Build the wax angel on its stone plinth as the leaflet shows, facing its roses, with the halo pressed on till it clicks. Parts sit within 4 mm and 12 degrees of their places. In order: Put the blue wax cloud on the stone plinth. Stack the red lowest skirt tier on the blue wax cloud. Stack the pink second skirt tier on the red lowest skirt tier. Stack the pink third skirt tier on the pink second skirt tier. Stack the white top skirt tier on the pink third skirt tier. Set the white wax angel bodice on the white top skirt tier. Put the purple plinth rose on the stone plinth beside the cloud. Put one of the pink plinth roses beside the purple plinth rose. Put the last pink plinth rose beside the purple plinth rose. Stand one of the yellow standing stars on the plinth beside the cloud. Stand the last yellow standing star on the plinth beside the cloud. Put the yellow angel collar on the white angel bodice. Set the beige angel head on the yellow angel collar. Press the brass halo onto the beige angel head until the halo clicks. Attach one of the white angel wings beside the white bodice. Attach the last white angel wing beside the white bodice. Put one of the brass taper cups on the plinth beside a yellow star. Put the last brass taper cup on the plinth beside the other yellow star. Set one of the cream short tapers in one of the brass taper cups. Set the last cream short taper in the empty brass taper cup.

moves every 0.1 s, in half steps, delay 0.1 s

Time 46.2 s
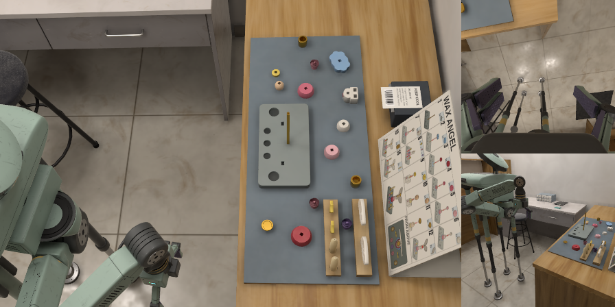C561 R435853358500600500480500402120e365825310

hold
B501502500
B503508500
B507516500
B510524500
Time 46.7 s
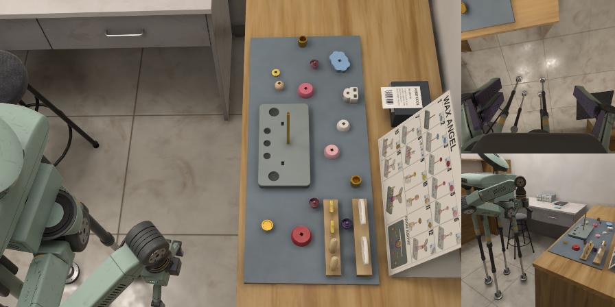C561 R436853359500600500480500402120e366825311

B513530500
B515534500
B516537500
B517538500
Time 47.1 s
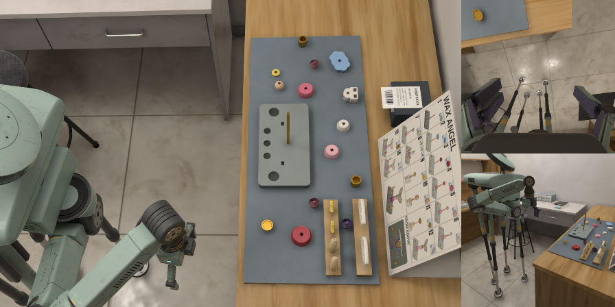C561 R444853372500600500480500402120e374825322

B516537500
B515535500
B513530500
B511525500
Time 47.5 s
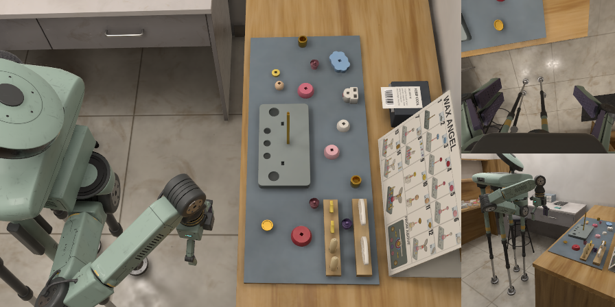C561 R454853386500600500480500402120e384825337

B508518500
B505510500
hold
hold
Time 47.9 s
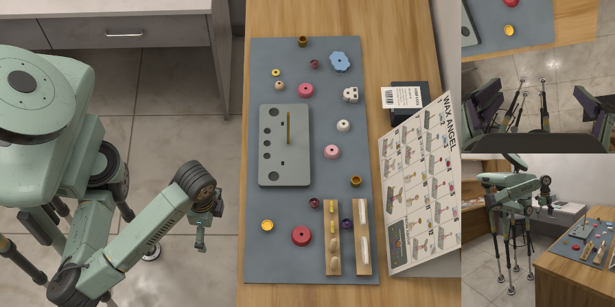C561 R459853392500600500480500402120e389825344

hold
hold
hold
hold
R517500526499498497488
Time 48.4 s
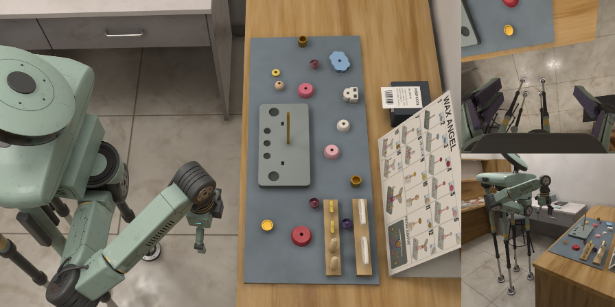C561 R459853392500600500480500402120e389825344

R534500556499494495500
R547500577498492492500
R554500589499492490500e571464526
R558500593499492490500e574458535
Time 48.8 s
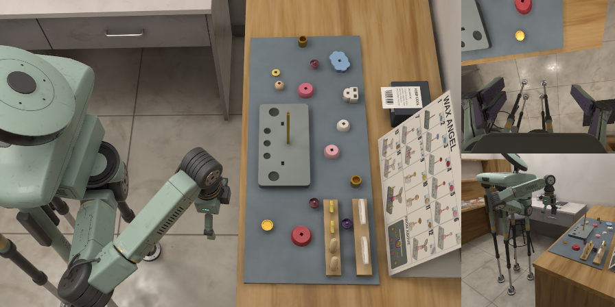C561 R465853402504600499484500401109e398822346

R558500593499492490500e590480533
R559500596502492489500e601498533
R559500596502492489500e606510538
R556500592500492488500e600510546
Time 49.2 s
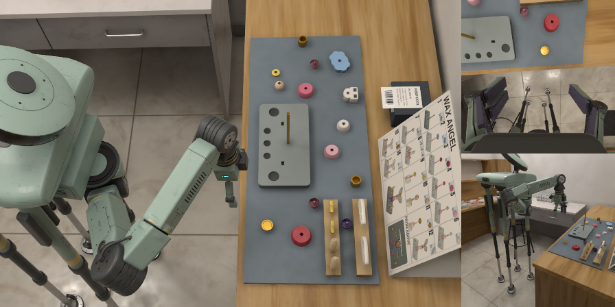C561 R478853423510599499490500401108e418816355

R556500592500490488500e590502552
R558500593500490488500e593510558
R558500593500492488500e585510565
R560502594502492489500e573504569
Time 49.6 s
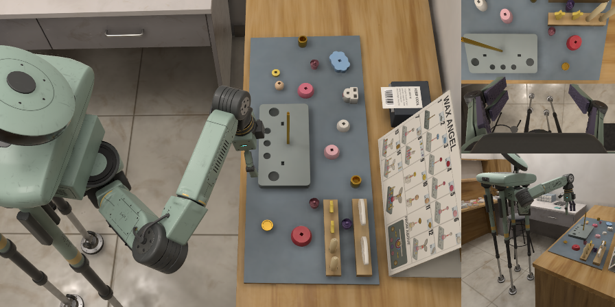C561 R490853443518598499497499400108e440817366

R558502593502490489500e574518570
R556506592502490489500e569520572
R558514591503492488500e553510571
R558520591501492487500
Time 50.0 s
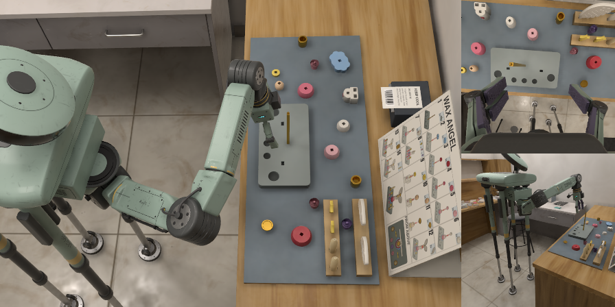C561 R503854464524597501504500400108e456820383

R554526589500492488500
R556532590502490489500e547530573
R556538590503490488500e550550572
R556542585503492488500
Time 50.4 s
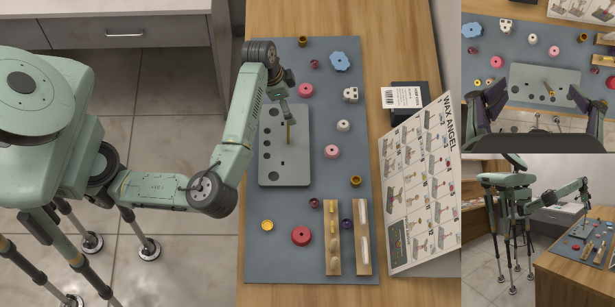C561 R515859484532595503510500400108e466823400

R555542587503492488500
R553542586503492488500
R555544587503490488500
R554542584503490490500
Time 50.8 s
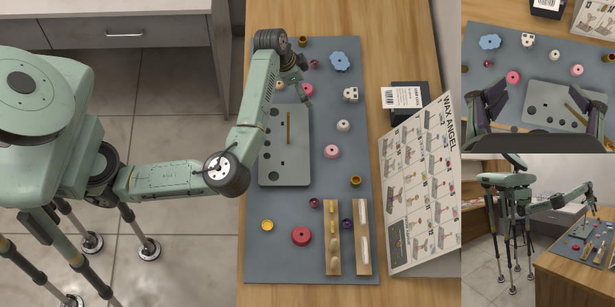C561 R526868504539592506516500401108e473830417

R555542587503492490500
R557542588503492488500
R555542587503490488500
R554542584504490489500
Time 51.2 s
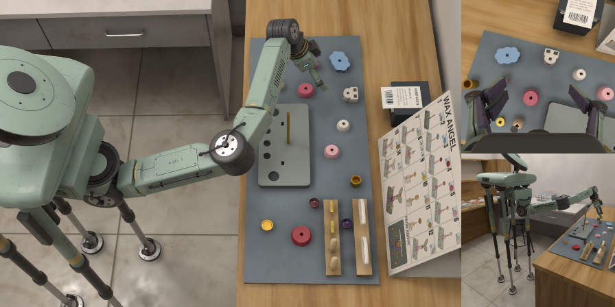C561 R538877523544589510522500403108e475836435

R554542584504492489500
R555542587504492489500
R550542579504492489500
R539542556503494490500
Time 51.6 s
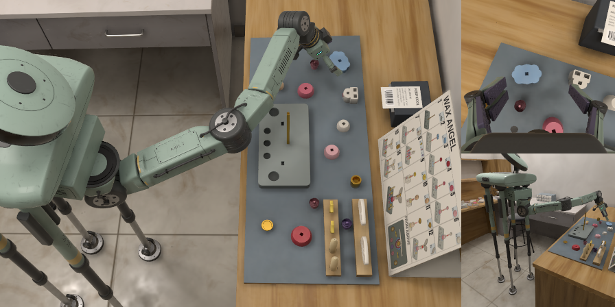C561 R549886542549586515529500404108e473844456

R524540531502496492500
R512524512
R504508500
hold
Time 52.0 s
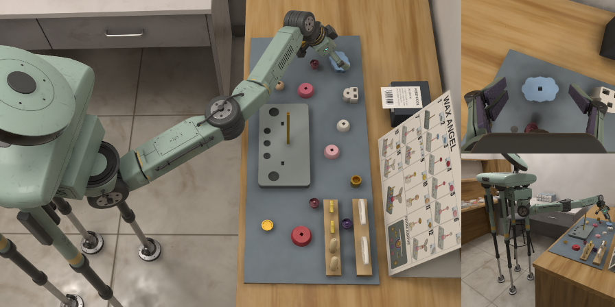C561 R555893551553583518532500405108e469849467

R501502498
R500504500500500500487
R502518497
R506532494
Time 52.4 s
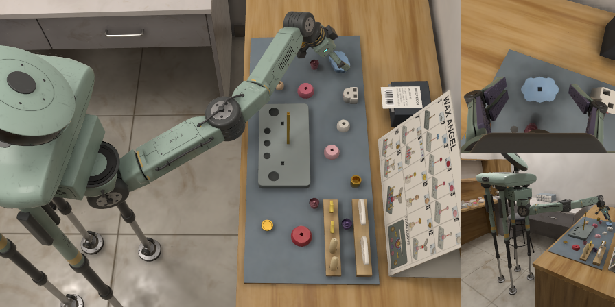C561 R555894551553583518532501405108e470849466

R505534496498500499500
R501524498
R498512499
hold
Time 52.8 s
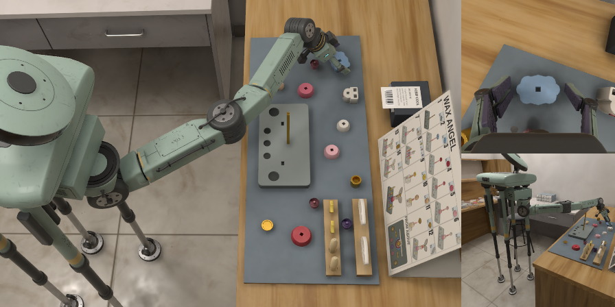C561 R556900550553583518532500405095e470852466

hold
R500500500500500500481
hold
hold
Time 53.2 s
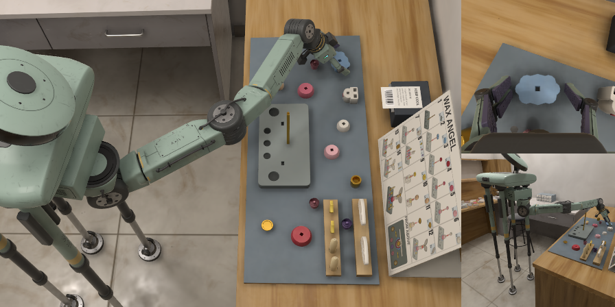C561 R556901550554583518532500405094e470853465

hold
hold
hold
hold
R502502501500500500494
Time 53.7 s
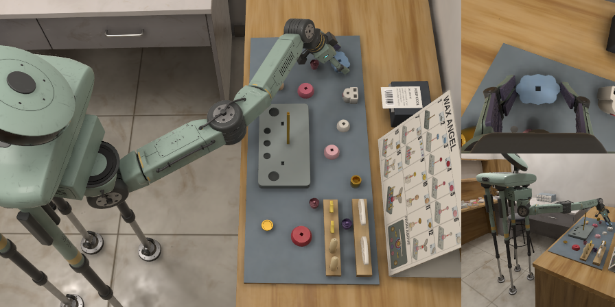C561 R556900550553583518532500405081e470852465

hold
R500502500
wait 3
R493474491499502502500
R487448478499504502500
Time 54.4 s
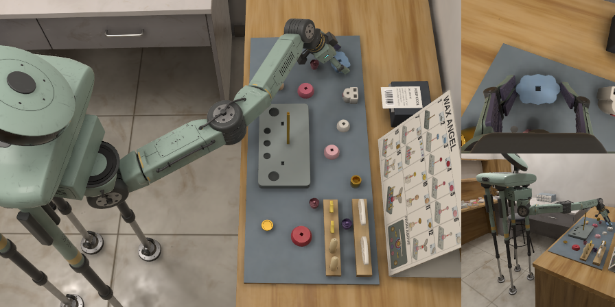C561 R555900550553583517531500405081e470852465

R474434454500508500500
R460436431500510500500e526460403
R453442418500510500500e521460399
R452440417501512503500
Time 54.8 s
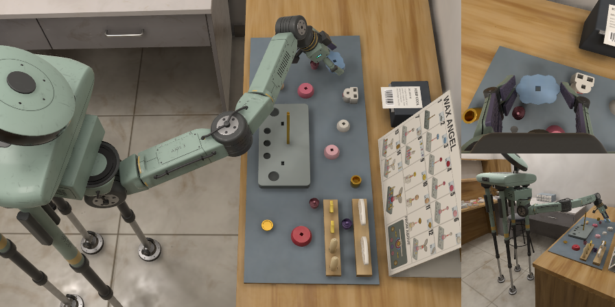C561 R548887538555582515526500403081e474845452

R451440419501512503500
R452440420499512502500
R452442420499512502500
R451440419499512502500
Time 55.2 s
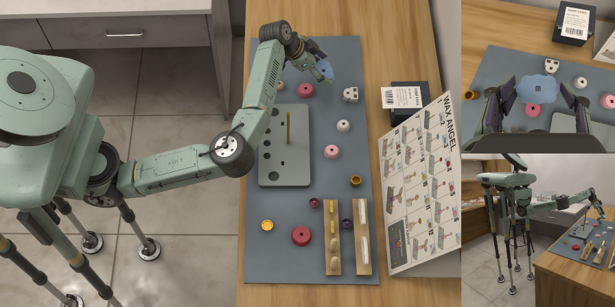C561 R538874521556582510518500402081e475835431

R452440417499512502500e484466430
R452440420498512503500e489490437
R452440417499512502500e486492438
R452440417499512502500e477478437
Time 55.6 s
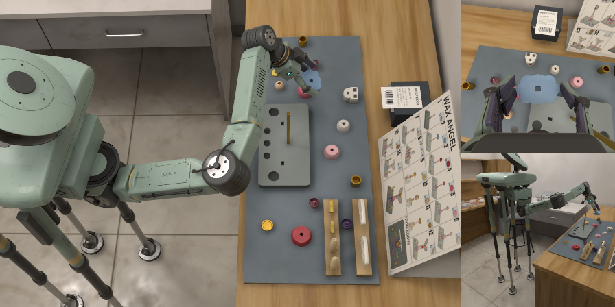C561 R527861503556583506510500400081e472828415

R452440417499512502500e472468439
R451444419499512502500e469470439
R452458420499512502500e469478439
R457476428499510502500e470488445
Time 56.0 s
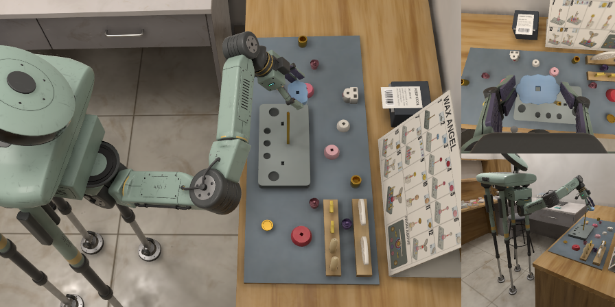C561 R517849485557582501501500400081e466823400

R470500449499508502500e481500458
R486522477
R497520493
R499508497
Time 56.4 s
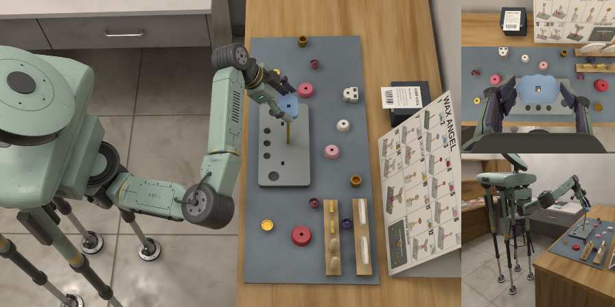C561 R511850476556583498497500400081e462823391

hold
hold
R500510500
R498520499
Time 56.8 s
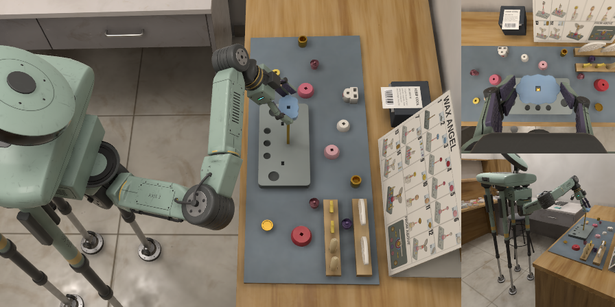C561 R511851476556583498496500400081e462823391

R498524499
R500526500502500501500
R500536500
R500552500
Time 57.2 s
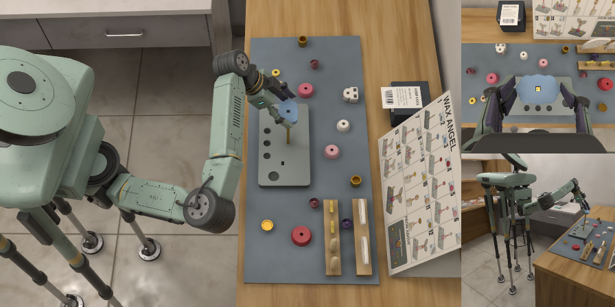C561 R511856475555583498496500400081e463825390

R500572500
R499590502e512542491
R500598500e512548491
R500598500e511548493
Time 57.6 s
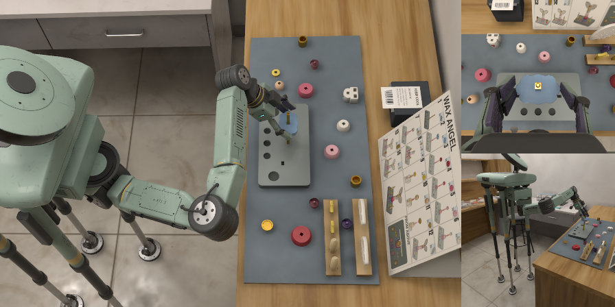C561 R511873475556583498496500400081e464832388

R498592499
R499580502
R499556502
R498534499500500500510
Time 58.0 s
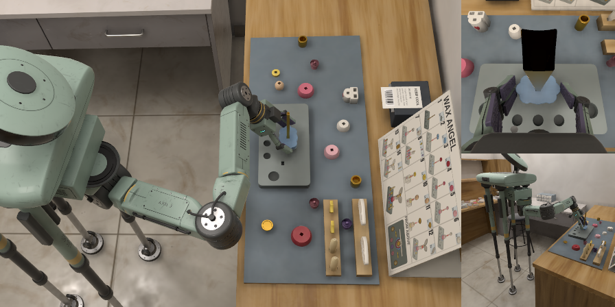C561 R511892475555583498496500400081e467841387

R498514499
R500504500
hold
hold
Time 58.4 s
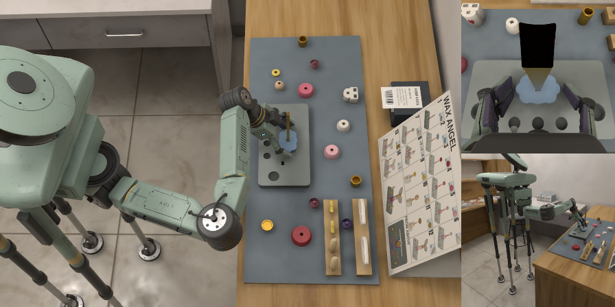C561 R511895475556583498496500400091e467843387

hold
R496478495
R487458487500498500500
R464456467500496500500
R447466445500494500492e458492435
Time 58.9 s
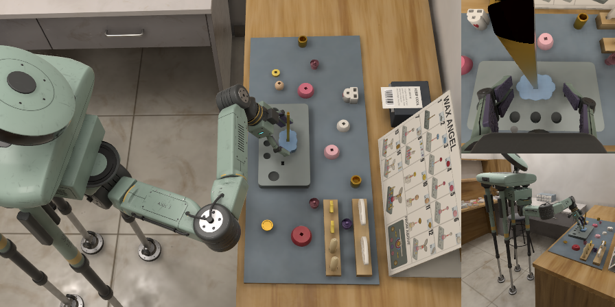C561 R508889473556583499498500400091e466841385

R447474426500492500500e444504419
R457484416500490500500e430512411
R483494408500490500500e421524410
R508502402499492502500
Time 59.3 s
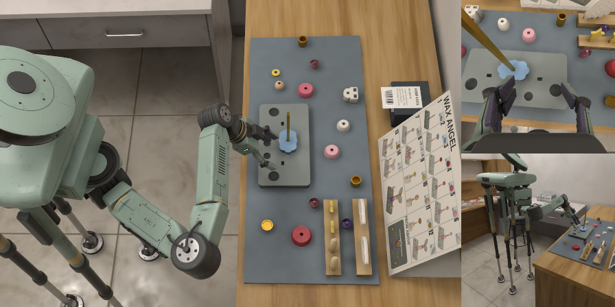C561 R498884457556583503504501400083e454840368

R527506402499492502500
R534508401500492500500
R536508401500492500500
R536508405500492500500
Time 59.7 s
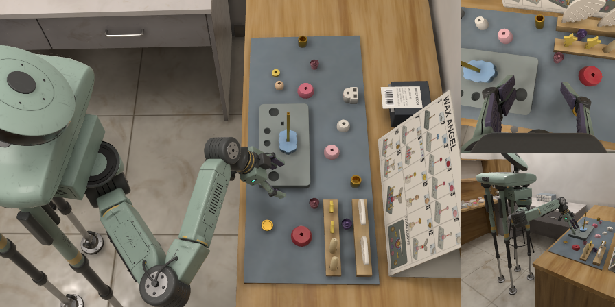C561 R505886432555583507512501401083e431850349

R536510405498492499500e436542466
R537510403498490499500e443538475
R534510408500492500500e448532478
R533510415500492500500
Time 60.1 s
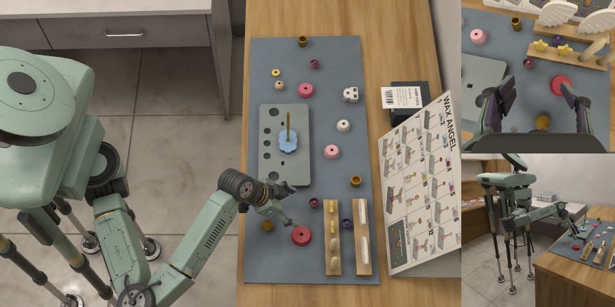C561 R512888414555583510518500402083e421856343

R524518440
R512528468498498499500
R504518489
hold
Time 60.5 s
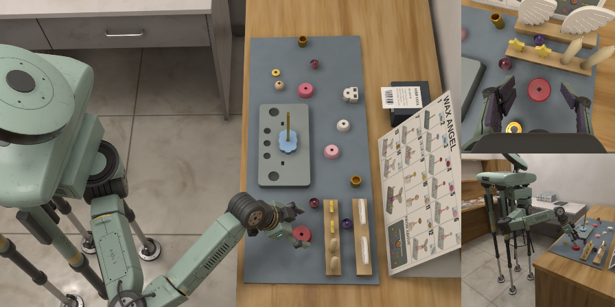C561 R517892403554583512522500402083e414861341

R500500500
R500500500500500500500
hold
R500502500500500500487
R500518500
R500536500
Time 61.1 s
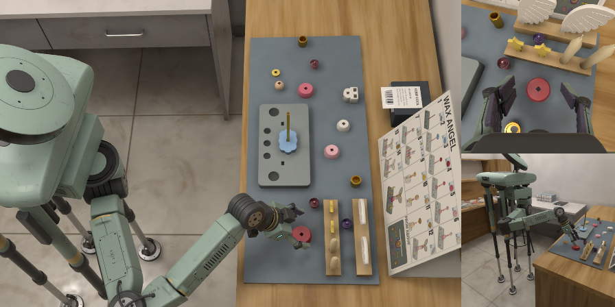C561 R517893403555583512522500402080e414863341

R500536500
R500526500
R500512500
R500504500
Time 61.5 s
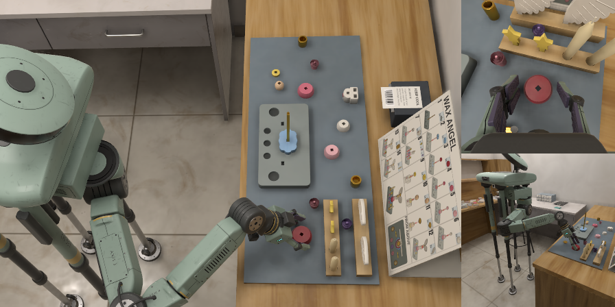C561 R517899403555583512522500402070e413865341

hold
R500500500500500500482
hold
hold
hold
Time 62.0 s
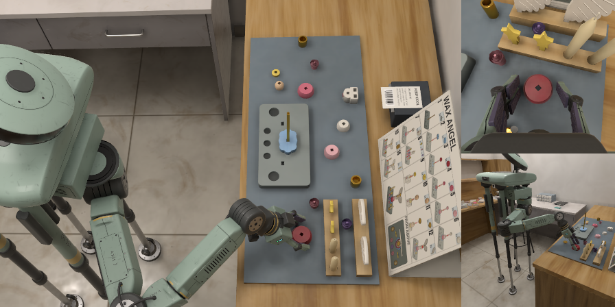C561 R517900403555583512522500402065e413866341

hold
hold
R500500500500500500494
hold
hold
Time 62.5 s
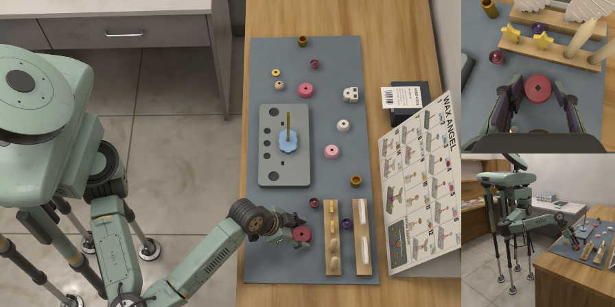C561 R517900403555583512522500402056e413866341

hold
hold
R498472511500496500500
R499444525500492500500
R497430552500486500500
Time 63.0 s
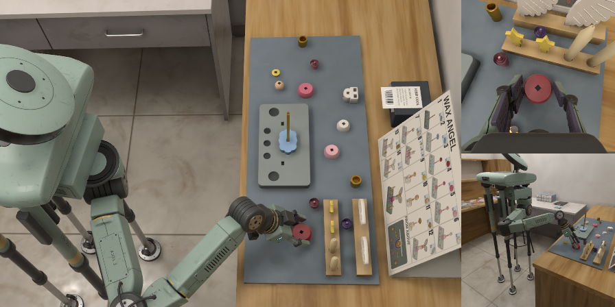C561 R516895405555583513524500403056e413864341

R494434576500482500500
R493434589500480500500e557462522
R493434589500480500500e559466526
R494436587502480501500
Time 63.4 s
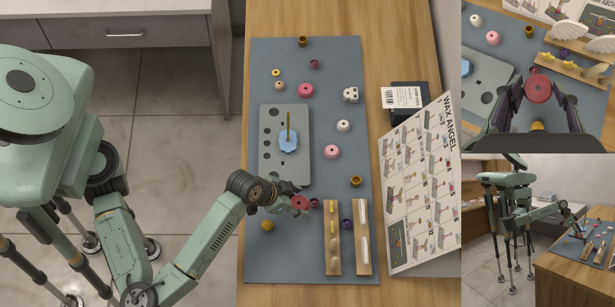C561 R515881421552583520536500407056e422855344

R494434587502478501500
R493434589501478498500
R494436587501480498500
R494436587500480500500
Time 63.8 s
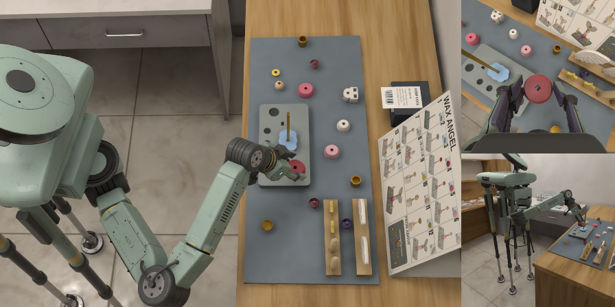C561 R513866441548583528551500414056e435846351

R494434587500480500500
R494436587500480500500
R493438589503478499500
R493450585503482499500
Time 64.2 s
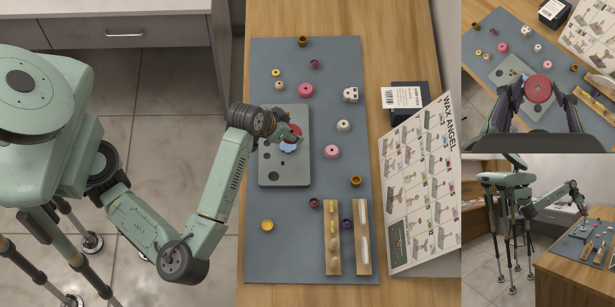C561 R512852460543583535563500423056e447836362

R495466579501484498500
R497496552500488500500
R499520525
R500520507501498498500
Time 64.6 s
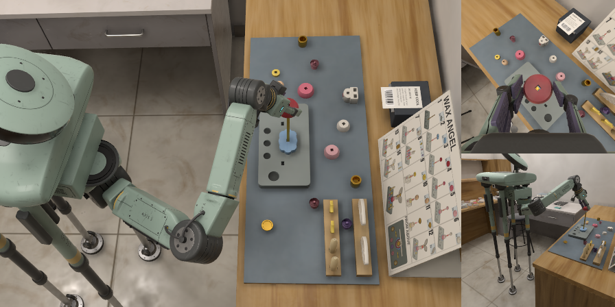C561 R511847474539583540571501430056e455831373

R499508502
hold
hold
R501512498
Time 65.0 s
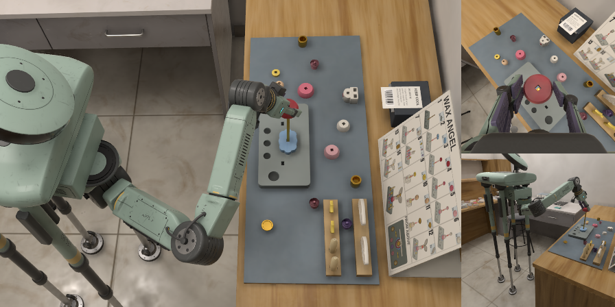C561 R511849475539583540572500430056e455833373

R501522498
R501526498
R499530497
R498548499
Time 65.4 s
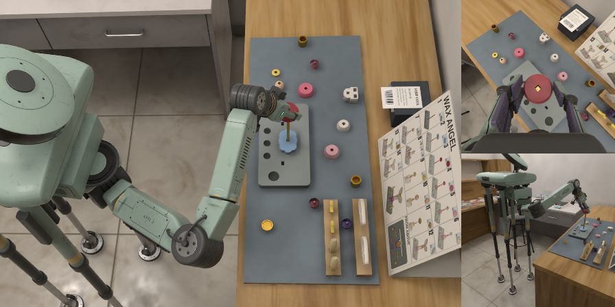C561 R511854475539583540572500430056e455835372

R500570500
R500590500
R500602500
R500604500
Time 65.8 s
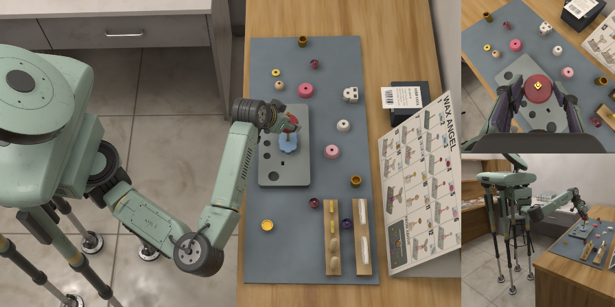C561 R511871475539583540572500430056e455842369

R500596500
R498568499e498540492
R498542499500500500510e499530495
R500518500
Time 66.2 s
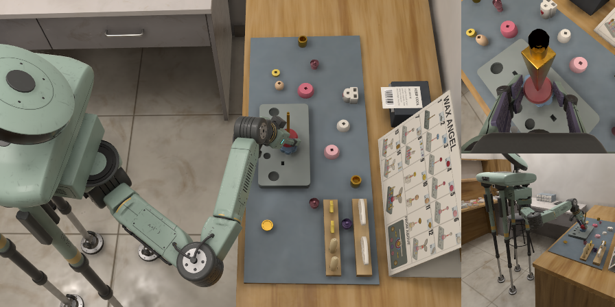C561 R511889475539583540572500430056e455852367

hold
hold
hold
hold
R500478500
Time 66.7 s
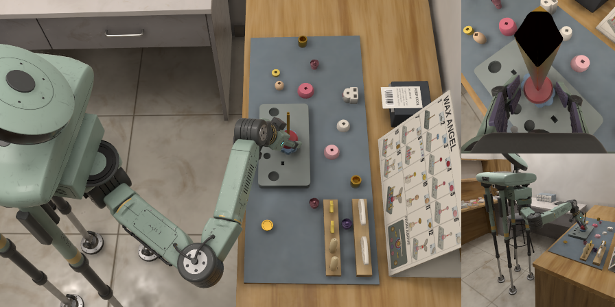C561 R511890475539583540572500430066e455854367

R500452500
R501426505500504500500
R504412512499508502511
R507406523499510502500
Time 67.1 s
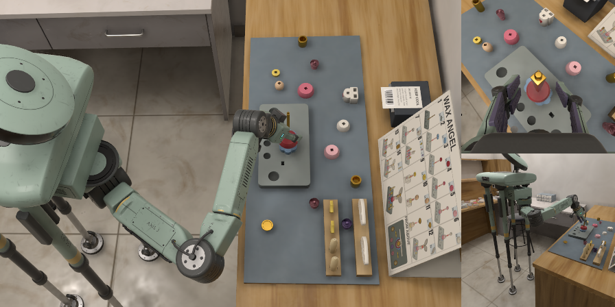C561 R511878475540583539570500429066e455848368

R511414532500512500500
R515448549501512498500
R520484563500510500500
R524522573500510500500
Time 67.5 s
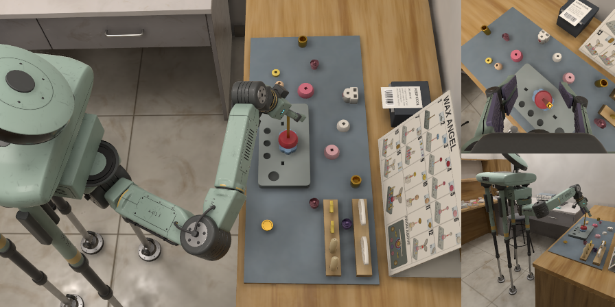C561 R514863484543583536564500423077e460836377

R525546578501512498500
R526556581501512498500
R527556579500512500500e540518578
R525556578500512500500
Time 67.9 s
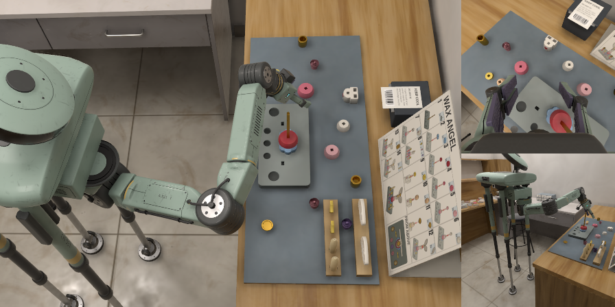C561 R520872501545583532557500418077e468834393

R524556577501512498500
R524556577501512498500
R524556573501510498500
R516552551501508498500
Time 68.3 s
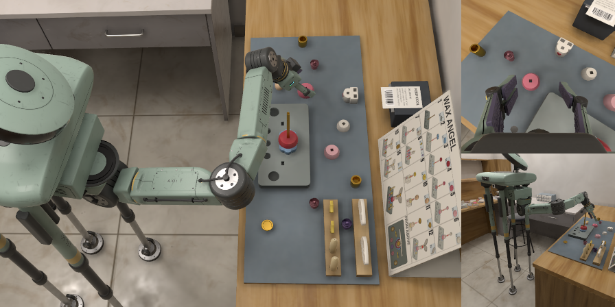C561 R525884518548583527549500413077e475838411

R508542526
R504526509
hold
hold
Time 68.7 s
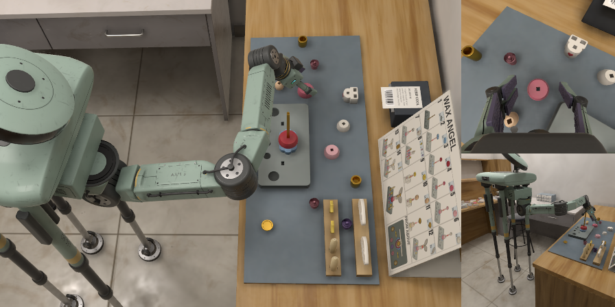C561 R527892524549583526546500411077e477842419

hold
R500520500500502500487
R500538500
R500538500
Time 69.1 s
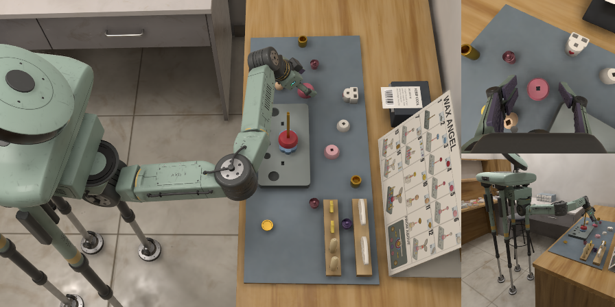C561 R527895524549583526546500411074e477843419

R501526498
R501512498
R500504500
hold
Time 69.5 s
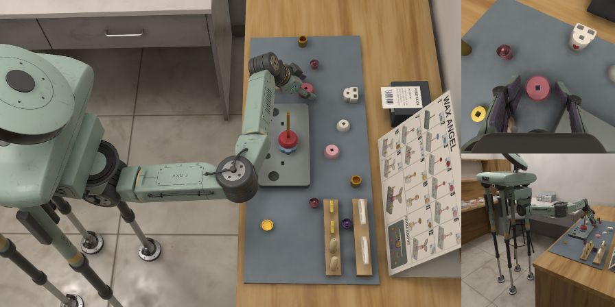C561 R527900524550583526546500411064e478846419

R500500500500500500481
hold
hold
hold
hold
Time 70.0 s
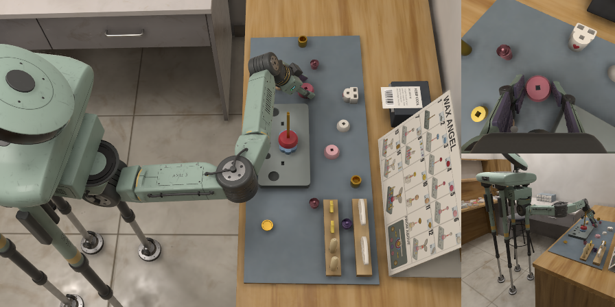C561 R527900524550583526546500411050e478846419

hold
R500500500500500500494
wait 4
R499470495500504500500
R495440485500508500500
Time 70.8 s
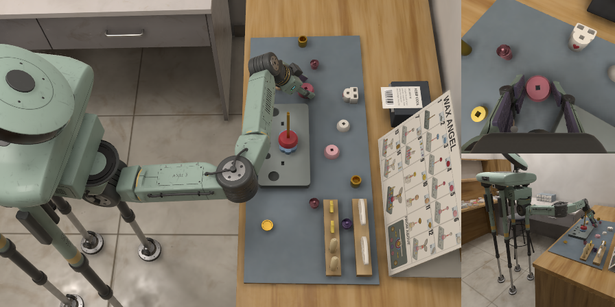C561 R527899523549583526545500411050e478846419

R487420467500514500500e490458482
R483416450500522500500e486454473
R482414440500524500500e483450471
R479412441499524502500e480448472
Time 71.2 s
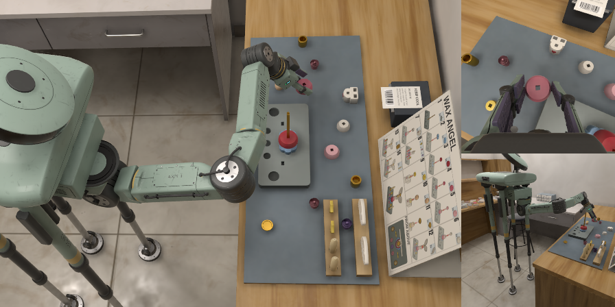C561 R524882515553583520534501406050e475837415

R479412438499526502500e479448473
R480418437497526501500e483468474
R477422430497526501500e486484468
R475430425499524502500e482480464
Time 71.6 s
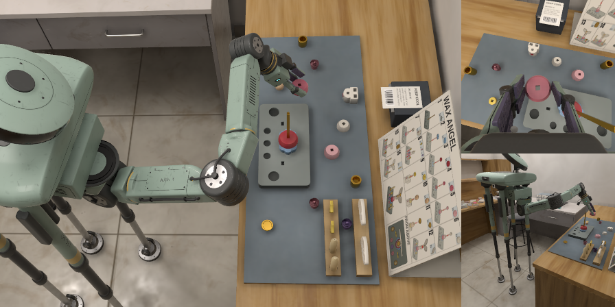C561 R519863501555583509516501401050e471828408

R474436419500524500500e475470457
R473442416500524500500
R475454422497524501500
R477468433497520501500
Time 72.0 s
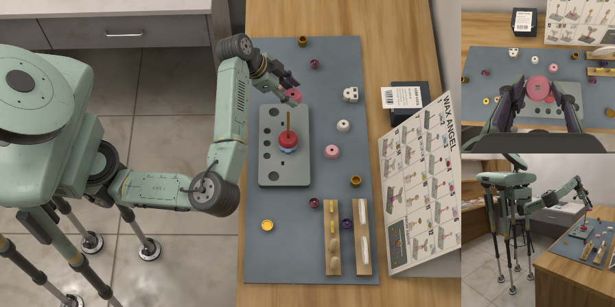C561 R513849484556583500498501400050e466822398

R485494456499512502500
R493518477499506502500
R498520492500504500500
R501508498500502500500
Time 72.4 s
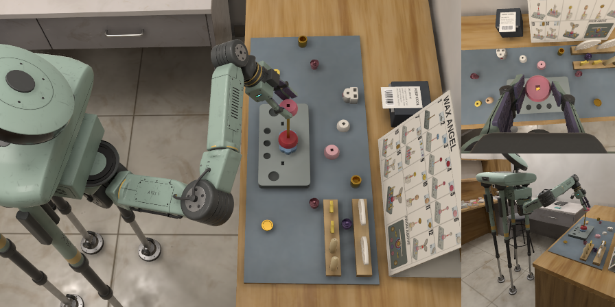C561 R510849475556583495490500400050e462820392

hold
hold
R497510501500498500500
R497520501
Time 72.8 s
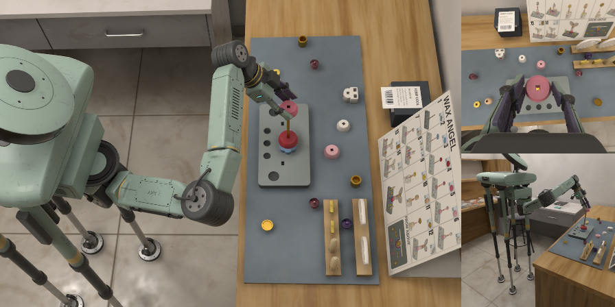C561 R511849475555583495490500401050e462820392

R499524502501498498500
R500526500
R500540500
R500558500e510530495
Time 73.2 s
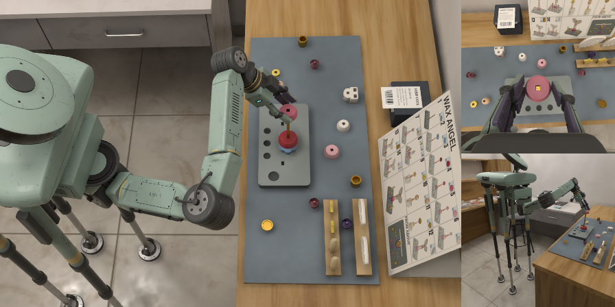C561 R510855475556582495491501400050e463822391

R500578500e514542492
R498592499
R498596499
R499584502
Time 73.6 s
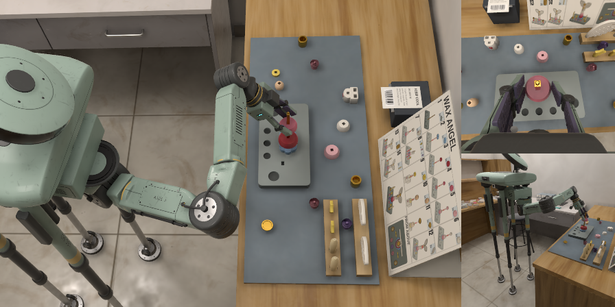C561 R510873475556582495491501400050e465830389

R499562502
R498536499499500502510
R498516499
hold
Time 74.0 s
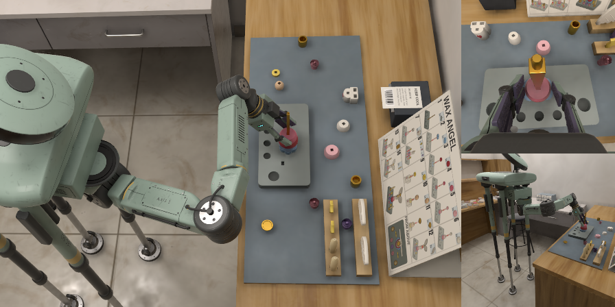C561 R510885475556583495491500400054e467836388

hold
hold
hold
R504478500500498500500
R511454497502496501500
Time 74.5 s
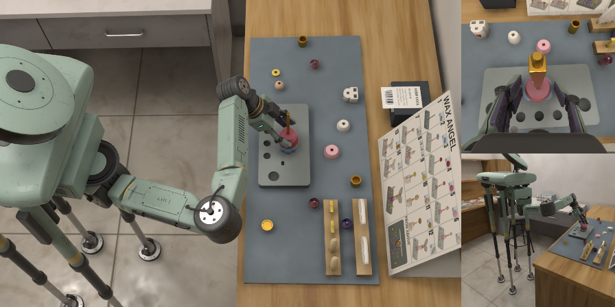C561 R510885475556583495491500400060e467836388

R530436492501492505500e491484495
R554430488501488510510e495490497
R572438485500486512500e499494502
R583452482498486511500e504498509
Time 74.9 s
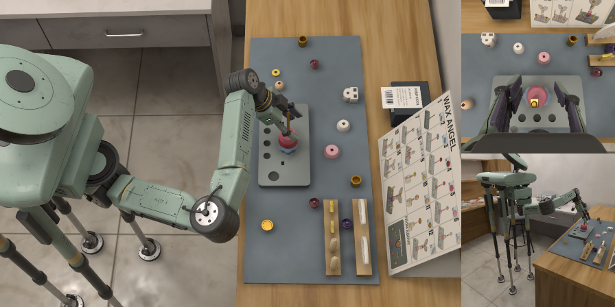C561 R517873474552585499497500400061e465833387

R591474480499484509500
R591500480499484509500
R576536483499486509500
R553568490499486509500
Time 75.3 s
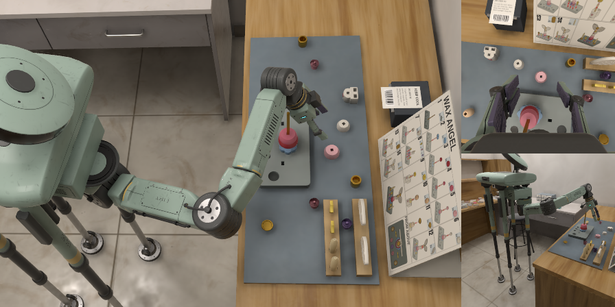C561 R536866470545589504509500400070e467834390

R526590495499486509500
R505594499498486508500
R497580501499490506500
R499558502500494504500
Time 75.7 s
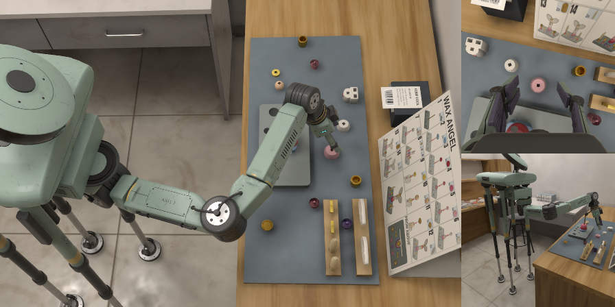C561 R543884468537593507519500402070e470843391

R500530500
hold
hold
hold
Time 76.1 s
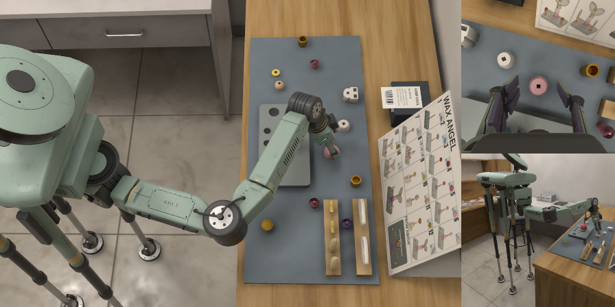C561 R543892469535593508522500402070e470847391

hold
R501522498500500500487
R501542498e502528497
R501542498
R498530499
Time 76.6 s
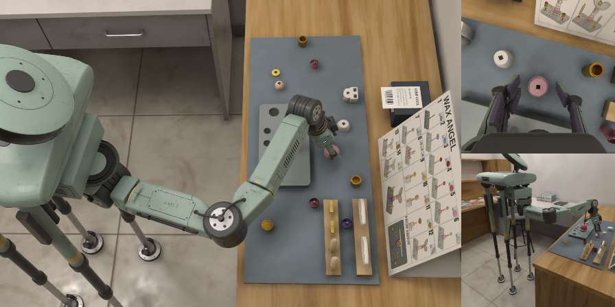C561 R543896468535593508522500402062e470850390

R498514499
hold
hold
R500500500498500499482
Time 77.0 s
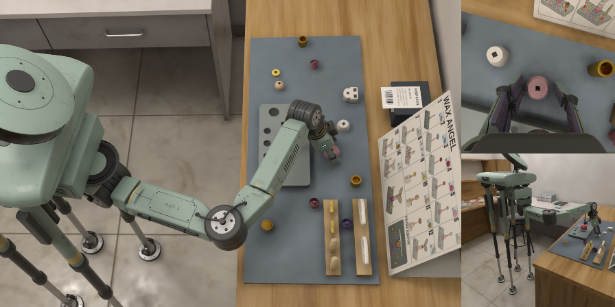C561 R543900468535593508522500402057e470852390

hold
R499500502500500500500
hold
R500500500
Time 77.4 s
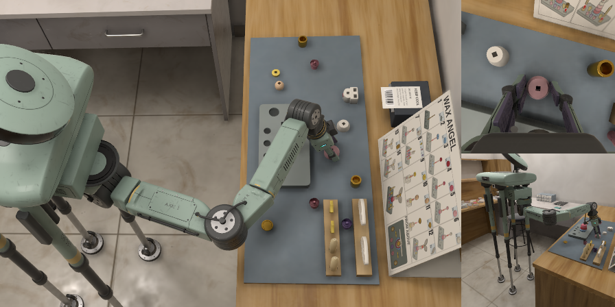C561 R543900468535593508522500402044e470852390

hold
R500500500500500500494
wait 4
R500468500
R500432500
R496406500500502500500
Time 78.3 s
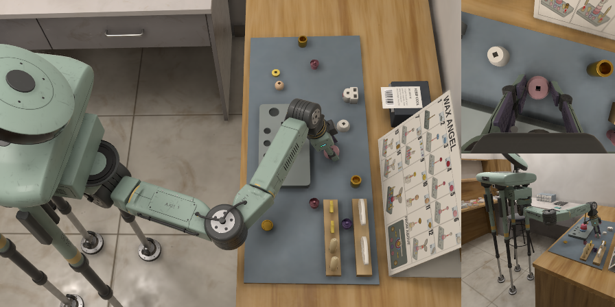C561 R543898468535593508522500402044e470851390

R489398503500506500500
R475394506500510500500
R462396510500512500500
R449404511500512500500e491450511
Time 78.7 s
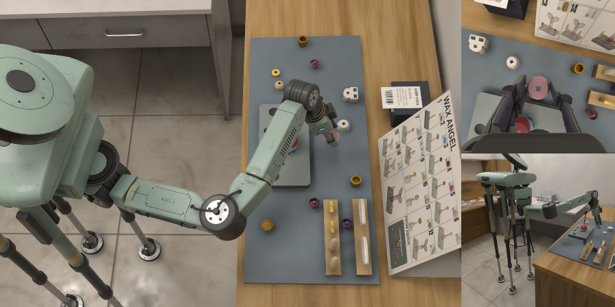C561 R540875469536593507518500402044e469839392

R438408514499512502500
R430420516499512502500
R423430519500512500500
R421444518500510500500
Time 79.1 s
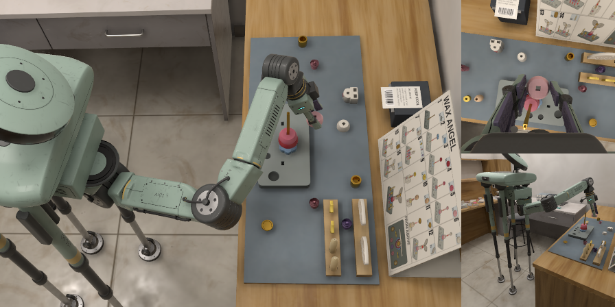C561 R527855472536593503509500400044e466827393

R428462515499508502500
R450492510499506502500
R475518506501504503500
R492520502501502503500
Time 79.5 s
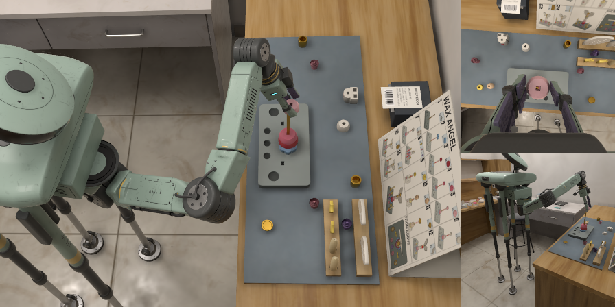C561 R512847475537593500502500400044e463820394

hold
R500500500
hold
R502502501
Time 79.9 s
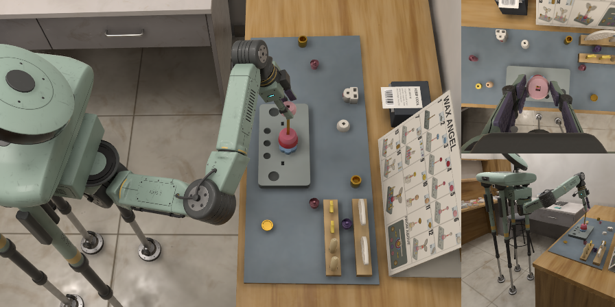C561 R511849475536593500501500400044e463821393

R502510501500494500500
R502518501500488500500
R500522500
R500524500500496500500
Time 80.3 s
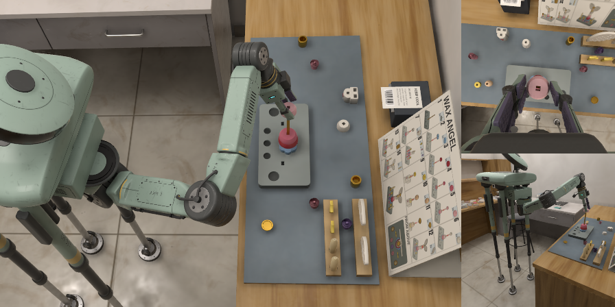C561 R511851475536593502506500400044e464823392

R500530500
R500540500
R500562500
R500582500e511542490
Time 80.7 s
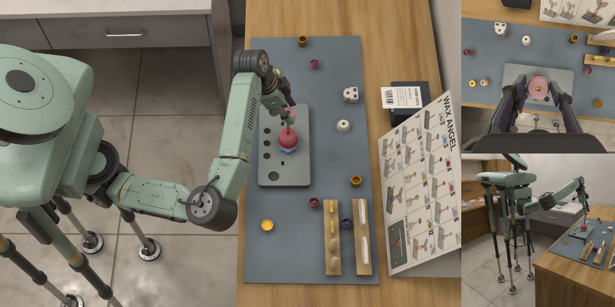C561 R511858475536593502507500400044e464826391

R500586500e511546490
R500580500
R500556500
R500536500500500500510
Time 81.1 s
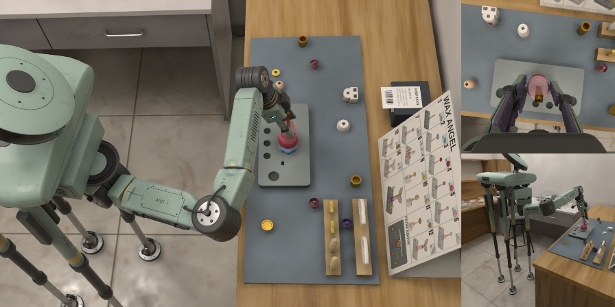C561 R511876475536593502507500400044e466835388

R500516500
hold
hold
hold
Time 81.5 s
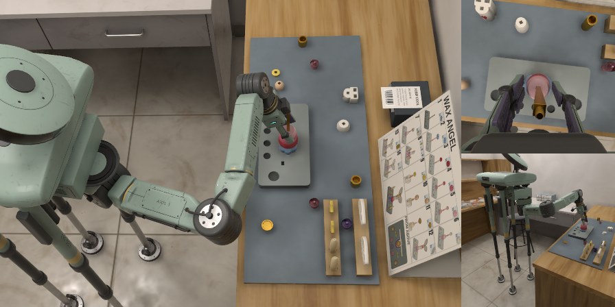C561 R511881475536593502507500400054e466837387

hold
R508476502499500502500
R521454508499498506500
R551448519499494513500
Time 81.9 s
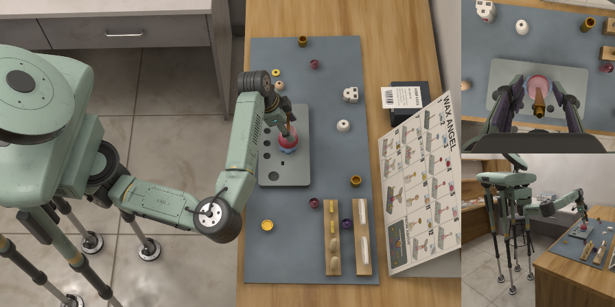C561 R513877476535594502508499400054e466836388

R581460528499494518510
R596482534498492520500
R598506535498492520500
R594534533498492520500
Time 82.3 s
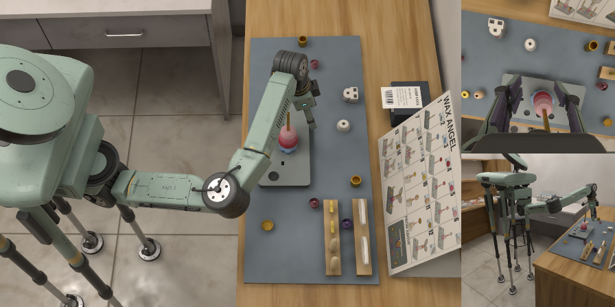C561 R530871482521598502513500401064e471833403

R583558529497492517500
R571566526498492515500
R559562522497494512500
R549558515497494510500
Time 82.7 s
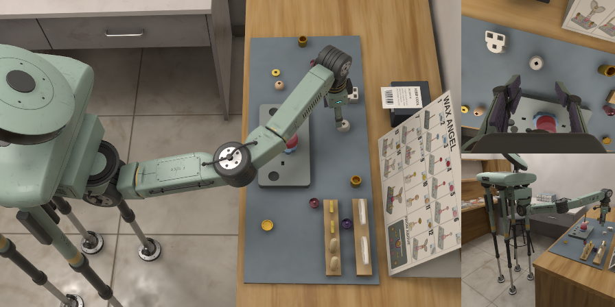C561 R547882488506600502519500402064e477839426

R535554512498496508500
R522548506498498503500
R511528504497498501500
hold
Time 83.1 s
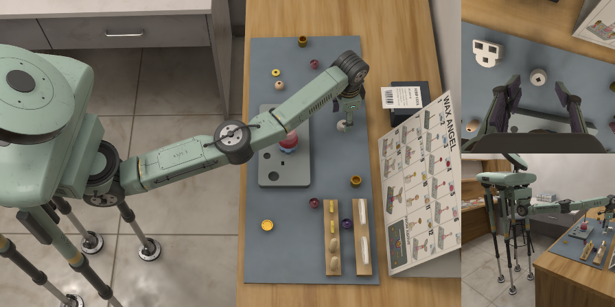C561 R553893490500600500521500402064e476845445

hold
hold
hold
R501522498501500498487
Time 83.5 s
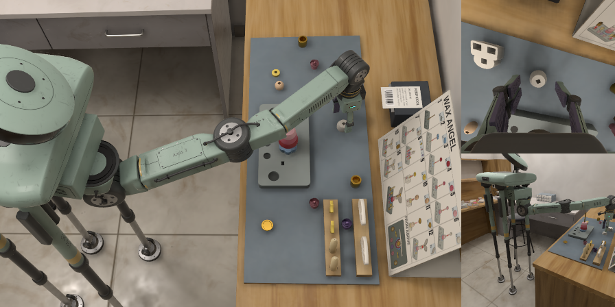C561 R554893491500600500522500402064e476845447

R501542498
R501542498
R499530502
R499514502
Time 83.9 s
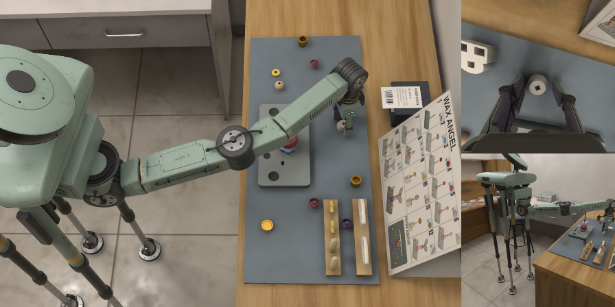C561 R554901490500600500522500402051e477849443

hold
hold
R500500500502500501482
hold
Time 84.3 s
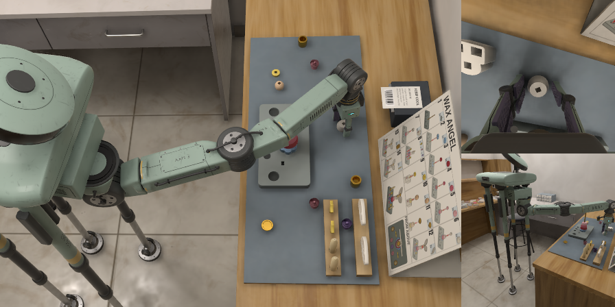C561 R554902491501600500522500402051e477850443

hold
hold
hold
hold
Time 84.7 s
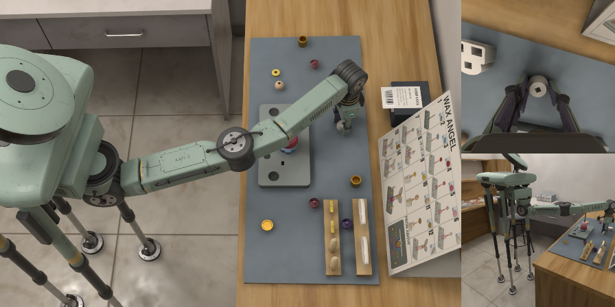C561 R554902491500600501522501402037e477850443

R500500500500500500494
hold
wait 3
R495472497500504500500
R485442493500510500500
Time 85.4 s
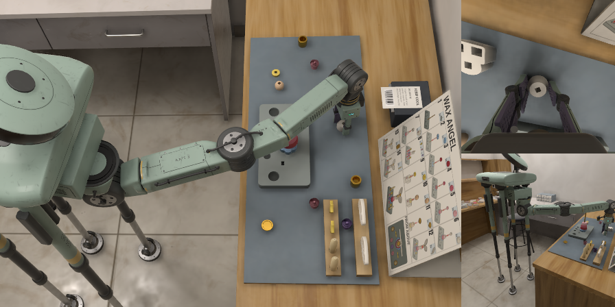C561 R554902491500600501522501402037e477850443

R466424487500518500500
R448422482499524502500
R439420477499526502500
R436418478501528503500
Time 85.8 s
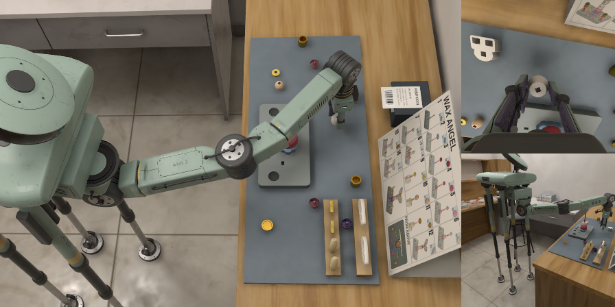C561 R547887488501600500509500400037e477842432

R438420479501528503500
R436418478501528503500e488464453
R436418478501528503500e485466456
R439420477499528502500e482462464
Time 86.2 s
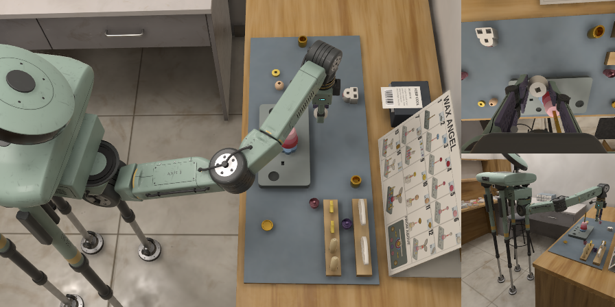C561 R533869483501600500488500401037e475834418

R438420479499528502500
R438422479501526503500
R440442480501524503500
R446468481501520503500
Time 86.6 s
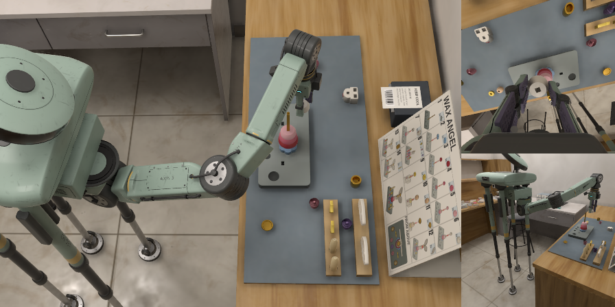C561 R520852478501600500468501405037e470825410

R463500487499512502500
R484522495499506502500
R496522500
R500508500
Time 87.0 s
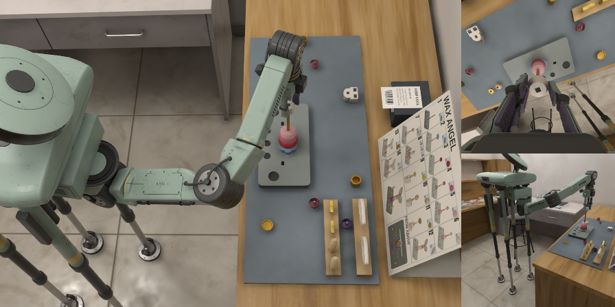C561 R511850475501600500459500409037e468824404

hold
hold
R499510502
R499522502
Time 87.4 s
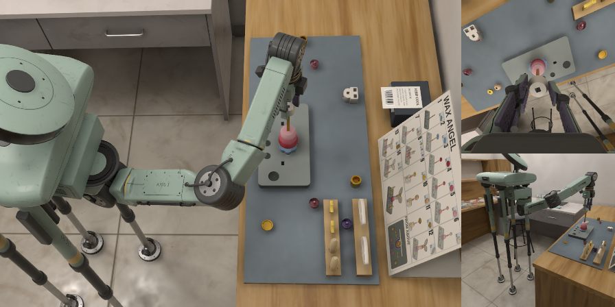C561 R511851475501600500459500409037e468824403

R500526500503500499500
R500528500
R500542500
R500560500e501512487
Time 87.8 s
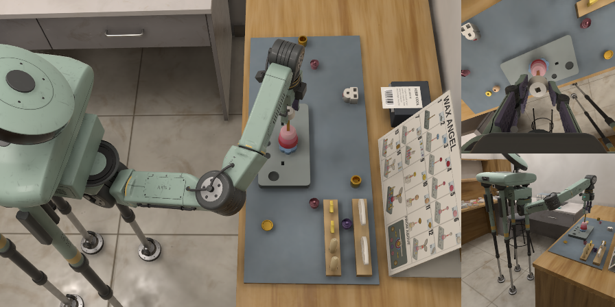C561 R511858475501600501458501409037e469827401

R500578500e499510483
R500580500500500500500e501522482
R500564500e504528486
R500538500500500500510e502518492
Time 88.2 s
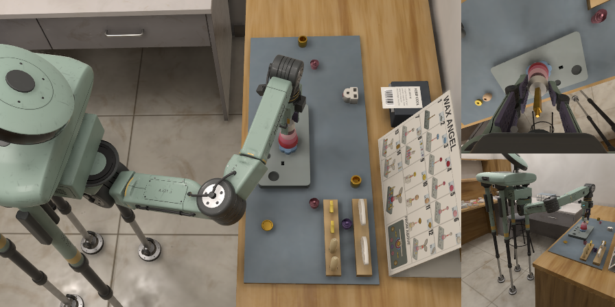C561 R511874475501600500459501409037e469831398

R500516500500500500500
hold
R500500500
hold
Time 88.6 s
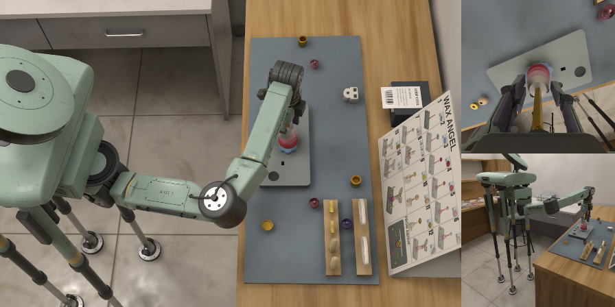C561 R511877476501600500459501409047e470834397

hold
R500480500
R500458500
R500434500
R500416500
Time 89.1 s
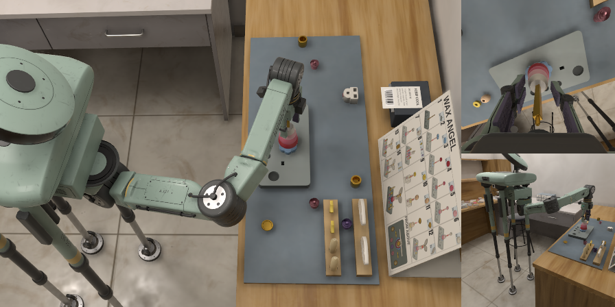C561 R511873475501600501458501409047e469832397

R500408500
R499412502
R500430500
R500454500
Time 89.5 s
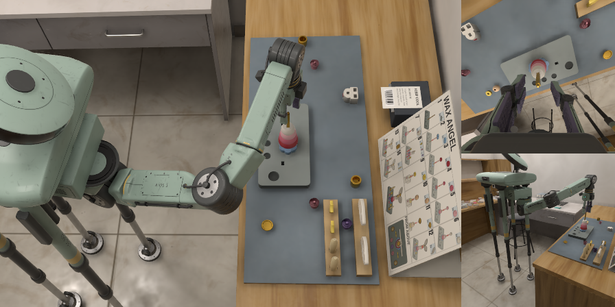C561 R511853475501600501459501409047e467823402

R500476500
hold
hold
hold
hold
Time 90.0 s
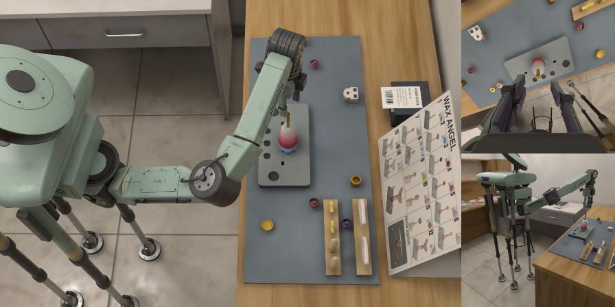C561 R511847476501600501459501409047e466820404

B499502500
B496510500
B492519500
B489527500
B488530500
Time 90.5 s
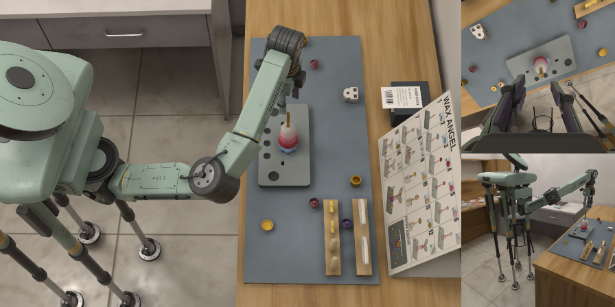C561 R510847479501600501458501409047e465820408

B489528499
B492522499
B495513500
hold
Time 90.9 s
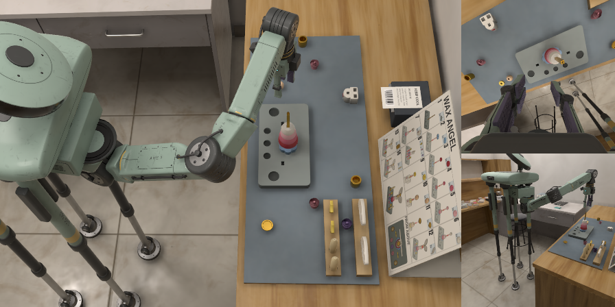C561 R508847492501600500458501409047e463820421

hold
B500500500
B499502500
B499504500
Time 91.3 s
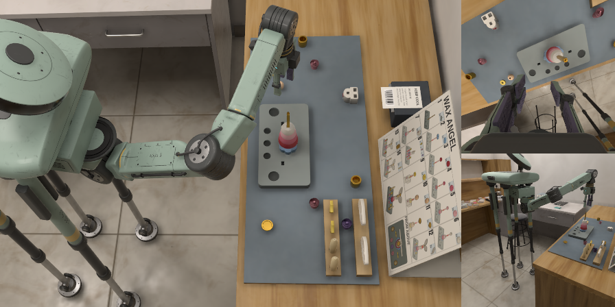C561 R508847493501600501458501409047e463820422

B498505500
B498505500
B498506500
B498507500
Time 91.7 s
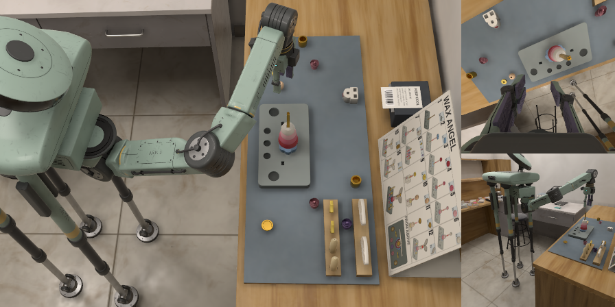C561 R508847495501600500458501409047e463820424

B497507500
B497507500
B497508500
B496509499
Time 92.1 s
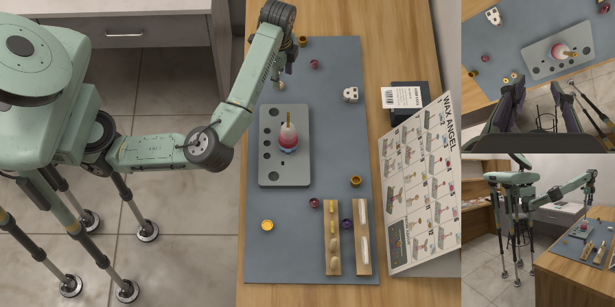C561 R507847499501600500458501409047e462820427

B496509500
B496509500
B496510500
B496510500
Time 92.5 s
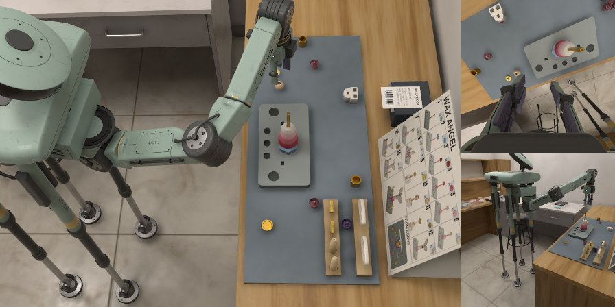C561 R506847503501600500458501409047e461820431

B496510500
B497510500
B497510500
B496509500
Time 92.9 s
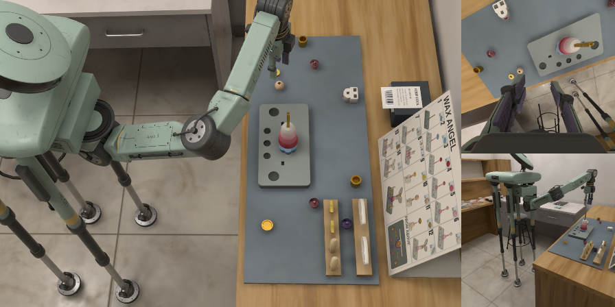C561 R505847507501600501458501409047e461820436

B496509500
B496509500
B497509499
B497509499
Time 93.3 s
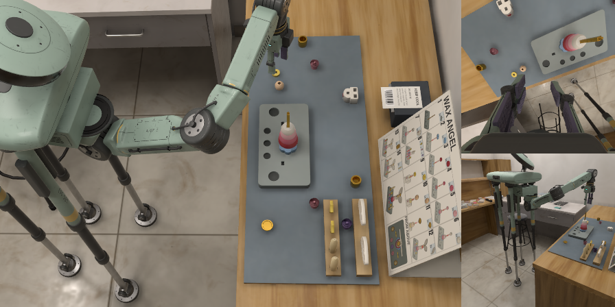C561 R505847512501600500458501409047e460820441

B497508500
B497507500
B497507500
B497507500
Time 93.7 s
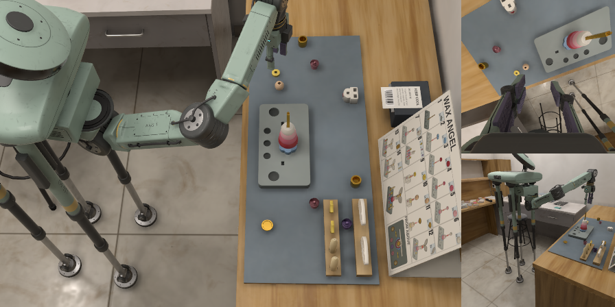C561 R504847515501600500458501409047e459820444

B498506500
B498504500
B498503500
B499503500
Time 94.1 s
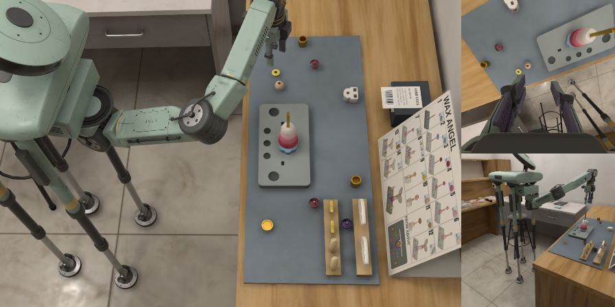C561 R504847518501600500458501409047e459820447

B499503500
hold
hold
hold
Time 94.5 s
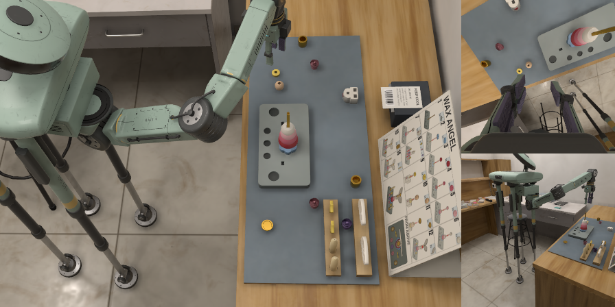C561 R503847519501600500458501409047e458820448

hold
hold
hold
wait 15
R526518499499496497523
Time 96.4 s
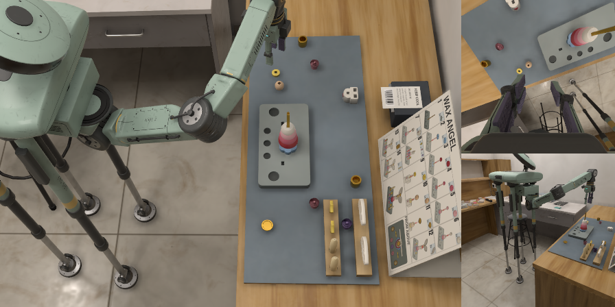C561 R503847519501600500458501409047e458820448

R555536498498490496500
R576550497497486493500
R587556494496484491500
R590558494496484491500
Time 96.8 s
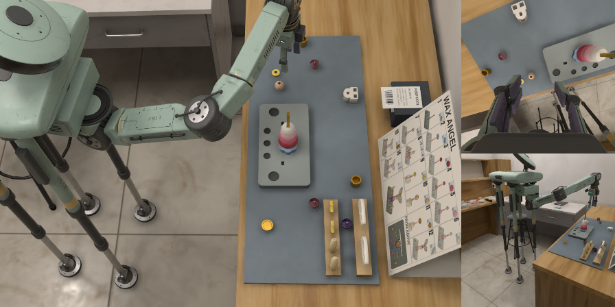C561 R516855518504600499466500406066e461823451

R594560496497484489500
R594562496497484489500
R594560496497484489500
R593560497499484490500
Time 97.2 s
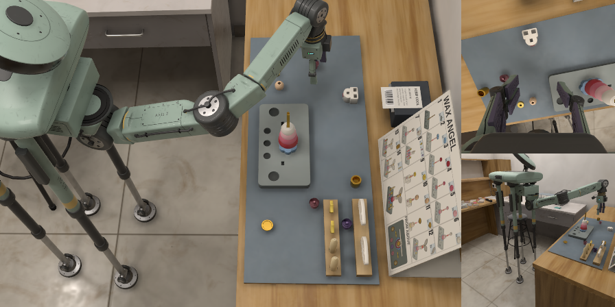C561 R536869517510599498477500403070e465830458

R594560496500484488500
R591558496498484487500
R588558497498484487500
R562552498499488490500
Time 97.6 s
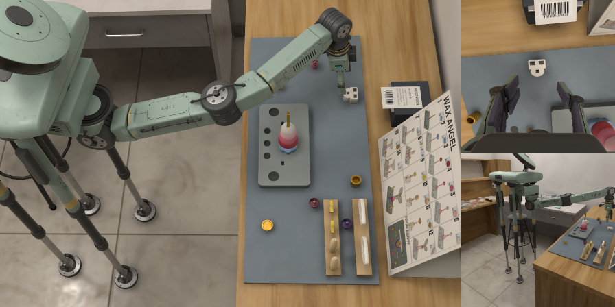C561 R556882517517599499489500401070e468838472

R537546497500492493500
R517526499
R506508501
hold
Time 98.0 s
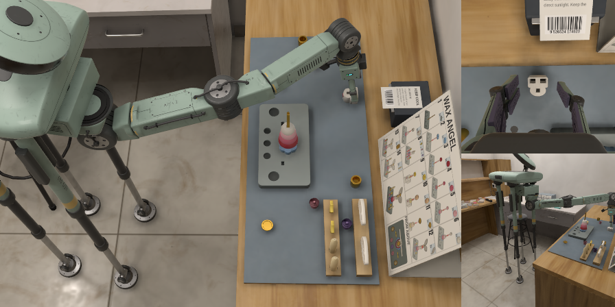C561 R563890516520598499494501400070e469844480

hold
R502524501498500499487
R502548501498498499500
R500552500
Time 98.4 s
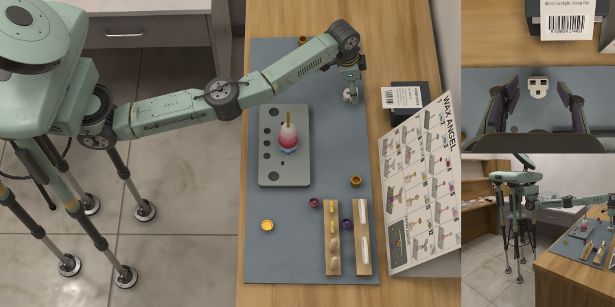C561 R563893516521598499494500400069e469844479

R500538500
R500518500
hold
hold
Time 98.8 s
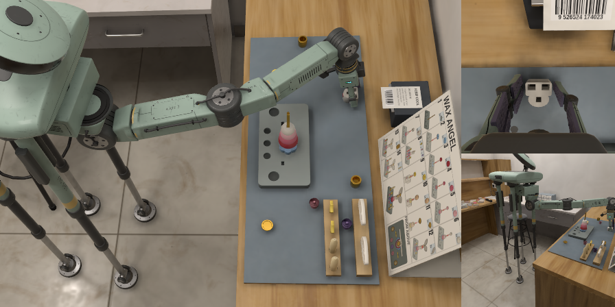C561 R563900516521598499495500400057e470848476

R500498500500500500481
hold
hold
hold
hold
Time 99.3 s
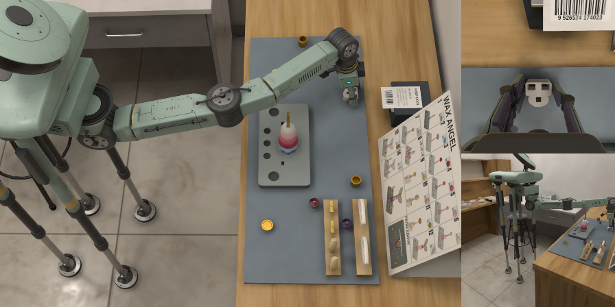C561 R563900516521598499495500400045e470848477

hold
hold
R500500500500500500493
R500500500500500500504
hold
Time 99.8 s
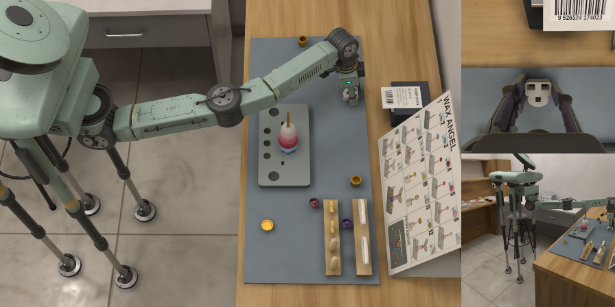C561 R563900516521598499495500400043e470848477

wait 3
R495472497
R487442490
R472424474
R457424463
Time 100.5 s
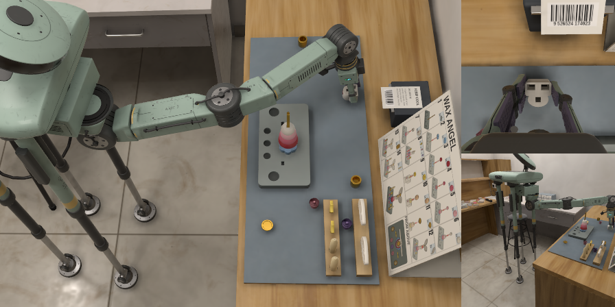C561 R562893516521598499495500400043e470845474

R444428453
R439434447
R437440446
R435438445
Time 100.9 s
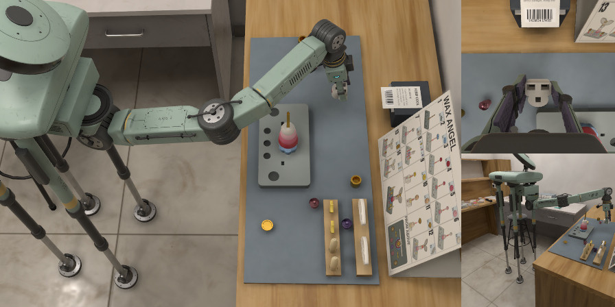C561 R551878506522597499495500400043e466836454

R435438445
R435440445
R435440445
R434440444
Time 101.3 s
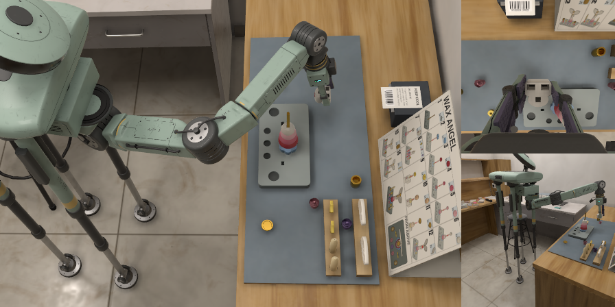C561 R537864494522598499495500400043e458828437

R435440445501498503500
R439440447
R443448452
R452464459
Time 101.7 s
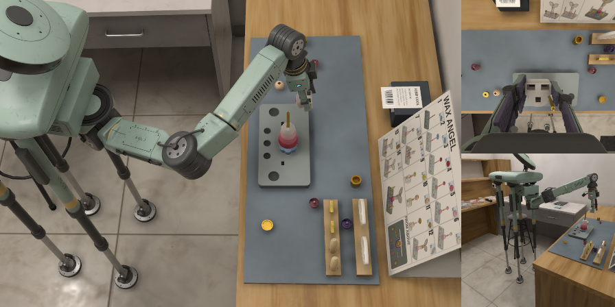C561 R523851482522598499496500400043e448822424

R468492471
R485516486
R495518497
hold
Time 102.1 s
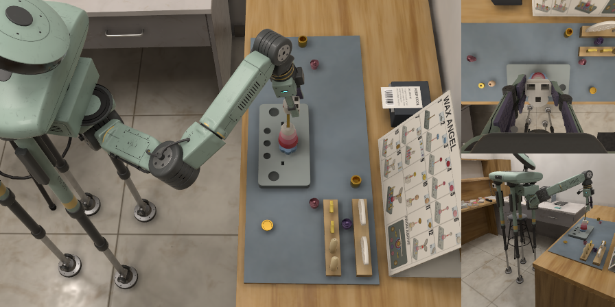C561 R516849475521598499496500400043e442821417

R500498500
hold
R500502500
R501510498498500499500
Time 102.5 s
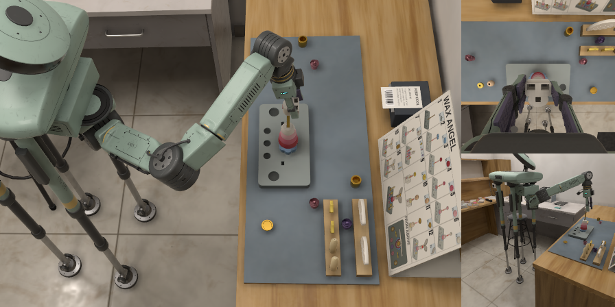C561 R515849475521598499496500400043e442821417

R503518499
R503522499
R500526500
R500532500
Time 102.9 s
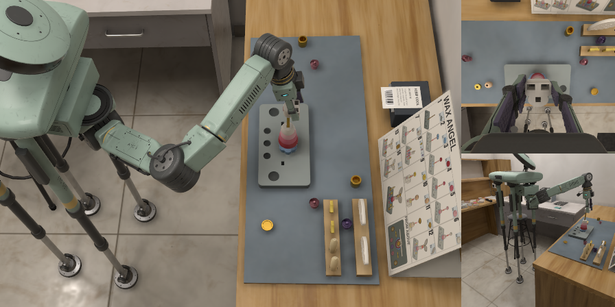C561 R516853475521598498496499400043e442823416

R500542500
R500558500e506534487
R500566500
R500552500
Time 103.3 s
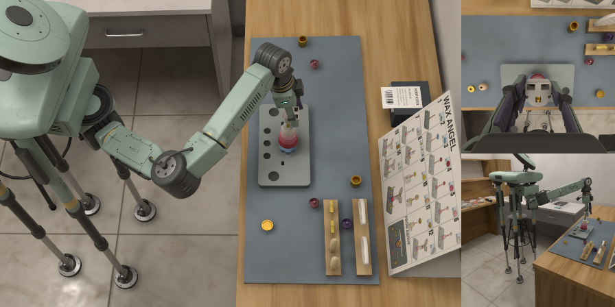C561 R516862475521598498496499400043e442828414

R500532500500500500510
R500514500
hold
hold
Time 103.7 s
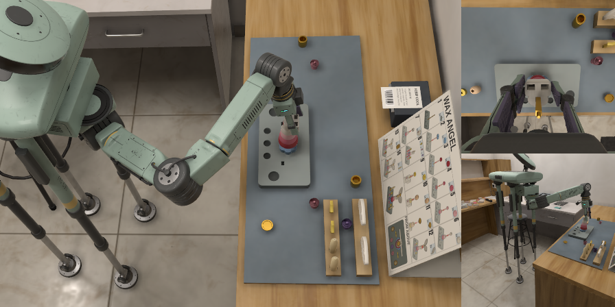C561 R516870475521598498496499400052e443832412

hold
R500500500
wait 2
R500474500
R500444500
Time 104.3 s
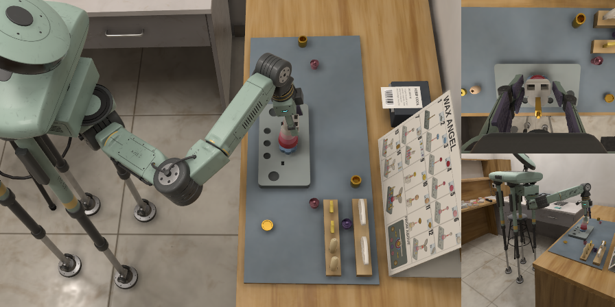C561 R516870475521598498496499400054e443832412

R500420500499502497500
R504416493499504497487
R515438472499506495500
R526470448500508493500
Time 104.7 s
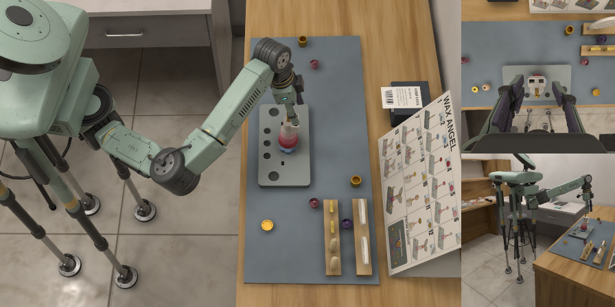C561 R516853474523597498494499400050e442825415

R536510428501508491500
R542536415500508488500
R542550411498510487500
R542552415497510489500
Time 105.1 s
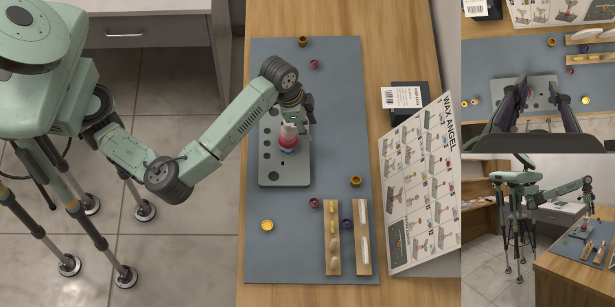C561 R524856458530595496487500401041e438826410

R541554417497508489500
R541554417498508487500
R541554417498510487500
R541552417497508489500
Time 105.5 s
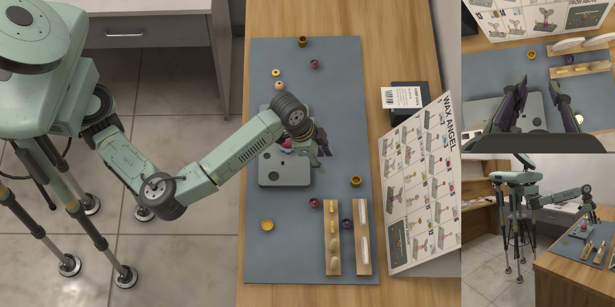C561 R534868439537592492480500402041e434834404

R541552417497508489500
R542552415497510489500
R541550417497510489500
R537552422497508489500
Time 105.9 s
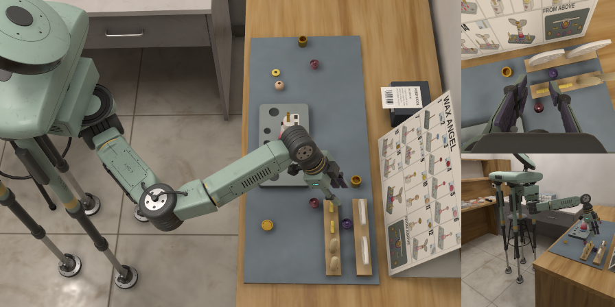C561 R543879421543589488474500404041e432841400

R528548447499506490500
R515542472497504493500
R506524490
hold
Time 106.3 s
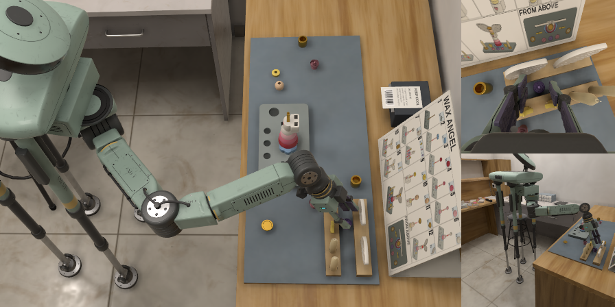C561 R548889411547587485470500405041e432848398

R500500500
hold
R500504500500500500496
R500520500
R498536499501500498500e499528495
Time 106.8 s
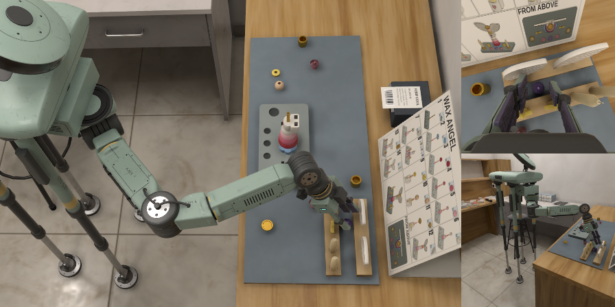C561 R548890410548587485470500405040e432849398

R498536499
R500526500
R500514500
hold
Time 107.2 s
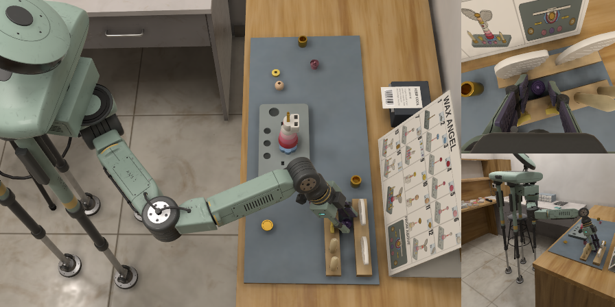C561 R548897410548586485470501405037e431853397

hold
R500500500500500500485
hold
hold
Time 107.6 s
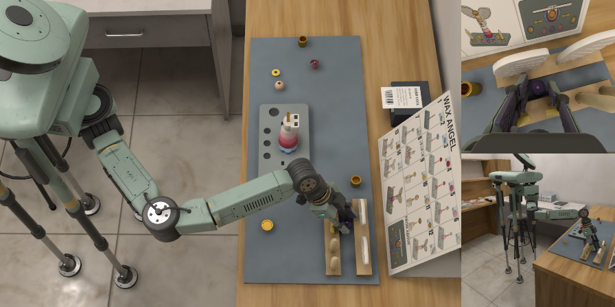C561 R548897410548586485470500405036e431854397

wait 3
R500500500500500500494
hold
hold
R497472501
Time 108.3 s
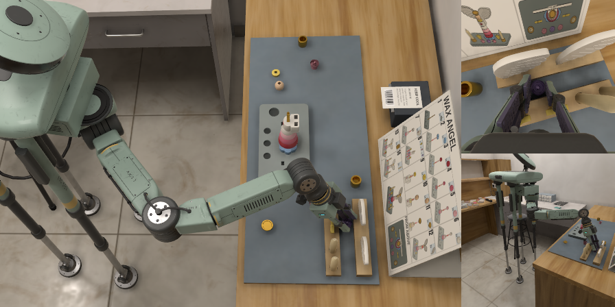C561 R548897410548586485470500405026e431854397

R495440504
R483418513
R469418524
R452428537
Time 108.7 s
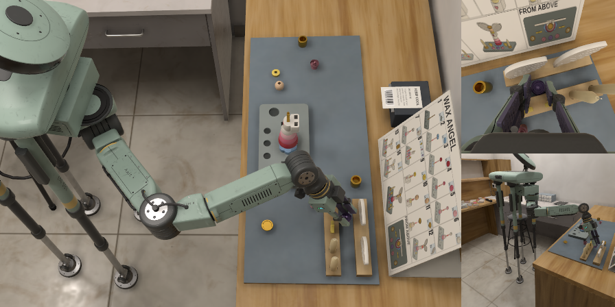C561 R546886412548586485470500405026e430848397

R436446548
R425468555
R420486559
R421498562e464496483
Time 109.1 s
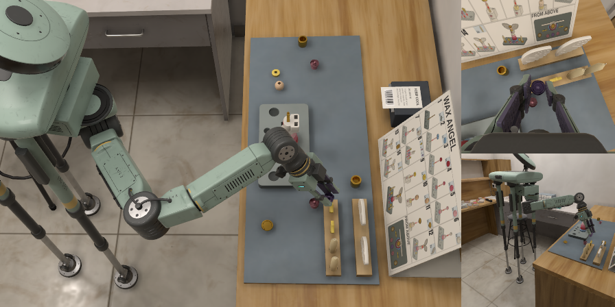C561 R533874421549586485470500405026e422840394

R418502563
R418502563
R418502563
R417502564
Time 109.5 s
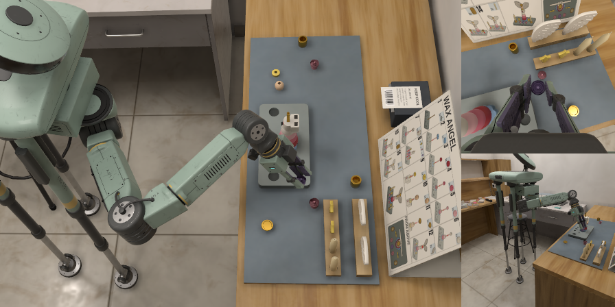C561 R515874435549586485470500405026e414838390

R421504565
R431508573
R443516583
R466524592e551492524
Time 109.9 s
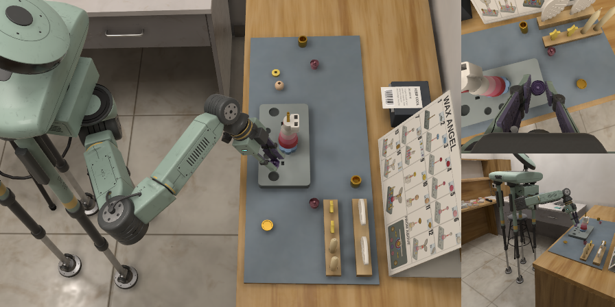C561 R498874449549586485470500405026e411835390

R489532596
R503538593
R506540583
R506542552502498501500
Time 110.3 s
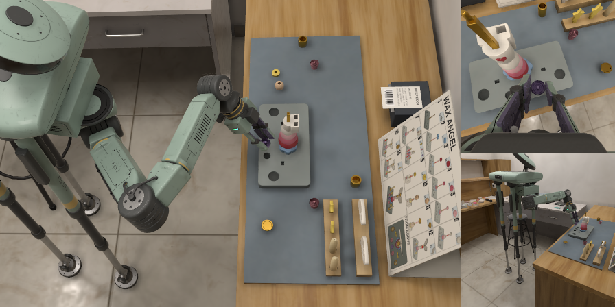C561 R494881469548586484470500405026e425832397

R504540524
R500524507
R499506502
hold
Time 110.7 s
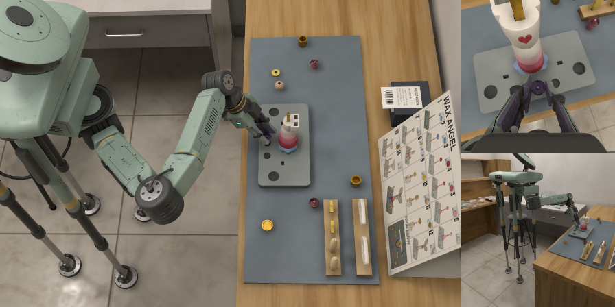C561 R495888476548587485470500405026e432834401

hold
R501508498
R501516498
R500518500
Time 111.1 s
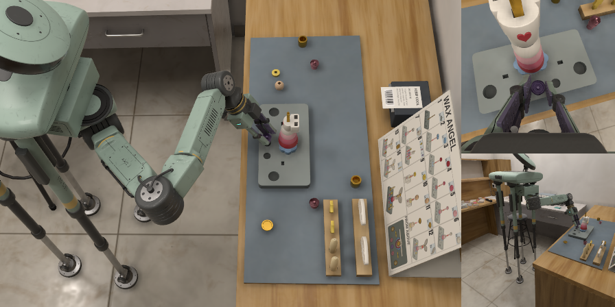C561 R495890476548587485470500405026e432834401

R500516500
R500516500
R500514500
R500508500
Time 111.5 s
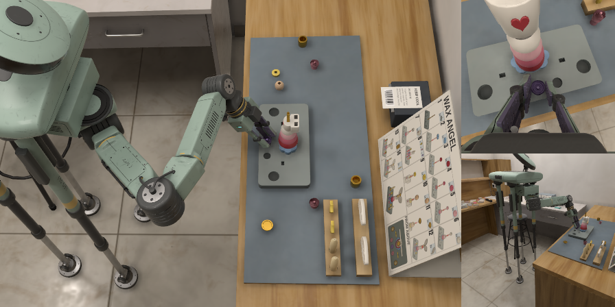C561 R495893476548587485470500404026e432836401

hold
hold
R500502500499502502510
hold
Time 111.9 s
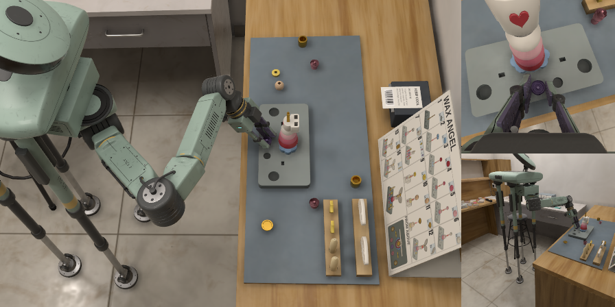C561 R495894476548587485470500405027e432836401

R500500500500500500500
hold
hold
hold
R499476497
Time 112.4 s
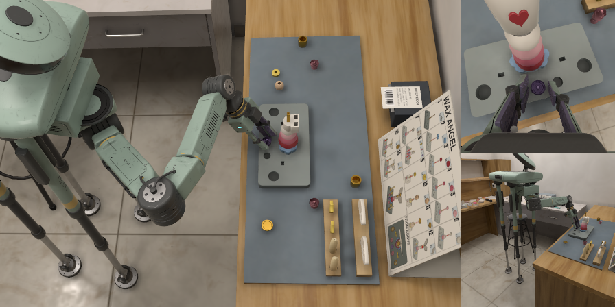C561 R495894476548587485470500405036e432836401

R496450491
R486442468501496505500e461490476
R477450442503492511517
R478470417503490514500
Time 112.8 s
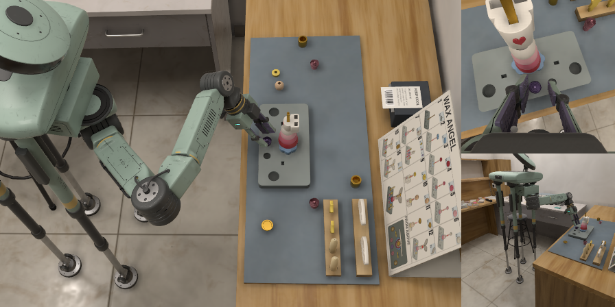C561 R494885473547587486471500404036e428834399

R489492405503488514500
R523506411503490514500
R556510419502490515500
R575512426502488515500
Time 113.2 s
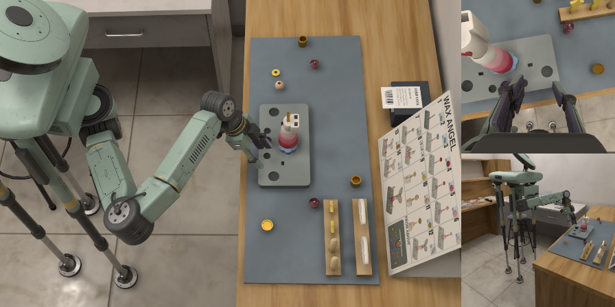C561 R493882454538592492479500402053e413839390

R582512433502488515500
R585510437501490514500
R585510437499490513500
R581510439499490513500
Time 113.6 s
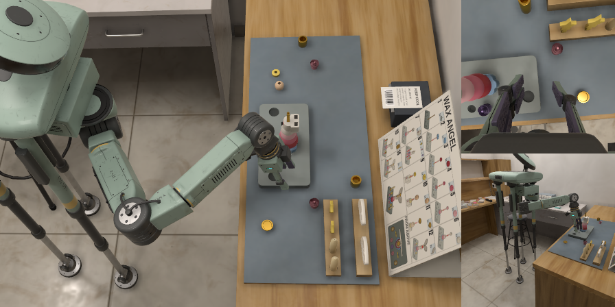C561 R510884439527596497488501401053e419842392

R575512445500490512500
R554520460499494509500
R530528478498496503500
R513518494
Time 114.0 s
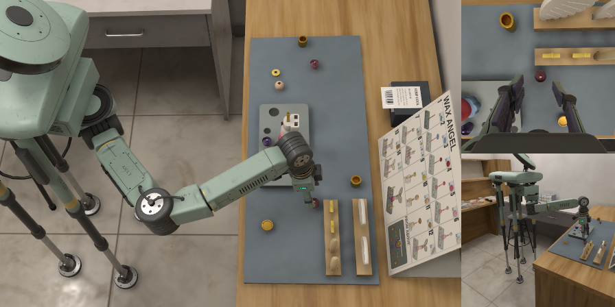C561 R526887427517599500495501400053e431843398

R504506500498500499500
hold
R500500500
R500502500500500500487
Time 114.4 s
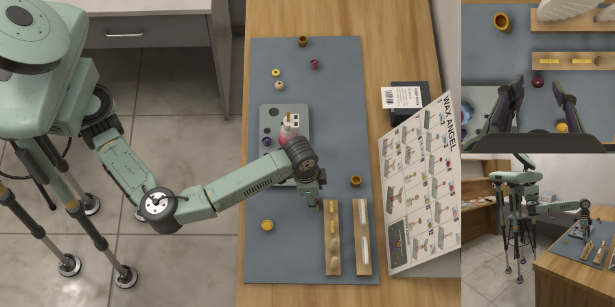C561 R527890426517599499496500400053e432845399

R500520500
R499540502
R499540502499500497500
R500528500
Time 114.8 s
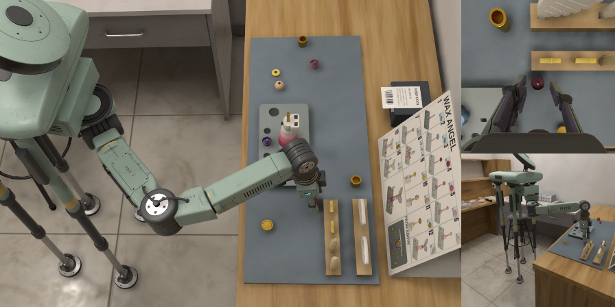C561 R527894426517599499496500400041e432847398

R500514500500500500500
hold
hold
R500500500500500500481
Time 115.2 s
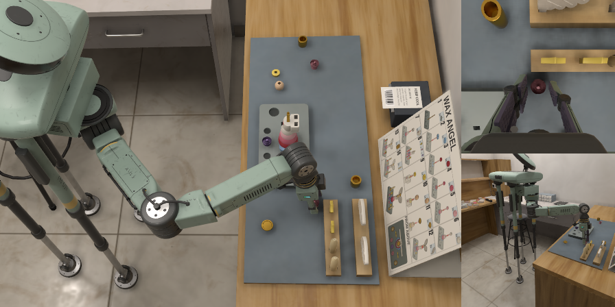C561 R527898426518598499496500400040e431849398

hold
hold
hold
hold
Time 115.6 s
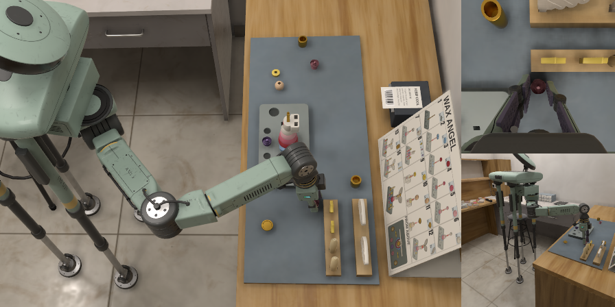C561 R527898426518598499496500400026e431849398

hold
R500500500500500500495
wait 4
R494478506500504500500e500498500
R484458516500508500500e492484498
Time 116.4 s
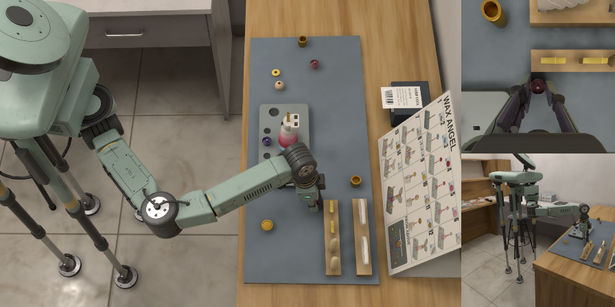C561 R527896427518598499494500400025e431849398

R462460536500516500500e485478493
R445468556500524500500e482478491
R435476566499526502500e481474493
R433478569501528503500
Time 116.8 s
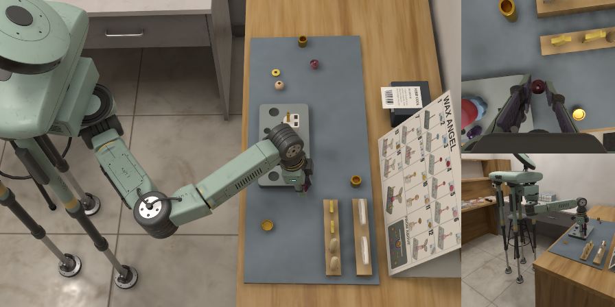C561 R518890436518598496481499402025e428845396

R432478571502528501500
R430476570502528501500
R430478570502528501500
R432478571501528503500
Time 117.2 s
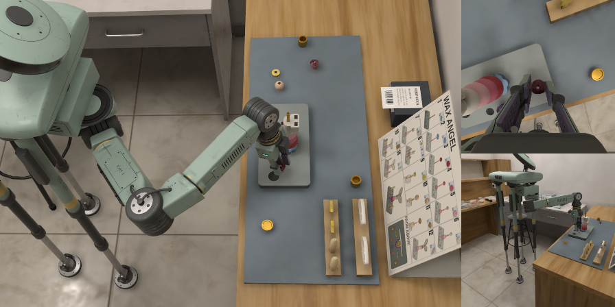C561 R503884451517598492461500408025e425839396

R439482575502528504500
R449486584502528501500
R476498591502528501500
R504508594501528503500
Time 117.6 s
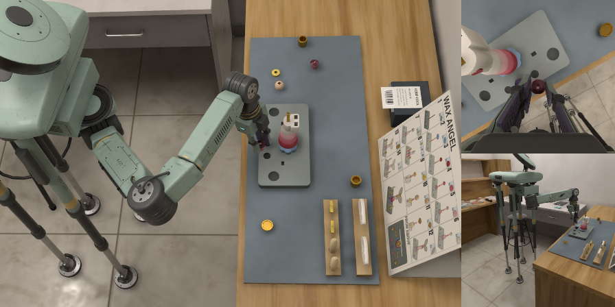C561 R490881468515598489443500418025e428831400

R524518589501528503500
R531526577500524500500
R522532548501516498500
R511534521501508498500
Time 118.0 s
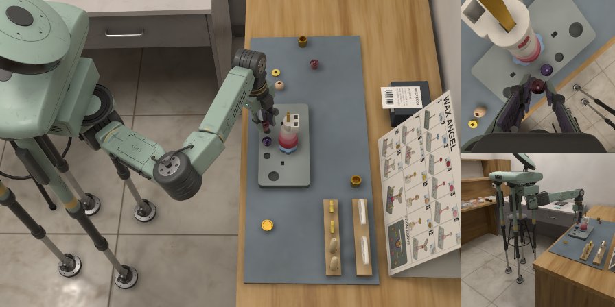C561 R495886486511598486428498431025e443828414

R503522507
R500508500
hold
hold
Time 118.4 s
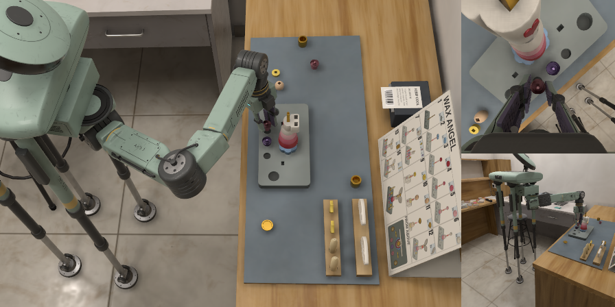C561 R496889487512598486426499432026e445830416

R502512501503500499500
R502522501
R500526500
R500522500
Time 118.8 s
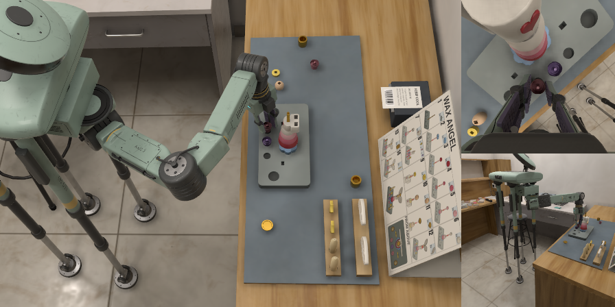C561 R496893487512599488426500432025e445831415

R500512500
R500504500
hold
hold
R500500500502500501510
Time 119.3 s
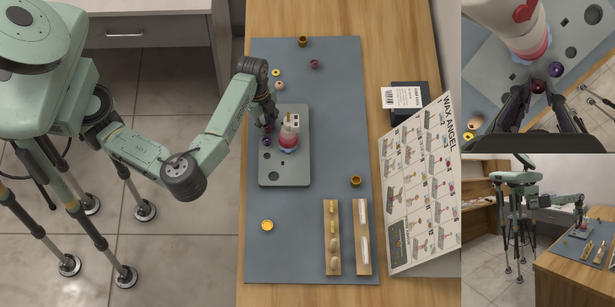C561 R496895487512598488426500432026e446832415

hold
R500500500500500500500
hold
hold
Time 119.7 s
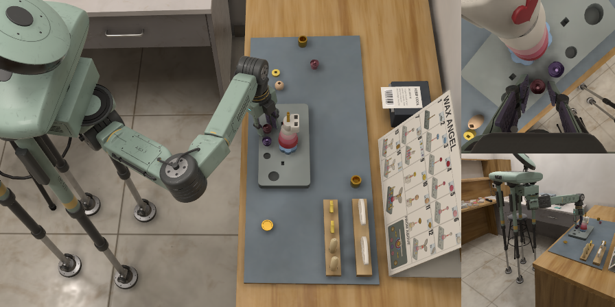C561 R496895487512599488426500432036e446833415

hold
R494478506
R489458514500502500500
R495452527502508501500
R510460541503516502517
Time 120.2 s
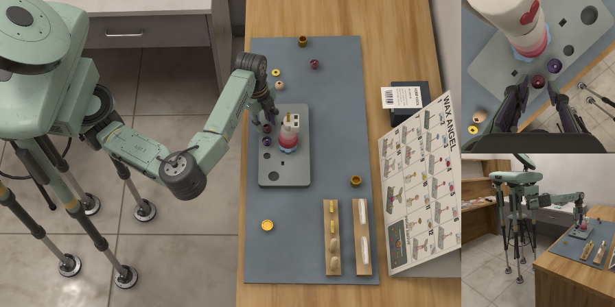C561 R495890489512599488426501433036e446830416

R532478559504524505500
R549494574504528505500
R559504580505530503500
R560506578506530501500
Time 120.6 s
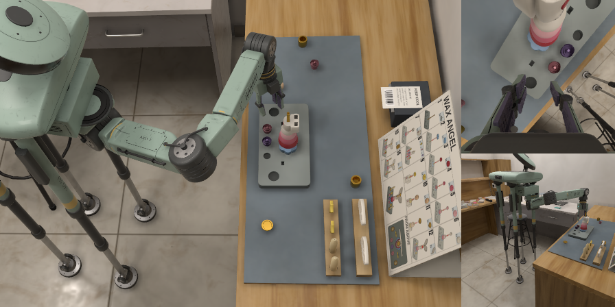C561 R501885501507599489416500446049e453828428

R559504580506530501500
R561504581506530501500
R561506581506530501500
R561506581507530500500
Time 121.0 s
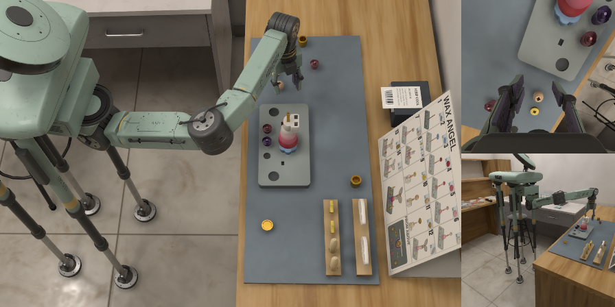C561 R514885519502600492406499467053e463831448

R561506581507530497500
R564506580507530497500
R561506577507528497500
R554510570505526499500
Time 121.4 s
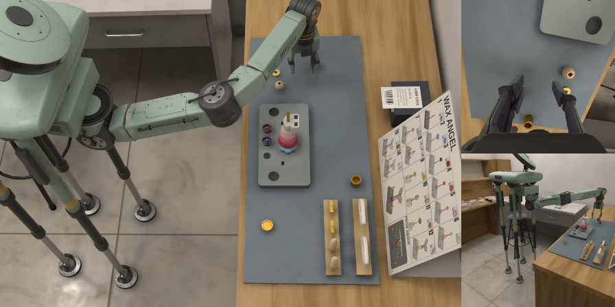C561 R527886537500600497401499489053e468835472

R537518550504518498500
R521526527502510497500
R512518507502506497500
hold
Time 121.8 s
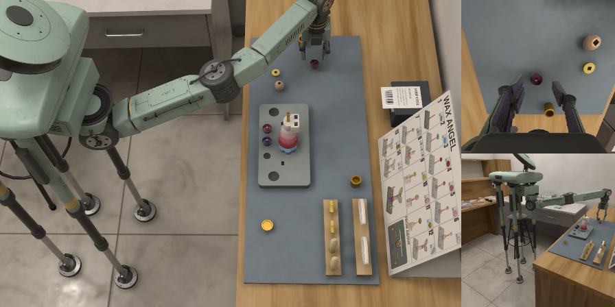C561 R535890548499600499400499504053e467840491

hold
hold
R500522500500500500487
R500542500
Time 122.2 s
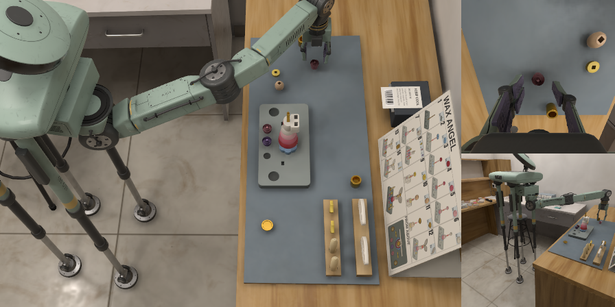C561 R536891548500600500400500505053e467841490

R501542498
R501530498
R498516499
R500504500
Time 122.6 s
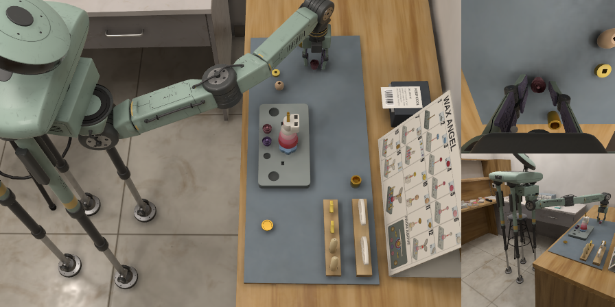C561 R536899548500600500400500505040e468844489

hold
R500498500501500498482
hold
R500500500
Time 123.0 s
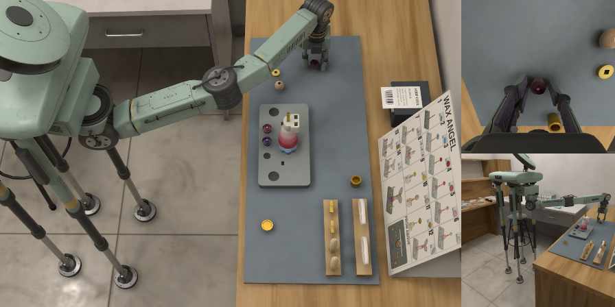C561 R536899548500600500400500505039e468844488

hold
hold
hold
hold
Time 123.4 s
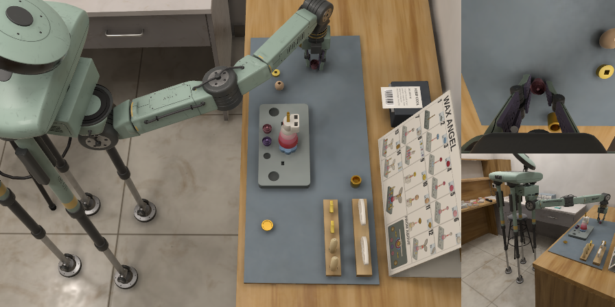C561 R536899548501600501400501505025e468844487

R500500500500500500495
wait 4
R493480491
R483460478
R462462454
R443478431
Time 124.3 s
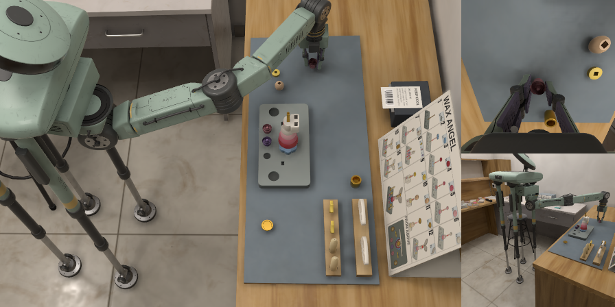C561 R533894545502600500400502505025e468841483

R433488418
R431488417
R428488414
R429488416
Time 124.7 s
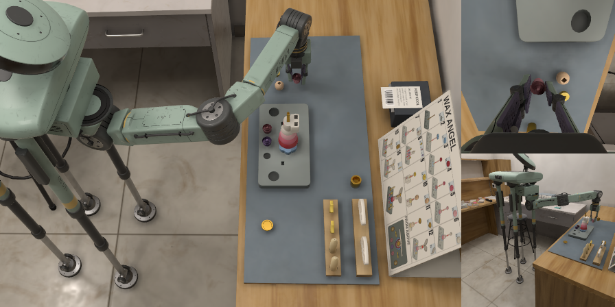C561 R519891527502600501400502505025e466835456

R429488413
R429488416
R429488416
R434490416
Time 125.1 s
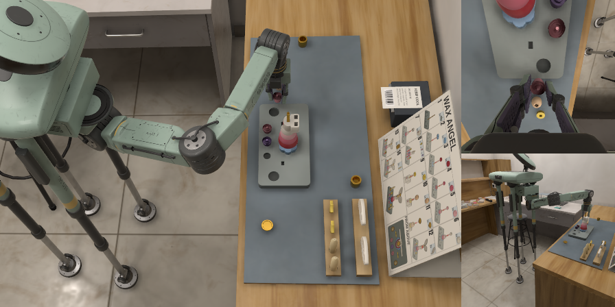C561 R503888509502600501400502505025e457831433

R438490409
R448490404
R475492398
R500496395
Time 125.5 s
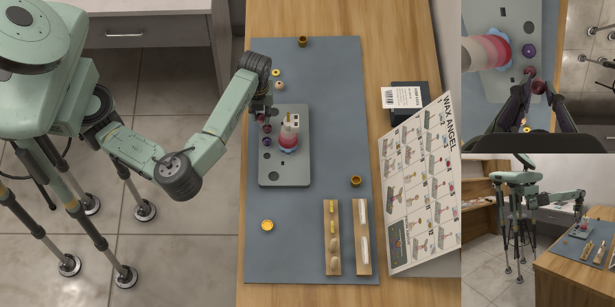C561 R491886488502600501400502505025e443829414

R517502398
R523506411
R519520441
R511532469
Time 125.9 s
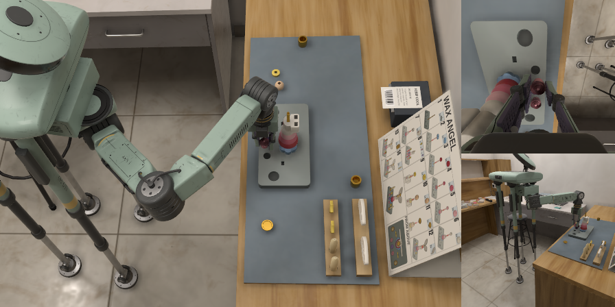C561 R495887468501600501400501505025e432832403

R503524490
hold
hold
hold
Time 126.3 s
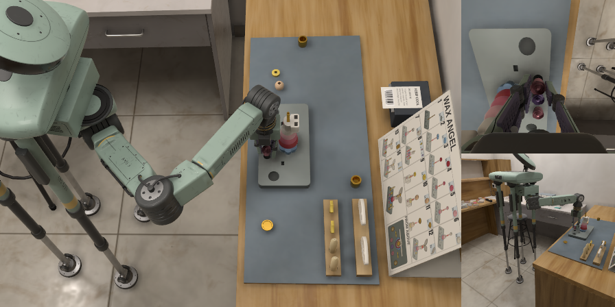C561 R496890466501600500400501505025e431834401

R501512498
R501522498499500502500
R500524500
R502520501
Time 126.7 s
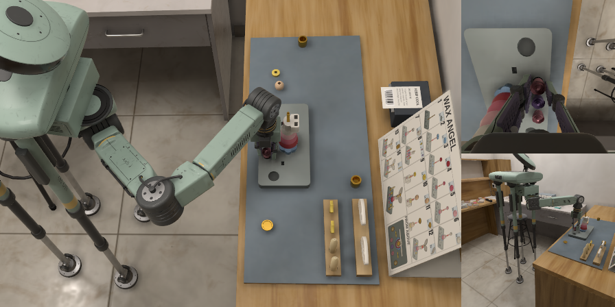C561 R496894465500600500400500505025e432835401

R500512500
hold
hold
hold
R500500500500500500510
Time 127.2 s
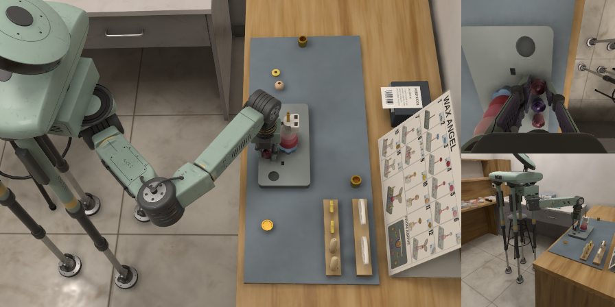C561 R496896466500600500400500505025e432836401

hold
hold
hold
hold
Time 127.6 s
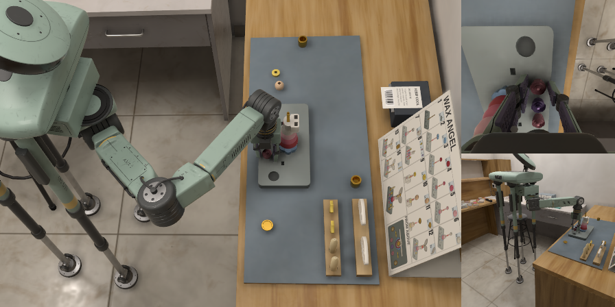C561 R496896466500600500400500505036e432836401

hold
R502488478
R508474456
R526466437510500499500
R547466426517498499500
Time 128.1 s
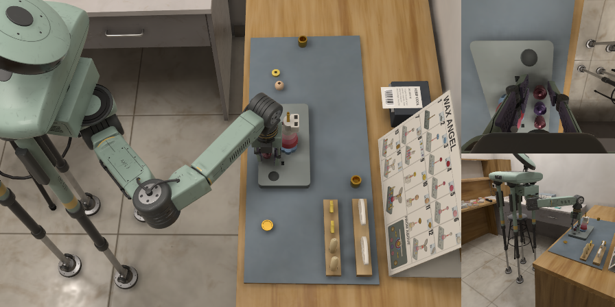C561 R497892459500600501400500505036e430836400

R564470422521498501500
R576474429522500499500
R581478435520500498500
R580480434520500498500
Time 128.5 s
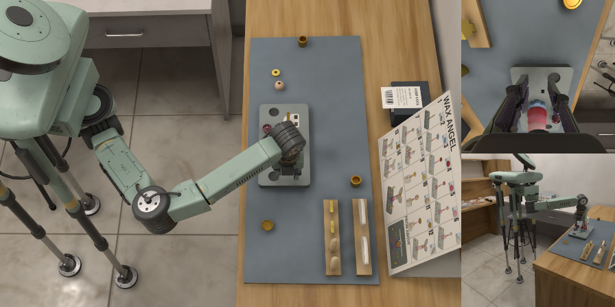C561 R512885443500598517400500504036e429840398

R581480435520500498500
R580480436517500499500
R570482446515500498500
R557486455513500498500
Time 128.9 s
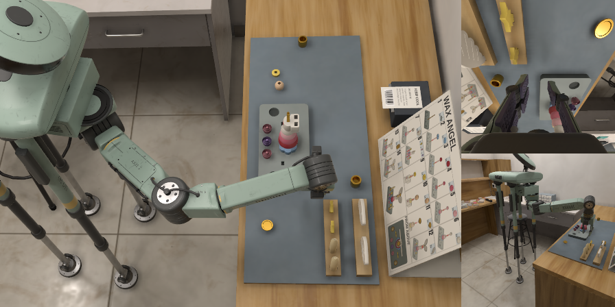C561 R529881429500595532400499504036e439843405

R550490460511500497500
R537506473508500498500
R524518484
R511514493
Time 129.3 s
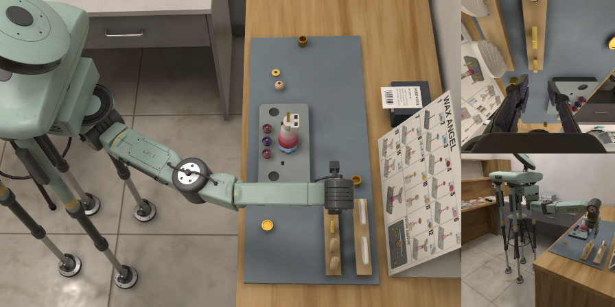C561 R538880421501591541400499504036e451843418

R505504499498500499500
hold
hold
hold
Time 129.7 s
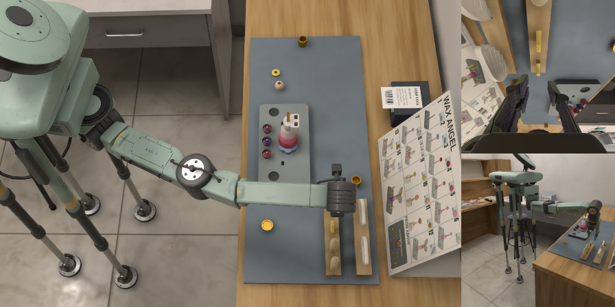C561 R539882420501591540400500503036e454844421

R500502500500500500485
R500518500
R499538502500502500500
R498550499
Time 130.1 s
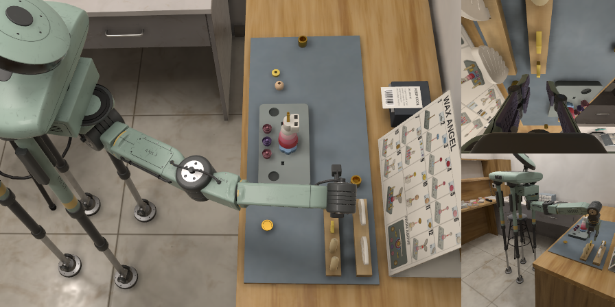C561 R539884421501592540400500504028e453845420

R498550499
R500538500
R500524500
R500510500
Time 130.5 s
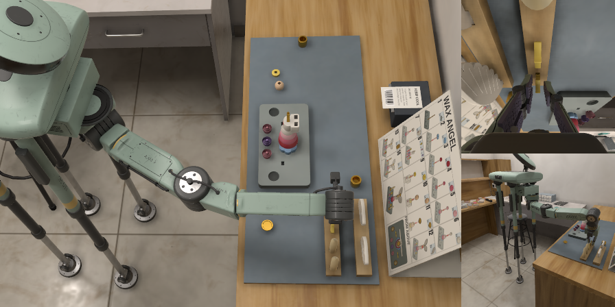C561 R539894420502592540400500504021e451850416

hold
hold
R500500500502500501479
hold
hold
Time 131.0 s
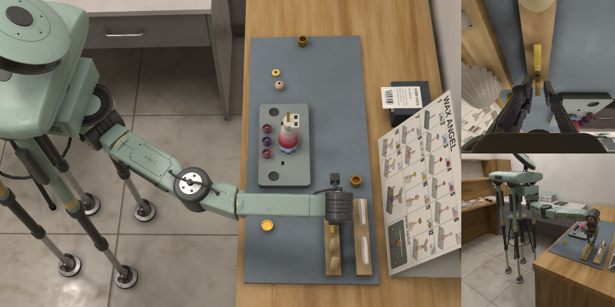C561 R539895420501591541400500504020e451851416

hold
hold
hold
hold
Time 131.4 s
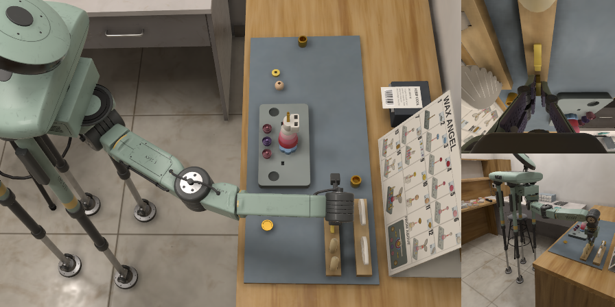C561 R539895420501591541400499504008e451851416

hold
hold
hold
R500484500
R499466502
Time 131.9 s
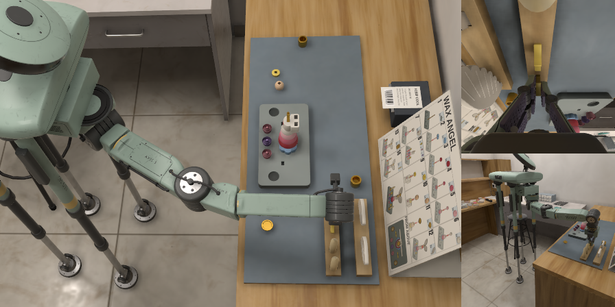C561 R539894420501591541400499504007e451851416

R489452514
R475450529
R458456550
R443466568
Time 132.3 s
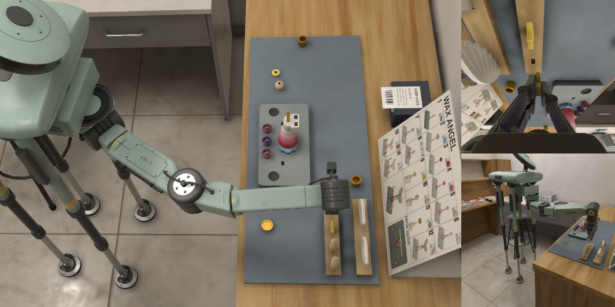C561 R535884425502592540400500504007e448847413

R432476578
R431486580
R434498579
R435508577
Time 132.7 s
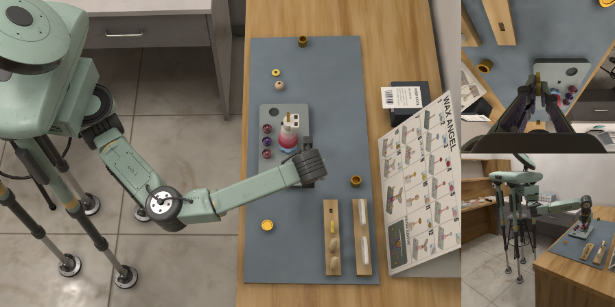C561 R521880442502592540400500505007e435847401

R439516575
R445522567
R463532546
R483536520
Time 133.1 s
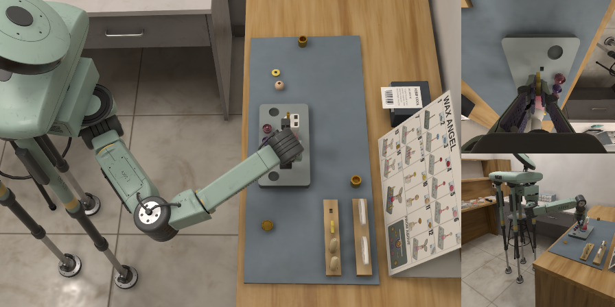C561 R508884457502592540400500504007e428849396

R494524506
R499510502
R500502500
hold
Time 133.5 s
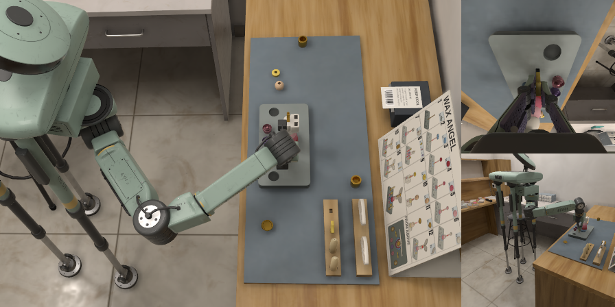C561 R507888458501591541400499504007e427852394

hold
R500508500
R500516500498500499500
R501518498
R501514498
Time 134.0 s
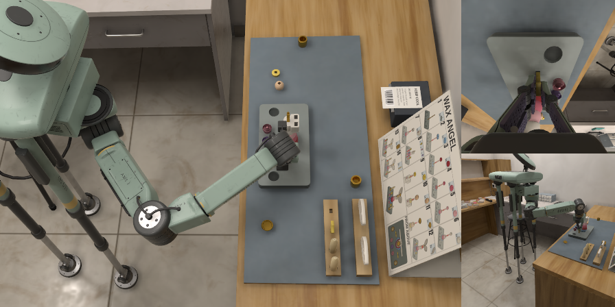C561 R507891458501592540400500504007e427853394

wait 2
R500500500
hold
R500502500
R500508500
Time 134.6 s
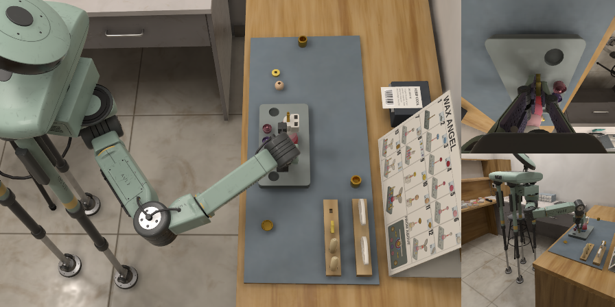C561 R507892458501592540400500504007e426854394

R500512500500500500513
R500508500
hold
hold
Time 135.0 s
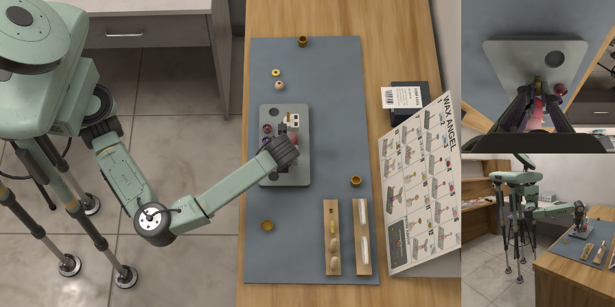C561 R507894458501592540400500504011e426854394

hold
hold
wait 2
R502486480
R506470459497500501500
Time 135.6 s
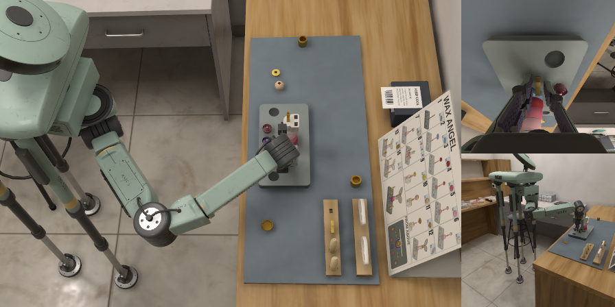C561 R507894458501592540400500504021e426854394

R518462436487500502500
R530462423476498502513
R545470417469498500500
R555480416467500501500
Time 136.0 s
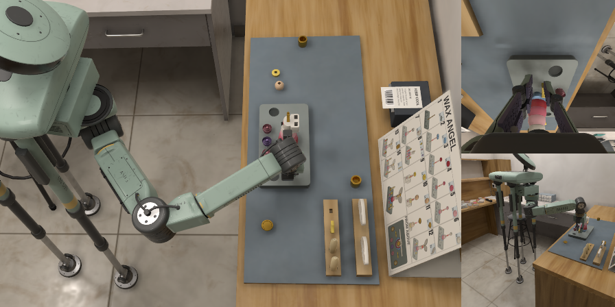C561 R511886445501595532400499504021e427847395

R560486415465500500500
R562486416465500500500
R560486415465500500500
R560486415465500500500
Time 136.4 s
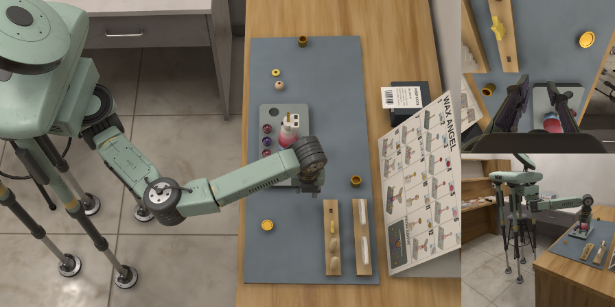C561 R523883427500600508400500504034e436838404

R559486421467500501500
R554490430469500500500
R538504448478500498500
R519518472485500498500
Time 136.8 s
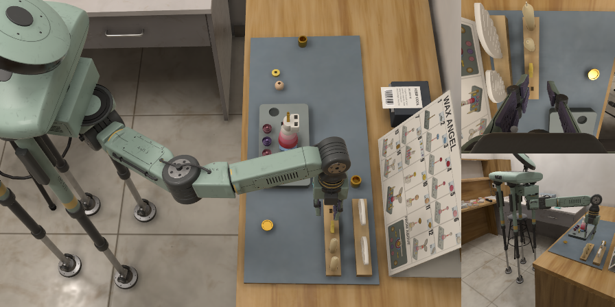C561 R536880410498599486400499504034e448835416

R510518487
hold
hold
hold
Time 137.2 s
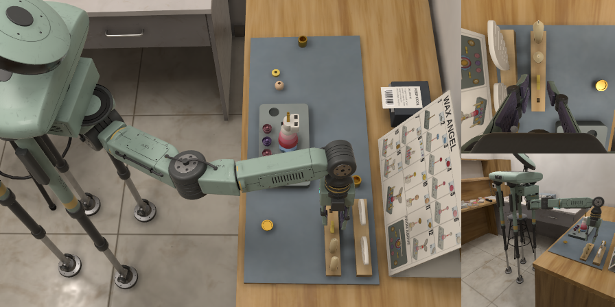C561 R539882406499598479400500504034e450836419

R498530499500500500487
R497558501
R500560500
R502544501
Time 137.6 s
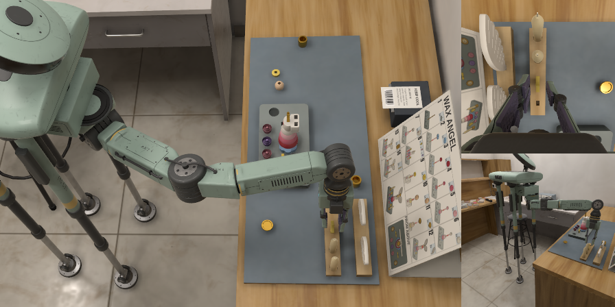C561 R538890406499598479400500504023e449840416

R500522500
hold
hold
R500500500501500498479
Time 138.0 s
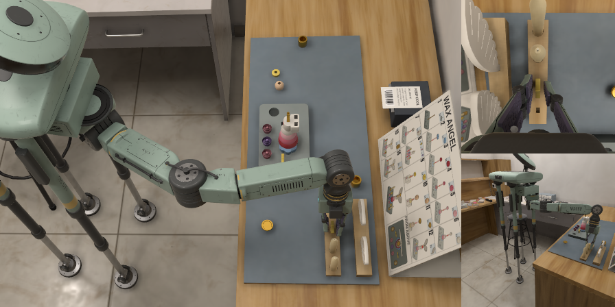C561 R538895406499598479400500504021e449841415

hold
R500500500500500500500
hold
hold
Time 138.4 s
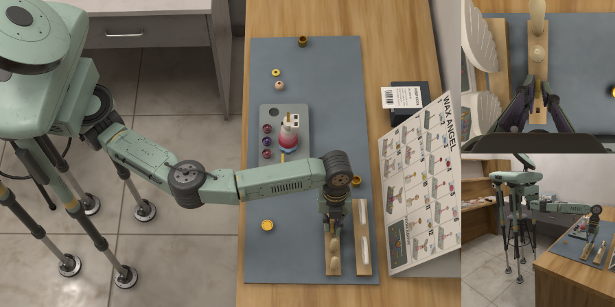C561 R538895406500598479400501504009e448841415

hold
hold
hold
R500484500
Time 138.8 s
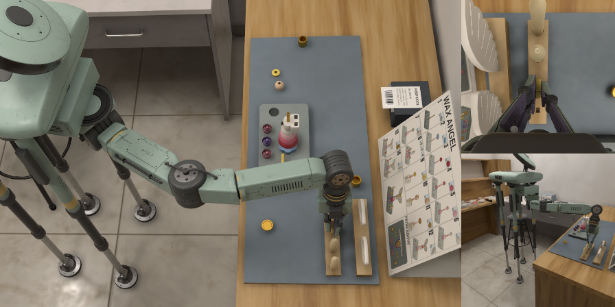C561 R538895406500598479400501504008e448841415

R501466503
R500458519
R504462540
R507474570
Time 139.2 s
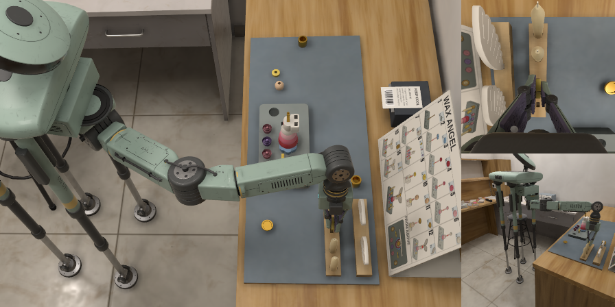C561 R538889408500598479400501504007e449838416

R508490596
R509498606
R509498608
R509496608
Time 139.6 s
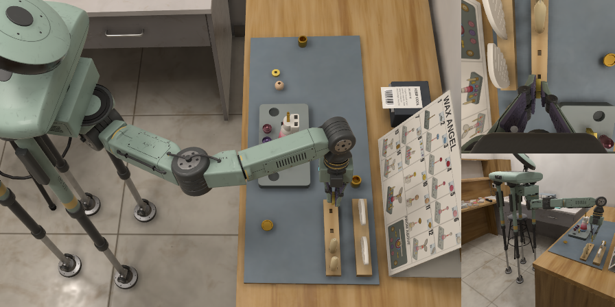C561 R540885426500598479400501504007e452836422

R509496608
R508496610
R509498608
R509498606
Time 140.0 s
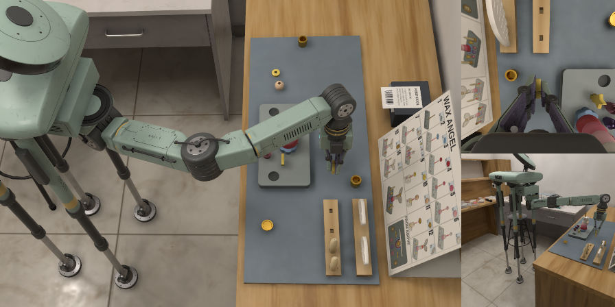C561 R542884451500598479400501504007e458835432

R507498609
R495496605
R480496603
R450498587
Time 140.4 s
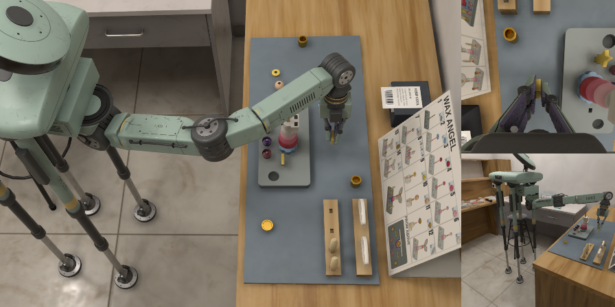C561 R543884474499598479400500504007e463835445

R424498569
R409498543
R399500528
R400502519502500504500
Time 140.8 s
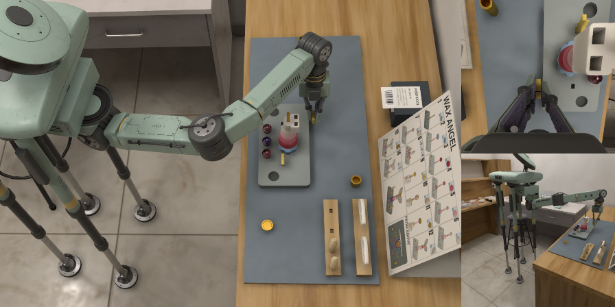C561 R528883489501598479400502504007e461832441

R407506514
R439520508
R472530504
R490524501
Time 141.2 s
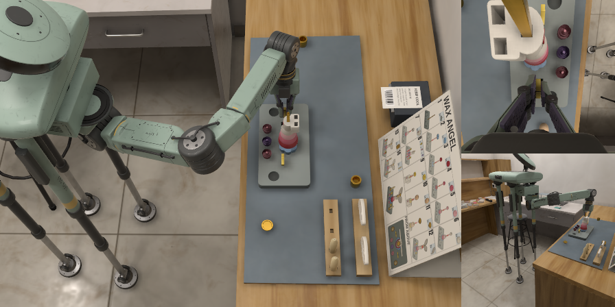C561 R509885493500598479400501504007e457831432

hold
hold
hold
R503508499499502502500
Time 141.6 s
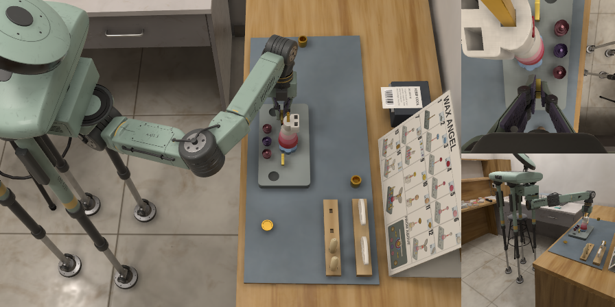C561 R508888493499598480400500504007e457832431

R503514499
R502518501
R500514500
R500508500
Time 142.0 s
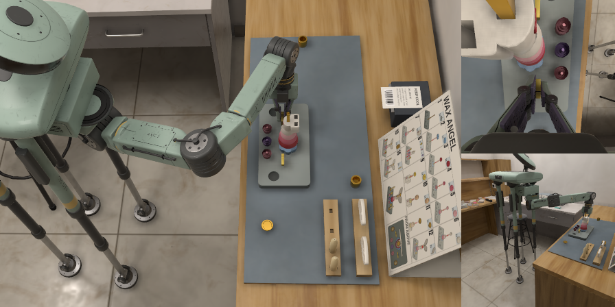C561 R508891493498598479400499505007e457833432

hold
hold
hold
R500506500
R500512500500500500513
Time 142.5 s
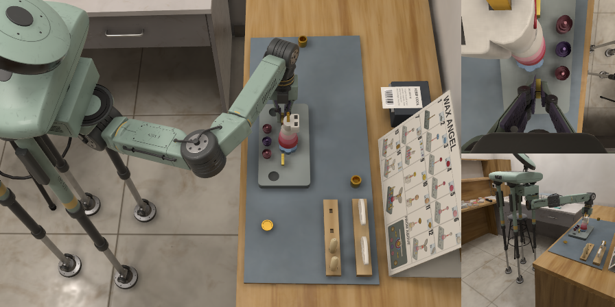C561 R508892493498598479400499505007e457834432

R500510500
R500504500
hold
hold
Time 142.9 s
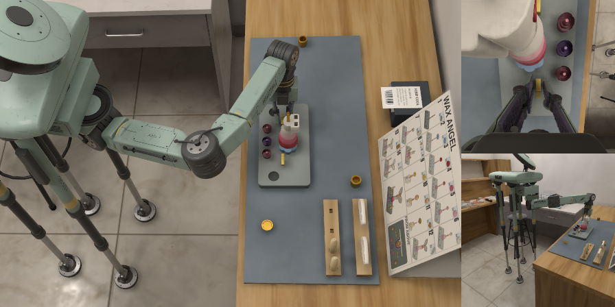C561 R508894493498598479400499505021e458834432

hold
R502482513
R500464531
R499460560504506500500
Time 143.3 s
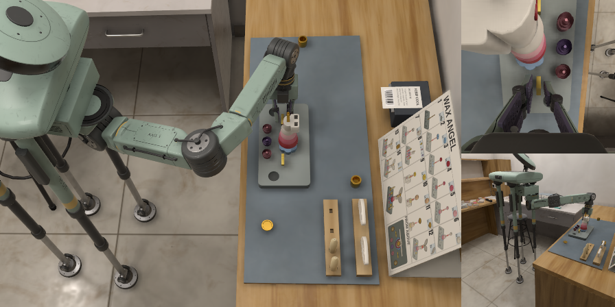C561 R509891495498598479400499505021e458834432

R497470582510512499531
R495490597513516498500
R493508601513516498500
R492518603514516497500
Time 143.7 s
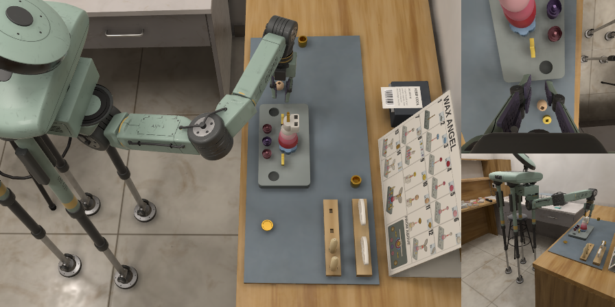C561 R508886514497599487401499514029e462832443

R491520604512516496500
R491520600512516496500
R492520595512516496500
R495526562509512496500
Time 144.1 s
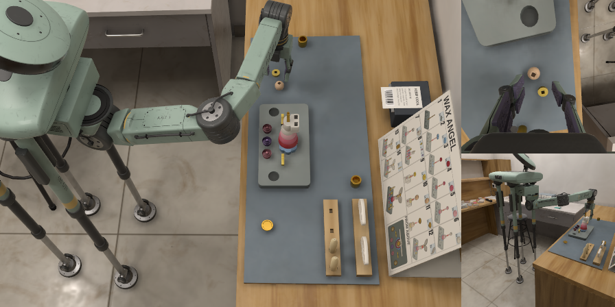C561 R506891536499600496403500526052e466835456

R497530533507506497500
R499520513
R501506503503500499500
R500500500
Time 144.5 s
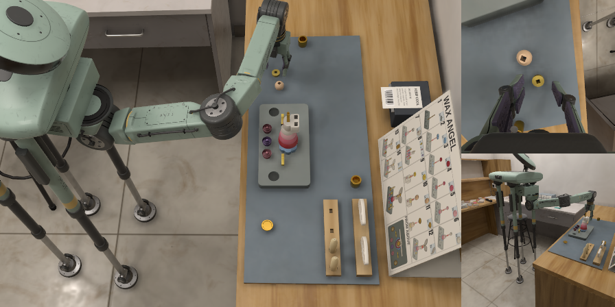C561 R505895543500600499405500530052e468838461

hold
R500502500500500500487
R500514500
R500528500
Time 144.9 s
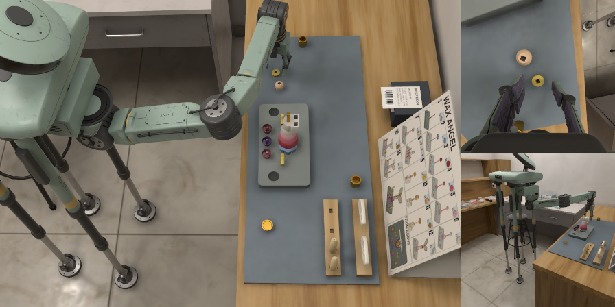C561 R505896543500600500405500530049e468838461

R500528500
R500520500
R500510500
hold
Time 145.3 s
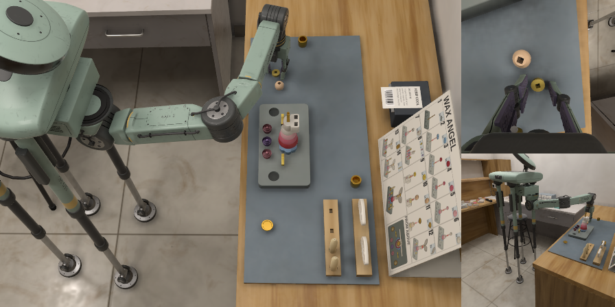C561 R505901543500600500405500530039e468841461

hold
R500498500500500500482
hold
hold
hold
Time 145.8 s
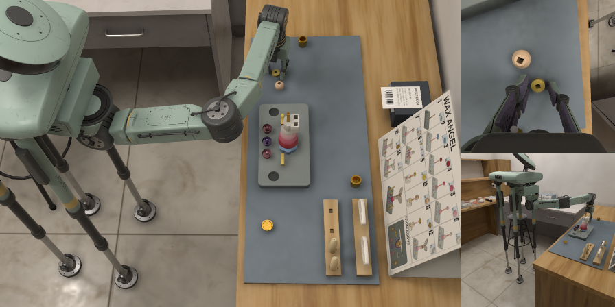C561 R505901543500600500405500530033e468841461

hold
hold
hold
R500500500500500500495
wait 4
R502472492
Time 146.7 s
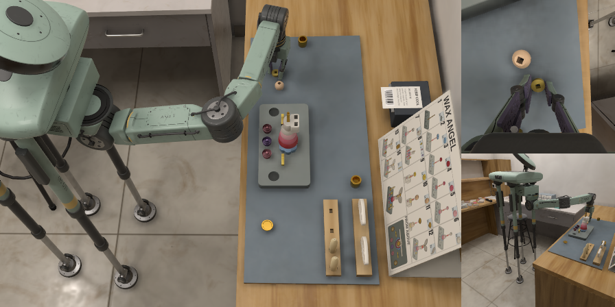C561 R505901543500600500405500530024e468841461

R502442480
R504422458
R505422438500502500500
R507430422e479474441
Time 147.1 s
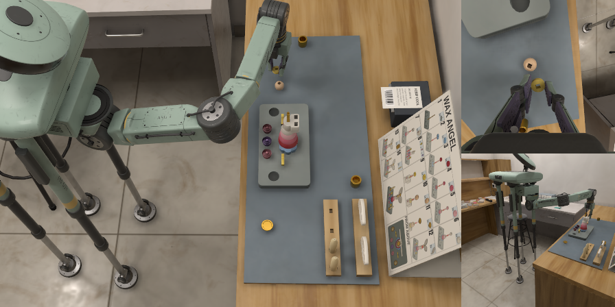C561 R506888536501600500405501530024e466836457

R508436416
R509440412
R510440410
R509442412
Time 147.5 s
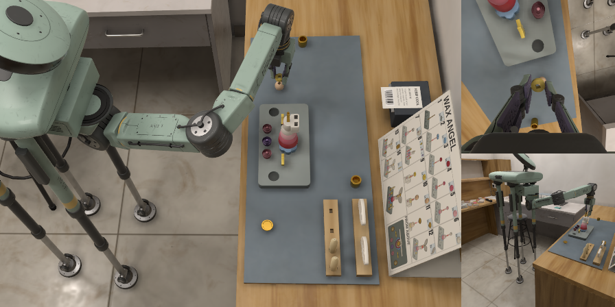C561 R507874518501600500405501531024e461830443

R509442412499502502500
R510442413
R510440410
R508442409
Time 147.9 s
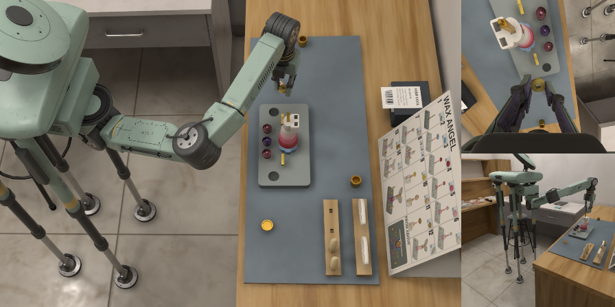C561 R510861498500600500405500532024e454825432

R508444414
R509450419500502500500
R507462434
R504492458
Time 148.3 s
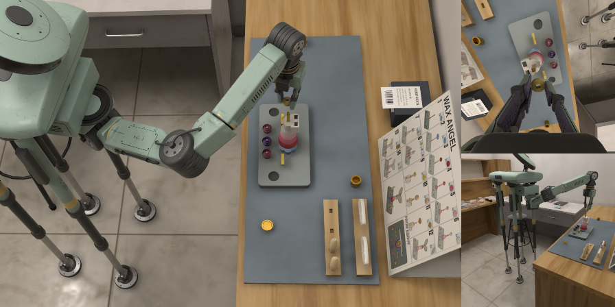C561 R511849480500600501405500533024e448821425

R503516479
R501518494
R501506498
hold
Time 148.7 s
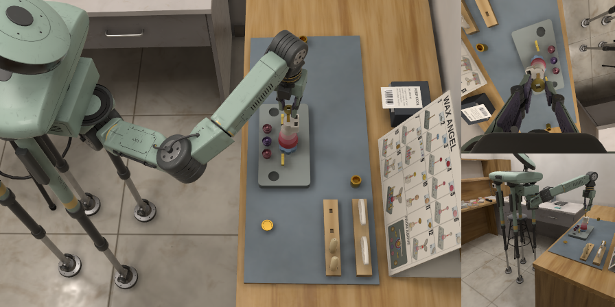C561 R512851476500600500405500533024e446821422

hold
R498512499498504499500
R497522501
R497524501500504500500
R498526499
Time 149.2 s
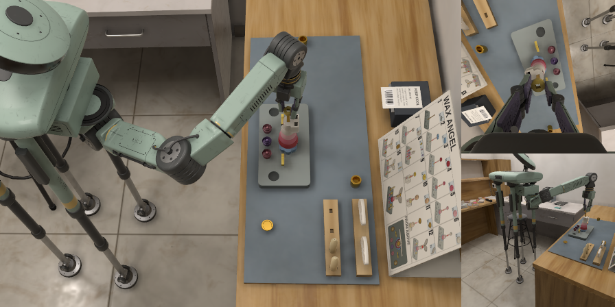C561 R512853476501600500406501534024e446822421

R500536500
R500544500
R500540500
R500528500500500500510
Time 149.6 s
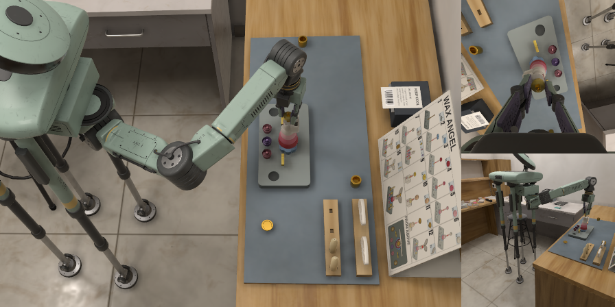C561 R512861476501600500406501535024e446826419

R498514499
hold
R500500500
hold
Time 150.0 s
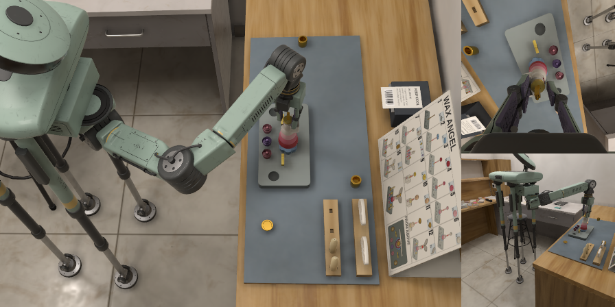C561 R511864475501600500406501535035e446827418

hold
R508486521
R515474544500502500500
R511476567499514502500
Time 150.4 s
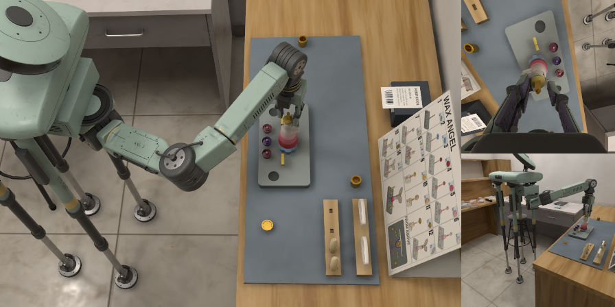C561 R513862479501600500407501536035e447827419

R501492580500528500519
R495520586500534500500
R489548584500536500500
R488560586500536500500
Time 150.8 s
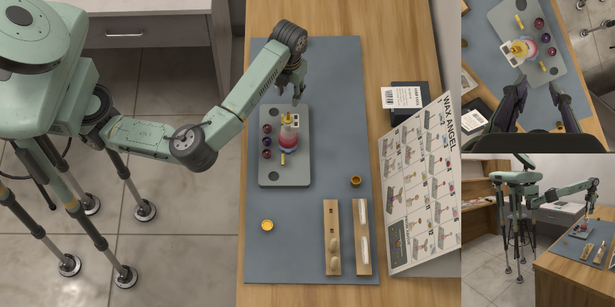C561 R513864496500600499416500554046e453824430

R487560583501536498500
R485558582501536498500
R485558582500536500500
R486560585502536501500
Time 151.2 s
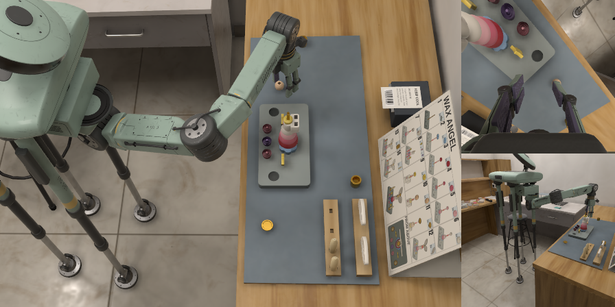C561 R510877514500600499434501575054e458827439

R488560579503534499500
R490552555501526498500
R496544530501516498500
R498524511
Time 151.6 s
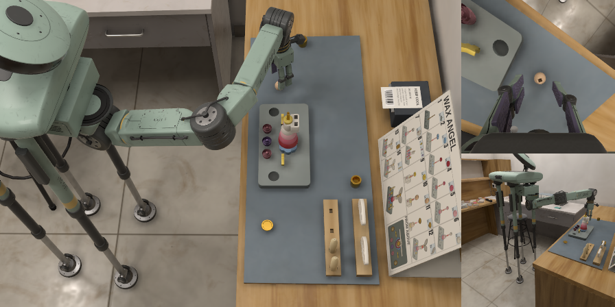C561 R507889529500600499452501588054e463831450

R499508502502502501500
hold
hold
R502522501501500498487
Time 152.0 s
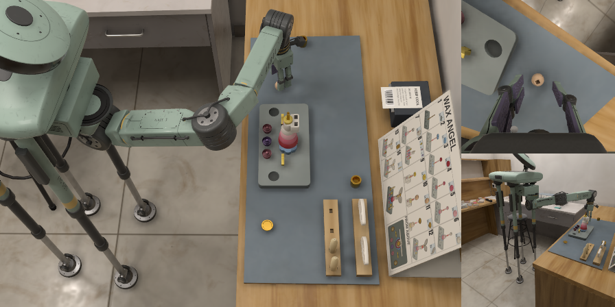C561 R507891529499600500454500589054e464832450

R503544502
R503546499
R500534500
R500516500
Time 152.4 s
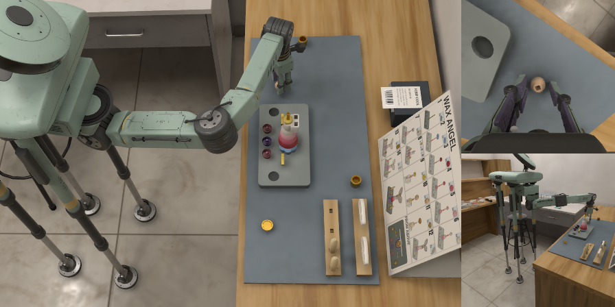C561 R507900529500600500454500589041e465835450

R500504500
hold
R500500500500500500482
hold
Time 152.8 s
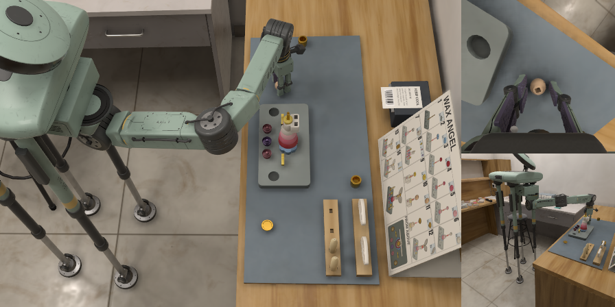C561 R507901529500600500454500589041e465836449

R500500500
hold
hold
hold
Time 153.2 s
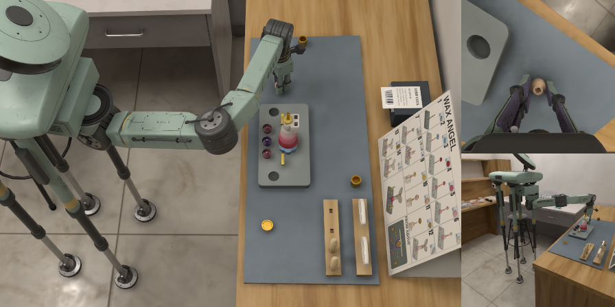C561 R507901529500600500454500589026e465836449

R500500500500500500495
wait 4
R501470491500494500500
R502440478500488500500
R503424455500482500500
R505422433500476500500
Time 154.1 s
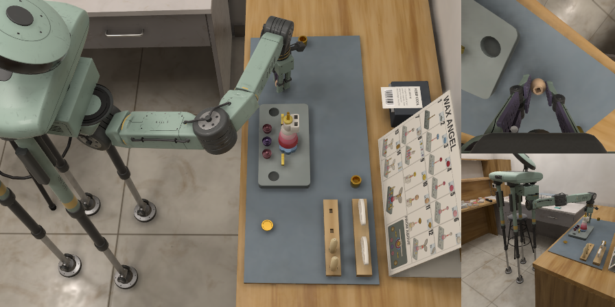C561 R508894527500600500450500587026e464833448

R506424424500474500500e474478450
R506424424499472502500
R507424422497472501500
R507422422498472499500
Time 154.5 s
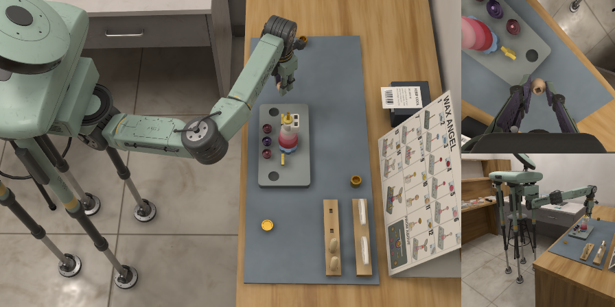C561 R509877512501600501434500575026e458828437

R506424424500472500500
R506424424499472502500
R507424422499472502500
R506426424497472501500
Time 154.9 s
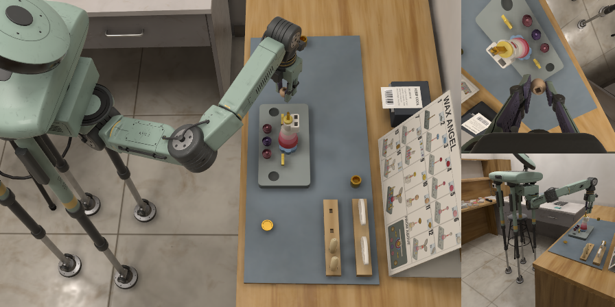C561 R510860494501600501419500559026e451822429

R506440424498474499500
R505464433500480500500
R505496454499486502500
R503522479
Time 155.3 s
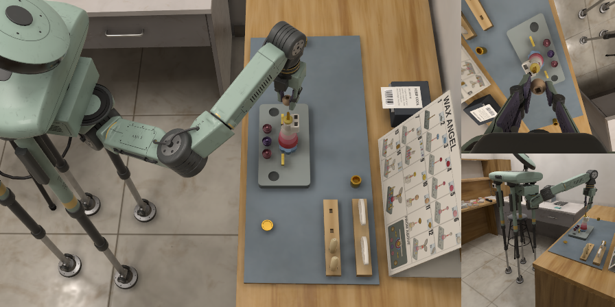C561 R512847478501600501410500543026e446819424

R500522496498498499500
R500508500
hold
hold
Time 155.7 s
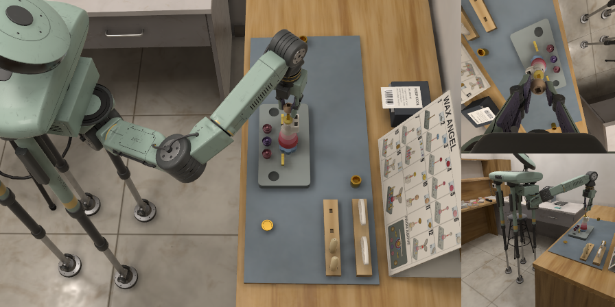C561 R512850476501600500408501540026e446821422

R500510500499500502500
R497520501498500503500
R497524501
R500524500
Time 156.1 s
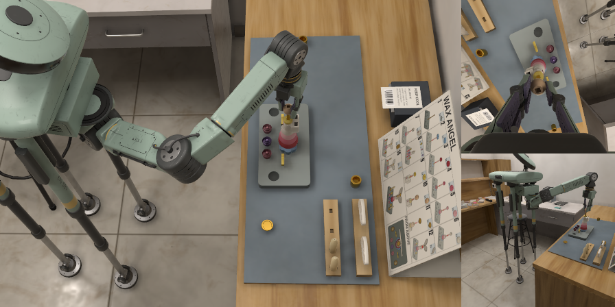C561 R512853476499600499408500540026e446822422

R501526498
R500532500
R500530500
R500524500500500500511
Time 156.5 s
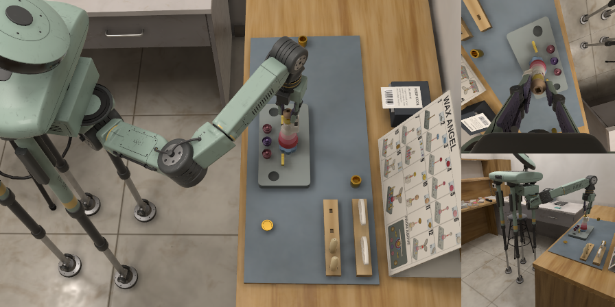C561 R512858476499600499408500540026e446824420

R500512500
R500504500
hold
hold
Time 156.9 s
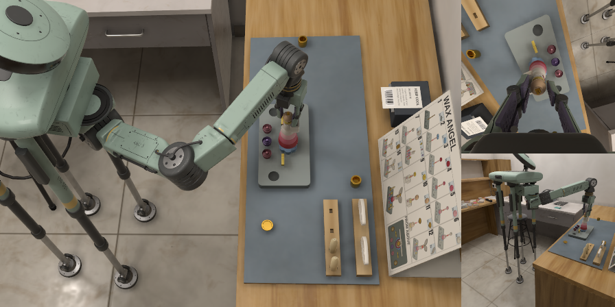C561 R512862476499600499408500540037e446826419

hold
R492490479
R481484454500504500500
R475492429500518500500
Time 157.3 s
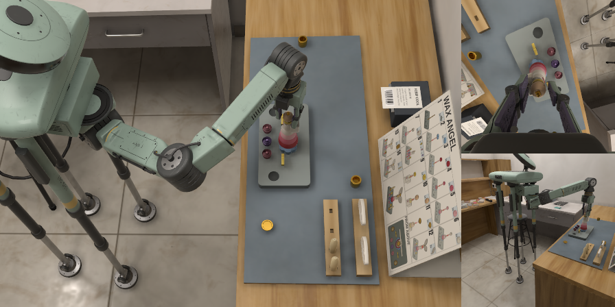C561 R511860473499600499408500540037e445826418

R473510416500530500522
R475532413500536500500
R478546417500538500500
R480552418502538501500
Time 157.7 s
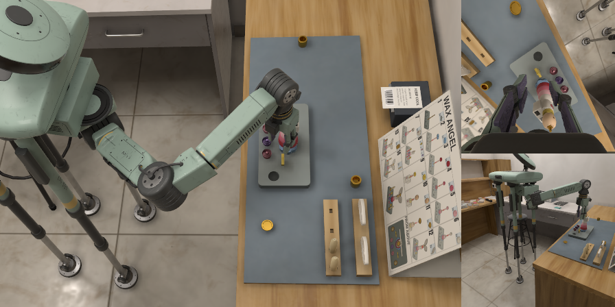C561 R505864454500600499420500560045e435827407

R479552415502538501500
R478550417500538500500
R478550419500538500500
R478552417500538500500
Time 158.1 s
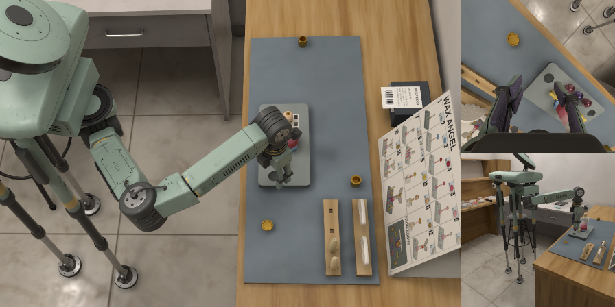C561 R500876436500600500441499581059e423832397

R481552416500538500500
R478552417500538500500
R479550422498536499500e458530477
R485550444497528501500
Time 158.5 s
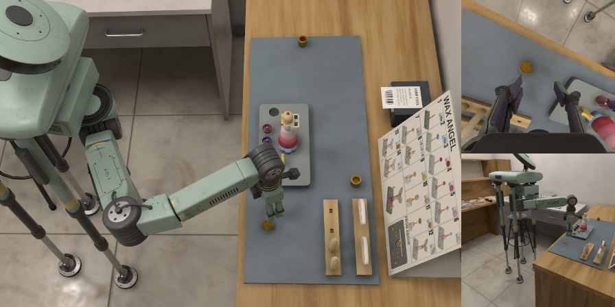C561 R496887418500600501467499594059e412837390

R494544468500518500500
R498526487500508500500
hold
hold
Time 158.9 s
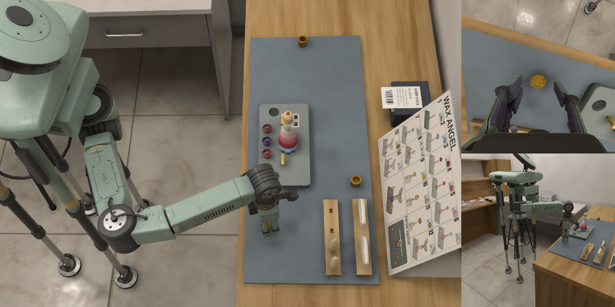C561 R494895411500600501478499598059e408843387

hold
R500514500498500499487
R500528500
R500530500
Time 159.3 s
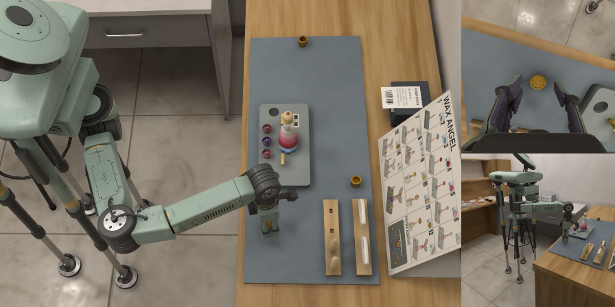C561 R494897412500600500478500598058e407843387

R500522500
R500510500
R500502500
R500500500500500500460
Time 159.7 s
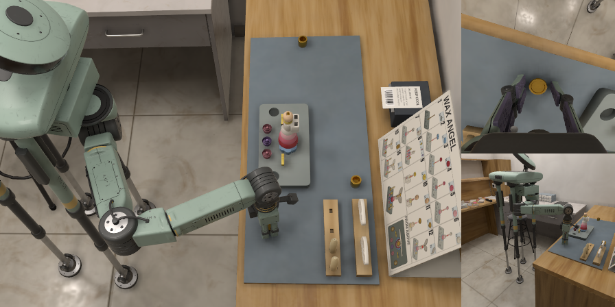C561 R494901411500600500478500598046e407845387

R500500500500500500460
R500500500500500500460
R500500500500500500460
hold
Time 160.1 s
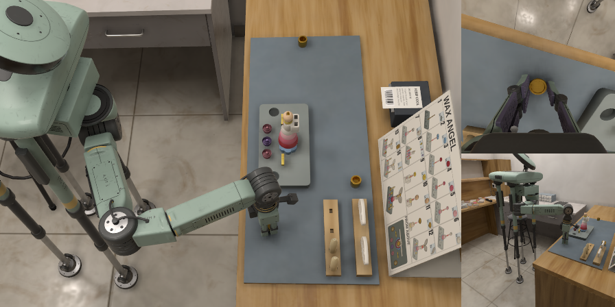C561 R494901411500600500478500598032e407845387

hold
hold
hold
R502472508500506500500
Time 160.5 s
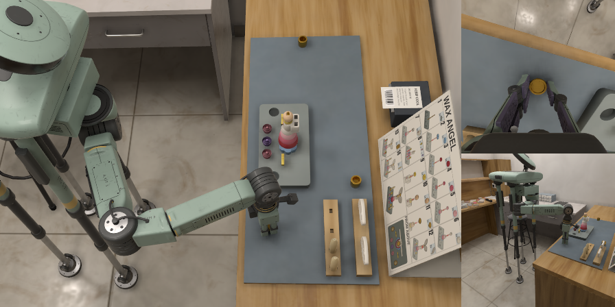C561 R494901411500600500478500598031e407845387

R505444522500514500500
R512430547500524500500
R518432567500532500500
R524434577500536500500
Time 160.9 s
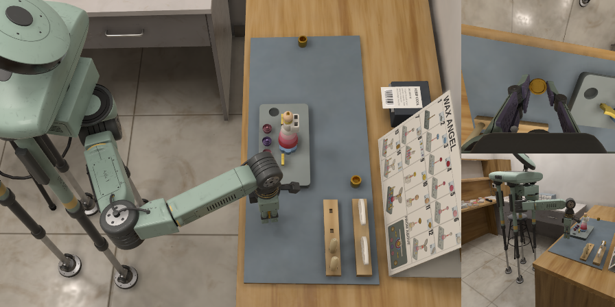C561 R496889419501600500492500600031e410840388

R524434577500536500500
R523432579500538500500
R521434578500538500500
R521434578500536500500
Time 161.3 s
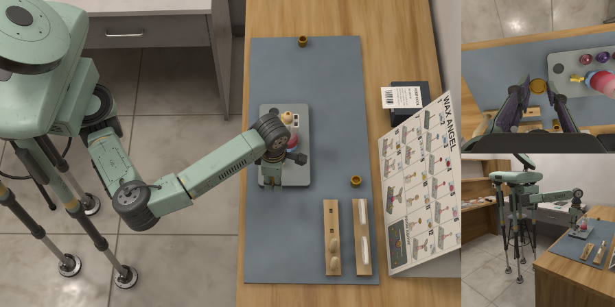C561 R501872438500600499524501597031e422826398

R521436578501536498500
R524436577501536498500
R522434576502536501500e542464554
R523432579502538501500e551482554
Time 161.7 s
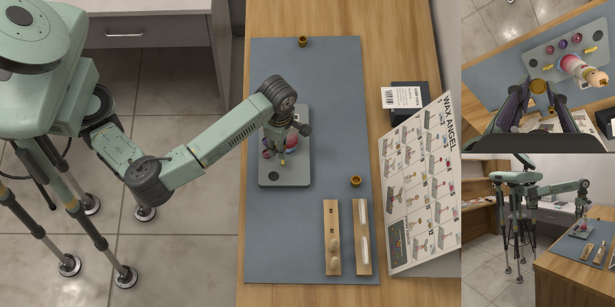C561 R506860453500600499546501589031e428819406

R523436579500536500500e549484558
R521454578500534500500e541476560
R519472572500530500500e533478555
R515500549499520497500
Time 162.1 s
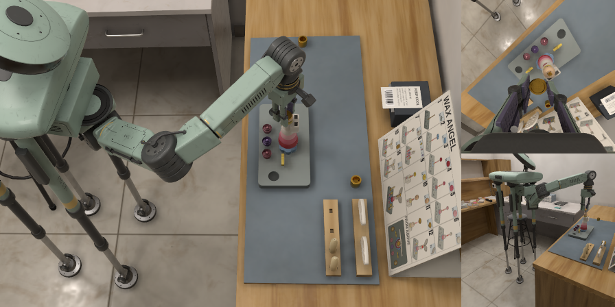C561 R510848470499600500568501573031e439814420

R508522526501510498500
R503520507500504500500
R502508501
hold
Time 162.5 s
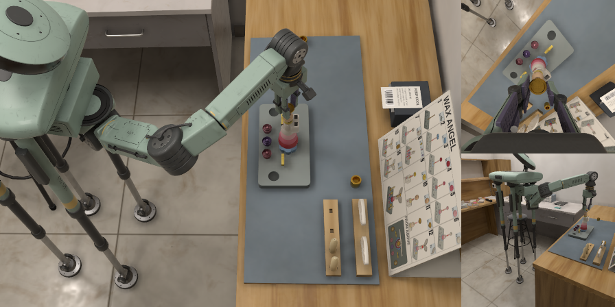C561 R512850475500600499574501568031e442813424

hold
R498508499503500499500
R498516499
R498518499
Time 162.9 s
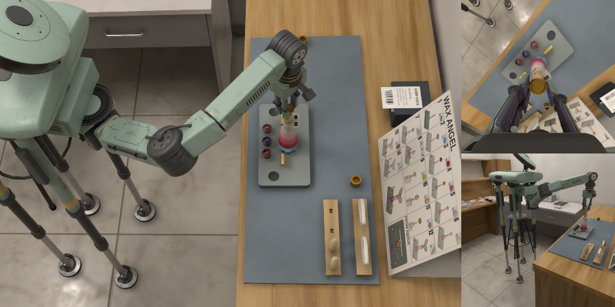C561 R512852476500600500574500568031e442813423

R498518499
R500516500
R500514500
R500520500
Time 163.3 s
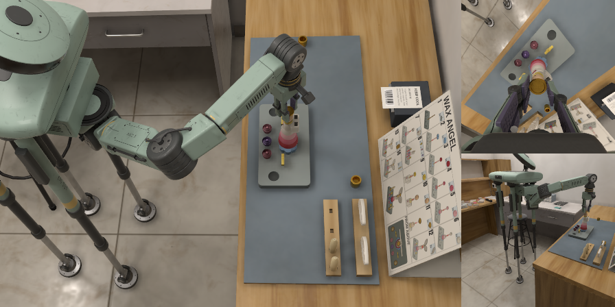C561 R511854475501600500574499568031e442815422

R500526500
hold
hold
R498510499
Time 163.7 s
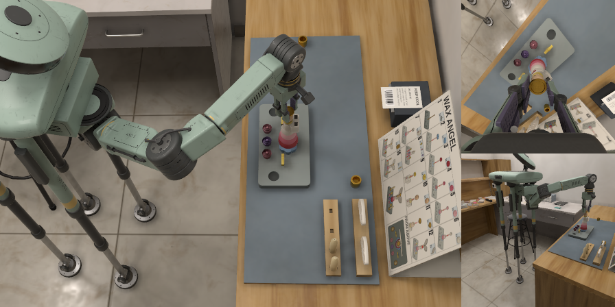C561 R512854475502600500574499568031e442815421

R498496499
R497494501
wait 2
R497496501
R497498501499500502511
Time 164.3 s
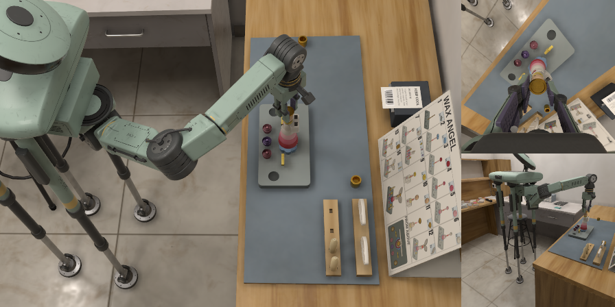C561 R512854475501600501574499568031e441815422

hold
hold
R500500500
hold
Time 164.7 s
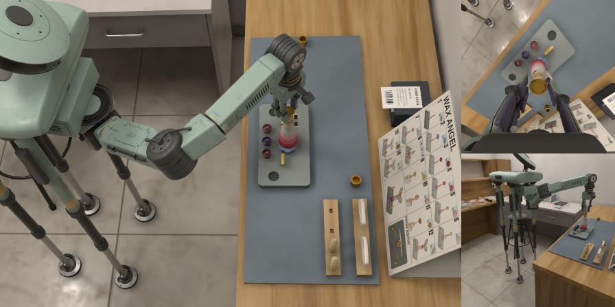C561 R511854476500600500574500568042e442815422

hold
hold
R500482500
R500462500
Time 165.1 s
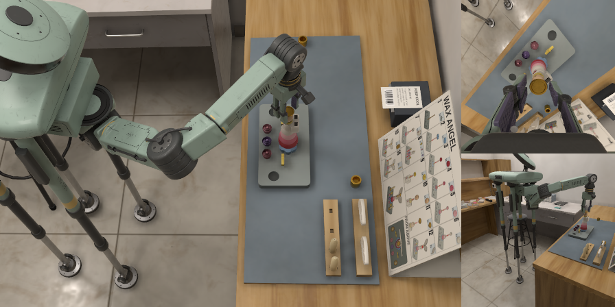C561 R511854475500600500574500568042e442815422

R500456500
R500464500
R500480500
hold
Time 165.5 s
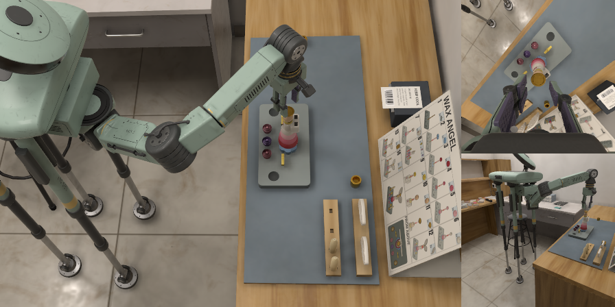C561 R511845475500600500574500568042e441811425

hold
hold
B504499500
B516496500
R503502499 B531492500
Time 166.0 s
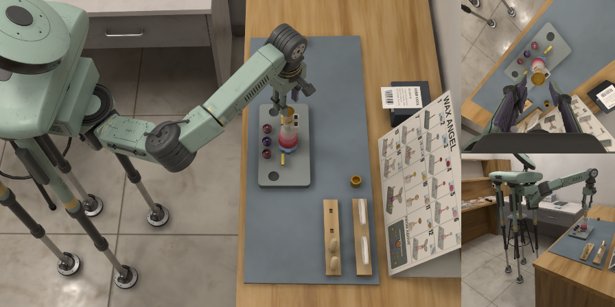C561 R512845475500600500574500568042e442811425

B541490500
B544490500
B536491500
B522494500
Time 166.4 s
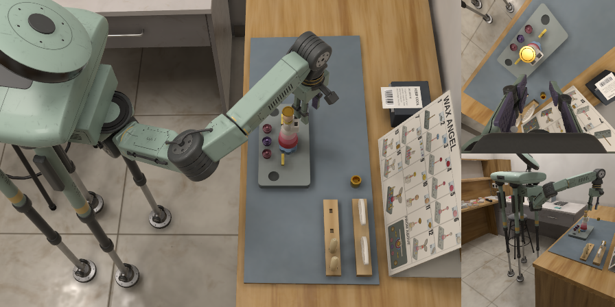C561 R527846468500600500574500568042e457811418

hold
hold
hold
hold
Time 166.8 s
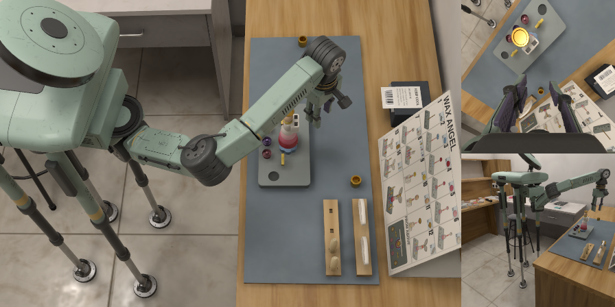C561 R532845466500600500574500568042e462811415

hold
hold
R511512478500510500493e509524489
R524524452500520500500e511536478
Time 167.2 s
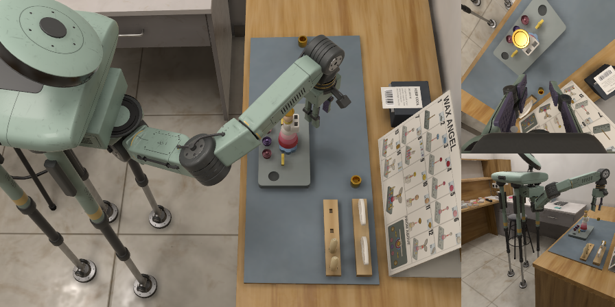C561 R531845466500600500574500568042e462811415

R537536431500528500500e504532477
R539540423500532500500
R541542420500534500500
R542542418498534499500
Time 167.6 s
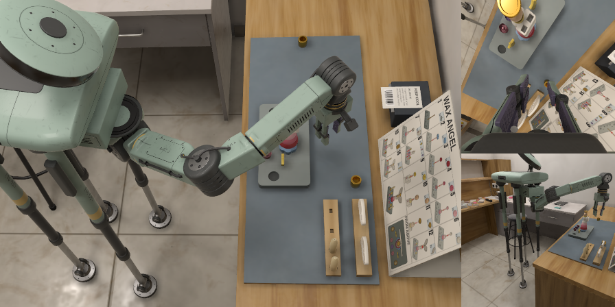C561 R539852452500600500585500552035e463818411

R542542418498534499500
R541542420498534499500
R542542418499534497500
R543542421499534497500
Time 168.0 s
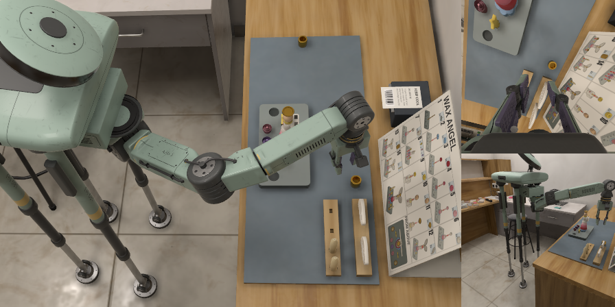C561 R548862434499600500596500528035e465823409

R540540422498534499500
R539542428498530499500
R528540449498522499500
R514536473498514499500
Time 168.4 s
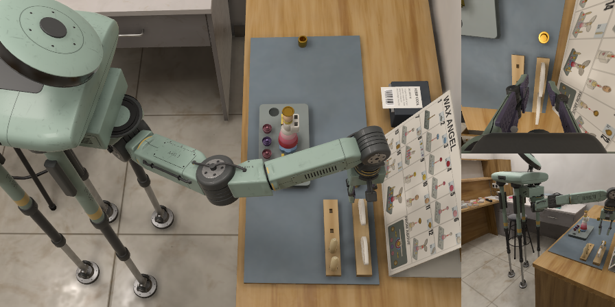C561 R557871417500600500600500503035e469829411

R505520491
hold
R502500501
hold
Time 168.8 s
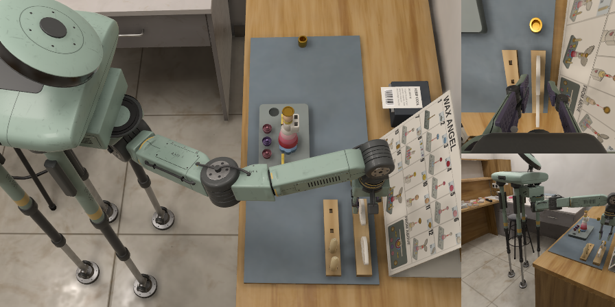C561 R559876414500600500600500497035e470832411

R500504500500500500487
R500518500
R500536500
R500550500502502501500
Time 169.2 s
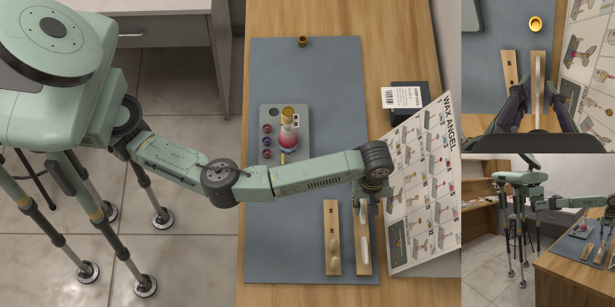C561 R559879414500600499600500497024e470832410

R500552500
R500542500
R500526500
hold
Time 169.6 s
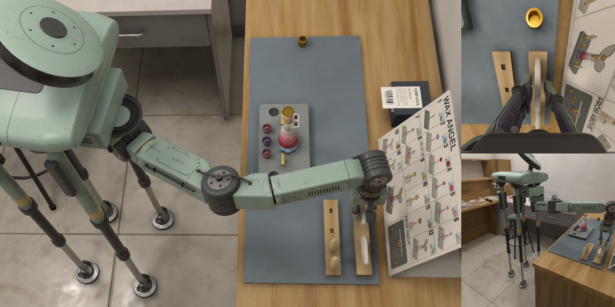C561 R559889414500600500600500496022e470837408

hold
R500500500501500498478
hold
hold
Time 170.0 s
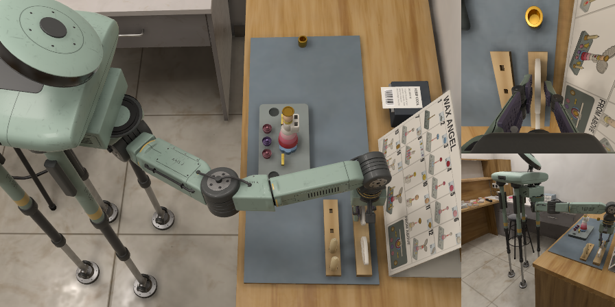C561 R559889414500600501600500496021e469838407

hold
hold
hold
hold
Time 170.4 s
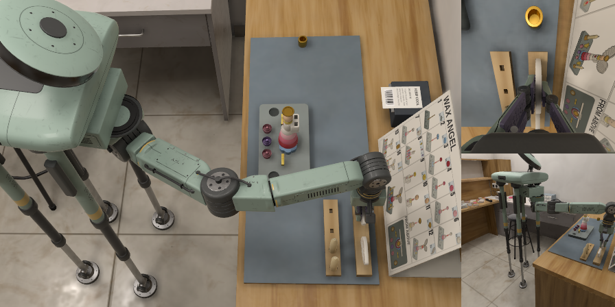C561 R559890414500600501600500496008e469838407

hold
hold
hold
R500486500
R500474500
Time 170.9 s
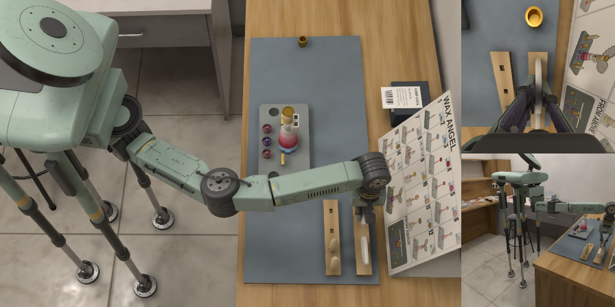C561 R559889414500600501600500496008e469838407

R500468500
R498468503
R486454515497500501500
R471440532
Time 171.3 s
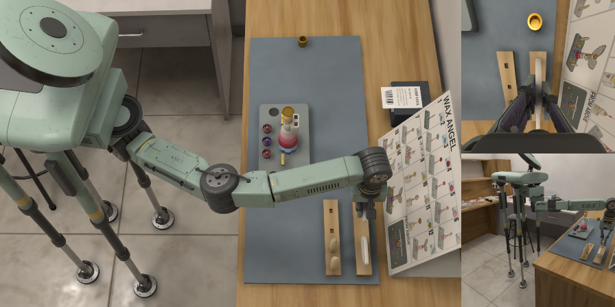C561 R559882414500600500600500496008e469835408

R455438552497500501500e466450487
R442446565497500501500
R436450576
R435450577499500502500
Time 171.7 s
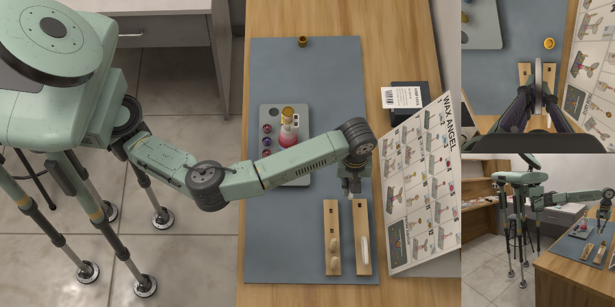C561 R548869426501600497600499496008e462825405

R435448577499500502500
R433448576499500502500e481480496
R434448575499500502500e488488497
R437452574499500502500
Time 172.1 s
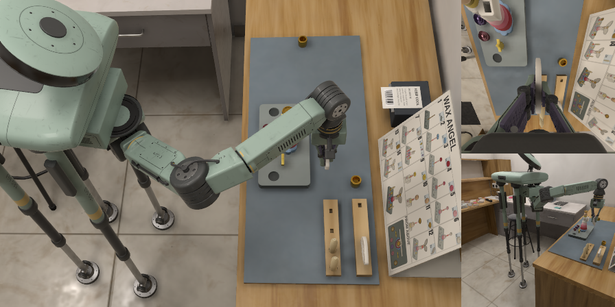C561 R533858443502600495600498496008e456817403

R436454578498500503500e496480511
R439460575e505494510
R451486562499500502500e508500507
R468510546
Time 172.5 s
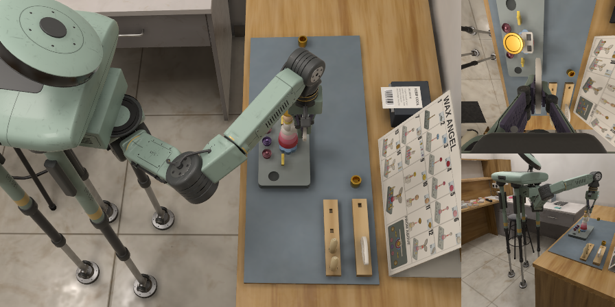C561 R520849459501600493600499496008e454813405

R485512526
hold
hold
hold
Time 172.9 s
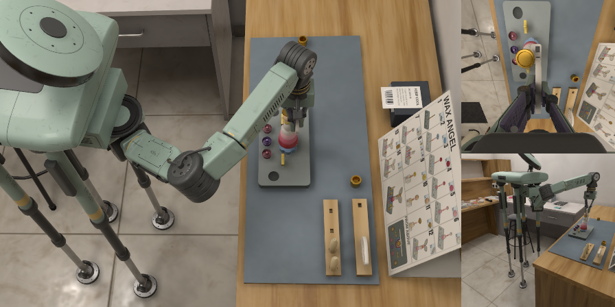C561 R517851463500600493600499496008e455813406

R500508500
R500516500498498499500
R500518500
R499516502
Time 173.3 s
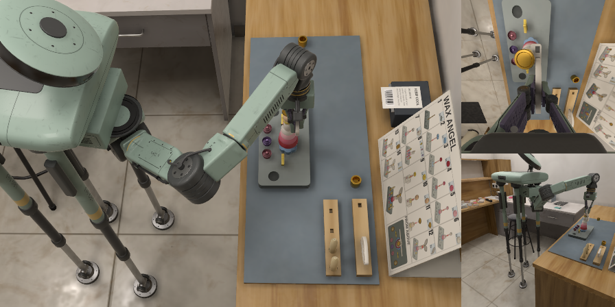C561 R517853463501600493600499497008e455814405

R500510500
hold
hold
hold
R497512501500502500500
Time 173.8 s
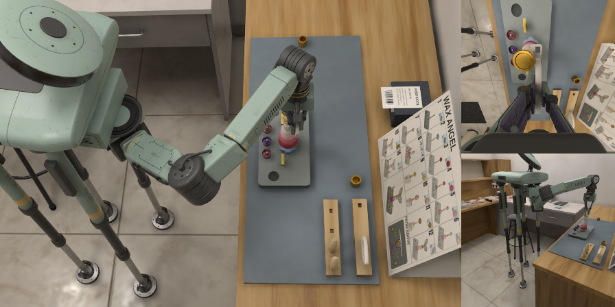C561 R517855463501600493600499497008e455815405

R496522500500502500514
R498516499
hold
hold
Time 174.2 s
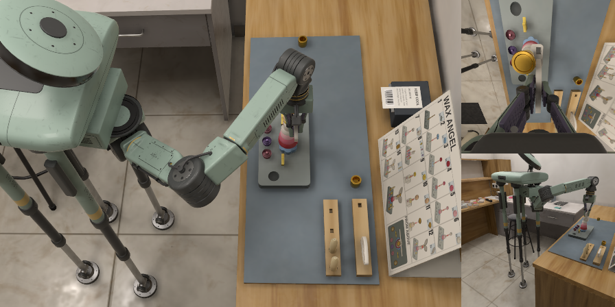C561 R516858463501600493600499496014e455816404

hold
hold
R499498478
R497496454
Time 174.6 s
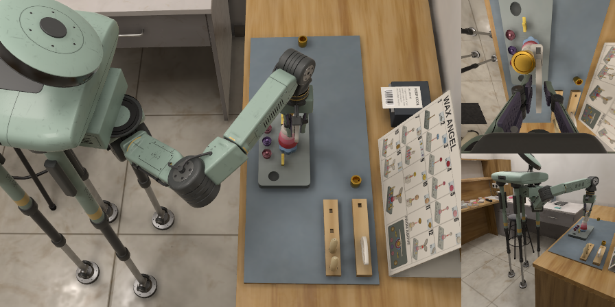C561 R516858463501600493600499496022e455816404

R498496426498502499500
R501498409498502499513e462512463
R506502401497500501500e465518465
R511506400495500501500e471516471
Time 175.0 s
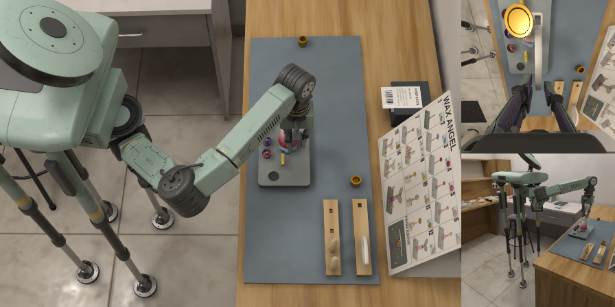C561 R516857449501600492600498495022e448817397

R513508401495500501500
R514510399495500501500
R519514402494500499500
R529514405494500499500
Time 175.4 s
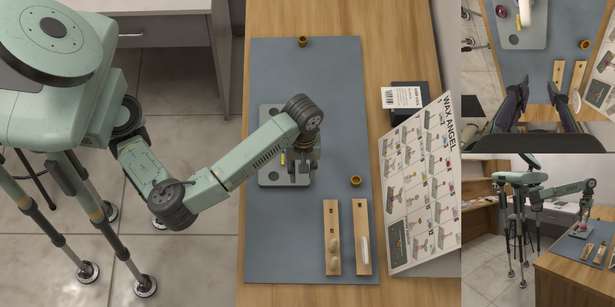C561 R519859426500599489600499496035e442821391

R540516410495500501500
R552520417495500501500
R566522430494500499500
R577522439494500499500
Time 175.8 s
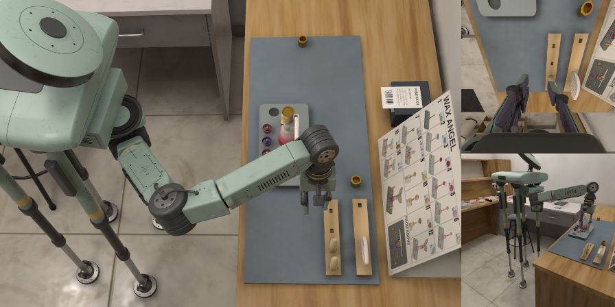C561 R527863406499599486600500496035e444824391

R581524446494500499500
R585524451492500498500
R586524454492500498500
R580524460494500499500
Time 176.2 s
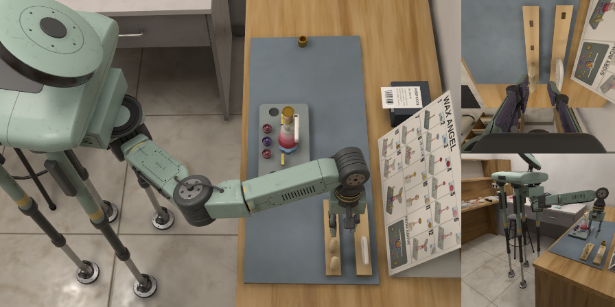C561 R545868393499598483600500495035e457828399

R557528471
R532530486
R515520495495500497500
hold
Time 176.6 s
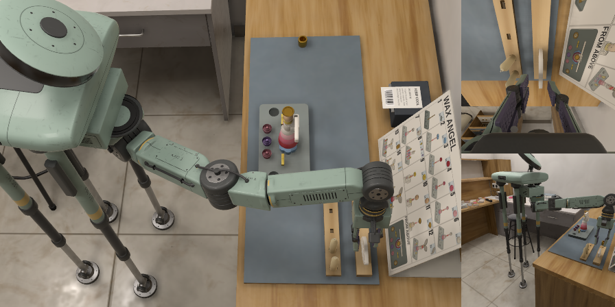C561 R557874387499598481600500495035e470833410

hold
R500498500500500500500
hold
R502500501
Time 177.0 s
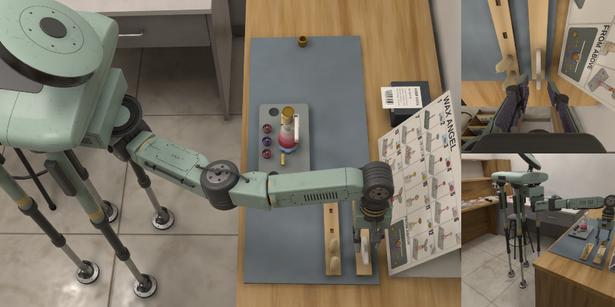C561 R557875387499598479600500495035e470833410

hold
R500504500500500500487
R501522498
R501540498
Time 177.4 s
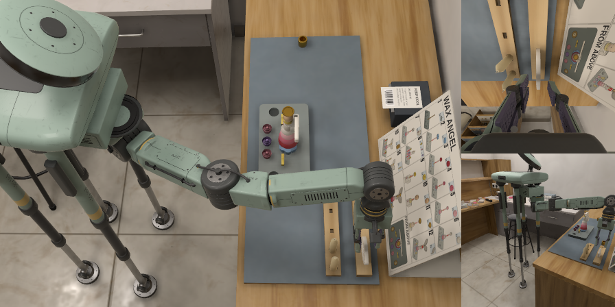C561 R558875387499598479600500495035e470833410

R503556499
R503558499
R500546500
R500528500
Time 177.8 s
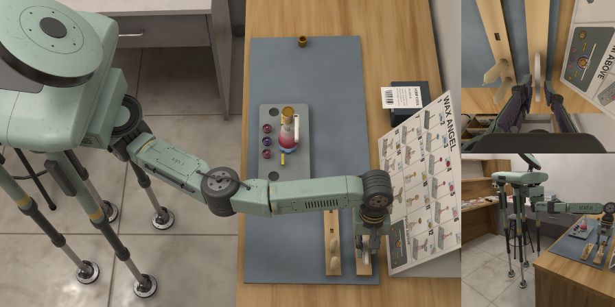C561 R558886386499598479600500495022e469838407

R500512500
R500504500
hold
R500500500500498500478
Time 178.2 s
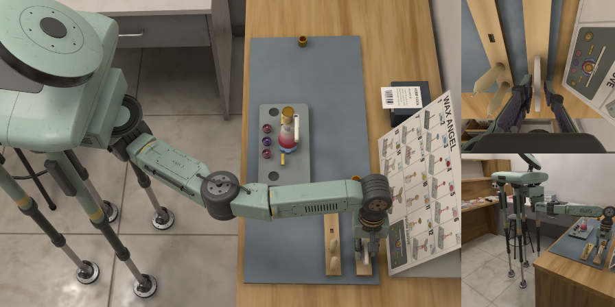C561 R558890386499598479600500495022e469840406

hold
hold
hold
hold
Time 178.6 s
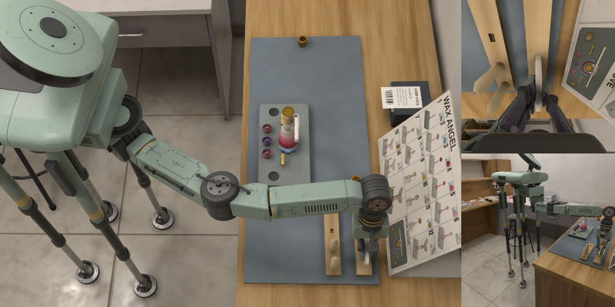C561 R558890386499598479600500496009e469840406

hold
hold
hold
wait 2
R500486500
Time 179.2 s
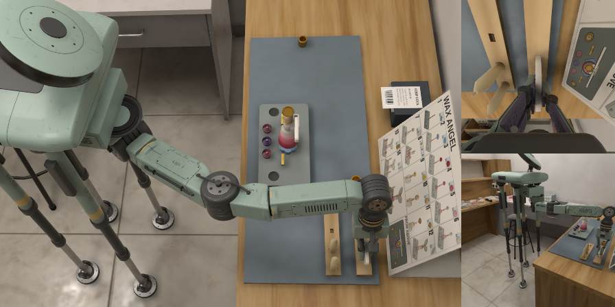C561 R558890386499598479600500496008e469840406

R500474500
R500468500
R499468502
R499466506503488502500
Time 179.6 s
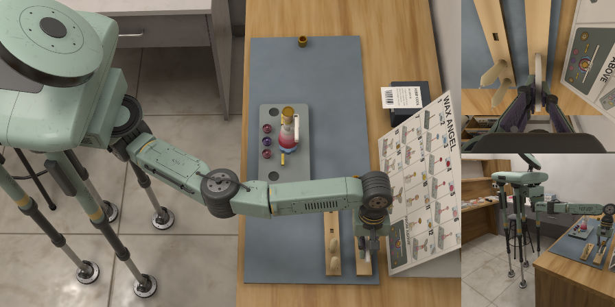C561 R558885386500598479600500496008e469838407

R499466513504476505500
R495470527505468508500
R493478543505464508500
R494484548506464506500
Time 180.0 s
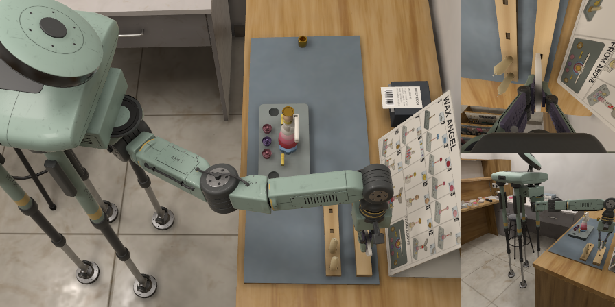C561 R557878390499598482599503512008e469835408

R493488547508464507500
R492488549508464507500
R492488549507464504500
R493488547507464504500
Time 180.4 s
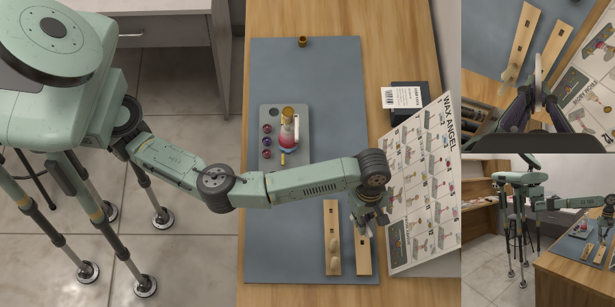C561 R556875401499599486592506539008e468833407

R492486549507464504500
R492486551507462504500
R494488548507464504500
R493488550507462504500
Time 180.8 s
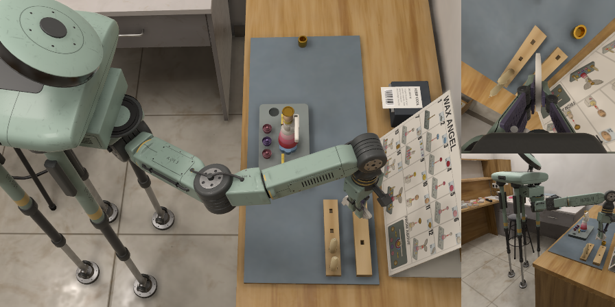C561 R554872411500600490577506563008e466831406

R493488550505464503500
R493486550506464501500
R492488549508462502500
R493488547508464502500
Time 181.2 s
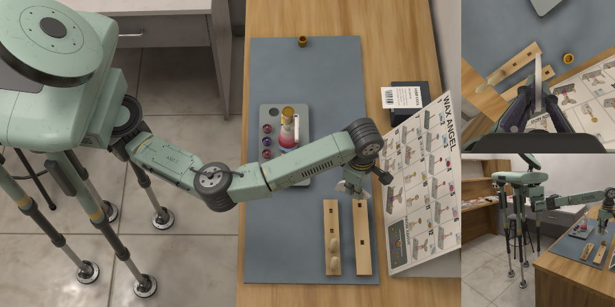C561 R553869422500600495556504583008e467831407

R493488550506464501500
R492488549504464500500e509508505
R492488549506462501500e508506507
R493488550506462501500e508504510
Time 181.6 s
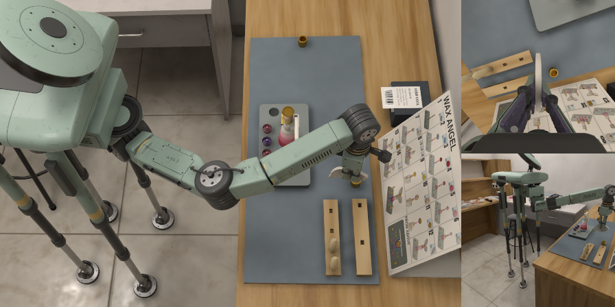C561 R551867433500600499530501595008e468831408

R493488550505464499500e507500509
R493488550505464499500
R493486547507462500500
R492486549507462500500
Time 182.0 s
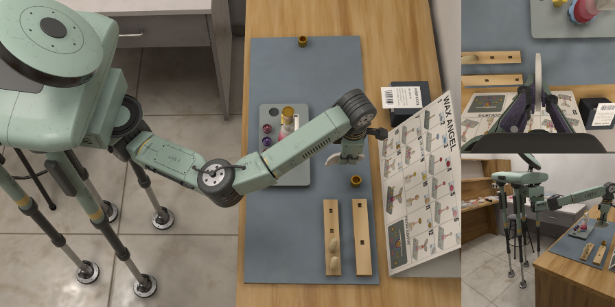C561 R549864444500600503503497600008e469831410

R493488550507464497500
R493488550507464497500
R492488549507462497500
R491488550507462497500
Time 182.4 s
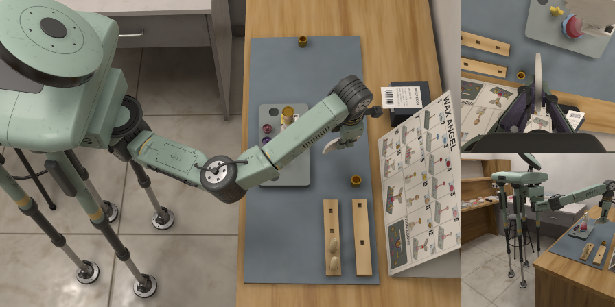C561 R548861455500600508474492596008e471831413

R491488550507464497500
R490488548507464497500
R488486547508464495500
R484486546506462494500e499486506
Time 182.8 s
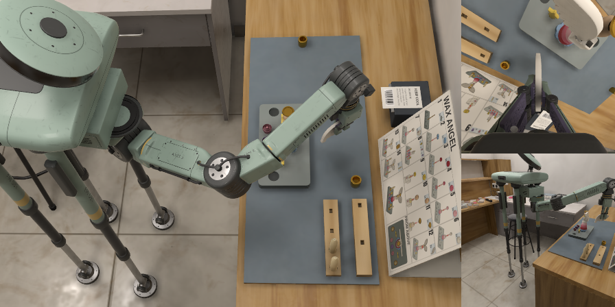C561 R545858465500599513448489585008e473831415

R479486543506464494500e495482501
R474484540506464494500e497488501
R470484538506464494500e498500496
R467484536506464494500
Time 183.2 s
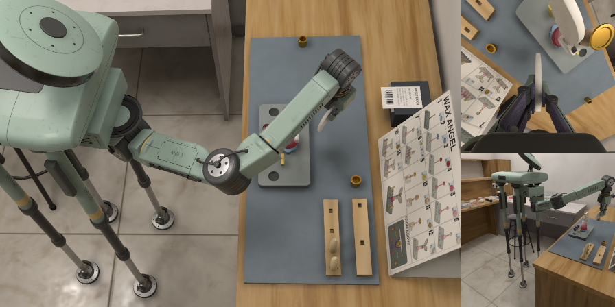C561 R541855475500599517426489566008e473829416

R464484532506464494500
R461484530507462492500
R460484527507464492500
R459486525507466492500
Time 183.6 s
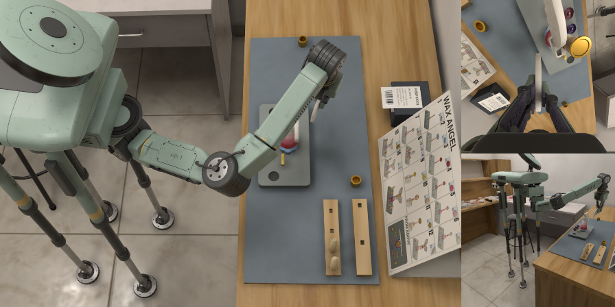C561 R533852483500598521410491542008e472830414

R459488525506464494500
R457490521505462491500e491502488
R457494514505466491500e480490479
R463506499503478495500e477496472
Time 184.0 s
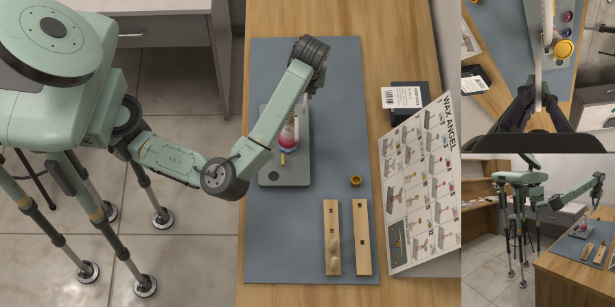C561 R524849488500597525401496515008e470831412

R473516486504488498500e482508473
R486514489503494499500e490512482
R496504495
hold
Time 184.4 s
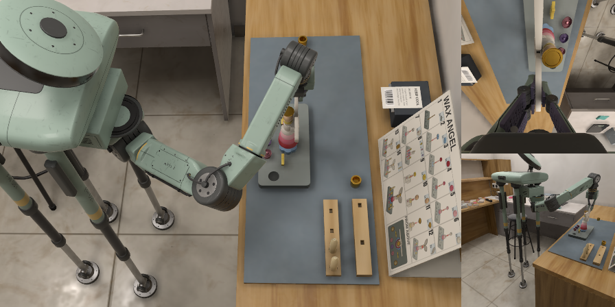C561 R518851487500596528400499503008e466832406

hold
R502510501
R501516503499498502500
R499518502
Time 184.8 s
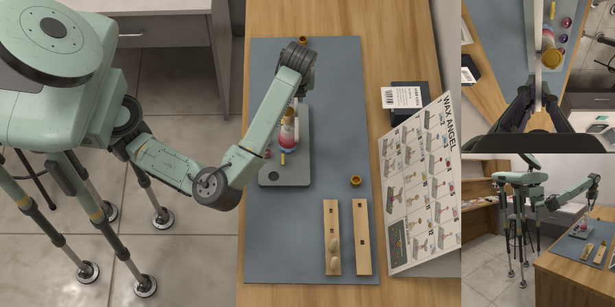C561 R518852487500596527400499503008e467832406

R499516502
hold
R500502500
hold
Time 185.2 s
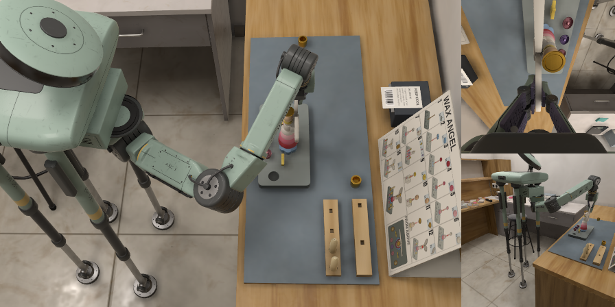C561 R517855487499596527400498502008e467834406

hold
R500512500501502498500
R500522500503502499514
R500518500
hold
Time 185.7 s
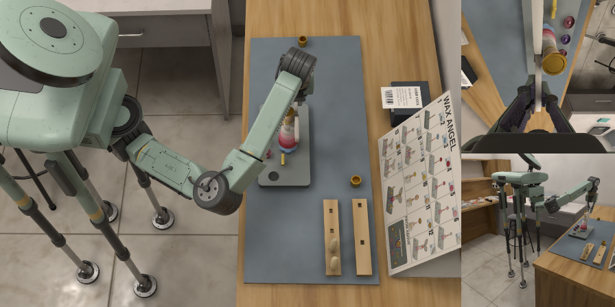C561 R517858487500596528400499503010e466835405

hold
hold
hold
R501496522
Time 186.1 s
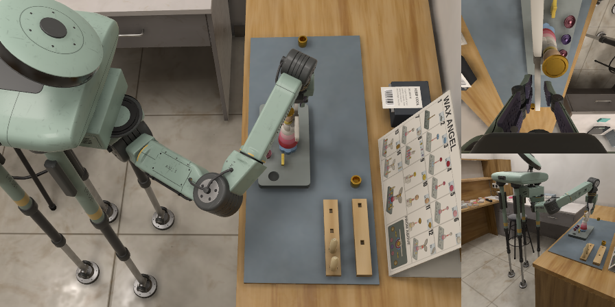C561 R517858487500596528400499503022e467836404

R503496546498500499500
R505504573491490499500
R507514593487478499534
R509526601485474498500
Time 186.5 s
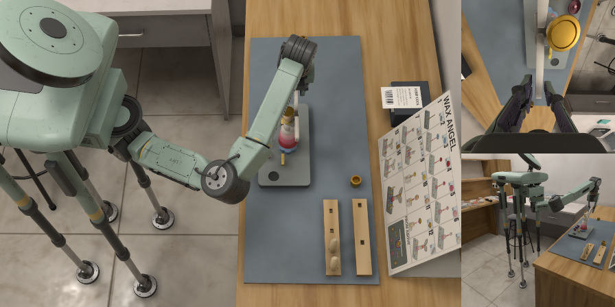C561 R518859499498597524400499498022e471833412

R510536599483472497500
R512540601481472496500
R513540603483472494500
R513540603485472493500
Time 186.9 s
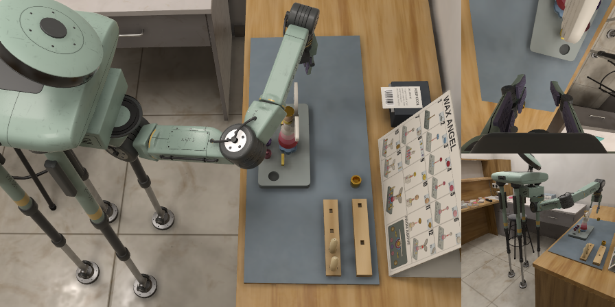C561 R520866521496599510403499477050e482831434

R512540601484470492500
R513540599485470491500
R514538602486472489500
R515538600486472489500
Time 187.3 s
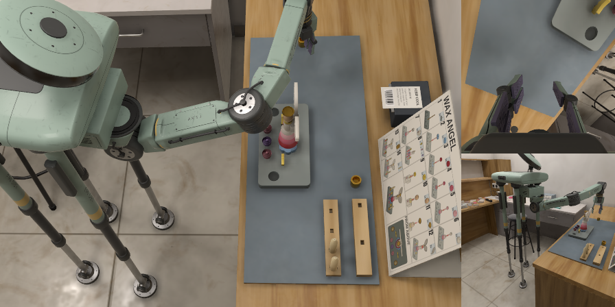C561 R523875543500600498410499456056e487832460

R515540600486472489500
R513540599487472487500
R512540593488474488500
R509540566492480490500
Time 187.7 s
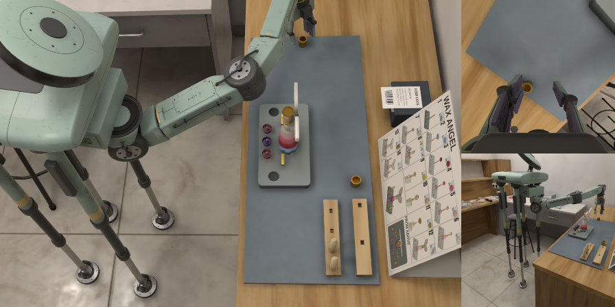C561 R526883565509599488421499439056e484835488

R507540539495486492500
R507526516499494495500
hold
hold
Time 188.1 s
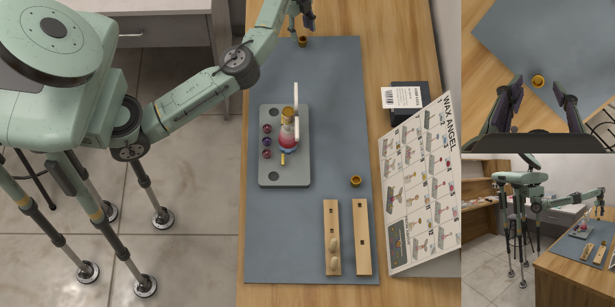C561 R527890573514598485426500432056e480839501

hold
R501520498500500500487
R502540497
R502542497
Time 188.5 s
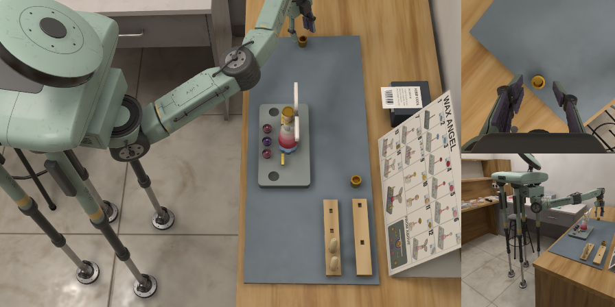C561 R527893573514598485426500432053e481840500

R501528498
R500514500
hold
hold
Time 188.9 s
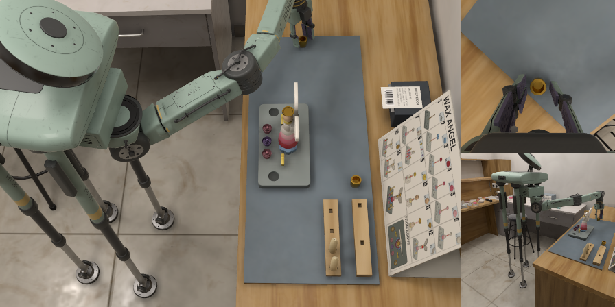C561 R527898572514598485426500432043e482843499

R500500500500500500481
hold
hold
hold
hold
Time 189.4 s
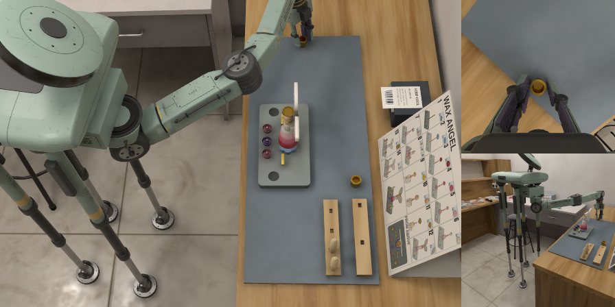C561 R527898572514598485426500432030e482843499

hold
R500500500500500500494
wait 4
R496478491
R489458475
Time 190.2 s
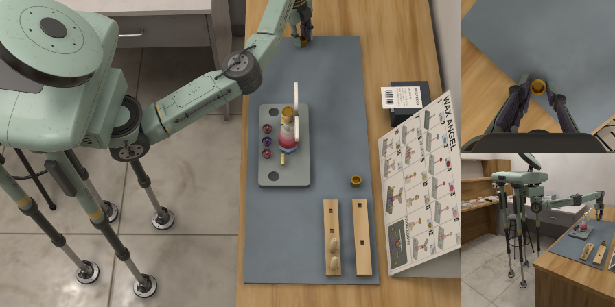C561 R527898572514598485426500432029e482843499

R479460445
R470478419500500500500
R465486402
R462486400
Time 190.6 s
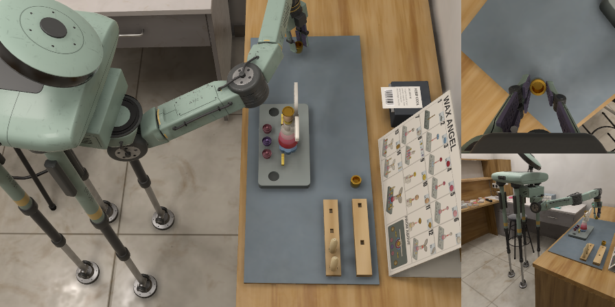C561 R522891558516598486426502432029e486837484

R460486399
R461488397
R463488398e492488397
R461486397e486492398
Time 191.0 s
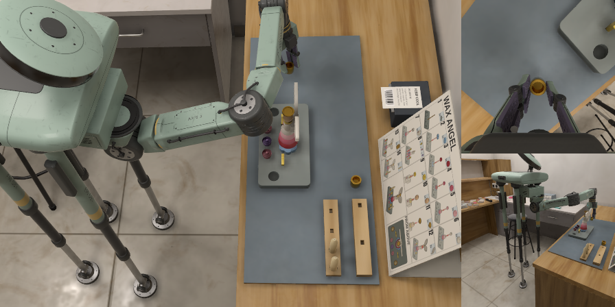C561 R514888536515598486426502432029e487832459

R461486397
R462488400
R464490404
R468496413
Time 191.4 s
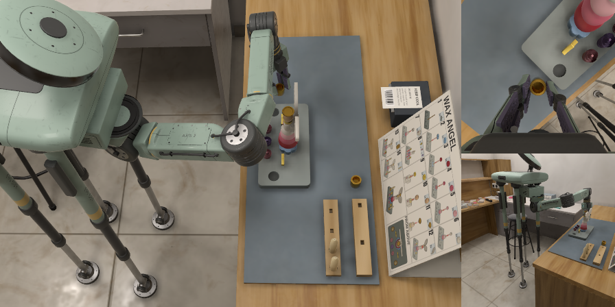C561 R505886514515598486426501432029e483830437

R480512444
R489528475
R495522492
hold
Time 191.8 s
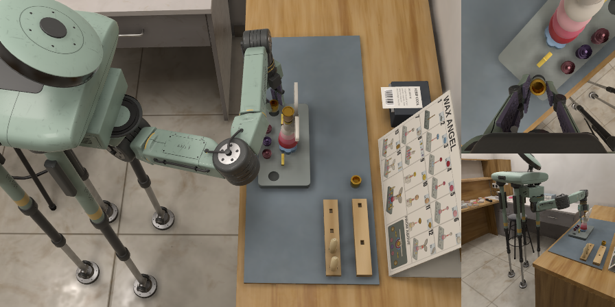C561 R502889504514598485426500432029e478831424

hold
R503510499
R503522499
R500526500
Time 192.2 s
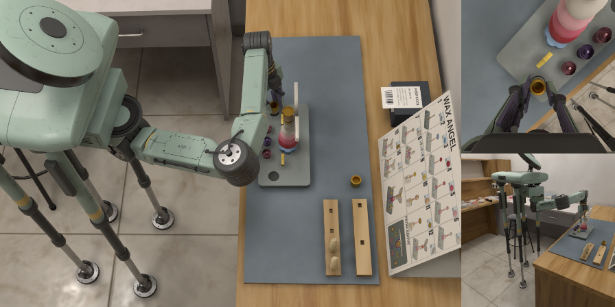C561 R502891504514598485426500432029e478832424

R498522499
R500512500
hold
hold
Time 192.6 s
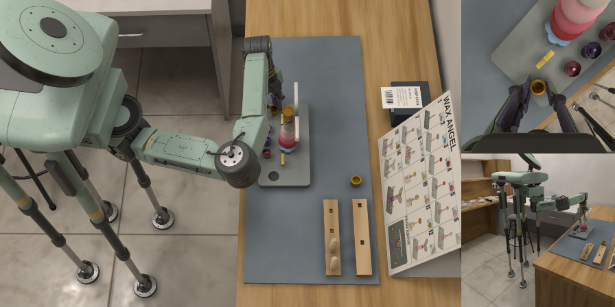C561 R502895504514598485426500432029e479834423

hold
R500500500500500500510
hold
hold
hold
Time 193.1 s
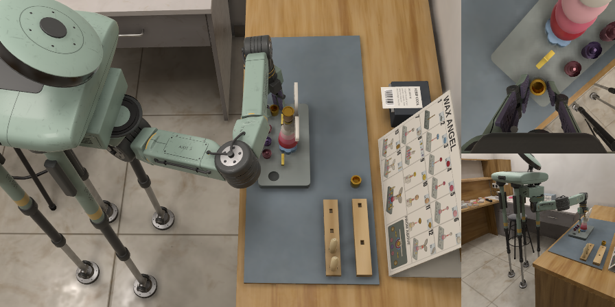C561 R502895504514598485426500432038e479834424

hold
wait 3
R500476504
R500450512
R513428522500496500500
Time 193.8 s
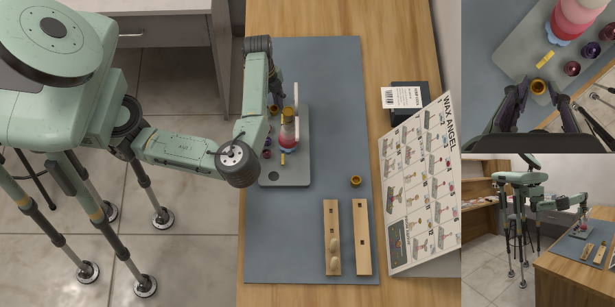C561 R502893504514598485426500432039e478833424

R532418533500492500500
R557426541499490502500
R573444546499490502517
R585456549500488500500
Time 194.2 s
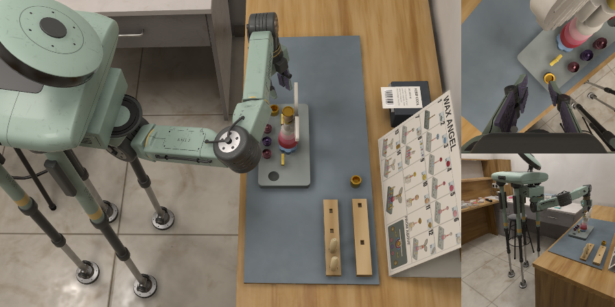C561 R508876511515598486430500429039e479826432

R588462548501488498500
R590464547499488497500
R595466543499488497500
R592474522501490498500
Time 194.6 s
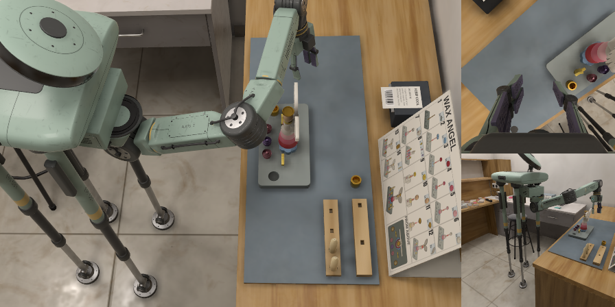C561 R527867521515598487436499423056e483825448

R587484494501490498500
R568502452500488496500
R544518419500488496500
R530528396499488497500
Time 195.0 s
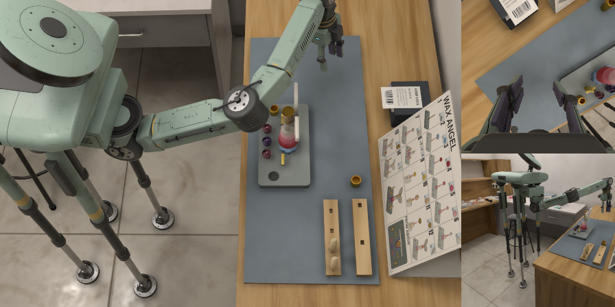C561 R545863521516598489443500418056e485825456

R518530396500488500500
R515532397500490500500
R515532394500490500500
R514530399500488500500
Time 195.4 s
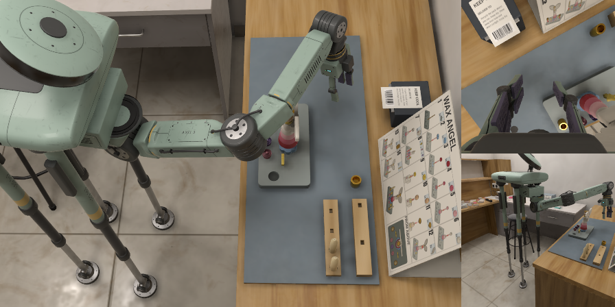C561 R550870498517598490450500413056e482829437

R514530399500488500500e475528425
R514532396500488500500
R512532398500490500500
R515530397498490499500
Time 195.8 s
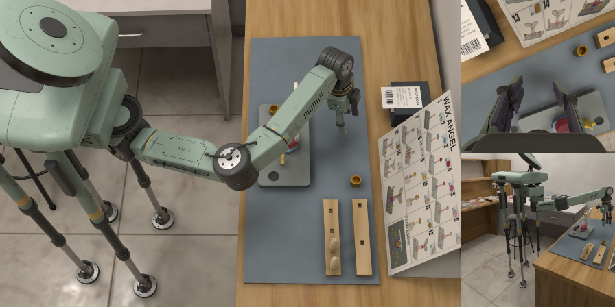C561 R553877475519598492458501409056e477834420

R514530396498488499500
R512530398500488500500
R513532405500490500500
R511534432500492500500
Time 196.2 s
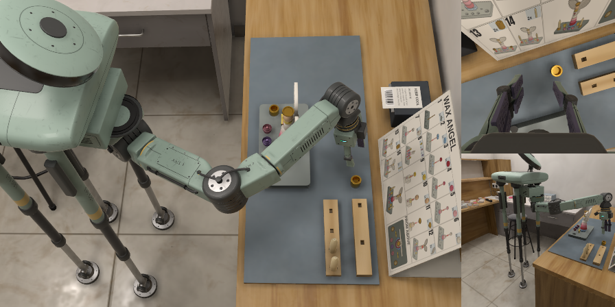C561 R556883453520598494466501406056e470839408

R506534464
R502522485
R500508496498500499500
hold
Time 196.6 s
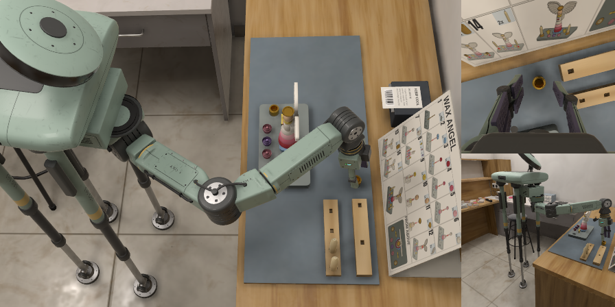C561 R558890443520598495470501405056e467843403

R500498500
hold
hold
R498522499500500500487
R497542501
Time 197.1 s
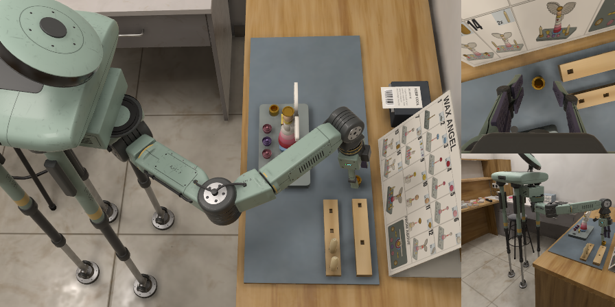C561 R558890443520598494470500405056e467843403

R497544501
R500528500
R500514500
hold
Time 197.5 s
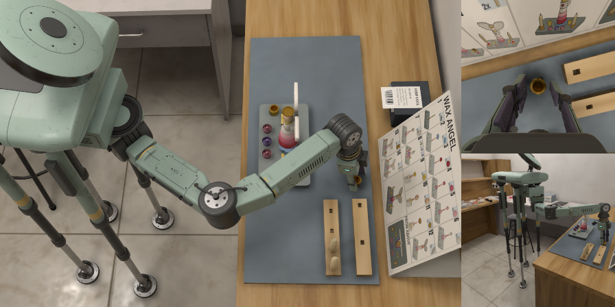C561 R558898443520598494470500405043e467846402

hold
R500500500500500500481
hold
hold
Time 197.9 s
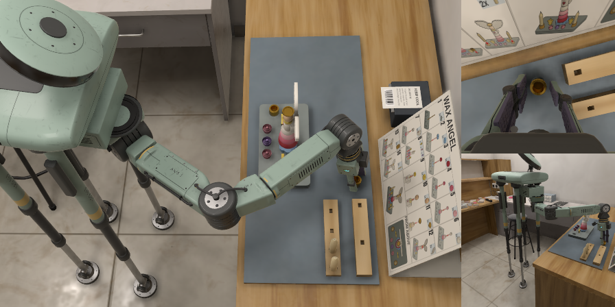C561 R558898443520598494470500405042e467847402

hold
hold
hold
R500500500500500500494
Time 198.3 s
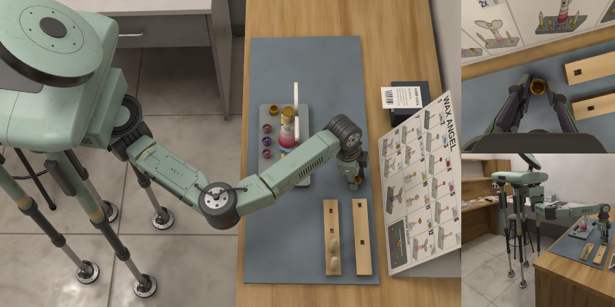C561 R558898443520598494470500405029e467847402

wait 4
R492478498500498500500
R478458494500494500500
R448460485500488500500
R420474478499482502500
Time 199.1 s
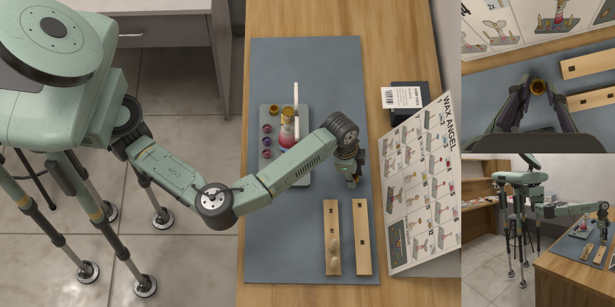C561 R554893442521598494473500404029e465844400

R408480475501478503500e430500442
R405482476501478503500e425506443
R402484473502478501500
R399484474502478501500
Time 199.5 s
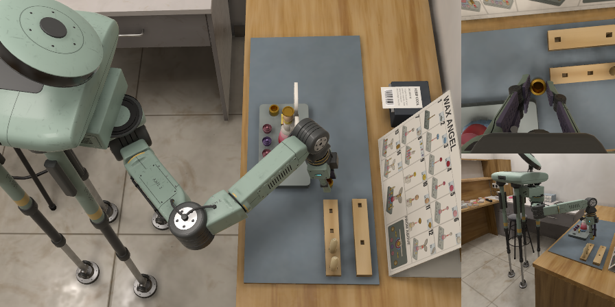C561 R534889436521598497489500401029e450844388

R401484478501478503500
R404484489499478502500
R410488518501478503500
R419492549501478503500
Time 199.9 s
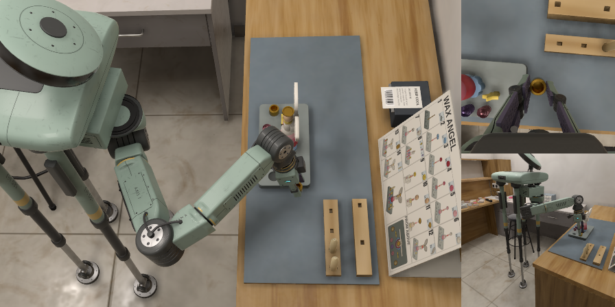C561 R512885433522598501506500400029e431844378

R438500568499480502500
R453508570501482503500
R473520549501486503500
R488528523502492501500
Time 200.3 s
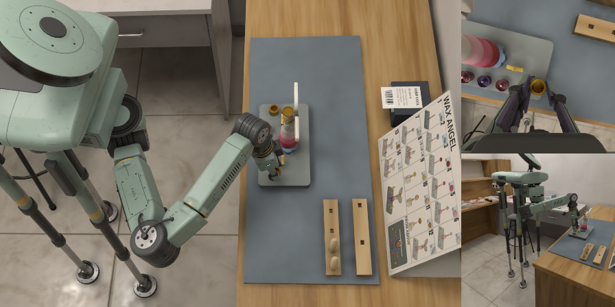C561 R500886446520598504520500402029e429844377

R497520510
hold
hold
R500500500
R500502500
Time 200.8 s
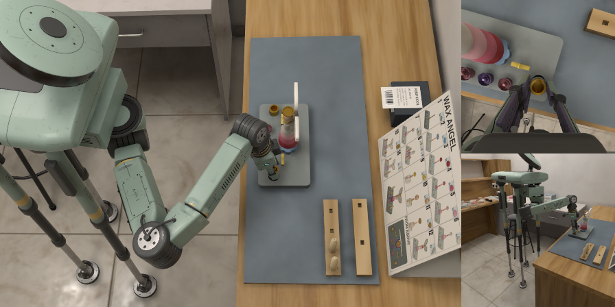C561 R499889448520598505522500402029e429846377

R500508500
R500514500
R500518500
R500518500
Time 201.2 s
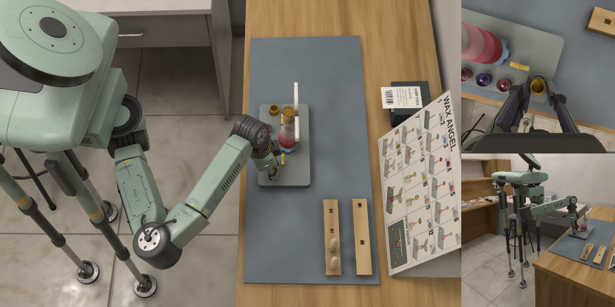C561 R499891448520598505522500402029e429847377

R500514500
R500512500
hold
R500502500
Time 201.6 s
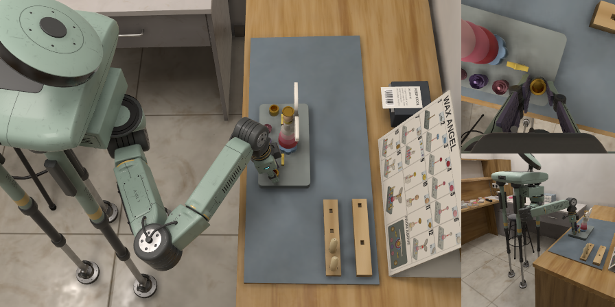C561 R499895448520598505522500402029e429849377

hold
hold
R500502500500500500510
hold
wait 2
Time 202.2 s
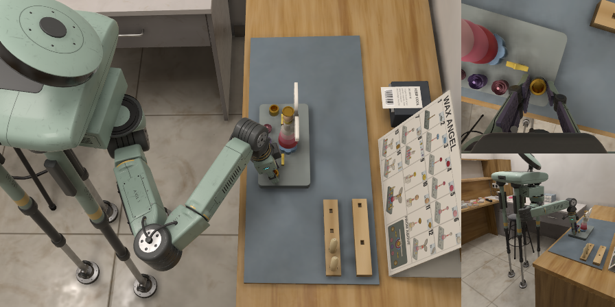C561 R499895448520598505522500402032e429849377

hold
hold
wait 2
R501472498
R504444493500502500500
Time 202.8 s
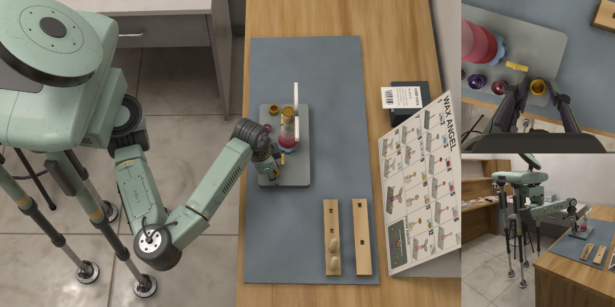C561 R499895448520598505522500402039e429849377

R516426477500514500500
R531422456500526500506
R543434437500532500500
R551450423500532500500
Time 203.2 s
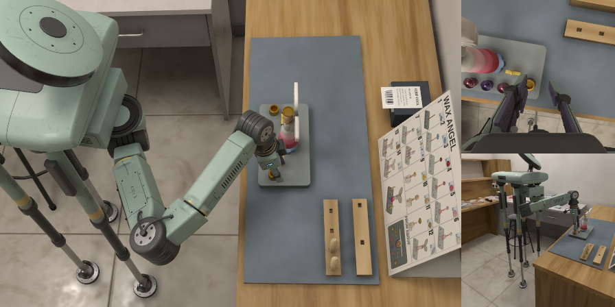C561 R504878441521598502509500400043e429841378

R558472416500532500500
R561488411498534499500
R563496407497534501500
R563498407498534499500
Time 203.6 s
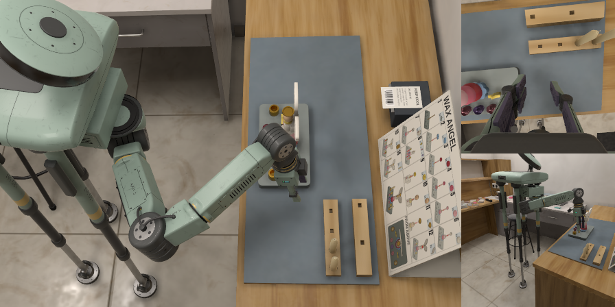C561 R517873422520598497483501401045e429837379

R562500409498534499500
R561498411498534499500
R559496414498532499500
R554496418498530499500
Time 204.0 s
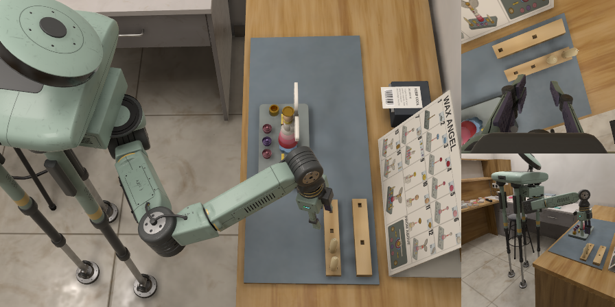C561 R530872403518598492459501409045e435835382

R538508441497522498500
R521520468497512498500
R510518487
hold
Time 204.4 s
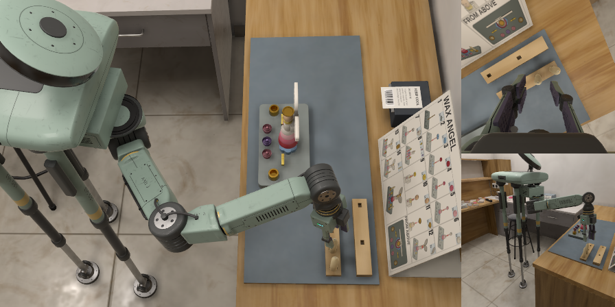C561 R538874392517598489447500415045e440835384

hold
hold
R500522500500500500487
R502544501
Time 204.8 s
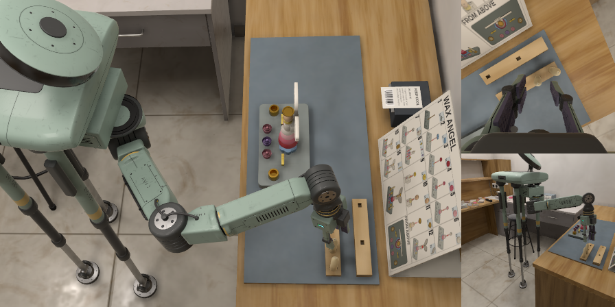C561 R538875392517598489447500415045e440836384

R502560501
R500564500501500498500
R500548500
R500530500
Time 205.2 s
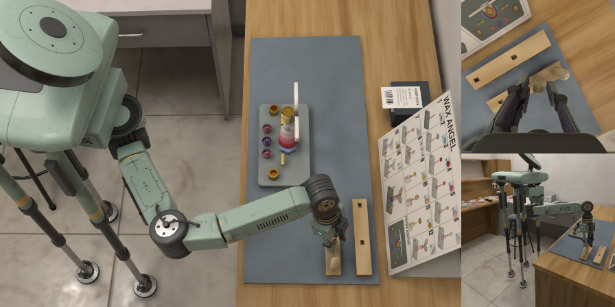C561 R538888392518598489447500415032e439842382

R499514502
hold
hold
R501500498500500500481
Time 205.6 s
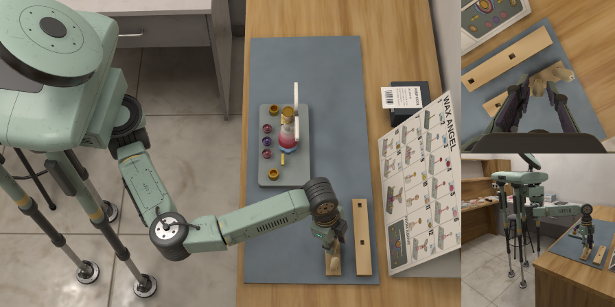C561 R538890392518598489447500415032e439844382

hold
R500500500
hold
hold
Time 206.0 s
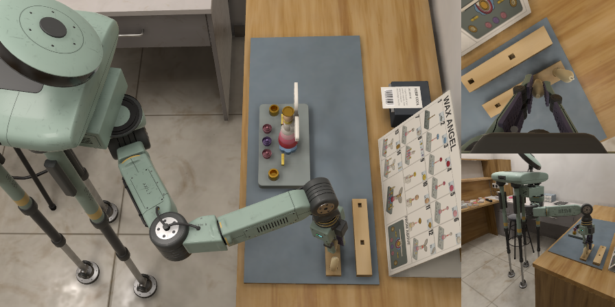C561 R538890392518598489447500415018e439844382

hold
R500500500500500500494
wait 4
R500482500
R499466502
R492456514
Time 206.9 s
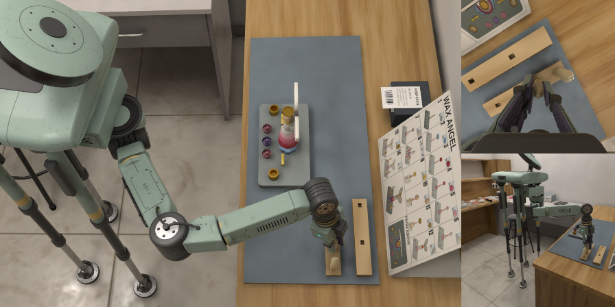C561 R538889392518598489447500415018e439843382

R482458529
R465470551
R452482572e477490496
R447486580e479492497
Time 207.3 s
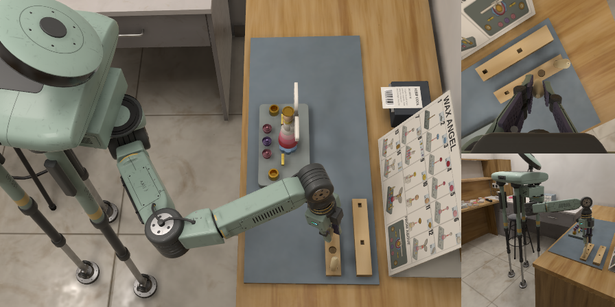C561 R534881398518598489447500415018e437838382

R446488582e483490497
R446486582
R445488584
R445490584
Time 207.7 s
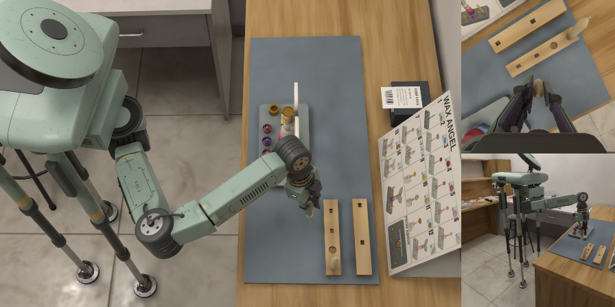C561 R522878416519598488447500415018e432836381

R444488585
R444488585
R445488584
R450492575
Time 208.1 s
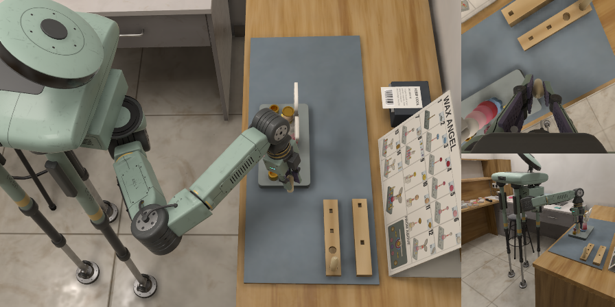C561 R509875434519598488447500415018e432831382

R458500566
R474514543
R488526521
R496520507
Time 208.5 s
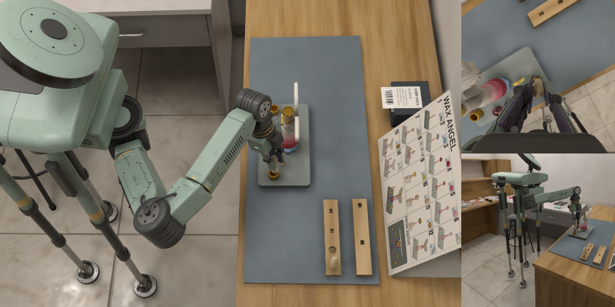C561 R500875448518598488447500415018e434828384

R499508502
hold
hold
R500510500
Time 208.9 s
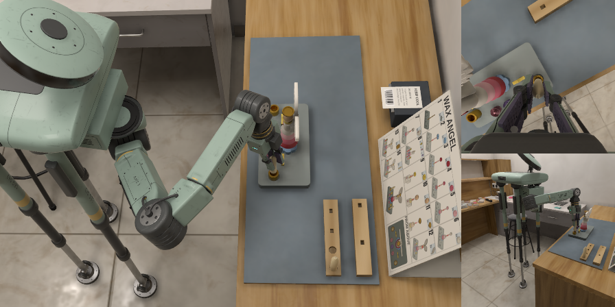C561 R500878448518598489447500415018e434829384

R500520500
R500522500
R499518502
hold
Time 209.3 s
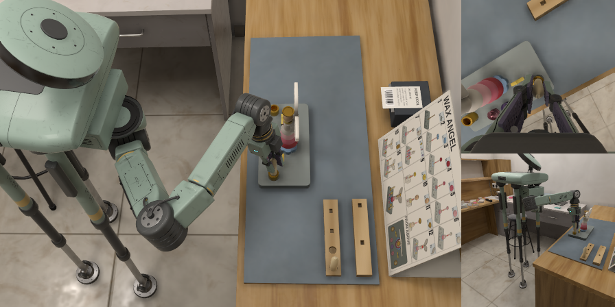C561 R500882448518598489447500415018e435831383

R500504500
hold
hold
R500512500
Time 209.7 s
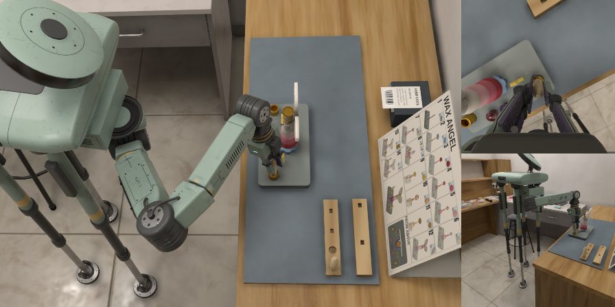C561 R500883449518598489447500415018e435831383

R500522500500500500510
R500516500
R500506500
hold
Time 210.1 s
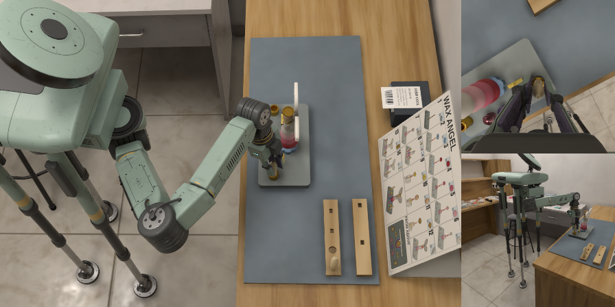C561 R500886448518598489447500415025e435833383

hold
hold
R500476500
R500450500502500501500
R500436496
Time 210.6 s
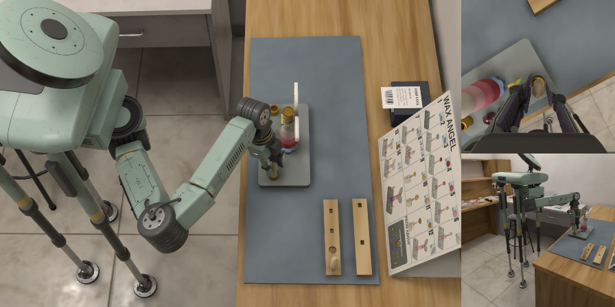C561 R500884448518598489447500415028e435832383

R504438489502502504517
R518462466501500505500
R533486441501500505500
R542498423503500507500
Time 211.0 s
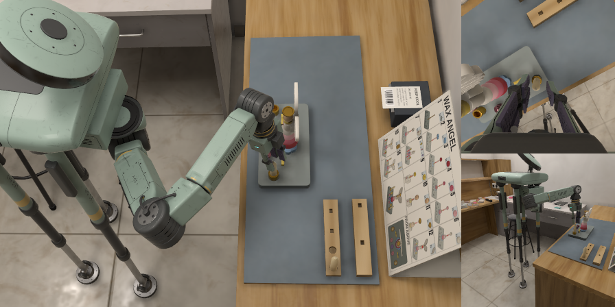C561 R502872445516598491447500415035e433828384

R546500416503500507500
R549500411504500505500
R547502410502502504500
R548502408501502505500
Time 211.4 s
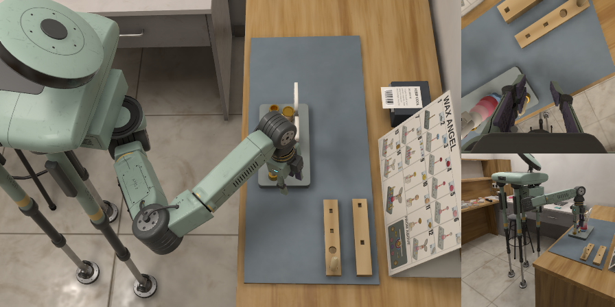C561 R512872427511599494447501415045e432833382

R549500411501500505500
R549500411501500505500
R549502411502500504500
R548502412502500504500
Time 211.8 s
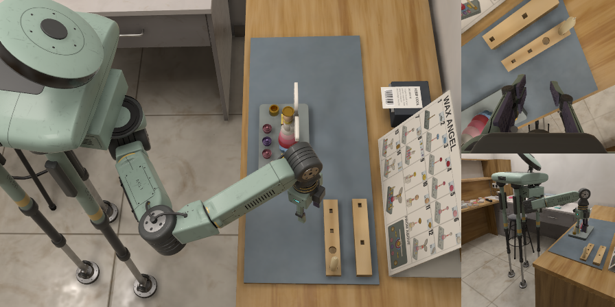C561 R522872407506600497446500416045e436835383

R548500412501500505500
R547500414500500504500
R545502422500500504500
R532514447
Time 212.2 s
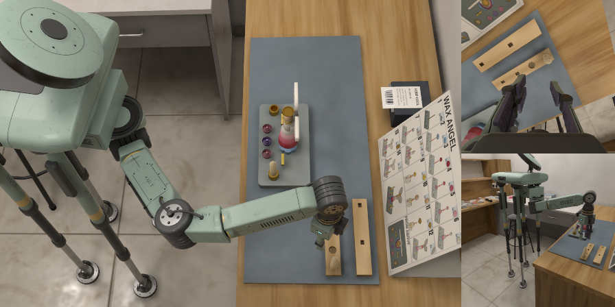C561 R533872387501600500446500416045e445836387

R519524469
R508516486498500499500
R502504497
hold
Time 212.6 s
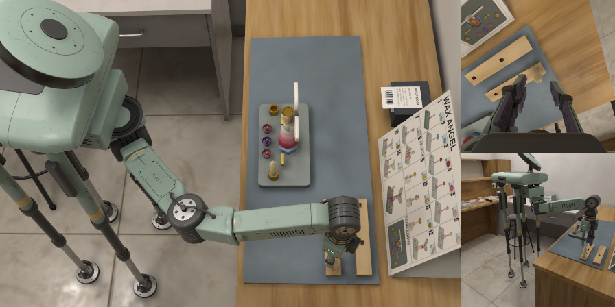C561 R537875379500600500446500416045e451837390

hold
R502520501500500500487
R501542503
R502558501
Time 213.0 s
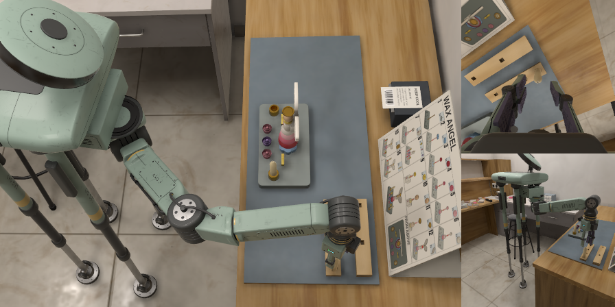C561 R537877379500600500446500416044e451838390

R500558500
R500544500
R500528500
R500512500
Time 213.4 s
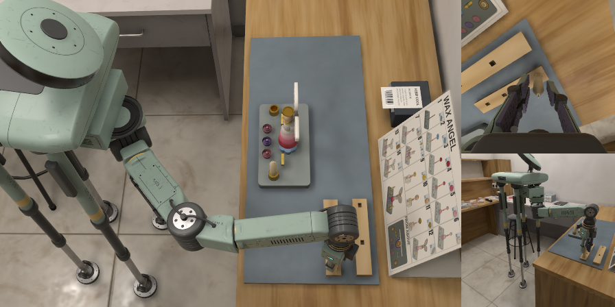C561 R537888380500600500446500416032e449844387

hold
hold
R500500500498500499481
hold
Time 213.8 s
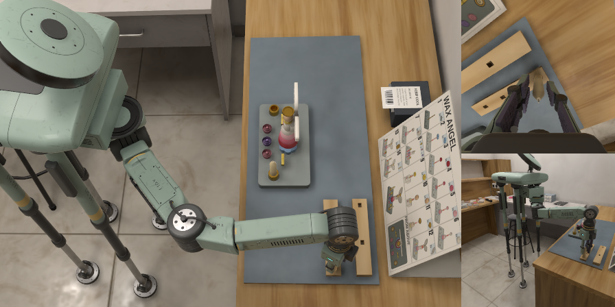C561 R537890380500600500446500416032e449845387

R500500500500500500500
hold
hold
hold
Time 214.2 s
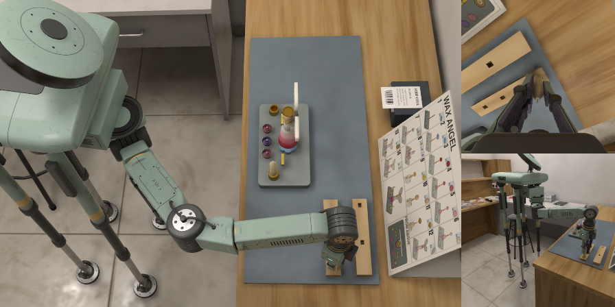C561 R537890380500600499446500416017e449845387

R500500500500500500495
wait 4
R500484500
R499464502
R494440510
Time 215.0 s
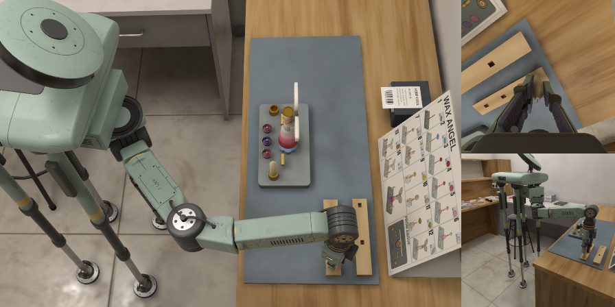C561 R538888380500600500446500416017e449844387

R484428523
R468438549
R451456573e454466484
R444474585e447462484
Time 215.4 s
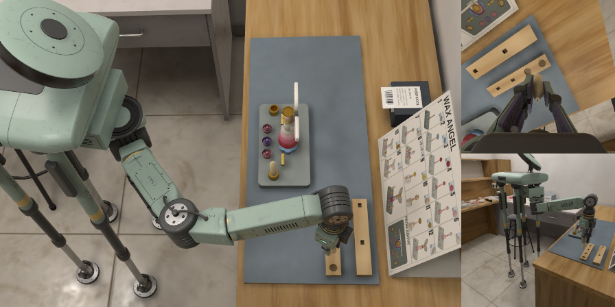C561 R532875388501600499446499416017e446837387

R442484589
R440488592
R440488592
R441486590
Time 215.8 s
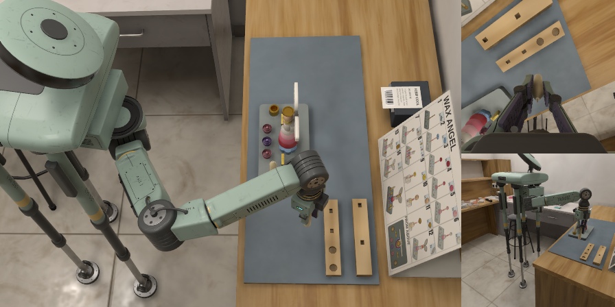C561 R519871407501600498446499416017e435831384

R440486592
R440488592
R443488592
R441488595
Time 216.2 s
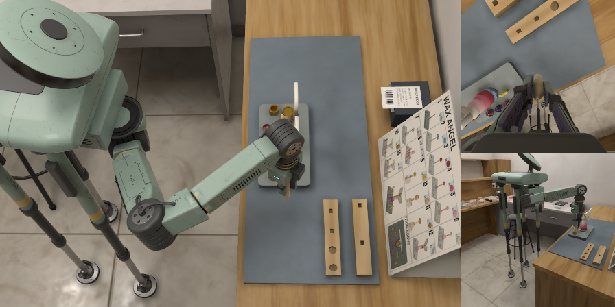C561 R506868427501600499446499416017e430827383

R441488590e504492505
R442488589e508488507
R442488593
R442486596
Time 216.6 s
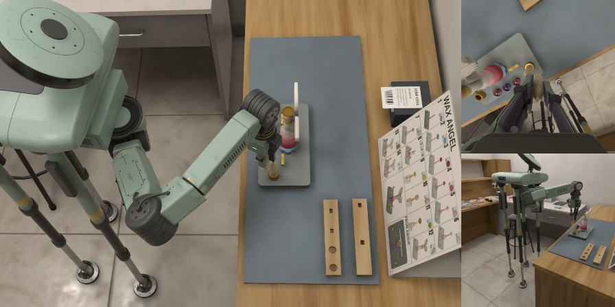C561 R493865447500600499446499416017e430824384

R447490599e532482524
R467496601e564502529
R487504607e586506543
R514514604e593500556
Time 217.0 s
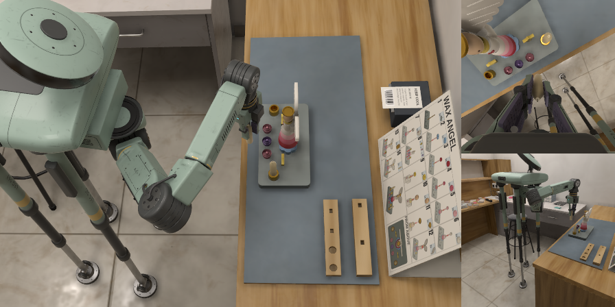C561 R484863468500600499446499416017e438820390

R537520597e597514563
R553526595503500499500e596522569
R560530590
R562530584
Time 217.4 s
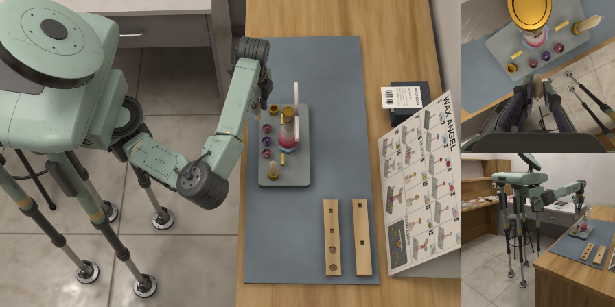C561 R492868489499600499446499416017e459822404

R557532576
R537538550
R521540524
R508524507
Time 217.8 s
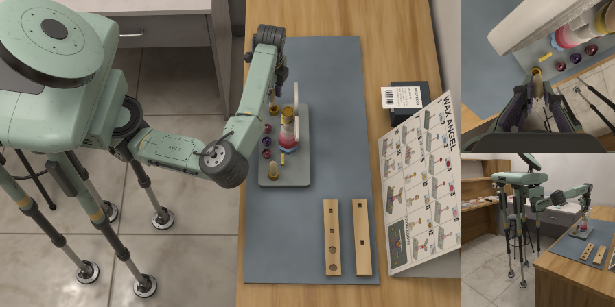C561 R501876503499600499446499416017e471824418

hold
hold
hold
R501510498
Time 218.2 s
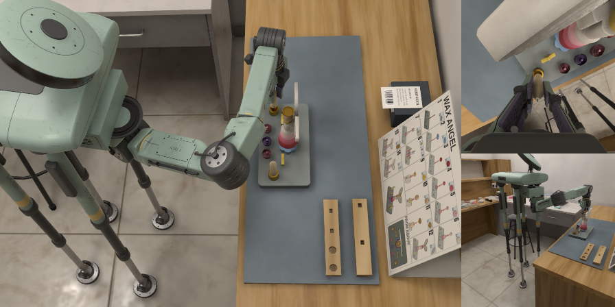C561 R502878503500600500446500416017e472825419

R500520500
R500522500
R500518500501500498500
R500510500
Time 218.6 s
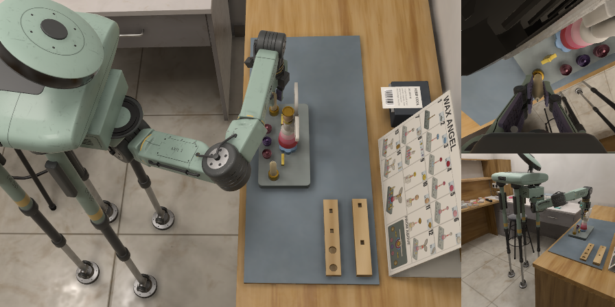C561 R502882503500600500446500416017e472827418

hold
hold
R501512498
R501524498500500500511
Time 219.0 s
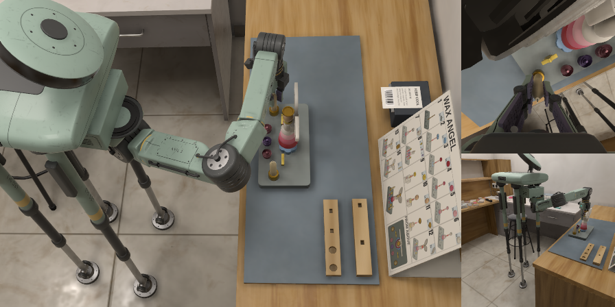C561 R502883503501600500446501416017e472827418

R500518500
hold
hold
hold
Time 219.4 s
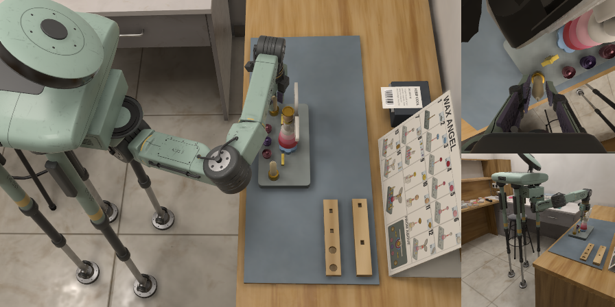C561 R502886503501600500446500416028e473829417

hold
R500474500
R501444503
R496422519
R492410537500500500540e514482539
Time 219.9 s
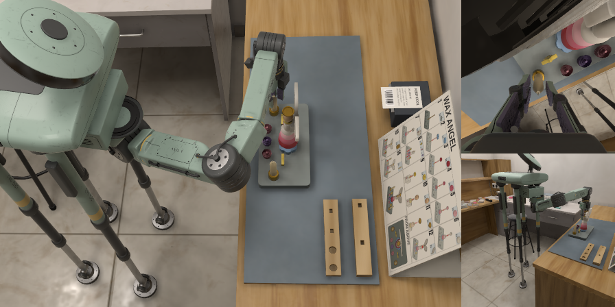C561 R502880503501600500446501416028e472826418

R488412556499500502540e524486557
R485426563499500502540
R484440561500500500540
R489460545500500500540
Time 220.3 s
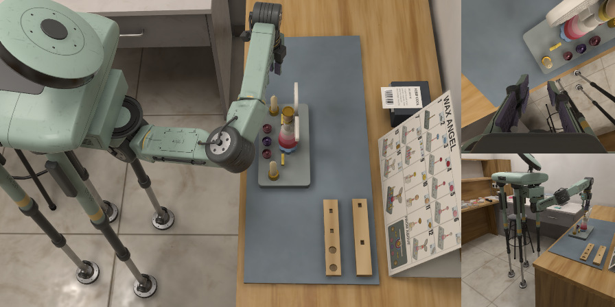C561 R500861514500600500446500416038e475821429

R496480523500500500540
R498496508500500500540
R499500502500500500540
R501500498500500500540
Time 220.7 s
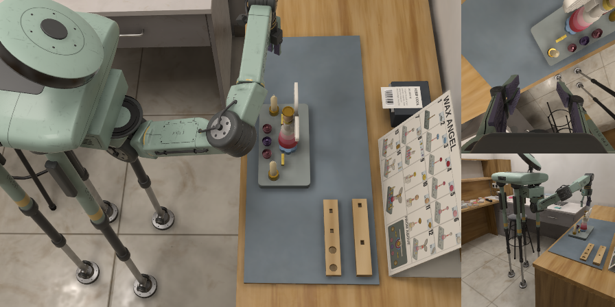C561 R498856520500600500446500416073e476817436

R501500498500500500538
hold
hold
hold
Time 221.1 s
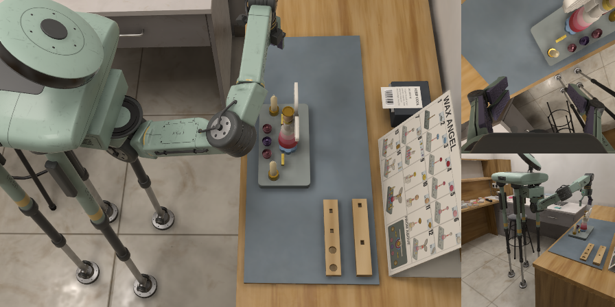C561 R498856520500600500446500416108e476817436

hold
hold
hold
hold
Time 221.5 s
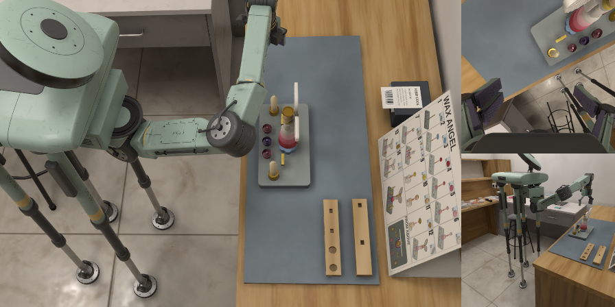C561 R498856520500600500446500416120e476817435

hold
hold
hold
hold
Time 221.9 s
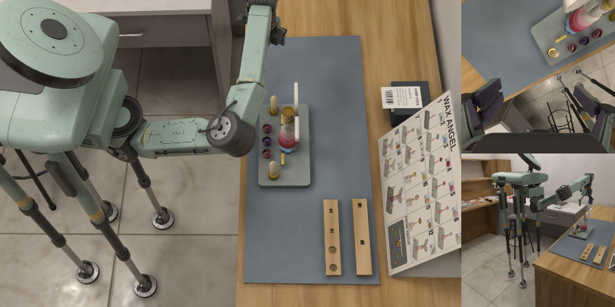C561 R498856520500600500446500416120e476817435

hold
hold
hold
hold
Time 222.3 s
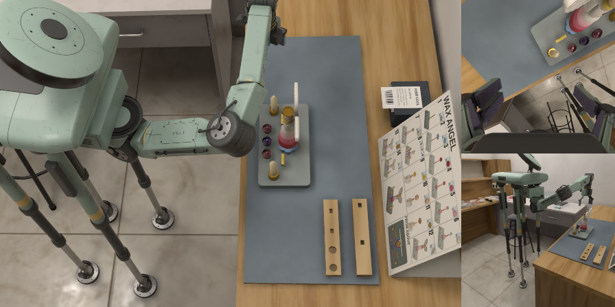C561 R498856520500600500446500416120e476817435

done
